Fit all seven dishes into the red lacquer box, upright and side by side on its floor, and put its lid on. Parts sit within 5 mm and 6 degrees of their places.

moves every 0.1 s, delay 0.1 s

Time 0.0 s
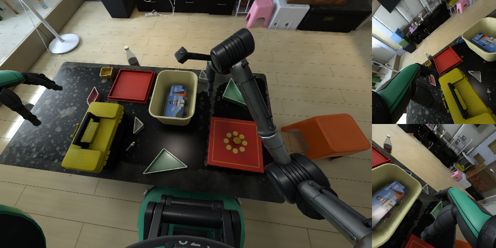C566 R523594333500600500508500600096t515488623i521606624m504606625r487607622l472604602e568589251 L401575300500600501492501400096t515512623i521394624m504394625r487393622l472396602e395573206

hold
R500505500e495507498 L500504500e501505501
R500514500499500500500e486520496 L500513500499500500500e503515504
R500523499e480532496 L500521501e504526506
R500522500e479535498 L500521501e503529508
R500514500e480529500 L500514500e503525507
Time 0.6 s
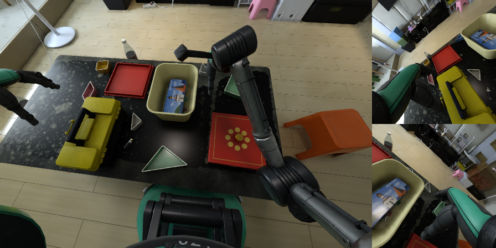C568 R517597333500600498507502600096t515488623i521606624m504606625r487607622l472604602e557591249 L394577299500600499493499400096t515512623i521394624m504394625r487393622l472396602e391573206

R500501500501500500500e481516499 L500503499501500500500e502515506
R500495500e487504498 L500497499
hold
R500501499 L500500499500500500500
hold
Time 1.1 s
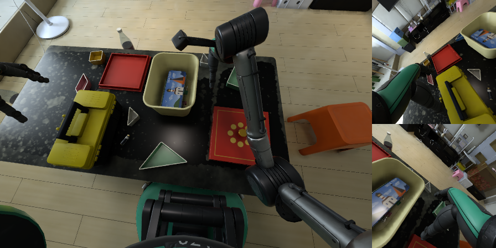C571 R517588327500600500507500600096t515488623i521606624m504606625r487607622l472604602e549589243 L394569293500600500493500400096t515512623i521394624m504394625r487393622l472396602e391571202

Lt500499500i500501500m500501500r500501500l500501500
L499502502500499500500t500494501i500506501m500507500r500507500l500505503
L497504505500498500500t500489501i500511501m500512500r500512500l500508504
L494507509500496500500t500485501i500514501m500512500r500512500
L492510513500494500500t500487500i500512500m500512500r500512500l501507503
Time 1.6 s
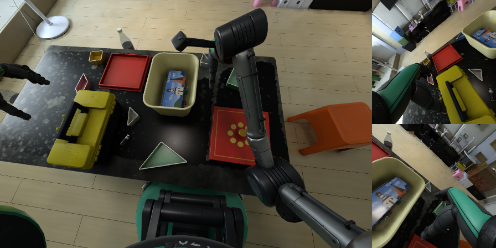C571 R516588327500600499507501600096t515488623i521606624m504606625r487607622l472604602e549589243 L393570295500600500495500400086t515504624i521403625m504403625r488402622l472402605e391571202

L490513517500491500500t500488500i500511500m500512500r500512500l501506503
L488515521500489500500t500487500i500511500m500512500r500512500l500510503
L486517523500487500500t500486500i500512500m500512500r500512500l500514502
L485518525500486501500t500489500i500512500m500512500r500512500
L485519525500485501500t500491500i500512500m500512500r500512500l500506499
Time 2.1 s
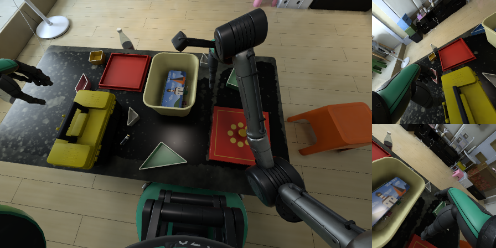C571 R516588327500600499507501600096t515488623i521606624m504606625r487607622l472604602e549589243 L387578305500600499515499401047t515483624i521422626m504421625r488421622l473418611e389570206

L485519525500485500500t500491500i500513500m500512500r500512500l500507499
L484519525500484500500t500491500i500506500m500507500r500505500l500510500
L484519526500484500500t500497500i500505500m500505500r500505500l500511500
L485518526500483500500t500497500m500503500r500504500l500504500
L485518526501483501500t500496499i500504499m500502499l500505500
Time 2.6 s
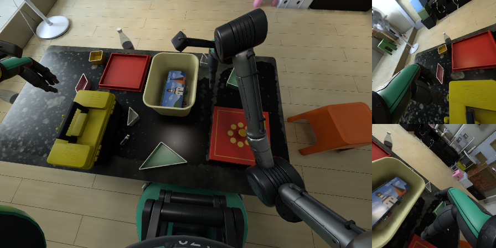C571 R516588327500600499507501600096t515488623i521606624m504606625r487607622l472604602e549589243 L378589319501600498542498409023t515473625i521435626m504434625r488433622l473431610e386568216

L484518526501483501500t499500500i500501500m500501500r500501500l500501500
L484518526500483500500t500498499i500502499m500501499l500503500
L484517526500483500500t501488497i500506498m500503499
L484517526501484500500t501500500i500499500m500499500
L484517526501484500500t501494499i500503500m500501500r500501500
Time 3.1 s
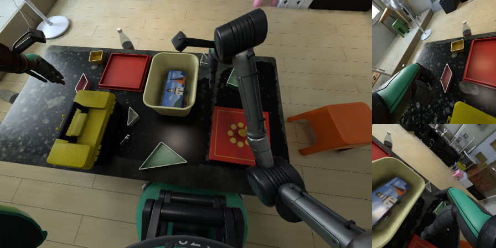C571 R516588327500600499507501600096t515488623i521606624m504606625r487607622l472604602e549589243 L370599333502600498568497427011t516465623i521441624m504438624r488436622l472434610e385567230

L484517526500484500500t499505502i500496501m500499501
L484517526500484500500t499503501
L485519526501485500500
L487520524501486501500
L489522520501487501500
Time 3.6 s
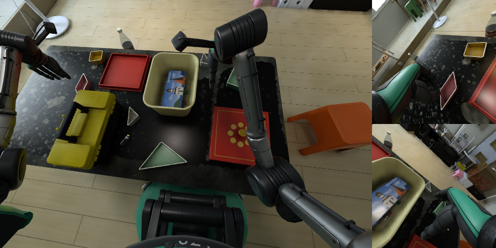C571 R516588327500600499507501600096t515488623i521606624m504606625r487607622l472604602e549589243 L361609347504600498586496449018t515469624i521437625m504437625r488436622l473434610e392568248

L492521514501489500500
L495520509501492500500
L498515505501495501500
L500510502500496501500
L500505501
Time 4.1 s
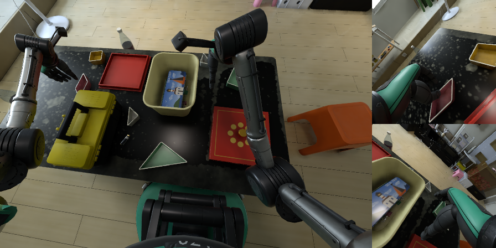C571 R516588327500600499507501600096t515488623i521606624m504606625r487607622l472604602e549589243 L358619352503600499593497463018t515469624i521437625m504437625r488437622l473434610e399567259

hold
L500501500
hold
hold
hold
L501505499
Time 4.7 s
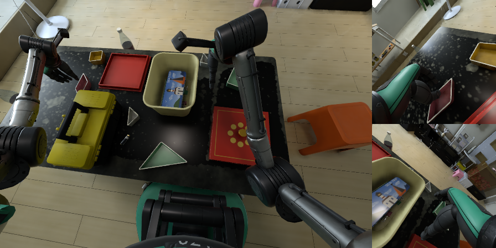C571 R516588327500600499507501600096t515488623i521606624m504606625r487607622l472604602e549589243 L358620353503600499593497464018t515469624i521437625m504437625r488437622l473434610e400567260

L501510499501499499500
L500514499
L500514500
L500512500
L500509500
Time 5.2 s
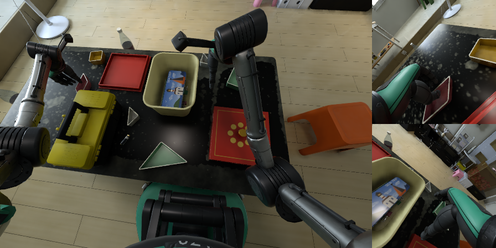C571 R516588327500600499507501600096t515488623i521606624m504606625r487607622l472604602e549589243 L358626352504600500593496465018t515469624i521437625m504437625r488436622l473434610e402568261

L500506500
L500503500
hold
hold
Lt500497500i500502500m500503500r500503500l500503500
Lt500495500i500504500m500505500r500505500l500506500
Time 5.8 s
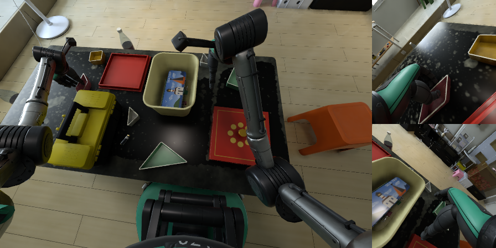C571 R516588327500600499507501600096t515488623i521606624m504606625r487607622l472604602e549589243 L358629352504600500593496465018t515469624i521437625m504437625r488437622l473434610e403568261

Lm500505500r500505500
Lt500496500i500504500m500505500r500505500l500506500
Lt500496500i500504500m500505500r500505500l500506500
Lt500496500i500504500m500505500r500505500l500506500
Lt500496500i500504500m500505500r500506500l500505500
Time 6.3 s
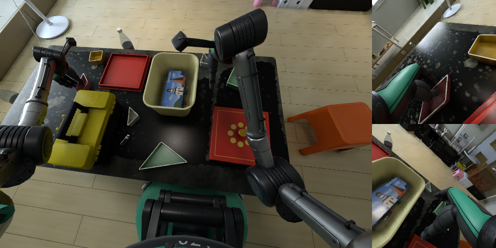C571 R516588327500600499507501600096t515488623i521606624m504606625r487607622l472604602e549589243 L358629352504600500593496465005t515463624i521443625m504444625r487444622l472444610e403568261

Lt500495500i500504500m500505500
Lt500499500i500502500m500501500
Lt502483493i499508496m500504497r500502500l500502500
Lt504468483i499516492m501508495
Lt506458473i498523488m501512493
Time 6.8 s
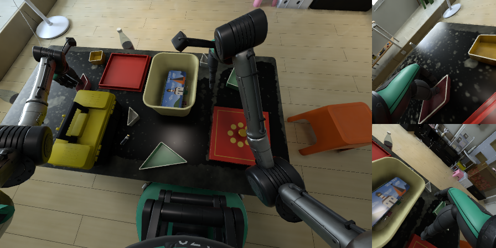C571 R516588327500600499507501600096t515488623i521606624m504606625r487607622l472604602e549589243 L358629352504600500593496465000t515460624i521445625m504448625r487450622l472448610e403568261

Lt505461475r501507496
Lt505462476i497524488m500513493r502508496
hold
Li497525487r501506497
Lr500504498
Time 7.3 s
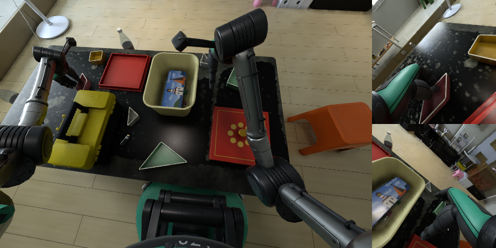C571 R516588327500600499507501600096t515488623i521606624m504606625r487607622l472604602e549589243 L358629352504600500593496465000t517457623i521444625m501449625r488452621l472449610e403568261

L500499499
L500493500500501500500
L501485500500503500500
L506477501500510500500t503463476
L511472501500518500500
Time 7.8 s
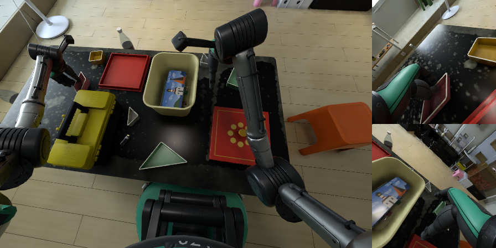C571 R516588327500600499507501600096t515488623i521606624m504606625r487607622l472604602e549589243 L359625352504600500592496461000t519457623i522444625m502450624r487453621l472449610e402568260

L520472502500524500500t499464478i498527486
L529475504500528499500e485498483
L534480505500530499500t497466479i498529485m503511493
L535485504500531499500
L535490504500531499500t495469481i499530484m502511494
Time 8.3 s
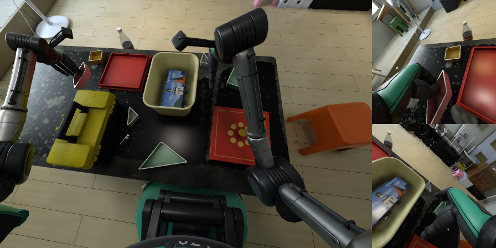C571 R516588327500600499507501600096t515488623i521606624m504606625r487607622l472604602e549589243 L372612354503600498564497423000t522453622i520442626m505450624r488456619l472449610e395568251

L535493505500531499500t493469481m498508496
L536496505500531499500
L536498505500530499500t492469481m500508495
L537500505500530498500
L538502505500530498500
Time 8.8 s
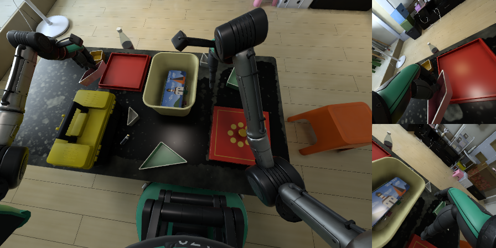C571 R516588327500600499507501600096t515488623i521606624m504606625r487607622l472604602e549589243 L391610357502600497512496401000t522454622i521442626m504450625r488456619l472449610e393567249

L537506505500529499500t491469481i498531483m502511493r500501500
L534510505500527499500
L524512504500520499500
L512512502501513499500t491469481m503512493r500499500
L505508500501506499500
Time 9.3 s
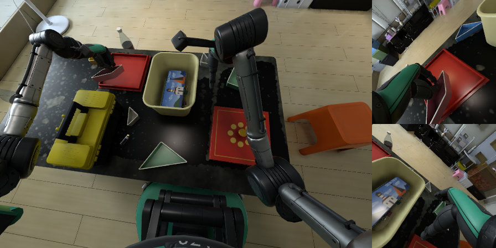C571 R516588327500600499507501600096t515488623i521606624m504606625r487607622l472604602e549589243 L407615359501600496467496406000t520454622i520442626m502451624r488456619l472449610e397568255

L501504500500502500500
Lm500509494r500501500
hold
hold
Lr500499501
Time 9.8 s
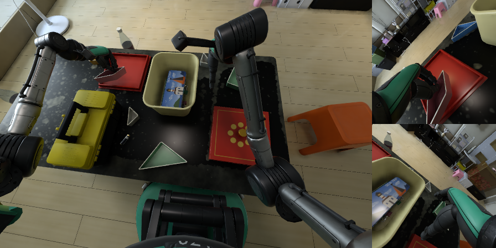C571 R516588327500600499507501600096t515488623i521606624m504606625r487607622l472604602e549589243 L408617359501600496463497407000t521454622i520442626m505450625r488456620l472449610e398568256

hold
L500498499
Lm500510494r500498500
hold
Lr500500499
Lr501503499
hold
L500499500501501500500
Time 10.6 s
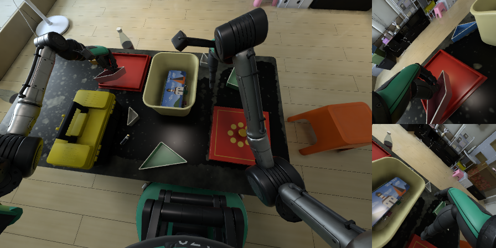C571 R516588327500600499507501600096t515488623i521606624m504606625r487607622l472604602e549589243 L408616359501600496463497407000t521454622i520442626m506449625r488455620l472449610e398568256

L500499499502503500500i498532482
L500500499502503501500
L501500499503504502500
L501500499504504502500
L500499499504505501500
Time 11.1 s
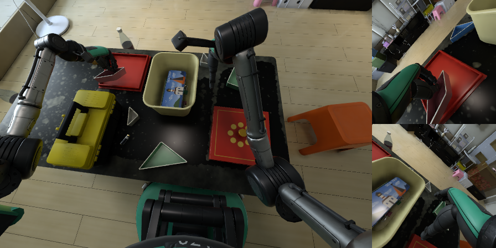C571 R516588327500600499507501600096t515488623i521606624m504606625r487607622l472604602e549589243 L408617359499600499459499409000t521454622i521442626m506449625r489456620l472449610e397569255

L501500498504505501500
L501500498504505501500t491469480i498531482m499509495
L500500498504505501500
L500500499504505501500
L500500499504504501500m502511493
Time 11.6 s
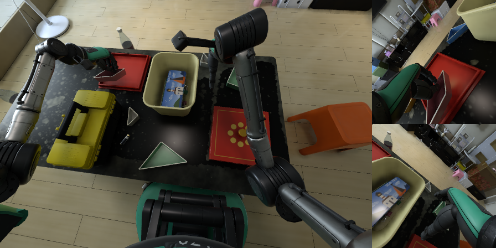C571 R516588327500600499507501600096t515488623i521606624m504606625r487607622l472604602e549589243 L408617359497600507451505413000t521454622i521442626m503450625r489456620l472449610e396570252

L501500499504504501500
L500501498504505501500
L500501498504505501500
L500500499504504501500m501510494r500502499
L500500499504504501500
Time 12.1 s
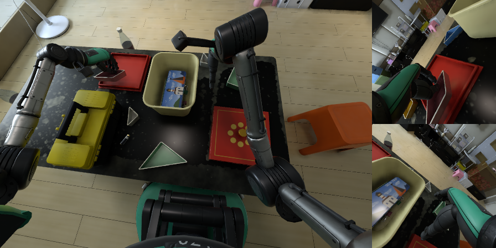C571 R516588327500600499507501600096t515488623i521606624m504606625r487607622l472604602e549589243 L408618358496599515443510418000t521454622i521442626m504450624r489455620l472449610e396570249

L500501499503503500500
L500502499m503511493r500501499
L500503499
L500504500
L501505500
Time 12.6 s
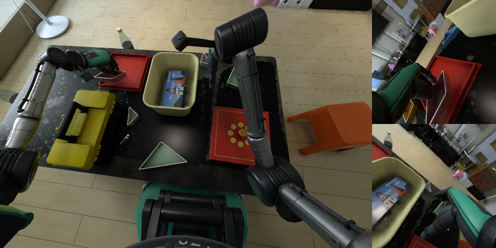C571 R516588327500600499507501600096t515488623i521606624m504606625r487607622l472604602e549589243 L408619358496598519440513421000t520454622i520442626m502450624r488456620l472449610e396571248

L501505500
L500505499
L500505499t491468480m503511493r501502499
L500505500
L500504500m502510495r501503498
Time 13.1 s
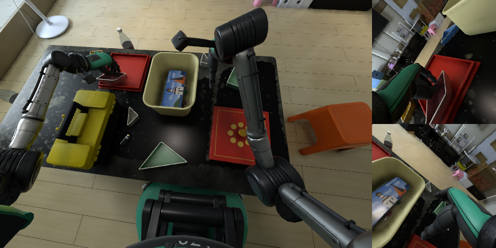C571 R516588327500600499507501600096t515488623i521606624m504606625r487607622l472604602e549589243 L408622358496598519440513421000t520454622i520442626m503450624r488456619l472449610e397572248

L500504499i498531483m498506497r500502499
L500504498
L499504498m500508496r500501500
L499504498m501510494
L500505499
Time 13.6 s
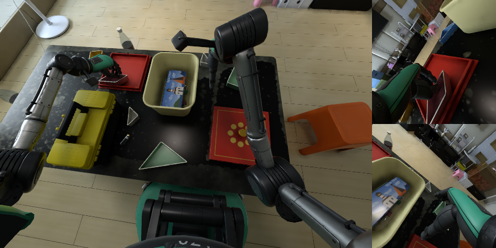C571 R516588327500600499507501600096t515488623i521606624m504606625r487607622l472604602e549589243 L408625358496598519440513421000t520454622i521442626m504449625r489456619l472449610e397573248

L500504499m500509495
L500502500
hold
hold
L500501499500501500500
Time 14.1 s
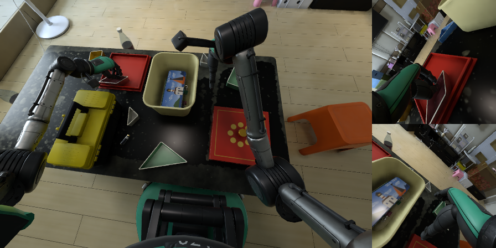C571 R516588327500600499507501600096t515488623i521606624m504606625r487607622l472604602e549589243 L408626358496598519440513421000t521454622i521442626m504449625r489456619l472449610e398573248

hold
L500500500500500500500
L500500500
hold
Lt496475486i499524488m501507496r500502499
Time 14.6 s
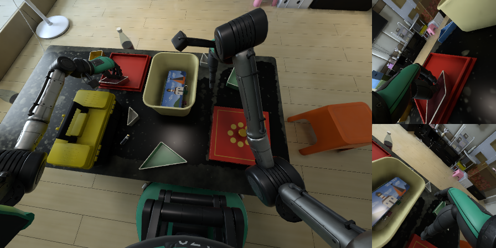C571 R516588327500600499507501600096t515488623i521606624m504606625r487607622l472604602e549589243 L408626358496598520440513421000t521454622i521442626m504449625r489456619l472449610e398573248

L500501500t497491496i500508497m500502499r500501500
Lt500501500i500499500m500499500r500499500l500499500
Lt499502500i501499500r500498500l500498500
Lt499502500i500499500m500498500r500497500l500497500
L500496500t499502500i500498500m500498500r500497500l500497500
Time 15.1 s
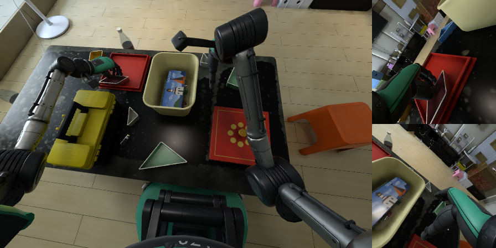C571 R516588327500600499507501600096t515488623i521606624m504606625r487607622l472604602e549589243 L408626358496598520440513421000t522456622i521440626m504448625r489455619l472448610e398573248

L500489500t498506501i500495500m500492500r500492501l500495500
L500485500t495512502i500494499m500490500r500486501l500488500
L500485499i500496499r500489501l500490500
L500484499t496507501i500501499r499490501
L501480499500501500500t498503500r499494501l500497500
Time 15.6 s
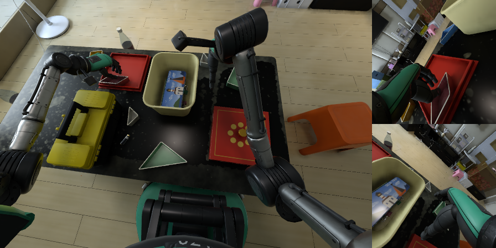C571 R516588327500600499507501600096t515488623i521606624m504606625r487607622l472604602e549589243 L408622357496598520440513421015t517466624i521434626m504438625r488442620l472437610e396572247

L503470496500502501500
L506460490499503501500t499501500
L511454481498504502500
L516453473498505502500
L521457465498505502500
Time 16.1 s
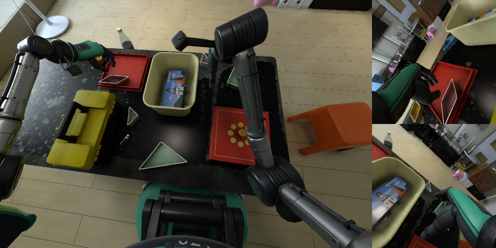C571 R516588327500600499507501600096t515488623i521606624m504606625r487607622l472604602e549589243 L411604353495598519436511424018t515469624i521437625m504437625r488436621l472434610e390567244

L524465459498505503500
L527479454498505503500
L529493451497506502500
L529510451497506502500
L527525454498506503500
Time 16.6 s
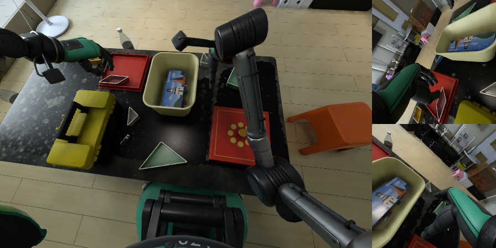C571 R516588327500600499507501600096t515488623i521606624m504606625r487607622l472604602e549589243 L424589331491598517429506430018t515470624i521437625m504437625r487436621l472434610e381560231

L524537459498506503500
L520543466498505502500
L515546474498504502500
L510546482499504502500
L506536490499503502500
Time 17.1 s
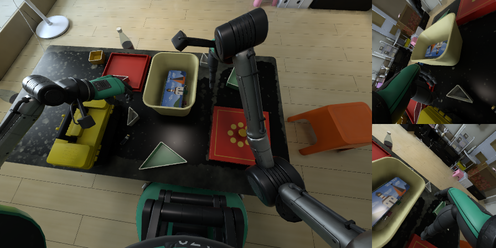C571 R516588327500600499507501600096t515488623i521606624m504606625r487607622l472604602e549589243 L435609311487598515422500437018t515470624i521437625m504437625r487436621l472434610e383564216

L503524495500502501500
L501512499
L500505499
hold
hold
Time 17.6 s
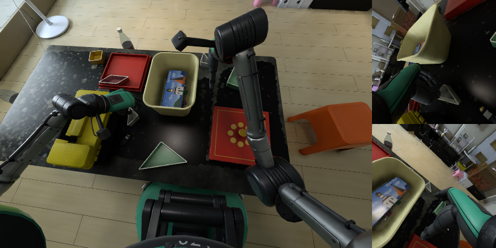C571 R516588327500600499507501600096t515488623i521606624m504606625r487607622l472604602e549589243 L437621309486598515420498439018t515470624i521437625m504437625r487436621l472434610e385566214

hold
L500505500
L500510500499501500500
L500513500
L500514499
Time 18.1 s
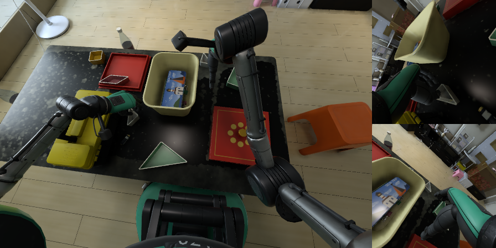C571 R516588327500600499507501600096t515488623i521606624m504606625r487607622l472604602e549589243 L437624309486598515420498440018t515470624i521437625m504437625r487436621l472434610e385567214

L500512499
L500509500
L500505500
L500502500
hold
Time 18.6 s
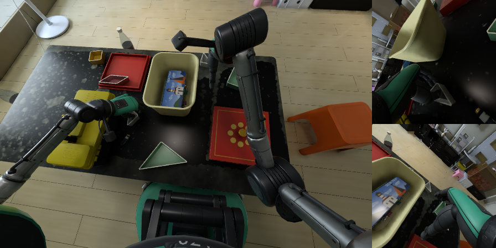C571 R516588327500600499507501600096t515488623i521606624m504606625r487607622l472604602e549589243 L437629308486598515420498440018t515470624i521437625m504437625r487436621l472434610e386568214

L500500500
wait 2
Lt500498500i500502500m500503500r500502500l500504500
Lt500495500i500504500m500505500r500504500l500506500
Ll501507499
Lt500496500i500504500m500505500r500504500l501507499
Lt500496500i500504500m500505500r500504500l500506500
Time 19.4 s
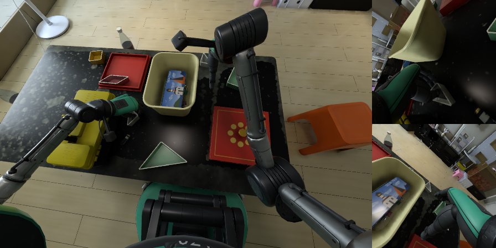C571 R516588327500600499507501600096t515488623i521606624m504606625r487607622l472604602e549589243 L437629308486598515420498440010t515465624i521440625m504441625r487440621l472441609e387569214

Lt500496500i500504500m500505500r500504500
Lt500496500i500505500m500505500r500504500l500504500
Lt500496500i500505500m500504500r500504500
Lt499500500i500502500m500501500r500505500
Lt501489496i500505498m500502498r500506500l500502500
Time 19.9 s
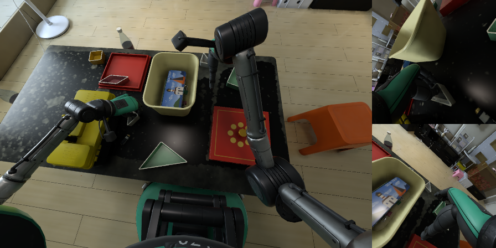C571 R516588327500600499507501600096t515488623i521606624m504606625r487607622l472604602e549589243 L437629308486598515420498440000t515462625i521445626m504448626r487446621l472447609e387569214

Lt502478491i500510495m500505497r500504500
Lt504471486i499514493m500507496
Lt503473487r501504498
Li499516493m501508496r501505498l500501500
Lr501504498
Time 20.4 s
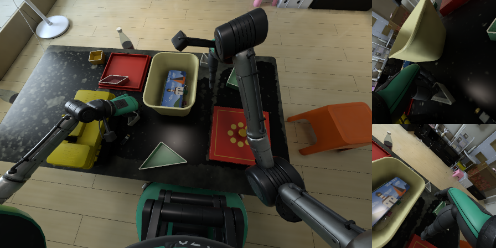C571 R516588327500600499507501600096t515488623i521606624m504606625r487607622l472604602e549589243 L437629308486598515420498440000t516458623i520445625m504448625r488451621l472449609e387569214

hold
hold
L500492500500499500500e501501498
L501482500500498500500
L502469503500494501500
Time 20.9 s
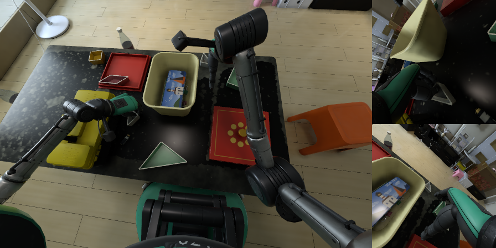C571 R516588327500600499507501600096t515488623i521606624m504606625r487607622l472604602e549589243 L437627308486598515421498439000t517459624i524445625m505448625r488451621l472450609e387569214

L502458508500490501500
L504450516500486500500
L506445523499483500500
L506445530499481500500
L506448535500480501500
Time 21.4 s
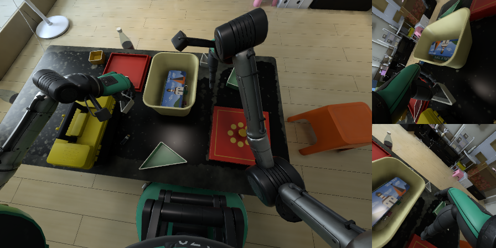C571 R516588327500600499507501600096t515488623i521606624m504606625r487607622l472604602e549589243 L439602316483598510437497422000t517459624i524445625m505448625r488451621l472450609e387570221

L505451541500479501500
L503455546500479500500t501474487i496517492
L497463551500479500500
L490473554501478500500
L479491553501478500500
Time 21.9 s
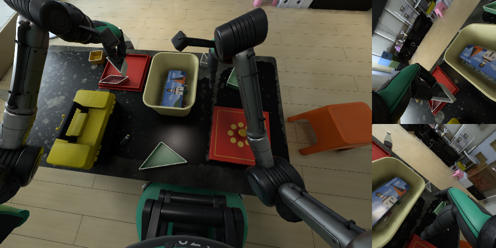C571 R516588327500600499507501600096t515488623i521606624m504606625r487607622l472604602e549589243 L439579340481598502472496404000t516458623i519445625m505448625r488452620l472450609e397570251

L469509549501478501500
L462525541501479501500
L460535533501479500500
L461543526501480500500
L464548522502481501500t501475488r500501500
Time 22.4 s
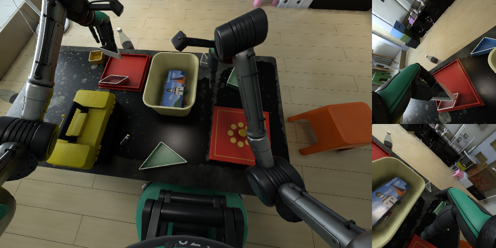C571 R516588327500600499507501600096t515488623i521606624m504606625r487607622l472604602e549589243 L422589362482598493512495401000t516458623i518445625m505449625r488453620l472450609e406568265

L469552516502482501500
L476551511501484500500
L486541505501489500500
L494528502501494501500
L497515500501497501500
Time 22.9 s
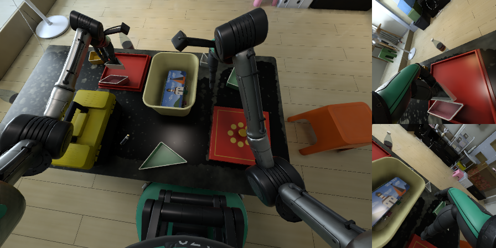C571 R516588327500600499507501600096t515488623i521606624m504606625r487607622l472604602e549589243 L410613368485598489539495408000t516458623i518445625m505449625r488453621l472450609e412570267

L499506500
hold
hold
Lt500475488
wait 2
L499501499500501500500
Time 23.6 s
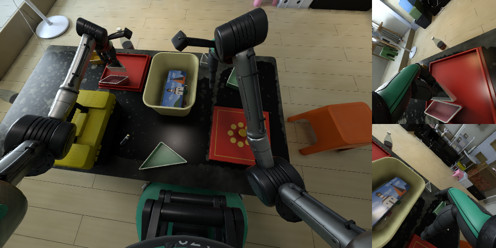C571 R516588327500600499507501600096t515488623i521606624m504606625r487607622l472604602e549589243 L409616368484598489540496409000t516458623i518445625m505449625r488453621l472450609e413571267

L499502499500502500500
L500503499501503500500
L500504500501504500500
L500504500501505500500
L500504500500505499500
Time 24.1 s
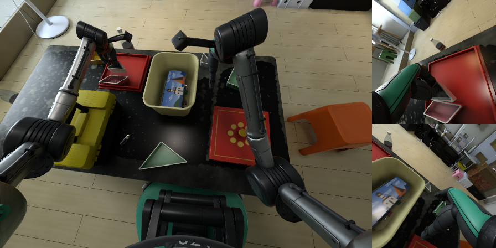C571 R516588327500600499507501600096t515488623i521606624m504606625r487607622l472604602e549589243 L409618368483598491536497407000t516458623i518445625m505449625r488453621l472450609e412572265

L500505499500504499500
L500505499t499475488i501519492
L500504499
L500504500i499518492
L500505499i495512494r501504498
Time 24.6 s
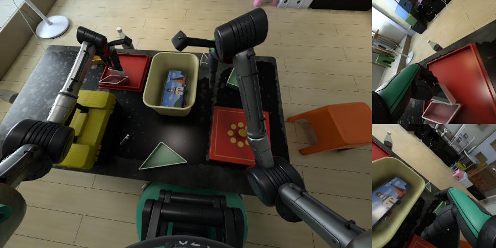C571 R516588327500600499507501600096t515488623i521606624m504606625r487607622l472604602e549589243 L409620368484598492531497405000t517460624i525447625m505448625r487450622l472450609e411572264

L500504498
L500504498i500516493
L500504499
L501505499
L500505499
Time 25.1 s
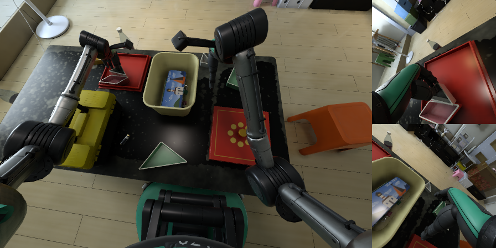C571 R516588327500600499507501600096t515488623i521606624m504606625r487607622l472604602e549589243 L409623368484598492531497405000t516459624i522446625m505448625r488451621l472450609e412573264

L500505499
L500505500
L500505500
L500504500
L500504499
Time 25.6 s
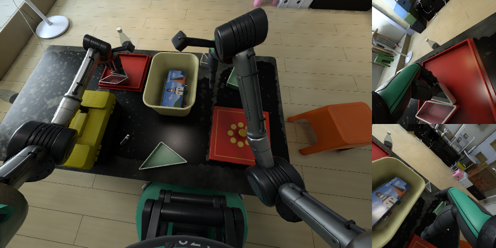C571 R516588327500600499507501600096t515488623i521606624m504606625r487607622l472604602e549589243 L409626367484598492531497405000t516459624i522446625m505448625r488451621l472450609e413574264

L500505499
Lm500506497
hold
hold
L499501500500498500500
L499501500500496500500
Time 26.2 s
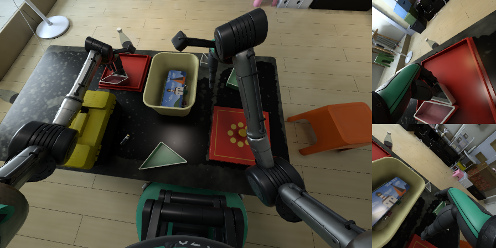C571 R516588327500600499507501600096t515488623i521606624m504606625r487607622l472604602e549589243 L409628368484598492531497405000t516459624i522446625m505448625r488451621l472450609e413574264

L500501500500496500500
L500501499500496500500
hold
hold
L500502500
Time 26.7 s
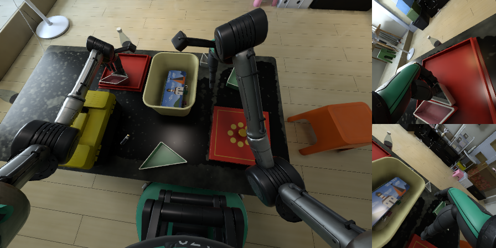C571 R516588327500600499507501600096t515488623i521606624m504606625r487607622l472604602e549589243 L409628367484598491537498407000t516459624i523446625m505448625r488451622l472450609e414574264

hold
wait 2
L500501499500497500500
L500500499500495500500
L500499499500494500500
L500499499500494500500
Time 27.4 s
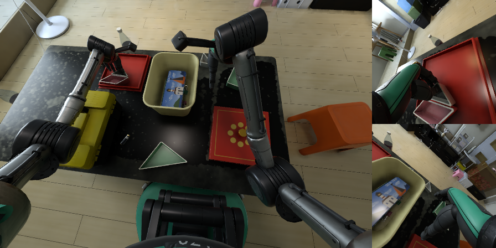C571 R516588327500600499507501600096t515488623i521606624m504606625r487607622l472604602e549589243 L409628367484598490540498408000t516459624i523446625m505448625r488451622l472450609e415574265

L500500499500494500500
L500500498500495500500
hold
hold
hold
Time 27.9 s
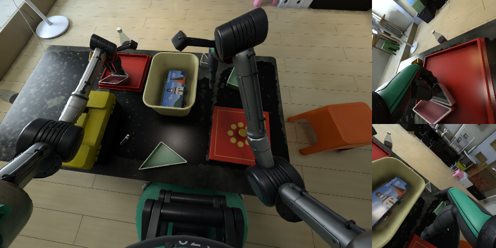C571 R516588327500600499507501600096t515488623i521606624m504606625r487607622l472604602e549589243 L409627367485598489548497412000t516459624i523446625m505448625r488450622l472450609e416574265

L499499499500499500500
L499498499500498500500
L499498499501496500500
L499498499501494500500t500475488i497517492r501505497
L500499498
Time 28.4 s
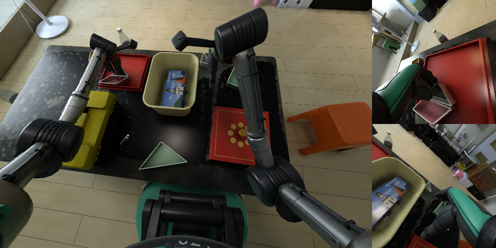C571 R516588327500600499507501600096t515488623i521606624m504606625r487607622l472604602e549589243 L409627366485598489551498414000t516459624i523446625m505448625r488450622l472450609e416574265

hold
L500500500500502500500
L500500502500504500500r500503499
L501501502
L501500501500501500500
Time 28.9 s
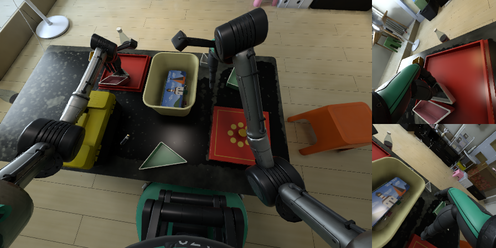C571 R516588327500600499507501600096t515488623i521606624m504606625r487607622l472604602e549589243 L409627366486598489551498414000t516459624i519446625m505448625r488452621l472450609e417574266

hold
hold
hold
L500499500500503500500
L501498500500506500500
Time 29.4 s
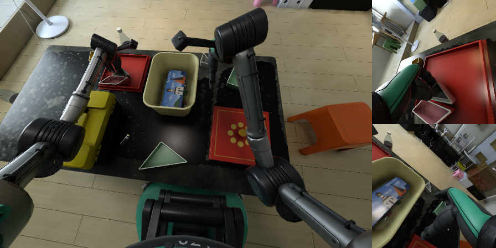C571 R516588327500600499507501600096t515488623i521606624m504606625r487607622l472604602e549589243 L409627367486598489550498414000t516459624i519446625m505448625r488452621l472450609e417574266

L501499499500507500500
L501499499500507500500
L501499499500505500500
L500500499
L500501500
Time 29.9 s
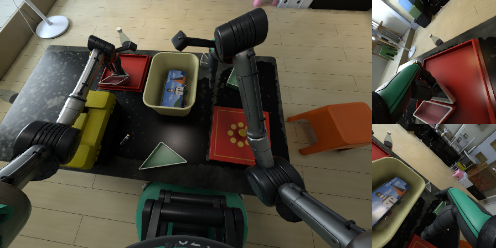C571 R516588327500600499507501600096t515488623i521606624m504606625r487607622l472604602e549589243 L409627367484598491540498409000t516459624i519446625m505448625r488452621l472450609e415574264

L500502500
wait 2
L500501499t499481492i501515494m500504499
Lt500493498i501505499m500501500r500501500
Lt500501500i500499500m500499500r500499500l500499500
R499500499t500502501i500498501m500497500r500497500l500498501 Lt500501500r500499500l500498500
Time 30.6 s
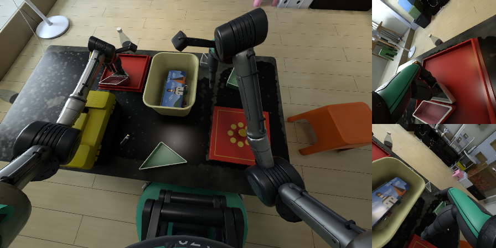C571 R516588327500600499507501600096t515488623i521606624m504606625r487607622l472604602e549589243 L409628367484598491540498408000t516460624i519445626m505448626r487452621l472450609e415575264

R497499497500499500500t500508501i500492501m500492500r500492500l500494503 L500496500t500502499i499498499m500498499r500498500l500497500
R493498493500497500500t500511501i500489501m500488500r500488500l500492504e507500500 L500490500t500502500m500498500r500497500l500497500
R488498488500495500500t500512500i500487500m500488500r500488500e513499502 L500485500t500506500i500494500m500493500r500492500l500494500
R485497483499493500500t500512500i500489500m500488500r500488500l501496502e515499503 L500485500t500508500i501493500m500491500r500492499l500489500
R480497478498491500500t500513500i500488500m500488500r500488500l501493503e516498504 L500486500500501500500r500491500
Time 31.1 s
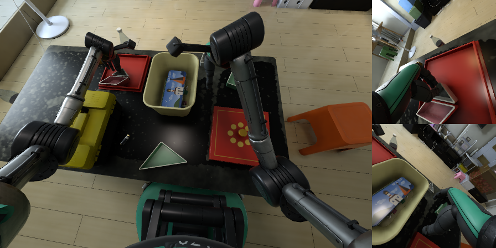C571 R513588323500600499502501600077t515501624i521592625m504593625r488593622l472596606e551589243 L409624367484598491540498409008t516464624i519440625m505443625r488446621l472444609e414574264

R476496475498489501500t500514500i500488500m500488500r500488500l501488503e517496507 L500483500500502499500t499504500i502498500m499496500r500492501l500492500
R475496474498487501500t500513500i500488500m500488500r500488500l500491502e518495509 L497474497501506499500
R474498473497486501500t500511500i500488500m500488500r500488500l500490500e516494511 L492466494501511498500
R473498472497486500500t500509500i500488500m500488500r500488500l500489500e514492513 L482459489501517496500e468488485
R473498472497486500500t500509500i500488500m500488500r500488500l500489500e512490514 L472457484501521495500
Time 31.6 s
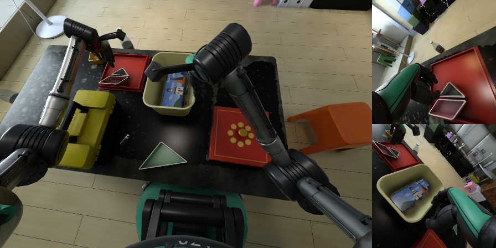C571 R500587309500600495480505598039t515519624i521573626m504574625r488574622l473582609e560587247 L407610365486599494529498404018t515470624i521437625m504437625r488437622l472434609e408573262

R473498472497485500500t500509500i500494500m500495500r500495500l500488500e511489515 L462463477501524494500
R473501472496485500500t500504500i500496500m500495500r500495500l500490500e509488516 L456475474500525494500
R473503472496485500500t500503500i500498500m500497500l500495500e507488516 L453494473500525494500
R473505473497484500500t500502499i500497499m500499499l500497500e505487517 L454512474500524494500
R474508473497484500500t501513497i500492498m500497499e504487517 L459527477500522494500
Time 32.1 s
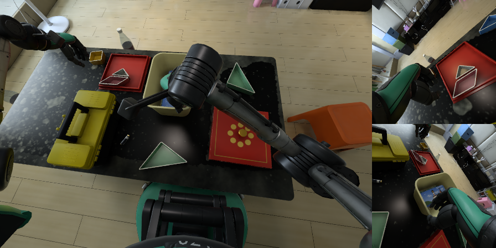C571 R486588293504599491454510588021t515528624i521564626m504564625r488564622l473567609e565581255 L386599353493600500484499401018t515470624i521437625m504437625r488436622l472434609e389564248

R474511474497485500500t500501500i500499500m500499500e502486517 L466533481499519495500
R474514475497485500500t501508498i500496499m500497499e499488514 L477529487499514497500
R475516475497484500500t499495502i500504501m500500501e493495506 L486520492500509498500
R477519476497485499500 L493510496
R478521477497486499500
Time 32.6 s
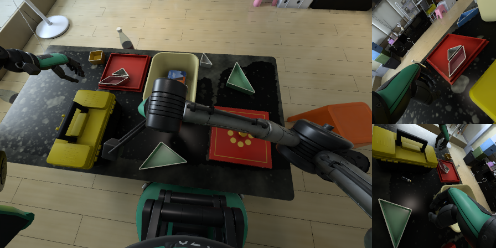C571 R473595279509599487431515571013t515534624i521560625m504562625r488564622l473566609e565575262 L373612345501600500458501409018t515470624i521437625m504437625r488436622l472434609e388563245

R479524479498486499500t500498500
R481527481498486499500 L500499499
R484529483498487499500
R488530487499489499500
R492528491499491500500
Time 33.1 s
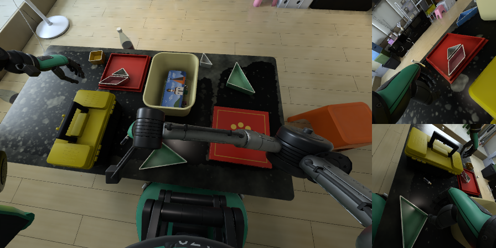C571 R463610269516598486416520550017t515530624i521563625m504563626r488564622l473566609e559578260 L373613345500600500458500409018t515470624i521437625m504437625r488436622l472434609e388563246

R495524495499493500500
R498516498500495500500
R499509499500497500500
R500505500
R500503499500499500500
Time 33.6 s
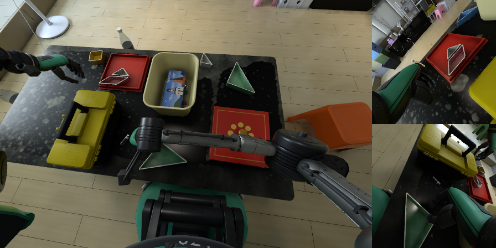C571 R461619267518598487412522541018t515530624i521563625m504563626r488564622l473566609e558580258 L373613345500600500458500409018t515470624i521437625m504437625r488436622l472434609e388563246

hold
hold
hold
R499505498
R499511496499499500500e501500500
R499515495
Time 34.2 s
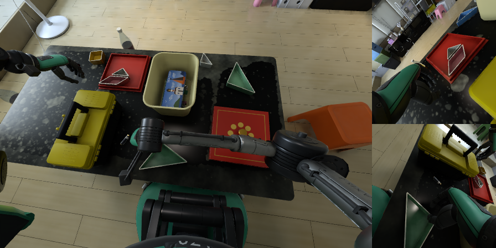C571 R461621267518598487411521541018t515530624i521563625m504563626r488564622l473566609e558580258 L373613345500600500458500409018t515470624i521437625m504437625r488436622l472434609e388563246

R500516497
R500515498
R500512499
R500507499
R500503500
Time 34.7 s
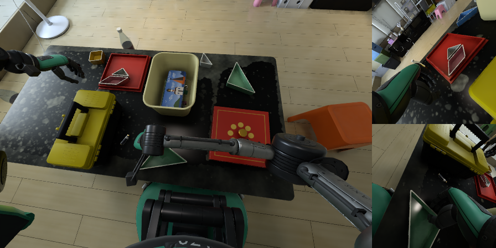C571 R461629265518597487411522540018t515530624i521563625m504563626r488564622l473566609e559581256 L373613345500600500458500409018t515470624i521437625m504437625r488436622l472434609e388563246

hold
hold
hold
Rt500504500i500495500m500494499r500495500l500495500
hold
Rt500504500i500495500m500494500r500494500l500495500
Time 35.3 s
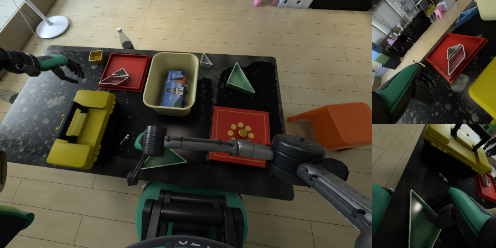C571 R461630265518597487411522540013t515532624i521561626m504560625r488562622l472564609e559582256 L373613345500600500458500409018t515470624i521437625m504437625r488436622l472434609e388563246

Rt500504500i500495500m500495500r500494500l500495500
Rt500504500i500495500m500496500r500494500l500495500
Rt500504500i500494500m500495500r500494500l500494500
Rt500504500i500499499m500496500l500495500
Rt500501500i500498499m500501500r500496500l500495500
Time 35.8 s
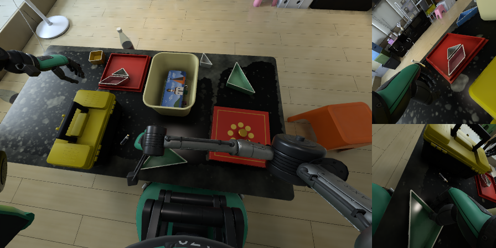C571 R461629265518597487411522540002t515537624i521555626m504553625r487553622l472556609e559582256 L373613345500600500458500409018t515470624i521437625m504437625r488436622l472434609e388563246

Rt501511496i499493497m500499498r500496500l500495500
Rt502521491i499487495m500496497
Rt503528487i499483493m501493497
hold
Ri497482493m501493497r501495497
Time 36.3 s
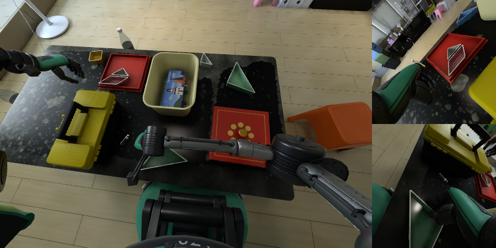C571 R461630265518597487411522540000t516540624i524553625m504551624r487549622l472550609e559582256 L373613345500600500458500409018t515470624i521437625m504437625r488436622l472434609e388563246

Ri495484493m500494497r501494497
Rt501527487
hold
hold
R500492500
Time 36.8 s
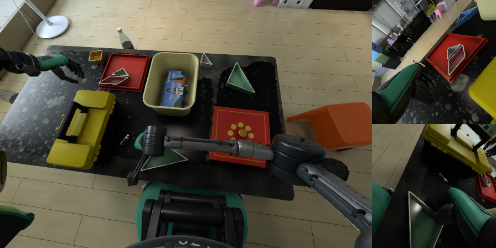C571 R461630265518597487411522540000t516539624i522553626m505551624r487548622l472550609e559582256 L373613345500600500458500409018t515470624i521437625m504437625r488436622l472434609e388563246

R501482500500501500500
R506469502500505500500
R514460505500509499500
R525455511500512499500
R536455515499515500500
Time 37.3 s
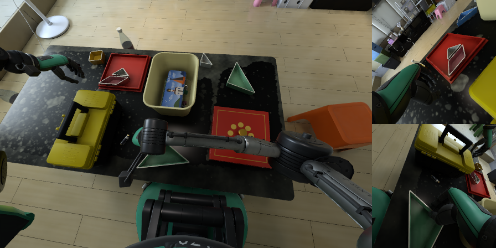C571 R465615267516598485415521548000t516539624i522553626m505551624r487547621l472550609e561580257 L373613345500600500458500409018t515470624i521437625m504437625r488436622l472434609e388563246

R544457519499517500500e530490504
R548462521499518499500e532488503
R550466524499518499500
R551470527500518499500
R552474529500519499500i498483492r501498499
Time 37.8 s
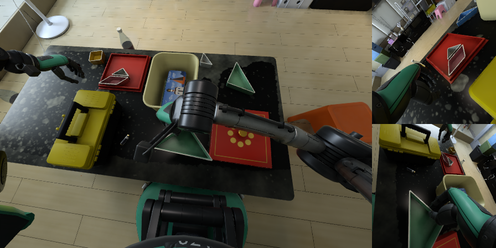C571 R489595278510598480434521572000t516539624i522553626m505551624r487547621l472550609e577575258 L373613345500600500458500409018t515470624i521437625m504437625r488436622l472434609e388563246

R552478532499520499500
R551482535499520500500
R551486538499520500500
R549490541500520499500
R547492544500520499500e518486497
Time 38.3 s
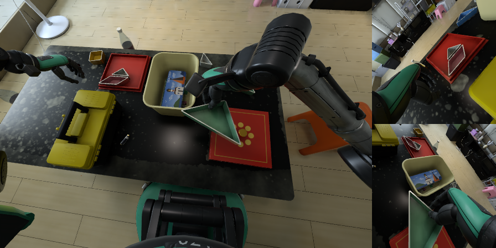C571 R516585297501597477465522591000t516539624i522553626m505551624r488547622l472550609e593569253 L373613345500600500458500409018t515470624i521437625m504437625r488436622l472434609e388563246

R544494547500520500500e513487501
R541496549500520500500e507490504
R538498551500519500500
R535497553500518500500
R531497554500518500500
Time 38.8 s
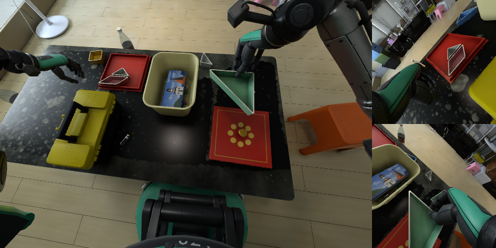C571 R537584323493597477499523597000t516539624i522553626m505551624r488547622l472550609e598563254 L373612345500600500459500409018t515470624i521437625m504437625r488436622l472434609e388563245

R528497555501517500500
R526498555501516499500
R522497552501514499500
R515497540501510500500
R509498526501506500500
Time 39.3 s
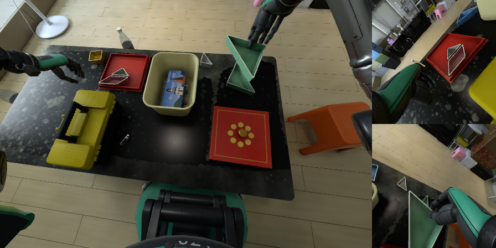C571 R551582351487597480527523594000t516539624i522553626m505551624r488547622l472550609e590558265 L373613345500600500459500409018t515470624i521437625m504437625r488436622l472434609e388563245

R505499513501503499500
hold
hold
hold
hold
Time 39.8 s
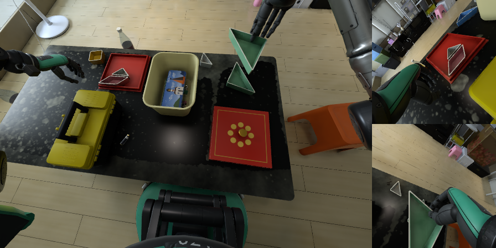C571 R553582356487597481531522593000t516539624i522553626m505551624r488547622l472550609e587555269 L373613345500600500458500409018t515470624i521437625m504437625r488436622l472434609e388563245

hold
B500503501
B501512504
Rt500527487 B501525509
B502537514
B502548518
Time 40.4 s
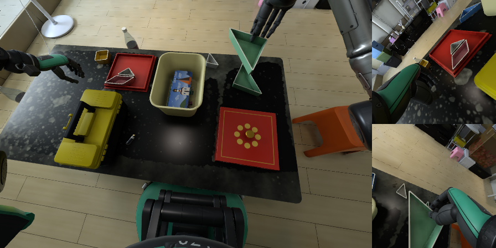C572 R551588354486597481531522593000t516539624i522553626m505551624r488547622l472550609e588560266 L371617343500600500458500409018t515470624i521437625m504437625r488436622l472434609e388568244

B502556520
B502561522
B503563524
B503562523
B502558521
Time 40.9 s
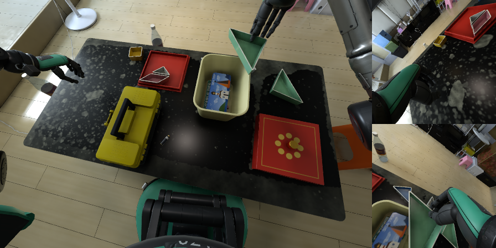C571 R549580357487597481531522593000t516539624i522553626m505551624r488548622l472550609e588553268 L369610346500600500458500409018t515470624i521437625m504437625r488436622l472434609e388561247

B502552519
B502543516
B502532512
B501519507
B501509504
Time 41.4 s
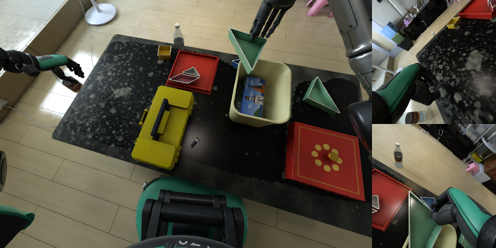C571 R553581355487597481530522593000t516539624i522553626m505551624r488548622l472550609e589554267 L373612342501600500459500409018t515470624i521437625m504437625r488436622l472434609e390562243

B502510504
B505521508
B507534513
B509545517
B511553519
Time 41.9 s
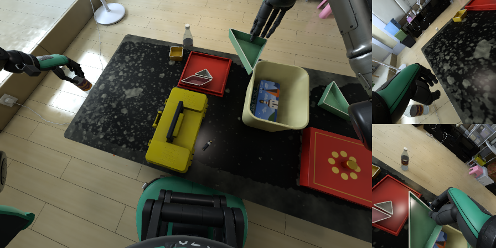C571 R548581360487597481531522593000t516539624i522553626m505551624r488548622l472550609e585554271 L368611349500600500458500409018t515470624i521437625m504437625r488436622l472434609e385562249

B512559521
B512562523
B512562524
B512559523
B511553520
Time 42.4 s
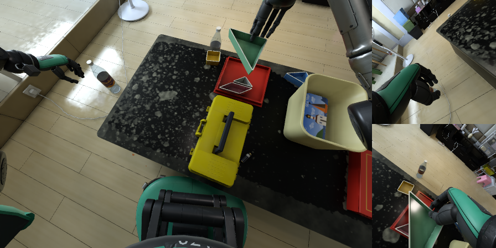C570 R550580358487597481530522593000t516539624i522553626m505551624r488548622l472550609e589553269 L370610346500600500459500409018t515470624i521437625m504437625r488436622l472434609e390561246

B509545517
B507535513
B505522508
B502509504
hold
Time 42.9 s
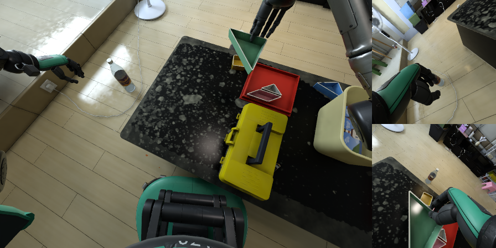C571 R554580350487597481531522592000t516539624i522553626m505551624r488548622l472550609e588553262 L374610340501600500458500409018t515470624i521437625m504437625r488436622l472434609e389561240

hold
hold
hold
hold
hold
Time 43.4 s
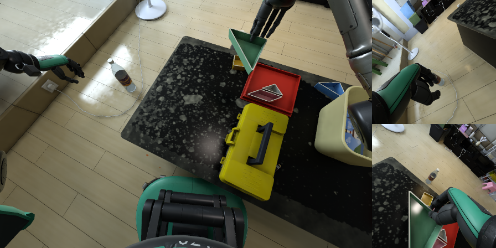C571 R554580350487597481531522592000t516539624i522553626m505551624r488548622l472550609e588553262 L374610340500600500458500409018t515470624i521437625m504437625r488436622l472434609e388561240

R508506499500503500500
R518515498500508500500
R532526497500514501500
R542533496500520501500
R547538496500524500500
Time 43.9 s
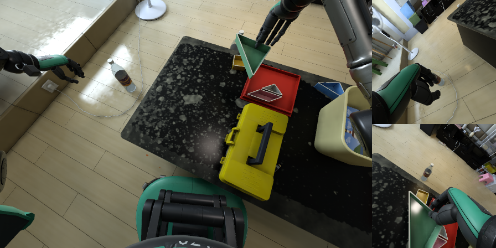C571 R564588349483597484545522587000t516539624i522553626m505551624r488548622l472550609e590555259 L374610340500600500458500409018t515470624i521437625m504437625r488436622l472434609e388561241

R548539496500525500500
R546540496500524500500
R540539496500522500500
R525532497500515500500
R510522498501509500500
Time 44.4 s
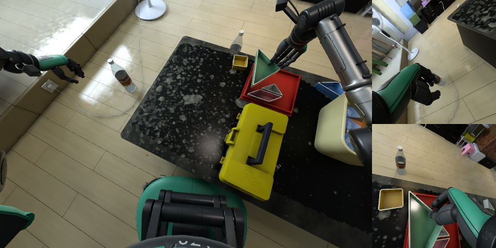C571 R587609348478597492577522560000t516539624i522553626m505551624r488548622l472550609e593561252 L374610340500600500458500409018t515470624i521437625m504437625r488436622l472434609e388561241

R502511499501505500500e500501499
R500504500
hold
hold
hold
hold
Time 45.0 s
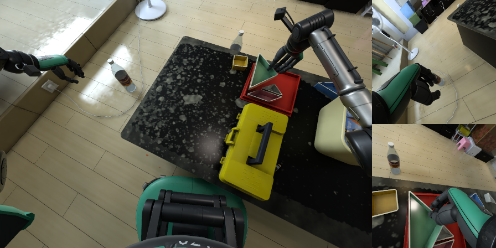C571 R588615348478597494580522556000t516539624i522553626m505551624r488548622l472550609e593562251 L374610340500600500458500409018t515470624i521437625m504437625r488436622l472434609e388561241

hold
R499498500
hold
hold
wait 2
R501499499499501501500
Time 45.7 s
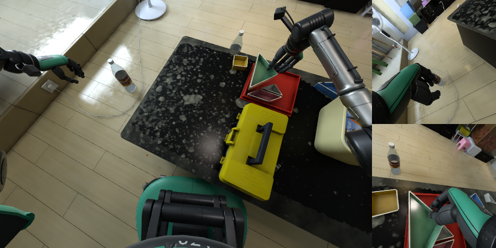C571 R588614348478597494580522556000t516539624i522553626m505551624r488548622l472550609e593562251 L374610340500600500458500409018t515470624i521437625m504437625r488436622l472434609e388561241

R503500498499503502500
R504501498498504503500
R505502497498504503500
R504502498498504503500
R504503498498504502500
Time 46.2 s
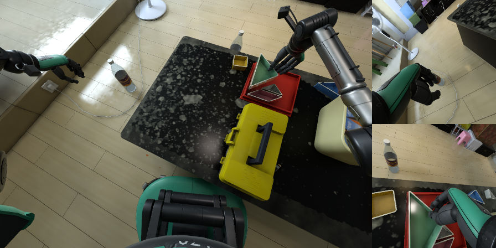C571 R589615347473596493582526550000t516539624i522553626m505551624r488548622l472550609e592562252 L374610340500600500458500409018t515470624i521437625m504437625r488436622l472434609e388561240

R502502499499503502500
R502502498
R501504499
R501504499
R500504499
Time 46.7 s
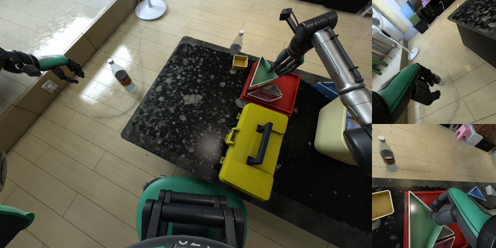C571 R590617346471595493583529547000t516539624i522553626m505551624r488548622l472550609e592562252 L374610340500600500458500409018t515470624i521437625m504437625r488436622l472434609e388561241

R500504498
R500504498
R501503498
R501503498
R500504498
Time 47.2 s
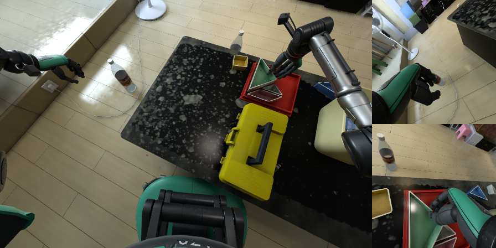C571 R591620345471596493583529547000t516539624i522553626m505551624r488548622l472550609e592563251 L374610340500600500458500409018t515470624i521437625m504437625r488436622l472434609e388561241

R500505499
R500505499
R499504500
R499504500
R499504500
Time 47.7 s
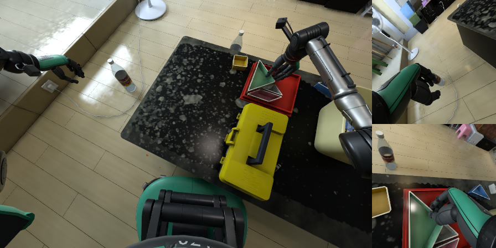C571 R590623345471595493583529547000t516539624i522553626m505551624r488548622l472550609e591564251 L374610340500600500458500409018t515470624i521437625m504437625r488436622l472434609e388561241

R499505499
R499504500
R499503500
hold
hold
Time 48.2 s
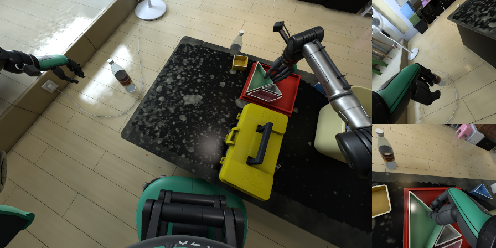C571 R590626345471595493583529547000t516539624i522553626m505551624r488548622l472550609e590565251 L374610340500600500458500409018t515470624i521437625m504437625r488436622l472434609e388561241

hold
R500500500t500514495i499491497m500497499r500498499
Rt500501500i500499500m500499500r500499500
Rt500499500i500501500m500501500r500501500l500501500
Rt500499500i500502500m500502500r500502500l500502500
R500495499t500499499i500502499m500503499r500503500l500503500
R500489499t500498500i500503500m500503500r500504500l500504500
R500485500t499493499i500509499m500509500r500511500l500510500
R500485500t499494500i499508500m500509501r501509500l500513500
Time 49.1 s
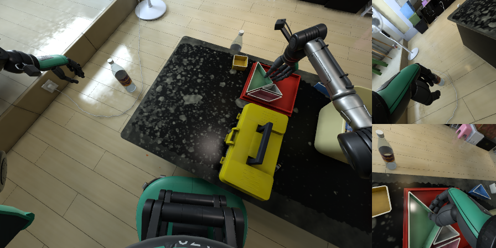C571 R590623345471595493583529547005t516536624i522557626m504554624r488551622l472554609e591564251 L374610340500600500458500409018t515470624i521437625m504437625r488436622l472434609e388561241

R500484500500498499500r500509500
R498481502501495498500i499501500r500506500
R492474509502489495500
R484469516503482492500m500501500
R475471526505476490500
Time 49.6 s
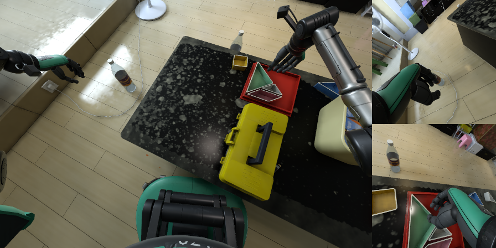C571 R588612348477597492579523557018t515530624i521563625m504563625r488563622l472566609e593562251 L374610340500600500458500409018t515470624i521437625m504437625r488436622l472434609e388561241

R470479531507473489500
R468489534508473490500e487491516
R468497534509473491500
R468505534510473492500
R469513532511473493500
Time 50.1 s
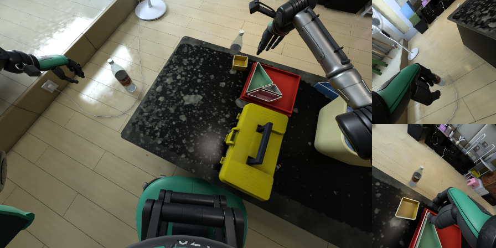C571 R573605365498600499543502590018t515530624i521563625m504563625r488564622l472566609e586557260 L374610340500600500458500409018t515470624i521437625m504437625r488436622l472434609e388561241

R473523528512475494500
R479531522512477495500
R488530513509483497500
R495522505506490499500
R499513501503495500500
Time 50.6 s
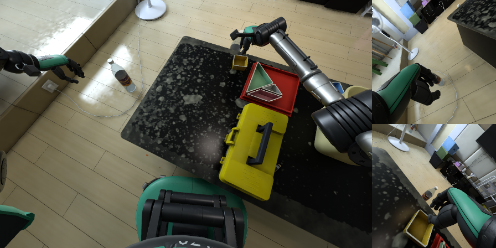C571 R562617378505598517504483598018t515530624i521563625m504563625r488564622l472566609e577559264 L374610340500600500458500409018t515470624i521437625m504437625r488436622l472434609e388561240

R500506500
hold
R500500499
hold
hold
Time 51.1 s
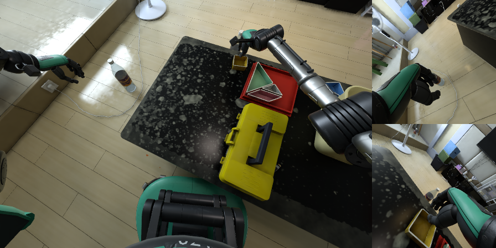C571 R562620378504598518501482598018t515530624i521563625m504563625r488564622l472566609e576560264 L374610340500600500458500409018t515470624i521437625m504437625r488436622l472434609e388561241

hold
hold
R501500500
hold
R500500500
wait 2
R499503500501499500500
R498508500
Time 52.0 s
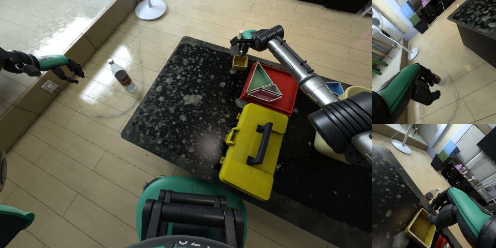C571 R562620378504598519501481598018t515530624i521563625m504563625r488564622l472566609e576560263 L374610340500600500458500409018t515470624i521437625m504437625r488436622l472434609e388561241

R499512499
R499513500
R500511500
R500507500
R500504500
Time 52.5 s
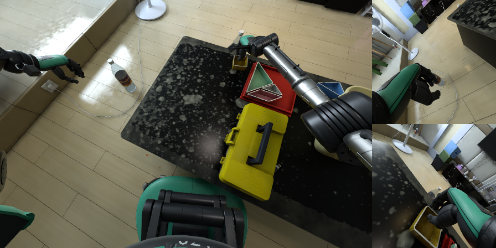C571 R561626378504598519501481598018t515530624i521563625m504563625r488564622l472566609e573560264 L374610340500600500458500409018t515470624i521437625m504437625r488436622l472434609e388561241

hold
R500500500
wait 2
Rt500504500i500495500m500496500r500495500l500494500
hold
Rt500504500i500495500m500496500r500495500l501494500
Rt500504500i500495500m500496500r500495500l501494500
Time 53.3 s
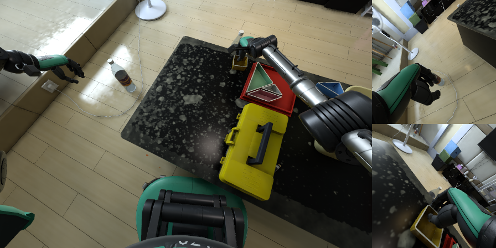C571 R561627378504598519501481598012t515533624i521560625m504561625r488560622l472561609e572560265 L374610340500600500458500409018t515470624i521437625m504437625r488436622l472434609e388561241

Ri500495500m500496500r500495500l500494500
Rt500503500i500495500m500496500r500495500l500494500
Rt500504500i500495500m500496500r500495500
Rt500504500i500499499m500496500
Rt500499500i500500499m500496500
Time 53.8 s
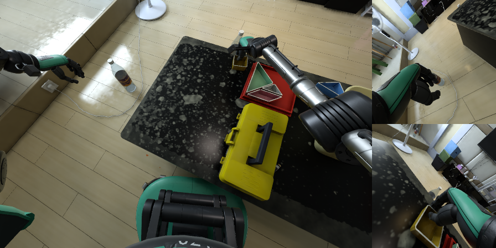C571 R561627378504598519501481598003t515537624i521554626m504555625r488553622l472553610e572560265 L374610340500600500458500409018t515470624i521437625m504437625r488436622l472434609e388561241

Rt500506498i500494498m500500499r500496500l500497500
Rt501517493i499487496m500498498
Rt503527488i499482493m500496497
Rt503528487i498482492m500495497r501495498
Rr501493497
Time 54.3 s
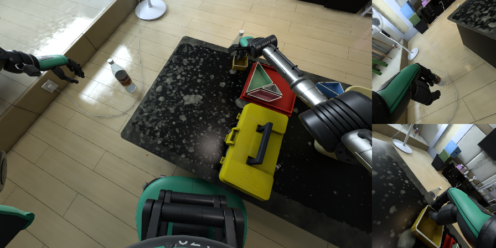C571 R561627378504598519501481598000t516539624i523553626m504552624r487550623l472550610e572560265 L374610340500600500458500409018t515470624i521437625m504437625r488436622l472434609e388561241

Rm500495498r502492496
hold
hold
R500492500
R500484500500499500500
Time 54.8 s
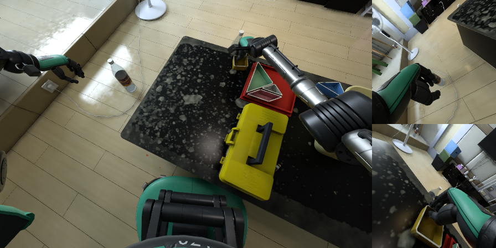C571 R561627378504598519501481598000t517539624i526552626m504551624r488550623l472550610e572560265 L374610340500600500458500409018t515470624i521437625m504437625r488436622l472434609e388561241

R501479499i494482492
R502477498499498500500
R509471492498495501500e526494493
R517465484496491501500i500482492r500498499e537491488
R529467473494487501500e545491480
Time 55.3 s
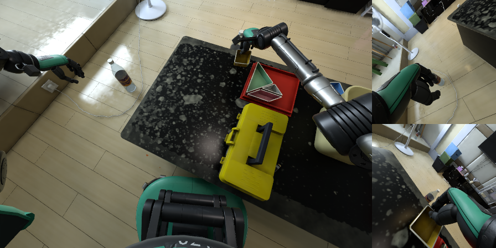C571 R563616376503598518497482598000t516539624i518553626m504550623r489545621l472550610e580559262 L374610340500600500458500409018t515470624i521437625m504437625r488436622l472434609e388561241

R537473464493485501500e546490475
R543483459492483501500
R544490458492482501500
R545498457492482501500
R544505457492483500500
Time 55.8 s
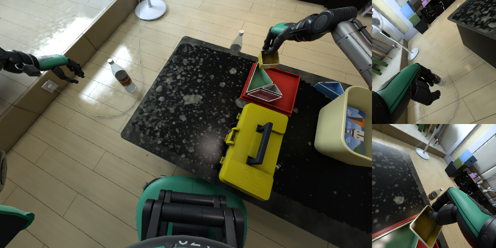C571 R582605357499600506470494595000t516540624i518553626m504550623r488546621l472550610e602554249 L374610340500600500458500409018t515470624i521437625m504437625r488436622l472434609e388561241

R541514460492485499500
R536520465493487499500
R524522477495490500500t501527487i502481491r500499500
R511519489497494500500
R503512496
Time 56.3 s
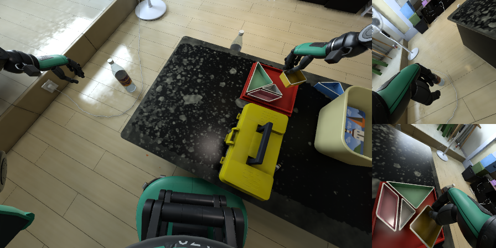C571 R601612338500600494447505585000t516540624i518553626m504550623r488546621l472550610e610553239 L374610340500600500458500409018t515470624i521437625m504437625r488436622l472434609e388561241

R501505499499499500500
hold
hold
hold
R500500499
R500502498499500500500
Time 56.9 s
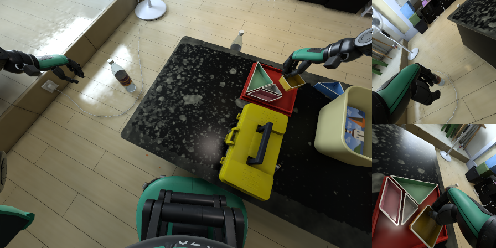C571 R602616337500600493445506583000t515540624i518553626m504550623r488546621l472550610e609554240 L374610340500600500458500409018t515470624i521437625m504437625r488436622l472434609e388561241

R500504498
R500505498
R500505498t501526487r500499499
R500504499
R499504500500500501500
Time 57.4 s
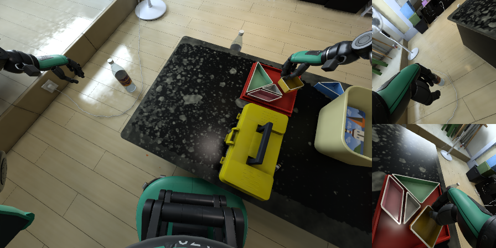C571 R602618336500600492445507583000t515540624i518553626m504550623r488546621l472550610e609555240 L374610340500600500458500409018t515470624i521437625m504437625r488436622l472434609e388561241

R499504500
R499505499
R499505499
R499504499
R499504499t500526488i501480491
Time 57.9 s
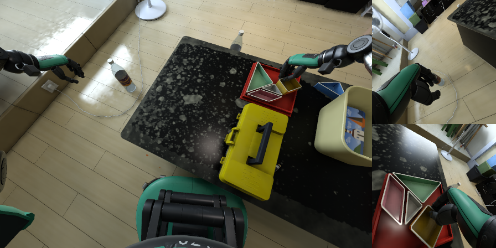C571 R601621336499600492445506583000t515540623i518553626m504551624r488547621l472550610e608556240 L374610340500600500458500409018t515470624i521437625m504437625r488436622l472434609e388561241

R499505499
R500505499
R501505499i499483492
R501504498
R500504498
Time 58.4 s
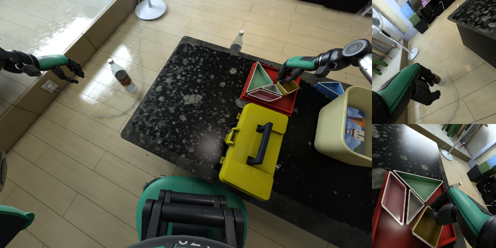C571 R601624336499600492445506583000t515539624i520552626m504551624r487549622l472550610e607557240 L374610340500600500458500409018t515470624i521437625m504437625r488436622l472434609e388561241

R500504498i502481491
R500504498
R500504498
R500503499i499483493
hold
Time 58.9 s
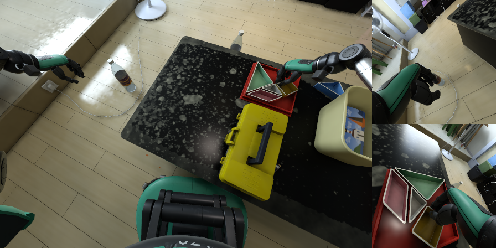C571 R601626335499600492445506583000t514539624i521552626m504551624r487548622l472550610e607558240 L374610340500600500458500409018t515470624i521437625m504437625r488436622l472434609e388561241

R500502499i497485494
Ri493489495r501496498
R500500500
Ri496485493r501495498
hold
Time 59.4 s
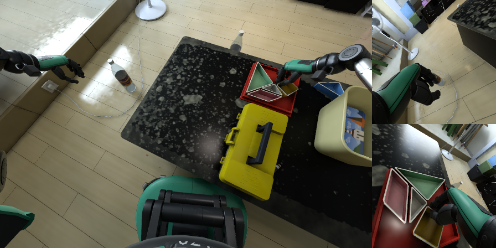C571 R601626335499600492445506583000t515539624i524553626m504552624r487550622l472550610e607558240 L374610340500600500458500409018t515470624i521437625m504437625r488436622l472434609e388561241

hold
hold
hold
R498499499500502500500
R498498499500504500500
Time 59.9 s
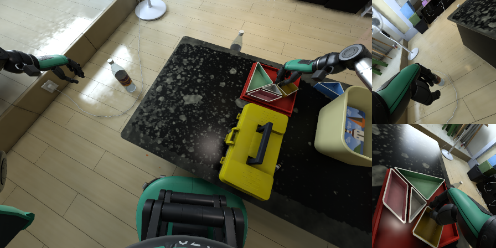C571 R601626335499600492445506583000t515539624i525552626m504551624r487550622l472550610e607558240 L374610340500600500458500409018t515470624i521437625m504437625r488436622l472434609e388561241

R499498500500505500500t501526487i494484492m501495497r501494497
R499498500500504500500
R499500500500502500500
R500501500500501500500
hold
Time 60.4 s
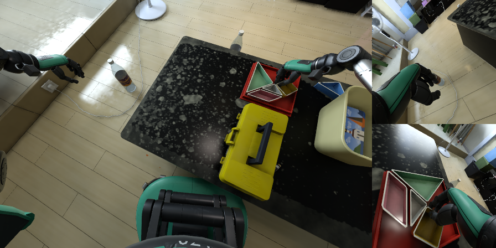C571 R601626335499600492451506587000t515538624i526551625m505551624r486550622l472550610e608558238 L374610340500600500458500409018t515470624i521437625m504437625r488436622l472434609e388561241

Rt502527487i493484492m500496498r502494497
hold
hold
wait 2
R501500499
Rt503527488i494482492r502493497
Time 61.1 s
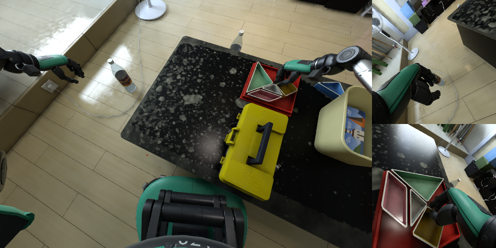C571 R601626335499600492451506587000t515539624i525551625m504551624r487549622l472550610e608558238 L374610340500600500458500409018t515470624i521437625m504437625r488436622l472434609e388561241

hold
hold
R500498500500502500500
R500497500500503500500
R500498500500505500500
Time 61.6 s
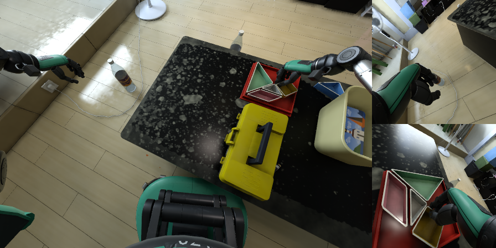C571 R601626335499600492452507587000t515539624i523552626m504551624r488548622l472550610e608558238 L374610340500600500458500409018t515470624i521437625m504437625r488436622l472434609e388561241

R500499500500507500500
R500499500500506500500i496481490r501495497
R501500500500504500500
R500501500
R500502500i498482492
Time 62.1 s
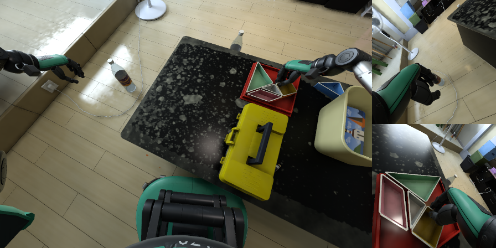C571 R601626335498600492460506591000t515539624i521552626m504551623r488548621l472550610e609558236 L374610340500600500458500409018t515470624i521437625m504437625r488436622l472434609e388561241

hold
hold
Ri496480490r500496498
hold
R500500499500499500500
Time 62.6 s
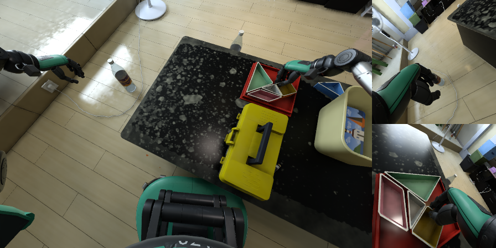C571 R601626335498600492460507592000t515539624i522552626m504551623r488548621l472550610e609558236 L374610340500600500458500409018t515470624i521437625m504437625r488436622l472434609e388561241

R500499500500498500500t504527487i498482491r501495498
R500498500500496500500
R499498500500495500500
R499498500500495500500
hold
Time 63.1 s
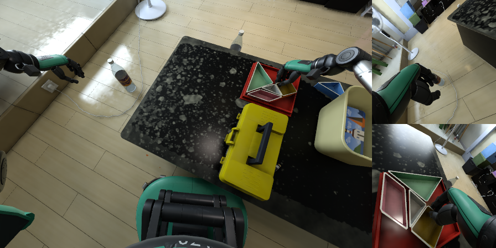C571 R601626335498600492455507589000t515539624i520553626m504551623r487547621l472550610e608558237 L374610340500600500458500409018t515470624i521437625m504437625r488436622l472434609e388561241

hold
hold
R500499500500499500500
R500500500500497500500
R500499500500496500500
R500499500500495500500
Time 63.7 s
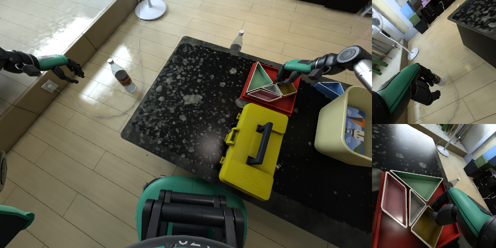C571 R601626335498600492452507587000t515539624i520553626m504551623r487547621l472550610e608558238 L374610340500600500458500409018t515470624i521437625m504437625r488436622l472434609e388561241

hold
R500500500500498500500
hold
R500500500
hold
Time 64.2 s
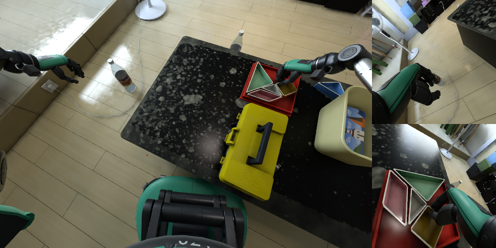C571 R601626335499600491447506585000t515539624i520553626m504551623r487547621l472550610e607558239 L374610340500600500458500409018t515470624i521437625m504437625r488436622l472434609e388561241

hold
R500501499t503520492i500485494m500498499r501497499
Rt501507498i500495499m500499500r500499500
R500501500t500499500i499501500m500501500r500501500l500501500
Ri498501500m500501500l500502500
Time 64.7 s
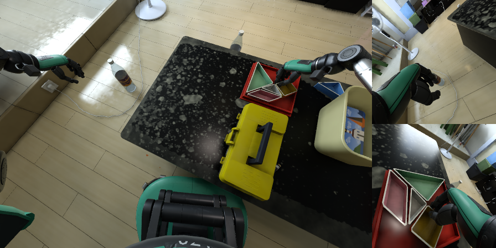C571 R601626335499600492447506585000t516539624i523553626m504551624r488547622l472550610e607558239 L374610340500600500458500409018t515470624i521437625m504437625r488436622l472434609e388561241

R500496499t500499499i499502499m500502499r500502499l500503500
R500490499t500498500i500503500m500503500r500503500l500503500
R500486500t500495500i499509500m500506501r500507500l500507500
R500486500t500493500i500509499m500509501r500514501l500511500
R500486500t500495500i500506499m500508501r500511500l500509500
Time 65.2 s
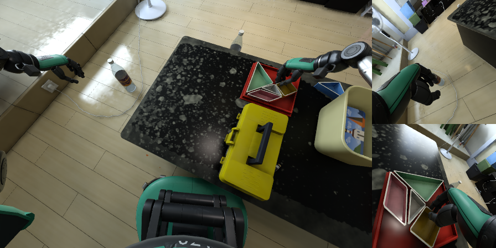C571 R601623335499600492447506585006t515535624i520558626m504555624r487551621l472554609e608557238 L374610340500600500458500409018t515470624i521437625m504437625r488436622l472434609e388561241

R500486500500499499500i501502500m500505501r500508500l500507500
R500481502502496497500i501500500l500504500
R499476506504492495500t500500501r500502500
R497468515506486492500
R496461523509482490500m500501500
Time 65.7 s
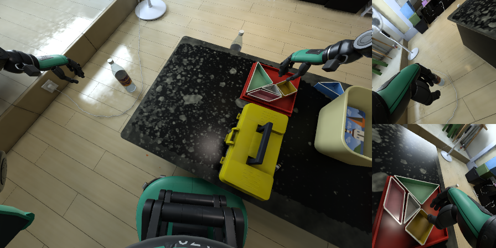C571 R601614336503600494442506581018t515530624i521563625m504563625r487563622l472565609e610554238 L374610340500600500458500409018t515470624i521437625m504437625r488436622l472434609e388561241

R496459526510481490500
R497462524510482491500
R498471518508486493500e496488514
R499481512505492496500e498491509
R499490506
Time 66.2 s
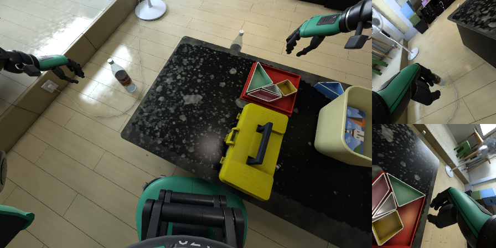C571 R600595349519597514421506560018t515530625i521563625m504564625r487564622l472565609e608548247 L374610340500600500458500409018t515470624i521437625m504437625r488436622l472434609e388561241

R499497501501499500500
hold
R501500500500500500500
R500500500
hold
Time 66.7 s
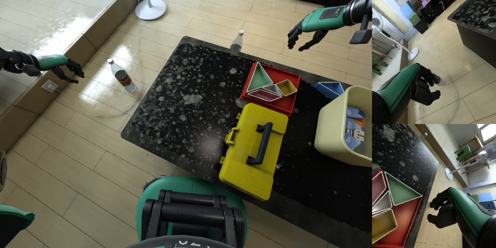C571 R600592351519597517419506558018t515530625i521563625m504564625r487564622l472565609e607547248 L374610340500600500458500409018t515470624i521437625m504437625r488436622l472434609e388561241

B498496500
B496488500
B493479500
B489471500
B486464500
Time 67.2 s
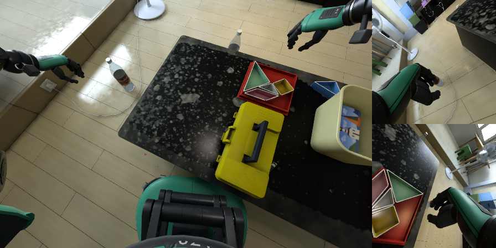C571 R601594354520597517419506559018t515530625i521563625m504564625r487564622l472565609e608549251 L375612345500600500457500410018t515470624i521437625m504437625r488436622l472434609e389562245

B484457500
B482451500
B480446500
B479442500
B478439500
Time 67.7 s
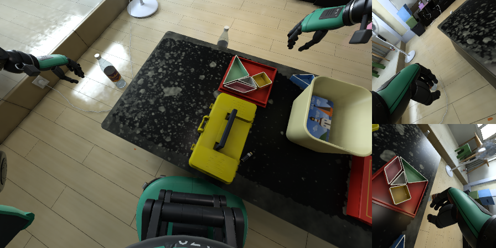C571 R602593354519597517418506557018t515530625i521563625m504564625r487564622l472565609e611548252 L377611342500600500459500409018t515470624i521437625m504437625r488436622l472434609e392561242

B477437500
B477437500
B478438500
R500499500 B479441500
B480445500
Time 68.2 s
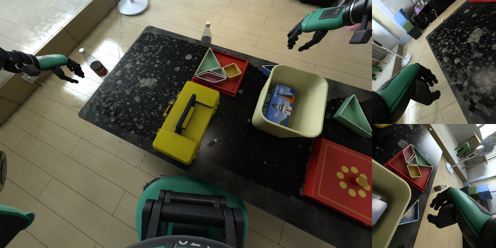C571 R600595362519597517418506557018t515530625i521563625m504564625r487564622l472565609e609550260 L375612349500600500459500409018t515470624i521437625m504437625r488436622l472434609e390563249

B481449500
B483455500
B486462500
B489469500
B491477500
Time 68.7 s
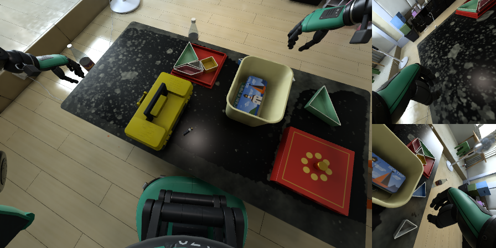C571 R603596356519597517419506558018t515530625i521563625m504564625r487564622l472565609e610551254 L377613346500600500458500409018t515470624i521437625m504437625r488436622l472434609e391564246

B494485500
hold
hold
hold
hold
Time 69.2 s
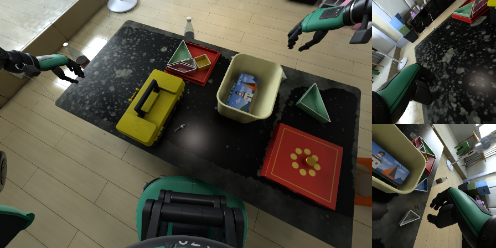C571 R598594358519597517418506557018t515530625i521563625m504564625r487564622l472565609e606549255 L372611345500600500459500409018t515470624i521437625m504437625r488436622l472434609e387562245

hold
hold
hold
R500508501501499499500
R501517503502497499500
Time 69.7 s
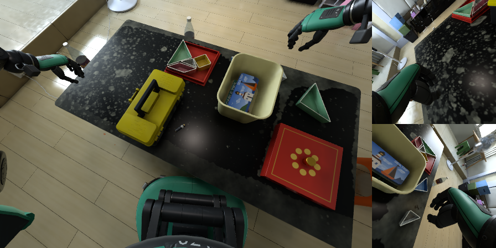C571 R602597356519597517419506558018t515530625i521563625m504564625r487564622l472565609e610552254 L376615345500600500458500409018t515470624i521437625m504437625r488436622l472434609e390565246

R502530505503495498500
R503540507505493497500
R503545507506492497500
R503542507506492497500
R502531504504495497500
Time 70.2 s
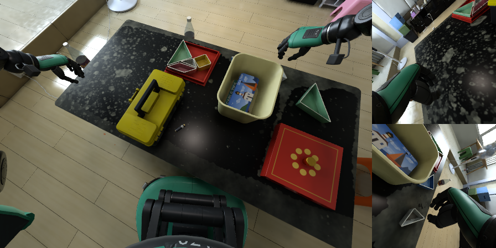C571 R603614360521595525413506550018t515530625i521563625m504564625r487564622l472565609e604557256 L376615345500600500458500409018t515470624i521437625m504437625r488436622l472434609e390565246

R500520501502497498500
R500510500
R500504500501499500500
hold
hold
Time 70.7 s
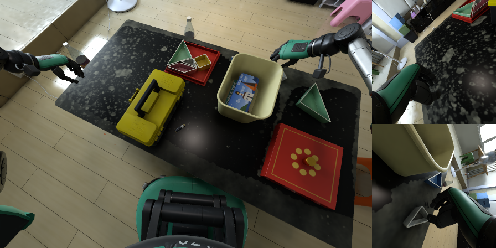C571 R603624361521593531411506544018t515530625i521563625m504564625r487564622l472565609e600560259 L376615345500600500458500409018t515470624i521437625m504437625r488436622l472434609e390565246

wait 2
R500504498
R500509497500499500500
R499513497
R499514498500499500500
R500513499
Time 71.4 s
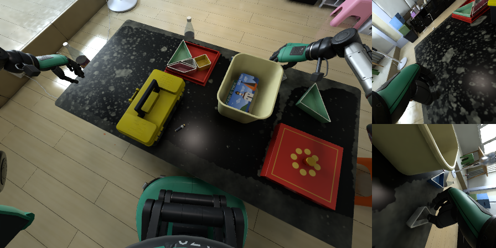C571 R603628360521593531410506544018t515530625i521563625m504564625r487564622l472565609e599561259 L376615345500600500458500409018t515470624i521437625m504437625r488436622l472434609e390565246

R500509500
R500505500
R500502499
hold
R500500500
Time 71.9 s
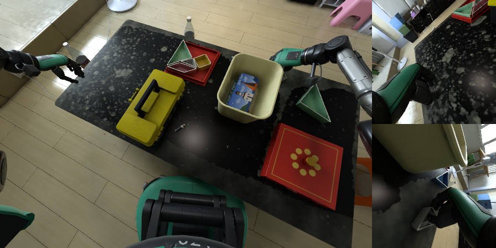C571 R603632360521593531410506543018t515530625i521563625m504564625r487564622l472565609e597562260 L376615345500600500458500409018t515470624i521437625m504437625r488436622l472434609e390565246

R500500500
hold
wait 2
Rt500506499i500496500m500495500r500495500l500494500
hold
Rt500506500i500496500m500495500r500495500l500494500
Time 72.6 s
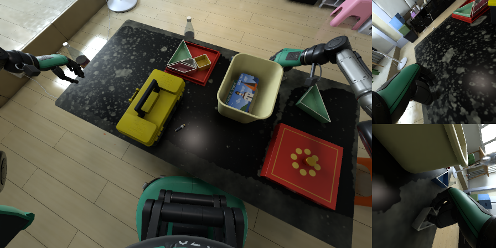C571 R603633360521593531410506543016t515531625i521562625m504563625r487563622l472564610e597562260 L376615345500600500458500409018t515470624i521437625m504437625r488436622l472434609e390565246

Ri500495500m500495500r500495500l500494500
Rt500503500m500495500r500495500l500494500
Rt500505500i500495500m500495500r500495500l500495500
Rt500505500i500495500m500495500r500495500
Rt499500500m500496500
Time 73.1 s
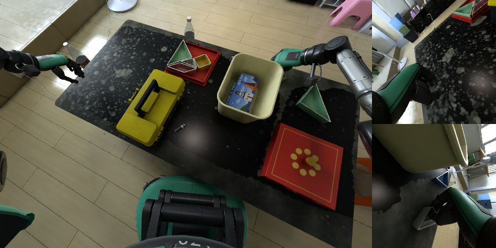C571 R603633360521593531410506543002t515538625i521556625m504554625r487555622l472554610e597562260 L376615345500600500458500409018t515470624i521437625m504437625r488436622l472434609e390565246

Rt501510496i499495498m500498499r500496500l501498500
Rt502522490i499490495m500496497
Rt504530485i499486493m500495496
Rt503528486m500494496r501495498
Rt503527487i499483492m501492496r501494497l500498500
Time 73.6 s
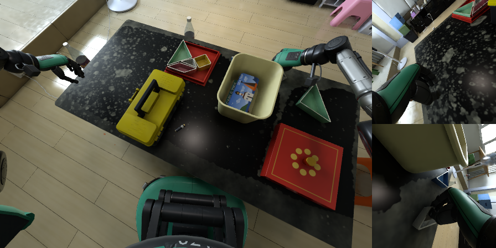C571 R603633360521593531410506543000t516541624i521555625m504553625r487551622l473552610e597562260 L376615345500600500458500409018t515470624i521437625m504437625r488436622l472434609e390565246

hold
hold
Rt500527487i494485493m500494497r501496498
hold
hold
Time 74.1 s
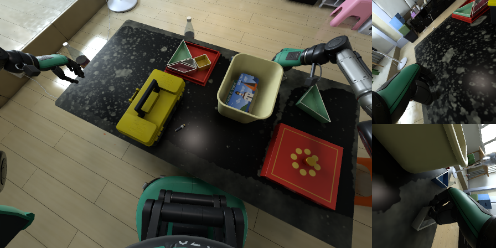C571 R603633360521593531410506543000t518541624i526554625m505552625r487549621l473550610e597562260 L376615345500600500458500409018t515470624i521437625m504437625r488436622l472434609e390565246

R500492500
R500482500
R500471500i499482492r501498499
R500462500e518489491
R500450500
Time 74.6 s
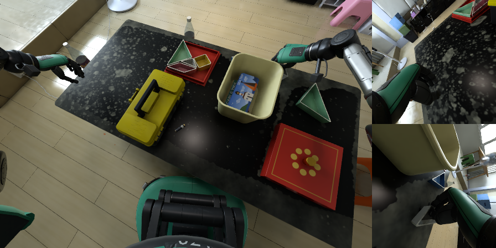C571 R603626360521593531410506543000t517542624i521555625m504552625r488548621l473550610e600561258 L376615345500600500458500409018t515470624i521437625m504437625r488436622l472434609e390565246

R500442499
R500442499
R500447500
R500459500
R500473500
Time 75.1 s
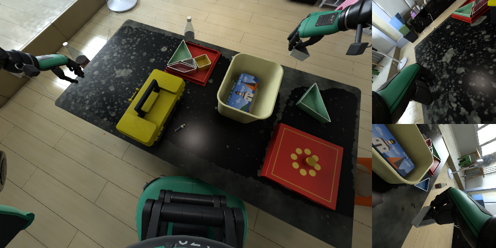C571 R603598360521593531410506543000t517541624i523555626m504552625r488548621l473550610e609553255 L376614345500600500458500409018t515470624i521437625m504437625r488436622l472434609e390565246

R500487500
R500495500t499526487i497482491r500499499
hold
hold
B501503500
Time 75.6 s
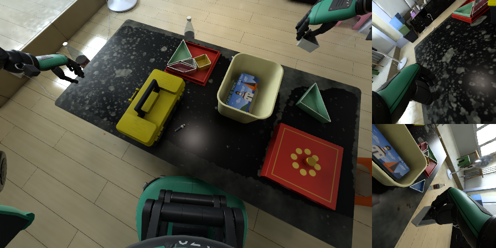C571 R603591360521593531410506543000t516542624i519555625m504552625r488548621l473550610e609551255 L376615345500600500458500409018t515470624i521437625m504437625r488436622l472434609e390565246

B505514500
B511529500
B516541501
B518549501
B519551501
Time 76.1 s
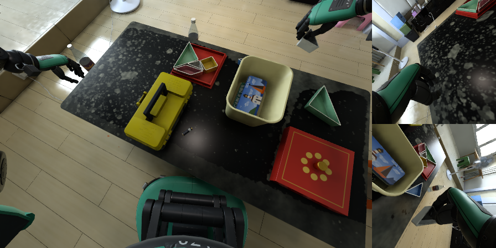C571 R600590362521593531410506543000t515542623i517555625m504552625r488548620l473550610e606550257 L372613348500600500458500409018t515470624i521437625m504437625r488436622l472434609e386564248

Rr500500501 B518549501
B516541501
B511529500
Rt500525488i502481492r500498499 B506515500
hold
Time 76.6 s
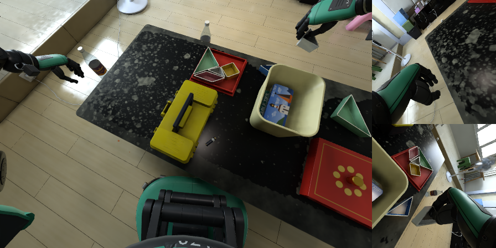C571 R597591358521593531410506543000t515542623i517555625m504552625r488549622l473550610e605551253 L370615342501600500459500409018t515470624i521437625m504437625r488436622l472434609e386565242

hold
Rt498527487i495485493r501496498
Ri494488495m501492496
hold
Rt499527487i497485493r500498499
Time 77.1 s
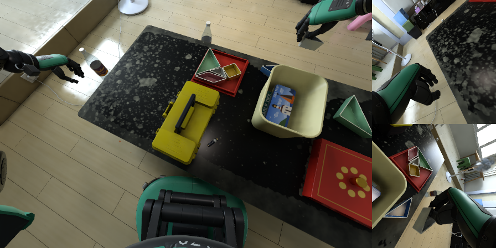C571 R599589367521593531410506542000t516540624i523553625m504553625r487549621l473550610e606548262 L372613350500600500459500409018t515470624i521437625m504437625r488436622l472434609e387563251

hold
hold
R490495503500502500500
R478492506500505500500
R461489511499509500500
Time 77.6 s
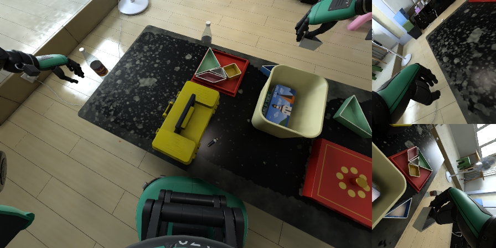C571 R599589361521593531410506544000t517541624i524553625m505553625r487548621l473550610e607550256 L373614344500600500458500409018t515470624i521437625m504437625r488436622l472434609e388564245

R449490515499512500500
R443502518499514500500
R444518517499516500500i496484492m500491495r501499500
R451534515500517500500
R460545512500517500500
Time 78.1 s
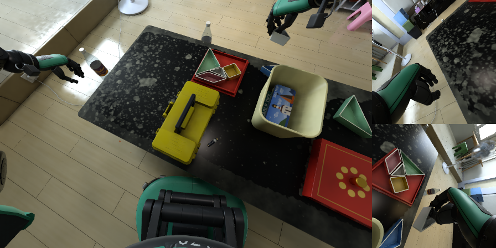C571 R572589375527593523422507562000t517541624i524553625m505553625r487548621l473550610e597551270 L372612350500600500459500409018t515470624i521437625m504437625r488436622l472434609e387563251

R471553509500515500500
R480553506500513500500
R489543503500510500500
R496529501500506500500
R500515499500503499500
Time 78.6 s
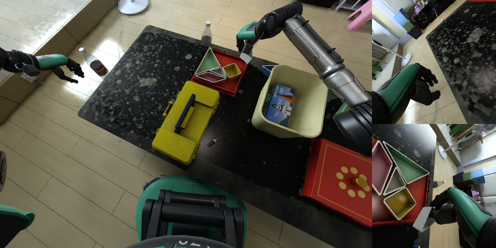C571 R558615372532594515441507581000t517541624i524553625m504553625r488549621l473550610e584561267 L373614344500600500458500409018t515470624i521437625m504437625r488436622l472434609e388564245

R500506499e500499500
hold
Rt498526487i496483492
hold
hold
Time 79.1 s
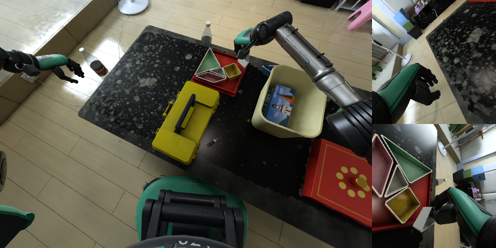C571 R557618379533593514443508582000t516541624i523554625m504553625r488548621l473550610e582560274 L372612350500600500459500409018t515470624i521437625m504437625r488436622l472434609e387563251

hold
R500500500501501500500
R500501500501502499500
R501502500502503498500
R500502500503503498500
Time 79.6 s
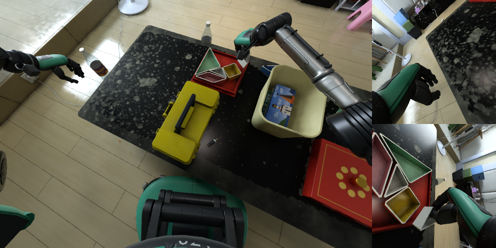C571 R557618379534593514444508583000t515541624i519554625m504553625r488547621l473550610e582560274 L372612350500600500459500409018t515470624i521437625m504437625r488436622l472434609e387563251

R501502499504504497500i501483492r500501501
R501502499504505497500
R500503500503505497500
R500503500503504496500
R500503500503504496500
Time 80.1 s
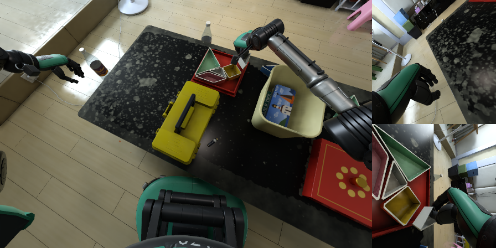C571 R558619379539590517451505587000t515541624i518554625m504553625r488548621l473550610e582563273 L372612350500600500459500409018t515470624i521437625m504437625r488436622l472434609e387563251

R501503500503504497500
R500502500503503498500
R500503500502502498500
R500504500
R500505499
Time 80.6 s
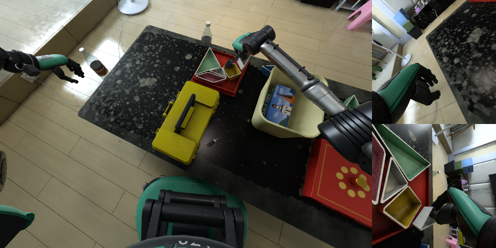C571 R558621379545587519457502590000t515541624i518554625m504553625r488548621l473550610e581564272 L372612350500600500459500409018t515470624i521437625m504437625r488436622l472434609e387563251

R499504499
R497504499
R497504499
R498505499
R499504499
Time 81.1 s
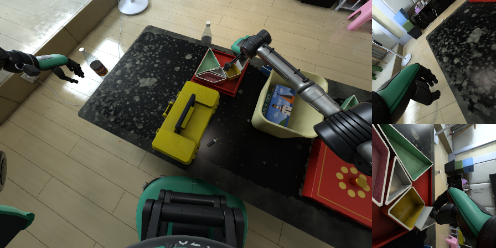C571 R557624379546587519457503590000t515541624i518554625m504553625r488548621l473550610e580565272 L372612350500600500459500409018t515470624i521437625m504437625r488436622l472434609e387563251

R500504499
R501505500
R501505500t499525488i502482492m500490495r499502501
R501504499
R501504499
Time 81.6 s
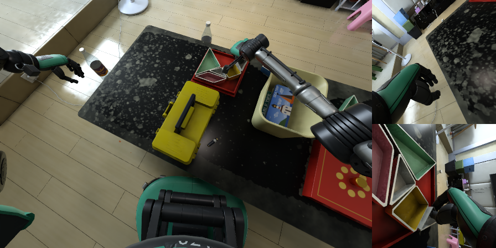C571 R557627379546587519457503590000t515541624i517554625m504553625r488548621l473550610e579566272 L372612350500600500459500409018t515470624i521437625m504437625r488436622l472434609e387563251

R501505499
R501506499m502491495r500499500
hold
hold
Ri503481491
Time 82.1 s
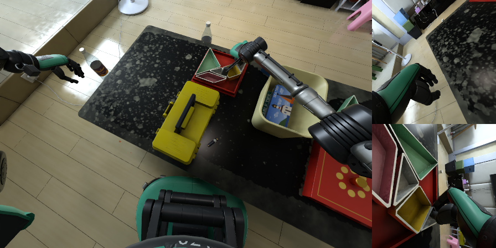C571 R557629379546587520457502590000t514541624i516554625m503553625r487550622l473550610e578566272 L372613350500600500459500409018t515470624i521437625m504437625r488436622l472434609e387563251

hold
hold
R501499499t499525488i500484493
R501498498500499500500
R501498498500496500500i498486494
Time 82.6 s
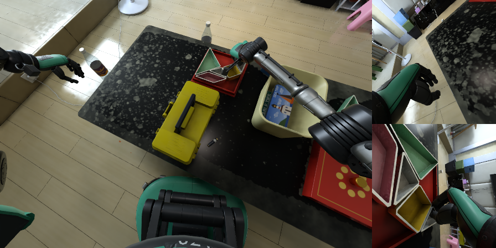C571 R558629379546587519457503590000t515541624i522553625m504553625r487550623l473550610e578566272 L372612350500600500459500409018t515470624i521437625m504437625r488436622l472434609e387563251

R500499498500495500500i495488495
R501499498500496500500
R501500499i497484493
R501501500
R500502500i499482492
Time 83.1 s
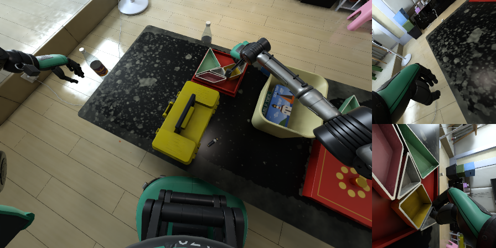C571 R558629378544587522451503587000t514541624i520554625m504553625r487550622l473550610e580566270 L372612350500600500459500409018t515470624i521437625m504437625r488436622l472434609e387563251

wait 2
R501501500t500519492i502485493m501493496
Rt500507498i501495498m500497499r500499500
Rt500499500i501501500m500501500r500501500
Rt500499500i501502500r500502500l500502500
R501496499t500499500i500502500m500502500r500502500l500503500
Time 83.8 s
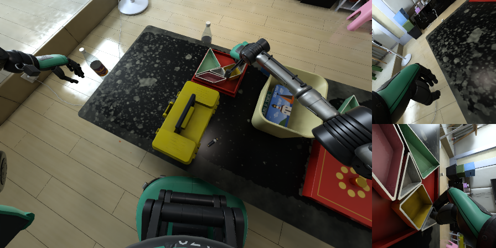C571 R557629378544587522451503587000t514539624i517555625m503554625r486551623l473550610e580567271 L372612350500600500459500409018t515470624i521437625m504437625r488436622l472434609e387563251

R501489499t500498500i500502500m500502500r500503500l500504500
R500484500t500494500i500505500m500507500r500507499l500506500
R500483501t501492500i502508500m500508500r501510499l501510500
R501483500500501501500i502506500l500511500
R504480500499503501500i503503500m501503500r501506500l500509500
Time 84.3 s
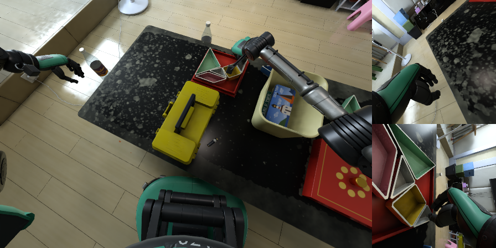C571 R558623378544587522452503587014t514533624i518562625m503561625r487560622l473559610e582565270 L372612350500600500459500409018t515470624i521437625m504437625r488436622l472434609e387563251

R516473498499508502500i502500500e513490500
R531468495498513503500
R546469492497517504500
R555474490497520505500
R559478488498521506500
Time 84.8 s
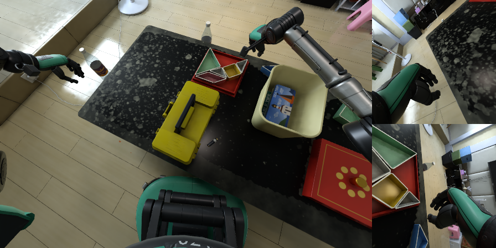C571 R573609375543590510471503596017t515531624i521564625m504563625r488564622l473566610e590561269 L372612350500600500459500409018t515470624i521437625m504437625r488436622l472434609e387563251

R560482486498522506500
R561485483498523506500
R561488480499524507500e520490488
R561491477500525507500e520490486
R560492475500525507500
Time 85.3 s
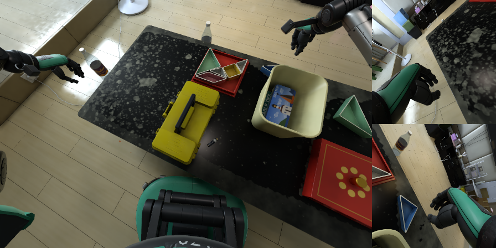C571 R606601366531595491513505599017t515531624i521564625m504563625r488564622l473566610e601556263 L372612350500600500459500409018t515470624i521437625m504437625r488436622l472434609e387563251

R558495472501525507500
R557498468502526507500
R555502464502526506500
R553504462502525506500
R550506459503525506500
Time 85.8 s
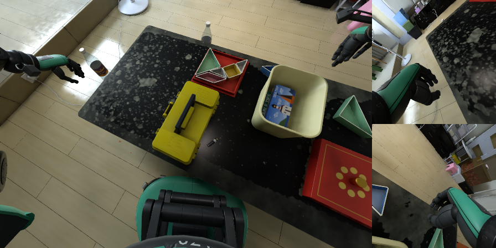C571 R636600349512598484557507582017t515531624i521564625m504563625r488564622l473566610e610554253 L372613350500600500459500409018t515470624i521437625m504437625r488436622l472434609e387563251

R548508457504525505500e518492470
R546511455504524505500
R544514453504523505500
R541517453505523504500
R539521453505522503500
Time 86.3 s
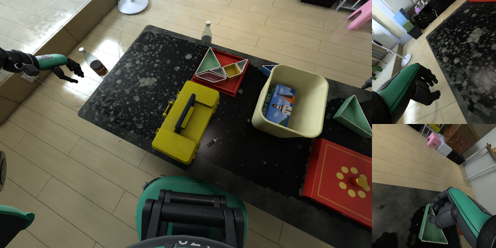C571 R661607318495599490587509549017t515531624i521564625m504563625r488564622l473566610e620551230 L373613344500600500458500409018t515470624i521437625m504437625r488436622l472434609e388564245

R535527457504520502500
R529531463504518502500
R518529476503513502500
R508522488502508501500
R502513496
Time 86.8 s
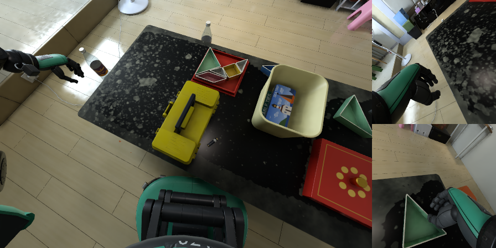C571 R676622300489599500597511520017t515531624i521564625m504563625r488564622l473566610e622549220 L373613344500600500459500409018t515470624i521437625m504437625r488436622l472434609e388564245

R501505498500501499500
hold
hold
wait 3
R499500500
hold
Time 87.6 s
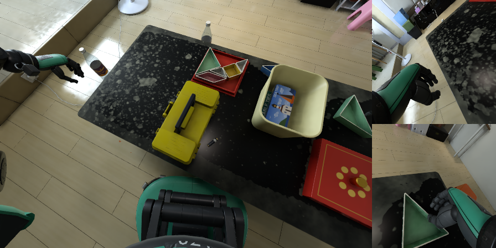C571 R676624300490599500598510519017t515531624i521564625m504563625r488564622l473566610e621551220 L373613344500600500458500409018t515470624i521437625m504437625r488436622l472434609e388564245

hold
hold
R497502501
R495505502500499501500
R495508502
R497510501
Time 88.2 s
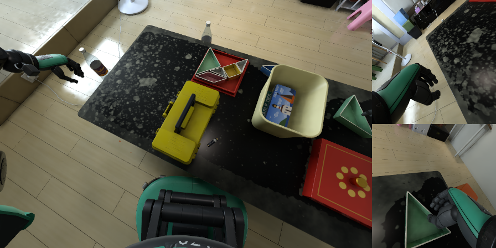C571 R675626300489599500598511519017t515531624i521564625m504563625r488564622l473566610e621552220 L373613344500600500458500409018t515470624i521437625m504437625r488436622l472434609e388564245

R498509501
R499506500
R500503500
R501502500
hold
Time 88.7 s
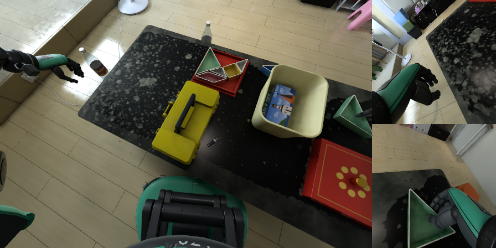C571 R674630300489599500598511519017t515531624i521564625m504563625r488564622l473566610e620554221 L373613344500600500458500409018t515470624i521437625m504437625r488436622l472434609e388564245

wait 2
Rt500505500i500496500m500495500r500495500l500494500
hold
Ri500496500m500495500r500495500l500494500
Rt500504500i500496500m500495500r500494500l500494500
Rt500504500i500496500m500495500r500495500l500494500
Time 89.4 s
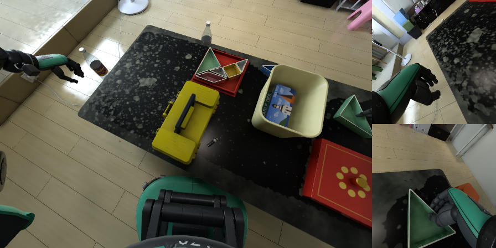C571 R674630301489599500598511519009t515535624i521560625m504558625r488559622l473560610e620554221 L373613344500600500458500409018t515470624i521437625m504437625r488436622l472434609e388564245

Ri500495500m500495500r500494500l500494499
Rt500504500i500495500m500495500r500495500
Rt500504500i501500500
Rt501506498i500497499m500499499r500497500l500498500
Rt502517493i499491496m500496497
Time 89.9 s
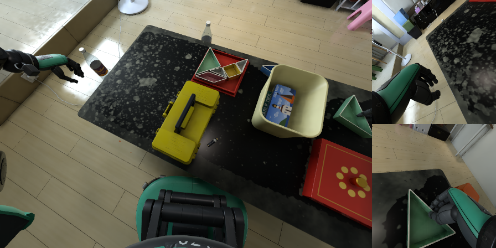C571 R674630301489599500598511519000t515539625i521556626m504552626r488551622l473553609e620554221 L373613344500600500458500409018t515470624i521437625m504437625r488436622l472434609e388564245

Rt503526487i499485493m500493495
Rt503527487i499484493
Rm501491496r501495497l500499500
hold
Ri497484493
Rr501497499
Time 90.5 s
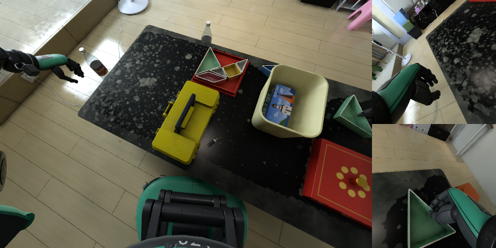C571 R674630301489599500598511519000t516541624i522555625m504552625r488549621l472551609e620554221 L373613344500600500458500409018t515470624i521437625m504437625r488436622l472434609e388564245

hold
R500496499
R500489499
R498480501500498500500
R495471504500494500500e508480493
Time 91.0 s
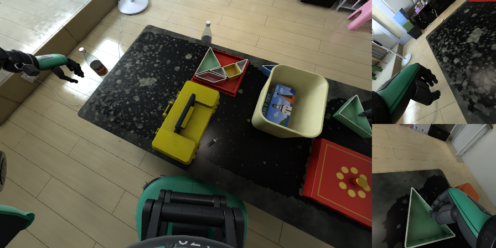C571 R674628300489599500598511519000t516541624i518555625m505551625r488547621l472551609e620553220 L373613344500600500458500409018t515470624i521437625m504437625r488436622l472434609e387564245

R488464510500490500500
R479459518500486500500
R471460523500483500500t501526487i501483493m500493496r499500500
R469460525500482500500
R469459525500482501500
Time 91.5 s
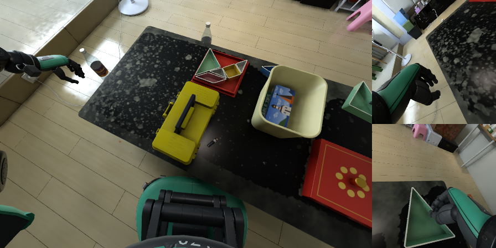C571 R664610315490599498591510539000t516541624i518555625m504551625r488547621l472551609e624543224 L372613350500600500459500409018t515470624i521437625m504437625r488436622l472434609e387563251

R469458525501482501500
R470460524501483501500
R472463522500485501500
R477470518500489501500
R484478513500492500500
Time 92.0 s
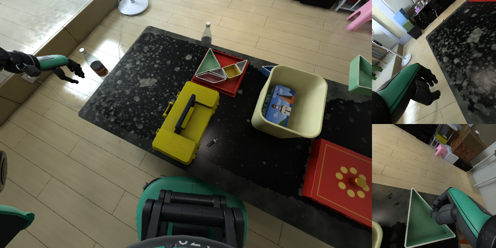C571 R648589327490599495575510566000t516542624i518555625m504551625r487547621l472551609e624541228 L372613350500600500459500409018t515470624i521437625m504437625r488436622l472434609e387563251

R492487508500496500500t500526487r501497499
R497494503
hold
R500499499
hold
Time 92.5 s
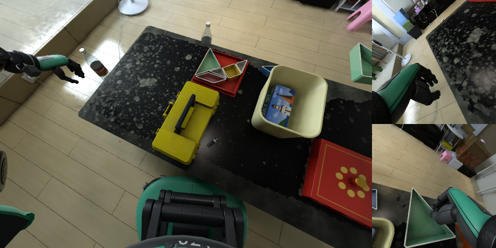C571 R644583331491599495570510571000t515541624i518555625m504551625r488546621l472551609e623542232 L372613350500600500459500409018t515470624i521437625m504437625r488436622l472434609e387563251

B501503500
B505513500
B510526499
B514539499
B517548499
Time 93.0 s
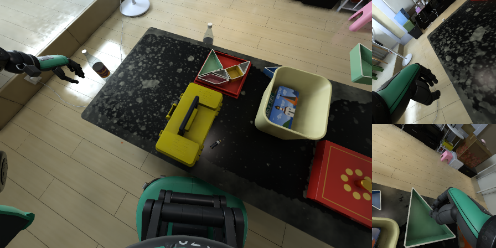C570 R644582329490599495570510571000t515541624i518555625m504551625r488546621l472551609e623541229 L372611347500600500459500409018t515470624i521437625m504437625r488436622l472434609e387563248

B519553499
B520555498
Rt499526488i502482492r500499499 B520555498
B518550499
Ri500484493 B515541500
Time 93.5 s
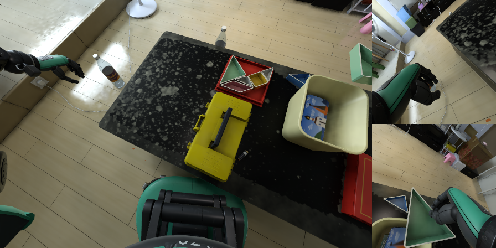C571 R647580327491599495570510570000t516541624i520555625m504551625r488547621l472551609e625540227 L375610348500600500458500409018t515470624i521437625m504437625r488436622l472434609e390561248

Rt498528486i495492497m501494497r501495498 B511529499
Rt499530485i494495498 B506515499
Ri496491496
Rt499527487i497486494
Ri498483492r500498499
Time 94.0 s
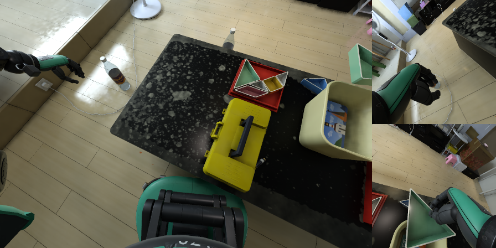C570 R647582325491599495570510570000t516541624i521556626m505551625r488547621l472551609e625541226 L376612347500600500458500409018t515470624i521437625m504437625r488436622l472434609e390562248

hold
hold
Ri501483492r501500500
hold
hold
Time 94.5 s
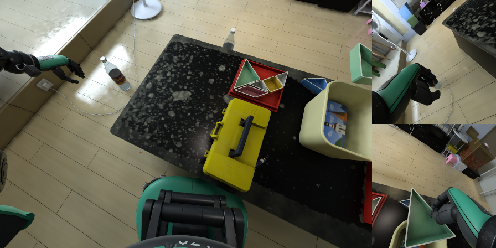C570 R647582326491599495570510570000t515541624i518555625m505551625r487546621l472551609e625541226 L375612347500600500458500409018t515470624i521437625m504437625r488436622l472434609e389563248

Ri501483493r500497498
hold
R495499504500499500500
R487499510500497500500i498486494
R475501519500495500500
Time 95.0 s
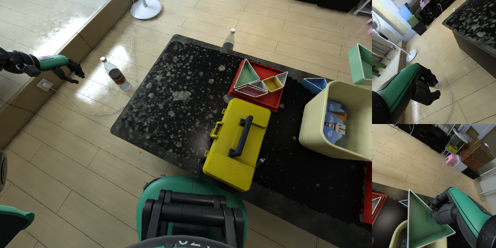C570 R646582326491599495570510571000t515540624i522554625m505552625r487548621l472551609e625542227 L375612347500600500458500409018t515470624i521437625m504437625r488436622l472434609e389563248

R464501529500492500500
R456501535500490501500
R453501538501488501500
R452504538501487500500
R452507538501487500500
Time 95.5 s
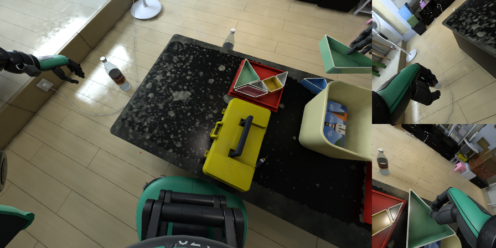C570 R627583342491599493558511581000t515541624i520554625m505552625r487547621l472551609e617549241 L375612347500600500458500409018t515470624i521437625m504437625r488436622l472434609e389562248

R454514537500487500500
R456522536500487500500
R459531533501487501500
R463538529501487501500
R470544524501488500500
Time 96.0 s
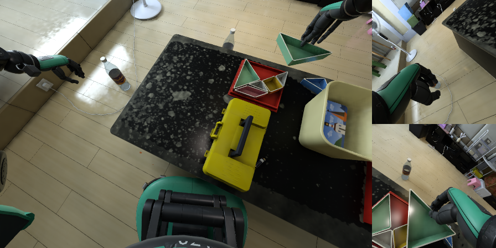C570 R603592362492599491536511593000t515541624i520554625m505552625r487547621l472551609e603554259 L375612347500600500458500409018t515470624i521437625m504437625r488436622l472434609e389562248

R477547519501490500500
R485542511501492500500
R493531505501495500500
R499518501501498501500
R501508499
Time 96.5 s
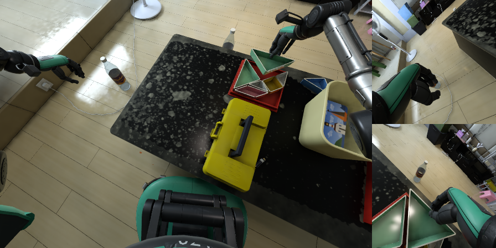C570 R592614370494599490520511598000t515541624i520554625m505552625r487547621l472551609e591558266 L375612347500600500458500409018t515470624i521437625m504437625r488436622l472434609e389562248

R501502499
hold
hold
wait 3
R501498499
hold
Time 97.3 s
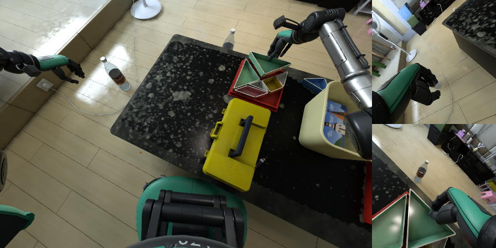C570 R592616370493599491519510598000t515541624i520554625m505552625r487547621l472551609e590559266 L375612347500600500458500409018t515470624i521437625m504437625r488436622l472434609e389563248

hold
hold
R500499500i500485494r501496498
R501500500499500501500
R502500499499500502500
R503500499498500503500i498487494m499495497
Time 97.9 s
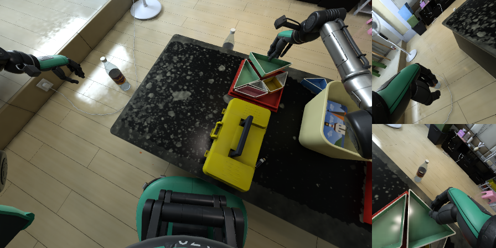C570 R592617370492599490519511598000t515540624i522554625m505551625r487547621l472551609e590558267 L375612347500600500458500409018t515470624i521437625m504437625r488436622l472434609e389563248

R503501499498500503500
R502502500
R501503500i499485493m501495498
R500503500
R500504499
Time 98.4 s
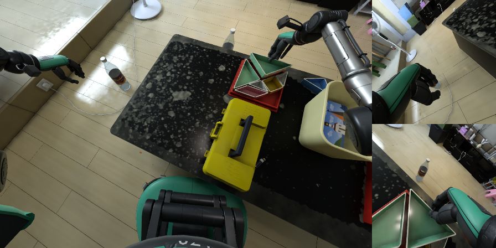C570 R593618370489599489519513597000t515541624i520555625m504552625r487547621l472551609e589557268 L375612347500600500458500409018t515470624i521437625m504437625r488436622l472434609e389563248

R499505498
R499504498
R499503498
R499504497
R499504498
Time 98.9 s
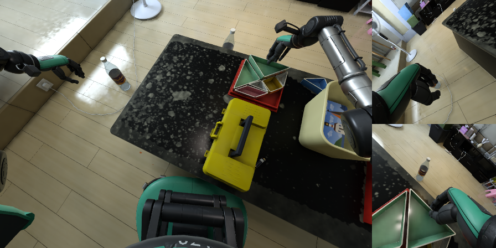C570 R593621369489599489519513597000t515541624i520555625m504552625r487547621l472551609e589558267 L375612347500600500458500409018t515470624i521437625m504437625r488436622l472434609e389563248

R500505499
R500504500
R501504500
R501504501
R501504500
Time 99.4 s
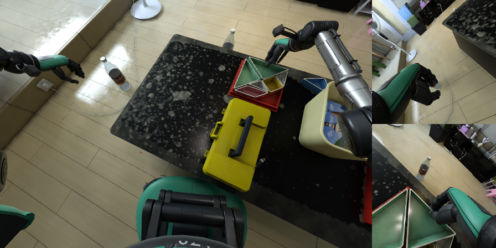C570 R593624369489599489519513597000t515541624i520555625m504552625r487547621l472551609e588559267 L375612347500600500458500409018t515470624i521437625m504437625r488436622l472434609e389563248

R501504500
R501504500
R500502500
hold
hold
R499499500499501500500
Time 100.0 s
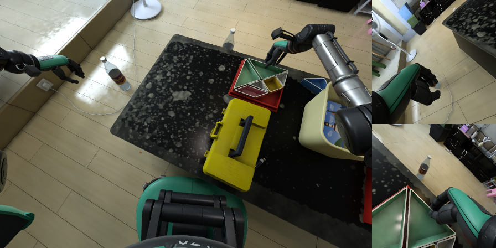C570 R593626369489599489519513597000t515541624i520555625m504552625r487547621l472551609e587559268 L375612347500600500458500409018t515470624i521437625m504437625r488436622l472434609e389563248

R498499500t499520491i500489495m500496498
R498500500t499507498i500496499m500499500r500499499
R499501499t500499500i500501500m500501500r500501500
Rt500499500i499501500m500502500r500502500l500502500
Rt500499500i500502500m500503500r500502500l500503500
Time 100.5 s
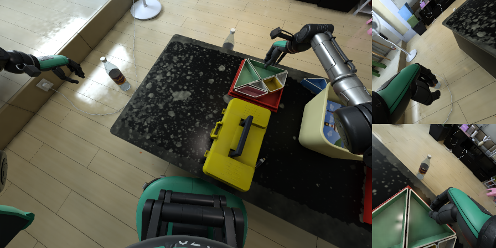C570 R593626369489599488519514597000t515539624i521555625m504552625r487547621l472551609e586559269 L375612347500600500458500409018t515470624i521437625m504437625r488436622l472434609e389563248

R500496500t500499499i500503500m500503500r500503500l500504500
R500490500t500495499i500507500m500508500r500507500l500506500
R500485500t500492500i500508500m500510500r500511500l500510500
R500483499501500500500i500505500m500508500e510497496
R500481498r500509501l500508500e512497494
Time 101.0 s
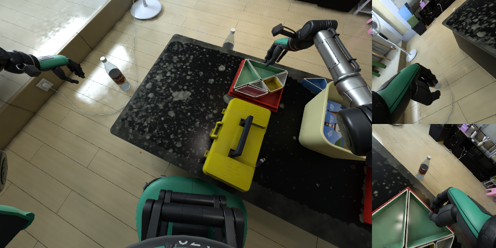C570 R593623369489599488520514597011t515534624i520562625m504560625r487555620l472558609e588559268 L375612347500600500458500409018t515470624i521437625m504437625r488436622l472434609e389562248

R500475497501501500500i500499500
R498465490501502499500
R496455480502503497500
R494453468503504497500
R492458458503505497500
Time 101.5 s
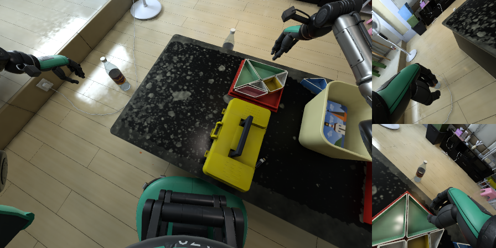C570 R592607365491599491523511597018t515530624i520563625m504564625r487564621l472566609e598559260 L375612347500600500458500409018t515470624i521437625m504437625r488436622l472434609e390563248

R490466450503505496500
R489472447503505496500e531493460
R489474449502504497500
R490474454501503498500
R493478466500502499500
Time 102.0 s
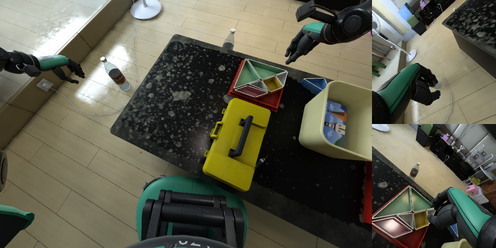C570 R587589340498600499532501595018t515530624i520563625m504564625r487564621l472566609e614557240 L375612347500600500458500409018t515470624i521437625m504437625r488436622l472434609e389563248

R496484478500502499500
R498492490
R499497497
hold
hold
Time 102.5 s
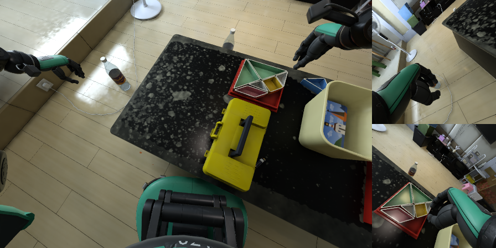C570 R585582329500600500535500594018t515530624i520563625m504564625r487564621l472566609e618553234 L375612347500600500458500409018t515470624i521437625m504437625r488436622l472434609e389563248

B500499499
B499493493
B496481481
B493467467
R504501499500500501500 B490455456
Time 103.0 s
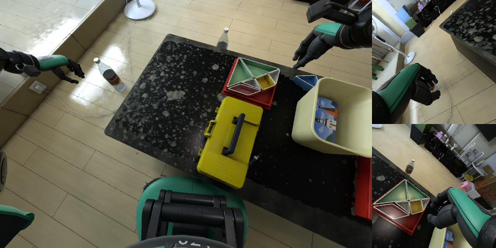C571 R588581322500600500536500593018t515530624i520563625m504564625r487564621l472566609e619552228 L379611342501600500457500410018t515470624i521437625m504437625r488436622l472434609e390561242

B488448448
B487444443
B487443441
R500499499 B487445444
B489451451
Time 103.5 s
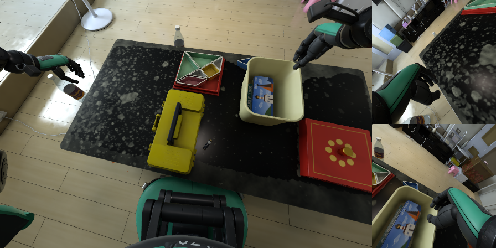C570 R588583327500600500536501593018t515530624i520563625m504564625r487564621l472566609e616554234 L379612347500600500457500410018t515470624i521437625m504437625r488436622l472434609e387563246

B492460461
B495473473
B497487486
B500491490
B503483483
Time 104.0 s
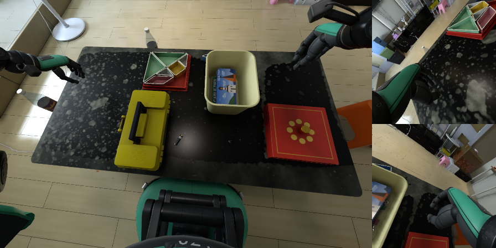C571 R583581329499600500535500594018t515530624i520563625m504564625r487564621l472566609e616552234 L373610347500600500458500409018t515470624i521437625m504437625r488436622l472434609e387561247

B505469470
B506456457
B506447448
B506443443
B506441441
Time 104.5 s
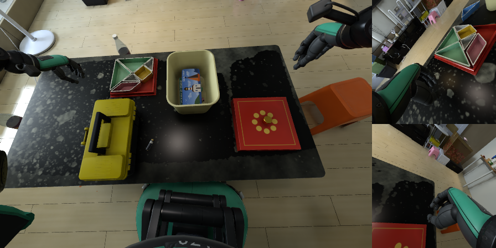C571 R588579329500600500536500593018t515530624i520563625m504564625r487564621l472566609e616550236 L379609351500600500456500410018t515470624i521437625m504437625r488436622l472434609e387560249

B507443442
B506448448
B505458457
B504470470
B503484484
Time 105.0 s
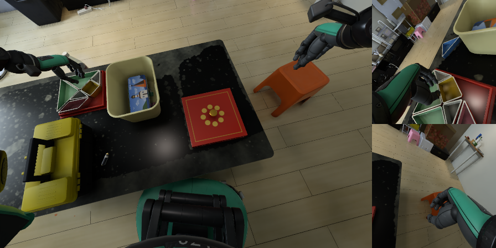C571 R584583329499600500534501594018t515530624i520563625m504564625r487564621l472566609e615554235 L374612346500600500458500409018t515470624i521437625m504437625r488436622l472434609e386563245

hold
hold
hold
hold
hold
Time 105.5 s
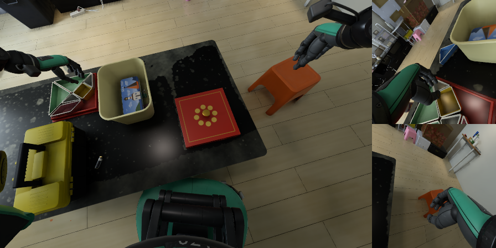C571 R583583326500600500534500594018t515530624i520563625m504564625r487564621l472566609e617554231 L373613343500600500459500409018t515470624i521437625m504437625r488436622l472434609e388563244

hold
L501500501
L506500506500496500500
L513501513499492500500
L522502522499485500500
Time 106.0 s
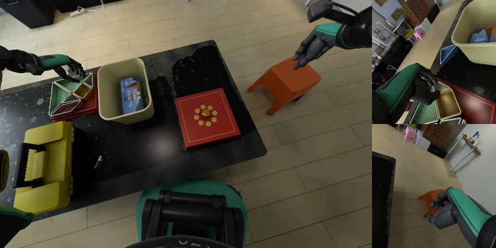C571 R583581327500600500534500594018t515530624i520563625m504564625r487564621l472566609e617552232 L375611346500600500462500407018t515470624i521437625m504437625r488436622l472434609e388561245

L529502530499479500500
L533503533498474501500
L534502535498472501500
L534502535499472500500
L533503535499472500500
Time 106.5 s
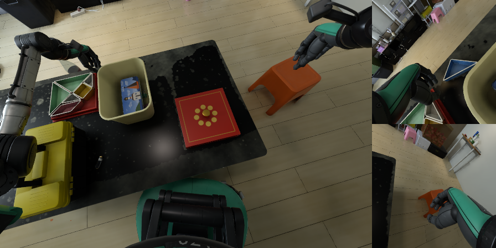C571 R583581327500600500534500594018t515530624i520563625m504564625r487564621l472566609e617552232 L390612362501600496504496400018t515470624i521437625m504437625r488436622l472434609e396565254

L531507533499474500500
L527510529499477500500
L518513518499484500500
L509514508500490500500
L502510502500495501500
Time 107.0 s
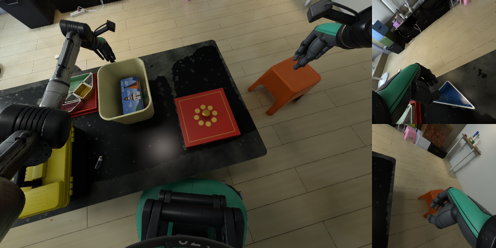C571 R583581327500600500534500594018t515530624i520563625m504564625r487564621l472566609e617552232 L404618376505600494542493409018t515470624i521437625m504437625r488436622l472434609e413564270

L501504501500498501500
L500501500500499500500
hold
hold
hold
hold
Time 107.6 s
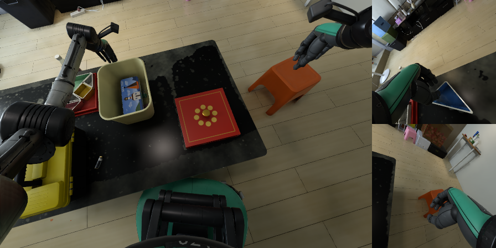C571 R583581327500600500534500594018t515530624i520563625m504564625r487564621l472566609e617552232 L404620376505600494545493411018t515470624i521437625m504437625r488436622l472434609e415564272

L501499500
hold
L501500500
hold
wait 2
L501505501500499500500
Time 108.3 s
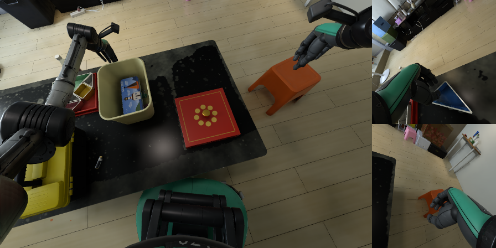C571 R583581327500600500534500594018t515530624i520563625m504564625r487564621l472566609e617552232 L404620376505600494545493411018t515470624i521437625m504437625r488436622l472434609e415564272

L502511501500498500500
L502512501
L500510501
L499506500
L500503500
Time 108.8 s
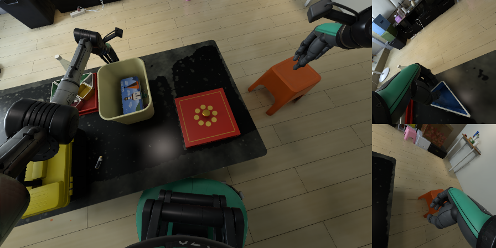C571 R583581327500600500534500594018t515530624i520563625m504564625r487564621l472566609e617552232 L405625377505600494546493412018t515470624i521437625m504437625r488436622l472434609e418564273

hold
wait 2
Lt500496500i500504500m500504500r500505500l500505500
hold
Li500505500m500504500r500506500l500505500
Lt500497500i500505500m500504500r500506500l501505500
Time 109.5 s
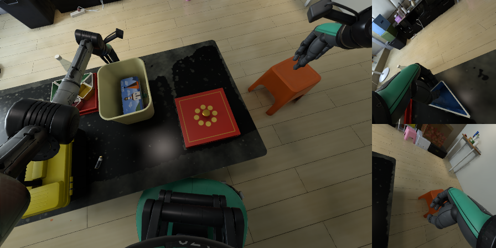C571 R583581327500600500534500594018t515530624i520563625m504564625r487564621l472566609e617552232 L405626377505600494546493412013t515467624i521439625m504440625r488440622l472438609e418564273

Lt500497500i500505500m500504500r500506500l500505500
Lt500497500i500505500m500504500r500506500l500505500
Lt500497500i500505500m500505500l500505500
Lt500497500i500505500m500505500
Lt500499500i500501499m500502500r500502500
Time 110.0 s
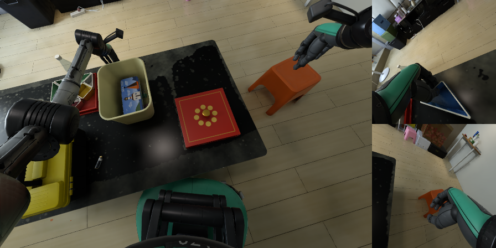C571 R583581327500600500534500594018t515530624i520563625m504564625r487564621l472566609e617552232 L405626377505600494546493412003t515464624i521446626m504445625r487448622l472445609e418564273

Lt501490497i500506497m500501499r500503500l500503500
Lt503479491i499512494m501503497
Lt504472487i499516493m501505497
Lt503475488r501504498
Lt502475488i498517492m500506497r501506497l500501500
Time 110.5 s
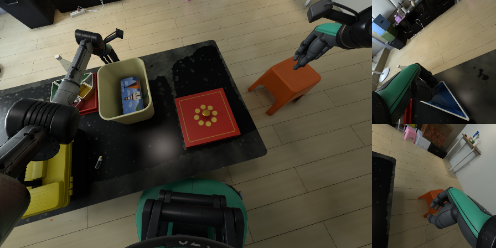C571 R583581327500600500534500594018t515530624i520563625m504564625r487564621l472566609e617552232 L405626377505600494546493412000t516460623i522447625m504448624r487450622l472449609e418564273

Li495516493
hold
Li498517492
L500496499i503519492r501502499
L500489499
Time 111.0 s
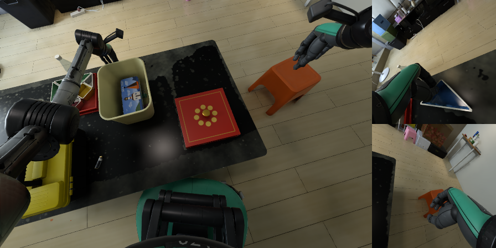C571 R583581327500600500534500594018t515530624i520563625m504564625r487564621l472566609e617552232 L405626377505600494546493412000t516459623i516446625m504449624r488454621l472450609e418564273

L495482500500505500500
L487477500500514500500
L477479496500522500500
L468484490500527499500
L466490484500529499500t500476489r500501499
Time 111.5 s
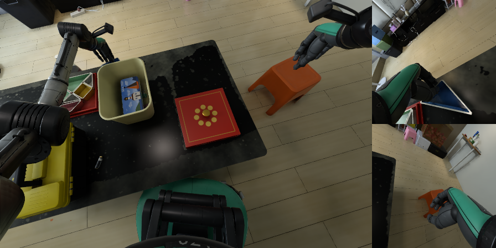C571 R583581327500600500534500594018t515530624i520563625m504564625r487564621l472566609e617552232 L400617376503600494529493405000t517460623i519446626m504449624r488453621l472450609e412562271

L468493479500530499500
L473495474500530499500
L477495471500530499500
L481495469500531499500
L484496468500531499500
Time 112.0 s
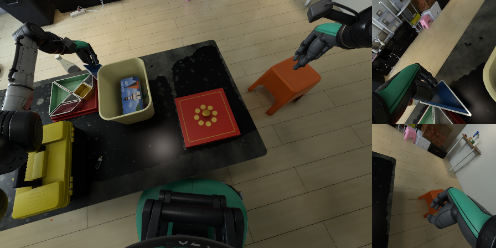C571 R583581327500600500534500594018t515530624i520563625m504564625r487564621l472566609e617552232 L384614365500600493475493403000t516460623i519447626m504449624r488453621l472450609e401559266

L487496467499530499500
L489495465499530499500
L492495464499531499500t499476488m500504498r500501500
L495496463498531499500
L500496462498530499500
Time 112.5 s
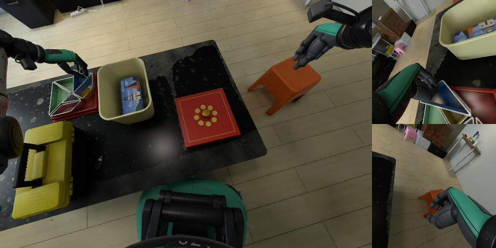C571 R583581327500600500534500594018t515530624i520563625m504564625r487564621l472566609e617552232 L377611347497600495427494432000t516460623i519447626m504449624r488452621l472450609e394556261

L506497461498530499500t499476489r500503499
L512499462498530500500
L518502464498528500500
L518506472498523499500
L514511483498516499500
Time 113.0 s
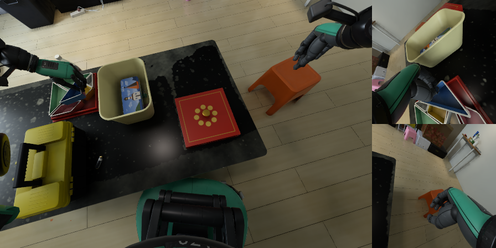C571 R583581327500600500534500594018t515530624i520563625m504564625r487564621l472566609e617552232 L381610328494600496402493481000t516460623i519447626m504449624r487452622l472450609e390558252

L508510492499510499500t499476489r501501499
L503506497499505500500
L501501499
L501500499t498476489r501503499
hold
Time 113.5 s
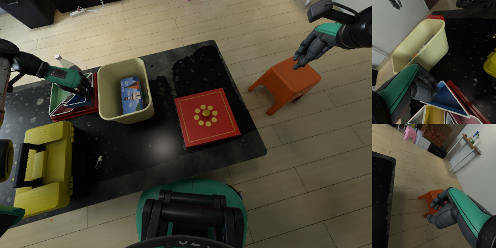C571 R583581327500600500534500594018t515530624i520563625m504564625r487564621l472566609e617552232 L385614323494600496400494498000t516460623i519447626m504449624r488452622l472450609e390560251

hold
hold
L500500500
L500502500500499500500
L500504500501499499500
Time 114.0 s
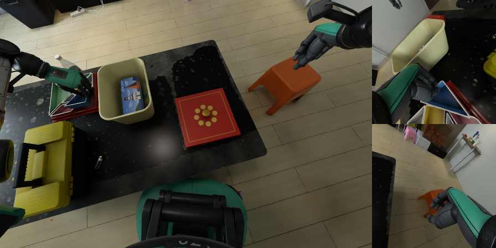C571 R583581327500600500534500594018t515530624i520563625m504564625r487564621l472566609e617552232 L385614323494600496400494498000t515460623i519447626m504449624r488452622l472450609e390560251

L500504499501498499500
L500504499
L501504500501498500500
L501504500
L500504500501499499500
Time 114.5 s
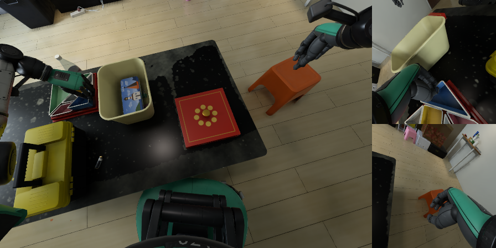C571 R583581327500600500534500594018t515530624i520563625m504564625r487564621l472566609e617552232 L386617323495600497400495494000t515460623i519447626m504449624r488452622l472450609e390561250

L498504501
L498504501
L498504501
L499504501
L499504501t497476489i500519491m501504498r500503498
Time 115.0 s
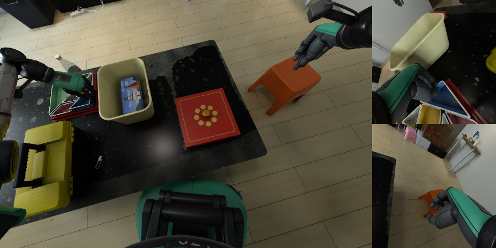C571 R583581327500600500534500594018t515530624i520563625m504564625r487564621l472566609e617552232 L385620324496600498400496494000t515460623i519447626m504449624r488452622l472450609e391561251

L499504500
L500504500
L500504500
L500504499
L501504499
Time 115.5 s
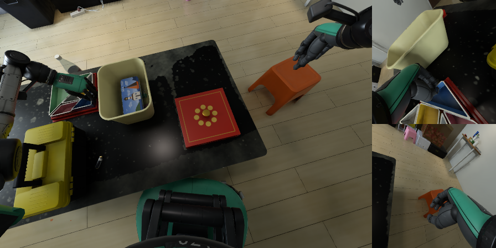C571 R583581327500600500534500594018t515530624i520563625m504564625r487564621l472566609e617552232 L385622324496600498400496494000t515460624i520447626m504449624r487452621l472450609e392562252

L501505499
L500505500
L500503500
L500499500
hold
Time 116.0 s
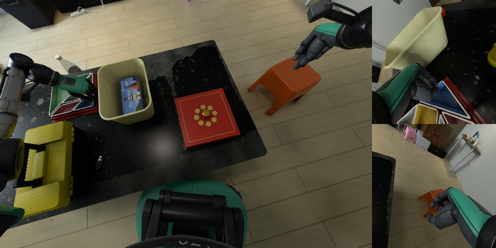C571 R583581327500600500534500594018t515530624i520563625m504564625r487564621l472566609e617552232 L385624324496600498400496494000t515460624i520447626m504449624r487452621l472450609e393562252

hold
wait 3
L501500500t497477489i499518491
Lt498489496i500509497m500502500r500501500
L500501500t499500500i499500500m500499500r500499500
Lt499501500i498499500l500499500
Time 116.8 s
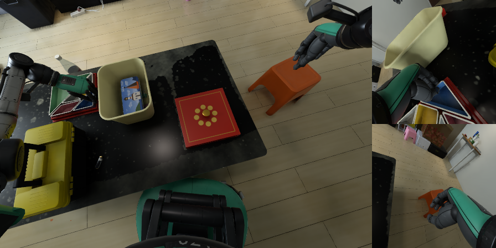C571 R583581327500600500534500594018t515530624i520563625m504564625r487564621l472566609e617552232 L385624324496600498400496494000t516461624i522447626m504449624r487452622l472450609e393562252

L500500500t499501500i499498500m500498500r500498500l500498500
L500495500t499502500i499498500m500498500r500497500l500497500
L500489500t500499500i499500500m500499500r500499500l500499500
L500485500t500505499i500494499m500493500r500493500l500493500
L500484499t500511500i501489499m500487500r500482501l500484500
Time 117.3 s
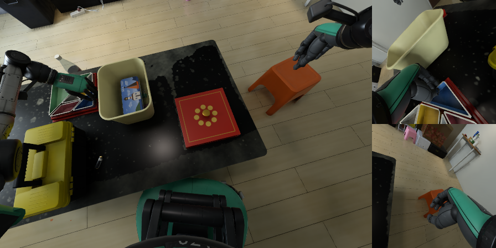C571 R583581327500600500534500594018t515530624i520563625m504564625r487564621l472566609e617552232 L385621324496600498400496494003t515463624i520444626m504446624r487449621l472448609e392562251

L501480499500498500500t500517501i501483500m500485501r500478500l499480500
L501473500500497500500t500518501i501483500m500483501r501484500l500482500
L501461500500495500500t500511500m500488501r501489499l500487500
L503449499500492500500m500492500r500493500l501492500
L508442499500491499500t500502500
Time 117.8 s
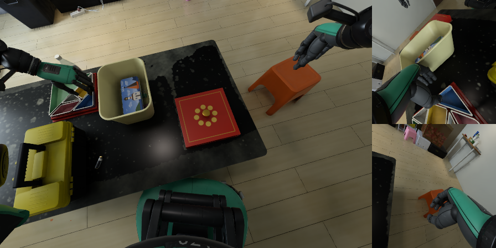C571 R583581327500600500534500594018t515530624i520563625m504564625r487564621l472566609e617552232 L385606324496600498401495488043t515482624i521424625m504425625r488425621l472423610e389560248

L513442498500490499500e486486488
L522446496500489499500e485485486
L533451494500489499500
L545461492500489499500
L552472491500489499500
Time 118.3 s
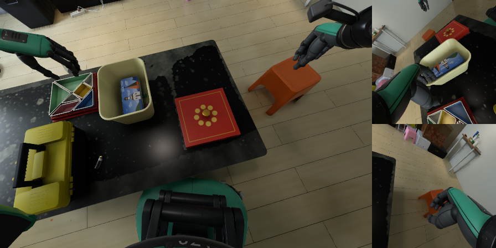C571 R583581327500600500534500594018t515530624i520563625m504564625r487564621l472566609e617552232 L398577322496600498405496469046t515484625i521423625m504423625r487422622l472421610e382554241

L557482490500488499500
L559487489500488499500
L560491489500488499500
L561493490501488499500
L561495490501488499500
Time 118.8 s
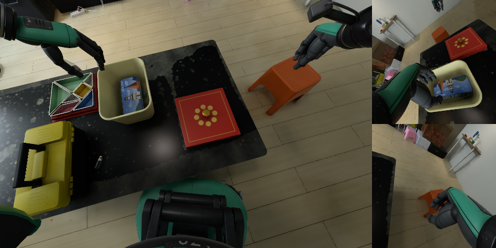C571 R583581327500600500534500594018t515530624i520563625m504564625r487564621l472566609e617552232 L429569316497600498414496449046t515484625i521423625m504423625r487422622l472421610e383558238

L561497489500487499500e511509512
L561499489500487499500e515511518
L561500489501488499500e519512523
L560502490501488499500e524514527
L560502490501487499500e532515530
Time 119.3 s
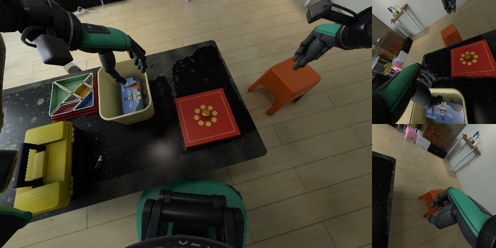C571 R583581327500600500534500594018t515530624i520563625m504564625r487564621l472566609e617552232 L461568311498600498428497430046t515484625i521423625m504423625r487422622l472421610e390563247

L561504489501487499500
L561506489501488499500
L559510489501489500500
L557515490501489500500
L553524491501489500500
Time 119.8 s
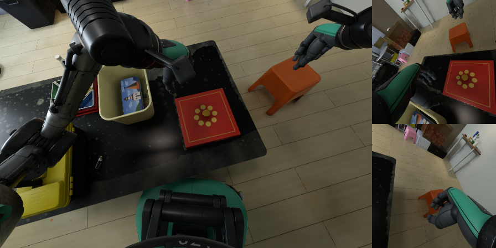C571 R583581327500600500534500594018t515530624i520563625m504564625r487564621l472566609e617552232 L494572306499600499446498416046t515484625i521423625m504423625r487422622l472421610e411571263

L547533491501489500500
L535545493501489499500
L523554495501490499500
L512557497501491500500
L506554499501492500500
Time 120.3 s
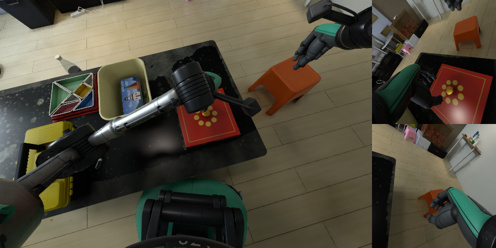C571 R583581327500600500534500594018t515530624i520563625m504564625r487564621l472566609e617552232 L514594302499600500464499407046t515484625i521423625m504423625r487422622l472421610e428579262

L501542499500494500500
L499528499500496500500
L498514500
L499506501
hold
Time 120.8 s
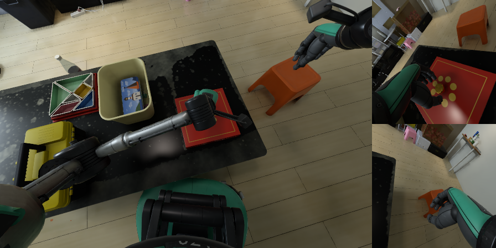C571 R583581327500600500534500594018t515530624i520563625m504564625r487564621l472566609e617552232 L515611302499600500471500404046t515484625i521423625m504423625r487422622l472421610e428583255

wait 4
L499500499
hold
hold
hold
L500505501500500499500
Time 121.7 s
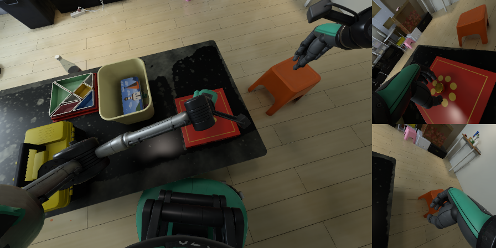C571 R583581327500600500534500594018t515530624i520563625m504564625r487564621l472566609e617552232 L514611302499600500471500404046t515484625i521423625m504423625r487422622l472421610e428583254

L501510503500499499500
L501514502500499499500
L501515501
L499513500
L499510500
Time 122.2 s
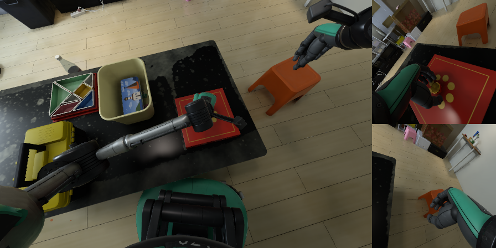C571 R583581327500600500534500594018t515530624i520563625m504564625r487564621l472566609e617552232 L515617303500600500472500404046t515484625i521423625m504423625r487422622l472421610e427584253

L500506500
L501503500
hold
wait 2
Lt500493500i500505500m500505500r500505500l500504500
hold
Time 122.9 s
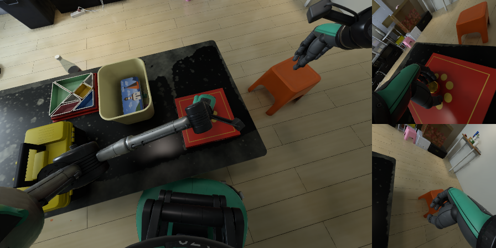C571 R583581327500600500534500594018t515530624i520563625m504564625r487564621l472566609e617552232 L515620303500600500472500404046t515484625i521423625m504423625r487422622l472421610e427584252

Lm500505500r500505500
Lt500495500i500504500m500505500r500505500l500504500
Lt500495500i500504500m500505500r500505500l500504500
Li500504500m500505500r500505500l500504500
Lt500495500i500504500m500505500r500505500l500505500
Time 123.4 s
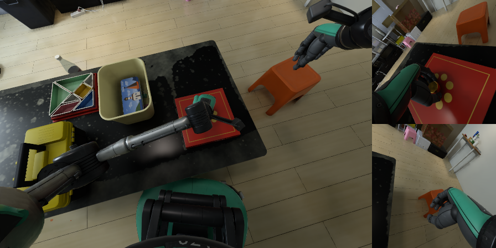C571 R583581327500600500534500594018t515530624i520563625m504564625r487564621l472566609e617552232 L515620303500600500472500404030t515475625i521430625m504430625r487430622l472427610e427584252

Lt500500499i500504500m500505500r500505500l500505500
Li500504500m500505500r500505500l500505500
Lt500502500i500504500m500505500r500506500l500506500
Li500502500m500505500r500506500l500506500
Li500499500m500505500r500506500l500506500
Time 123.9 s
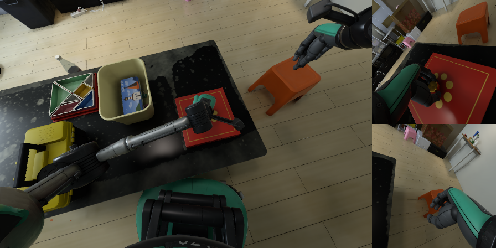C571 R583581327500600500534500594018t515530624i520563625m504564625r487564621l472566609e617552232 L515620303500600500472500404023t515474624i521435625m504438625r487437622l472434610e427584252

Lt500497500i500501500m500500499r500503500
Lt500492498i500504499m500500499
Lt500494498i500503499
Li500503499m500502499
Lt500495499m500503499
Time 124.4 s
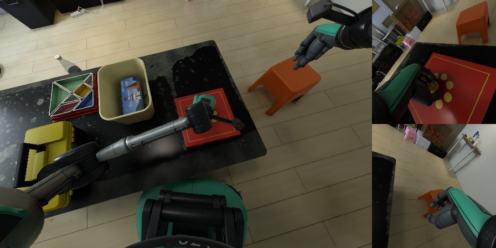C571 R583581327500600500534500594018t515530624i520563625m504564625r487564621l472566609e617552232 L515620303500600500472500404020t515473624i521437625m504439625r487443622l472440610e427584252

Lt500494499i500504499
hold
Lt500493499m500503499r500501500l500501500
Li499504499
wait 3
L500498500
Li500505499l500501500
hold
Lt501493498m501504499
L500497499
L500491499
L500483500
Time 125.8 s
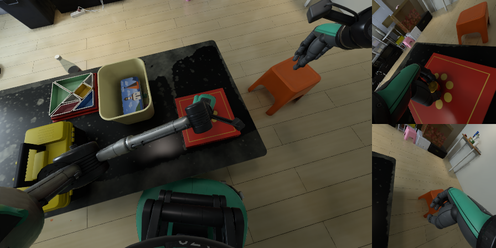C571 R583581327500600500534500594018t515530624i520563625m504564625r487564621l472566609e617552232 L515619303500600500472500404019t515473624i521437625m504440625r487444622l472442610e427584252

L500471501
L499459501t500491499i500506499
L496447505t500490498i500507498e506491519
L492440508e507488524
L484439513t500489497i499509497m500504499r500502500l501502500e504486524
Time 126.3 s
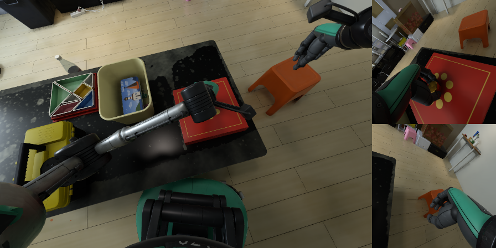C571 R583581327500600500534500594018t515530624i520563625m504564625r487564621l472566609e617552232 L514599304501600500472501404018t515472624i521437625m505441625r487444622l472442610e429582257

L476443518t501489497i499508498e499484521
L465451522e489484516
L456461523e478485510
L447472523
L442479522
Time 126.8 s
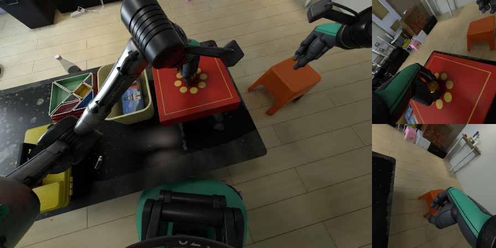C571 R583581327500600500534500594018t515530624i520563625m504564625r487564621l472566609e617552232 L496574315501600500472500404018t515472624i521438625m504441626r487445622l473444610e425575266

L440485518
L439488515
L438491514
L437493513500499501500
L436495511
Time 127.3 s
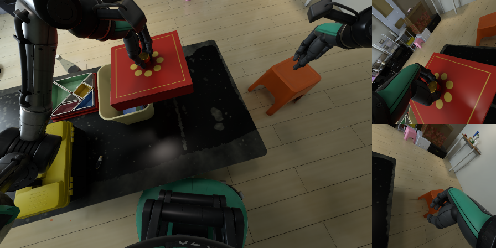C571 R583581327499600500534500594018t515530624i520563625m504564625r487564621l472566609e617552232 L463567324501600500472500404018t515472624i521438625m504440626r487445622l473444610e405569258

L436495510
L436496509
L436497508
L436498507e486494478
L436499506e490496482
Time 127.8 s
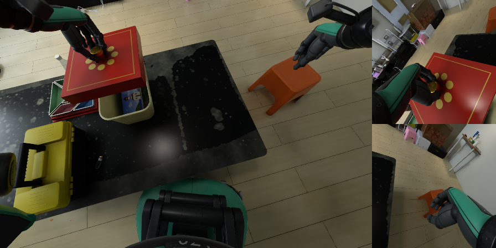C571 R583581327499600500534500594018t515530624i520563625m504564625r487564621l472566609e617552232 L428566328500600500473500404018t515472624i521438625m504440626r487445622l473444610e390564244

L435500505
L435501505
L436501504500499500500
L436503502
L436504500
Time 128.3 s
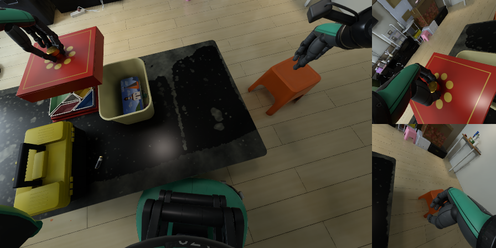C571 R583581327500600500534500594018t515530624i520563625m504564625r487564621l472566609e617552232 L394567331501600500473500404018t515472624i521438625m504440626r487445622l473444610e385561237

L436505499
L436508497
L437511494
L440517490
L444524487
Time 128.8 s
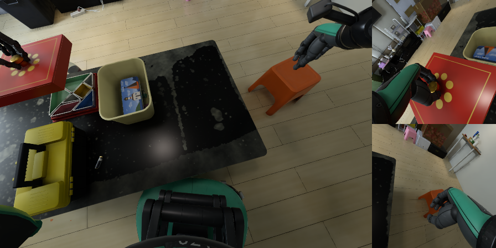C571 R583581327500600500534500594018t515530624i520563625m504564625r487564621l472566609e617552232 L359572329501600500473500404018t515472624i521438625m504440626r487445622l473444610e381556236

L453536485
L462545486
L475552488
L487553492
L495543495
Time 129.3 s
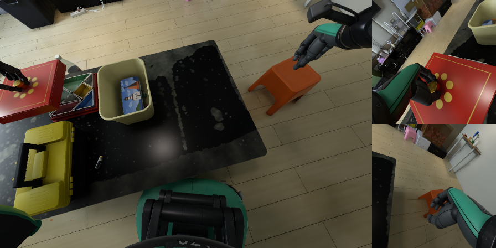C571 R583581327500600500534500594018t515530624i520563625m504564625r487564621l472566609e617552232 L339595322502600500473501404018t515472624i521438625m504440626r487445622l473444610e381555236

L499527498500499501500
L501513500
L501505500500500501500
hold
hold
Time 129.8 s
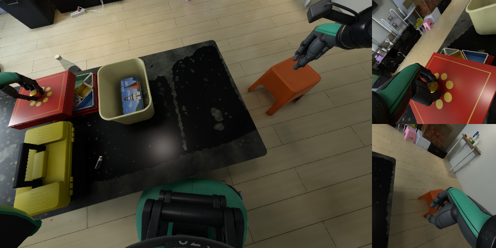C571 R583581327500600500534500594018t515530624i520563625m504564625r487564621l472566609e617552232 L338607321500600500474500404018t515472624i521438625m504440626r487445622l473444610e384559237

hold
L506498503
L513498508500500501500
L520499513501500502500
L524498516502499502500
L528498518502499501500
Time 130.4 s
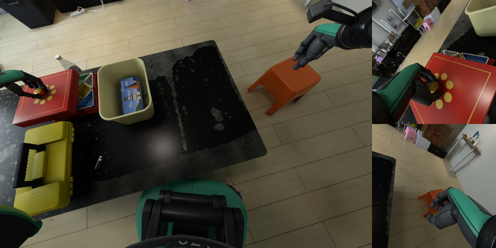C571 R583581327500600500534500594018t515530624i520563625m504564625r487564621l472566609e617552232 L343607325499600500474500404018t515472624i521438625m504440626r487445622l473444610e385561236

L528500518502500501500
L524506515502500501500
L518512512
L510514506
L503511502500500501500
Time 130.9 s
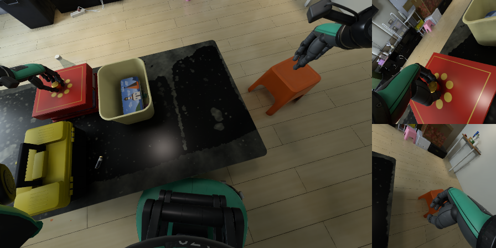C571 R583581327500600500534500594018t515530624i520563625m504564625r487564621l472566609e617552232 L356610333497600503475502403018t515472624i521438625m504440626r487445622l473444610e389566237

L500506500
L500502500
hold
Lt500489498m500506498
hold
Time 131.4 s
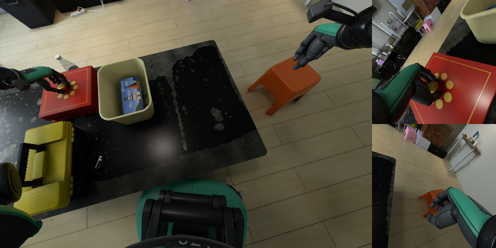C571 R583581327500600500534500594018t515530624i520563625m504564625r487564621l472566609e617552232 L356613334496600503475502403018t515472624i521438625m504440626r487445622l473444610e390567237

hold
L500500499
L500502499501500500500
L500503499
L500503500
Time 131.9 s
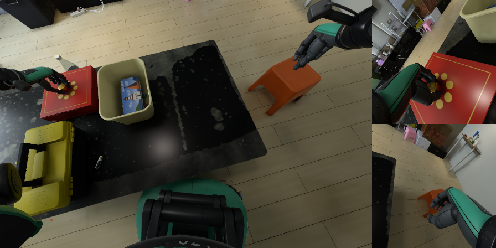C571 R583581327500600500534500594018t515530624i520563625m504564625r487564621l472566609e617552232 L356614334496600503475502403018t515473625i521438625m504441626r487445622l473444610e390568237

L500504500
L500504500
L500504500
L500504500
L501504499
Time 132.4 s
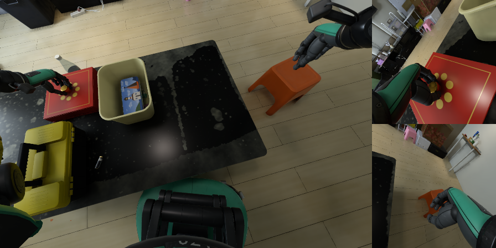C571 R583581327500600500534500594018t515530624i520563625m504564625r487564621l472566609e617552232 L356617334496600504475503403018t515473625i521438625m504441626r487445622l473444610e391568237

L501504499
L500504500
L500505500
L500499500
hold
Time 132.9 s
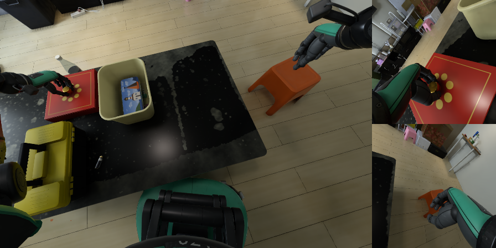C571 R583581327500600500534500594018t515530624i520563625m504564625r487564621l472566609e617552232 L356619334495600504475502403018t515473625i521438625m504441626r487445622l473444610e391569238

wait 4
L500500500t500494499i500504499m500503499
Lt500499500i500501500m500501500
Lt500501500i500499500m500499500r500499500l500499500
Lt500502500i500498500m500498500r500498500l500498500
L500501499t500502500i500498500m500497500r500497500l500497500
Lt500503500i500497500m500497500r500496500l500496500
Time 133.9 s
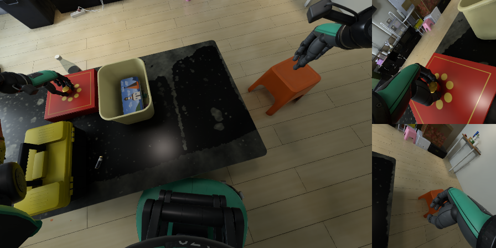C571 R583581327500600500534500594018t515530624i520563625m504564625r487564621l472566609e617552232 L356619334496600504475502403022t515474625i521436626m504439626r487444622l473443610e391569238

Lt500509500i500492500m500489499r500491500l500488500
Lt500515500i500488500m500485499r500481500l500484500
Lt500517499i500489500m500486499r500483500l500486500
Lt500515499r500486500l500488500
Lt500510499l500492500
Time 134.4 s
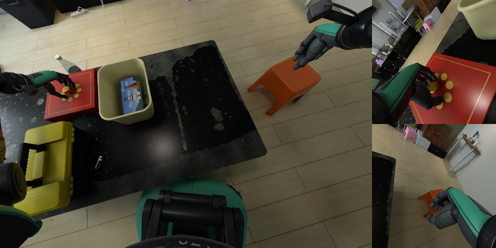C571 R583581327500600500534500594018t515530624i520563625m504564625r487564621l472566609e617552232 L356619334496600504475502403049t515488624i521424626m504423625r487425622l473425610e391569238

L500499500
L500494500t500495501i500499500
L500488500i500498500m500499500r500499500l500499499
L500485500
L500484500t500499500
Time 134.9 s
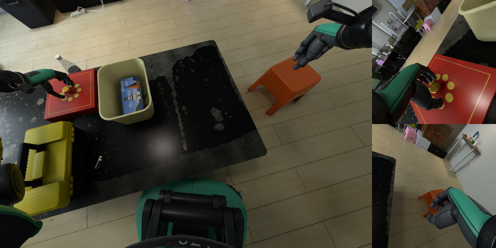C571 R583581327500600500534500594018t515530624i520563625m504564625r487564621l472566609e617552232 L357616334496600504475503403053t515490624i521422626m504421625r487421622l473419609e391568237

L499483500t501496500i500502500m500501500l500499500
L497481497t500497500i500500499m501500500
L491473490i500499500
L483466482m500499500
L476461475i500499500
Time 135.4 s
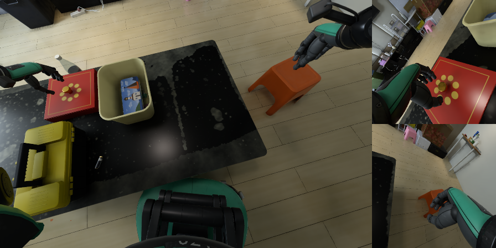C571 R583581327500600500534500594018t515530624i520563625m504564625r487564621l472566609e617552232 L354604331495600504475503403050t515486625i521421625m504421625r487420622l473418609e388566235

L475462473500500500500
L480470478
L486480485
L493490493
hold
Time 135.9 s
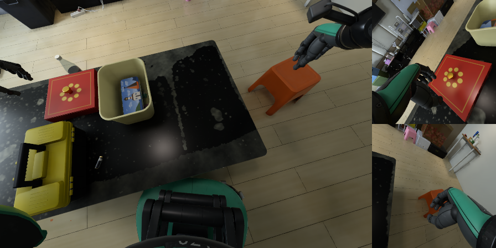C571 R583581327500600500534500594018t515530624i520563625m504564625r487564621l472566609e617552232 L343589320495600505475503403051t515486625i521421625m504420625r487420622l473418609e383560229

hold
L500500499
hold
hold
hold
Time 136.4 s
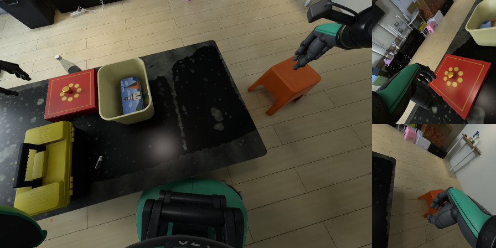C571 R583581327500600500534500594018t515530624i520563625m504564625r487564621l472566609e617552232 L343589320495600504475503403051t515486625i521421625m504420625r487420622l473418609e382560229

hold
hold
hold
hold
hold
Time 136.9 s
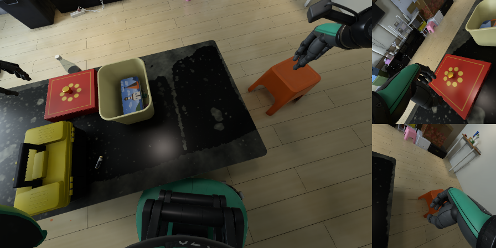C571 R583581327500600500534500594018t515530624i520563625m504564625r487564621l472566609e617552232 L343589320495600504475503403051t515486625i521421625m504420625r487420622l473418609e382560229

done
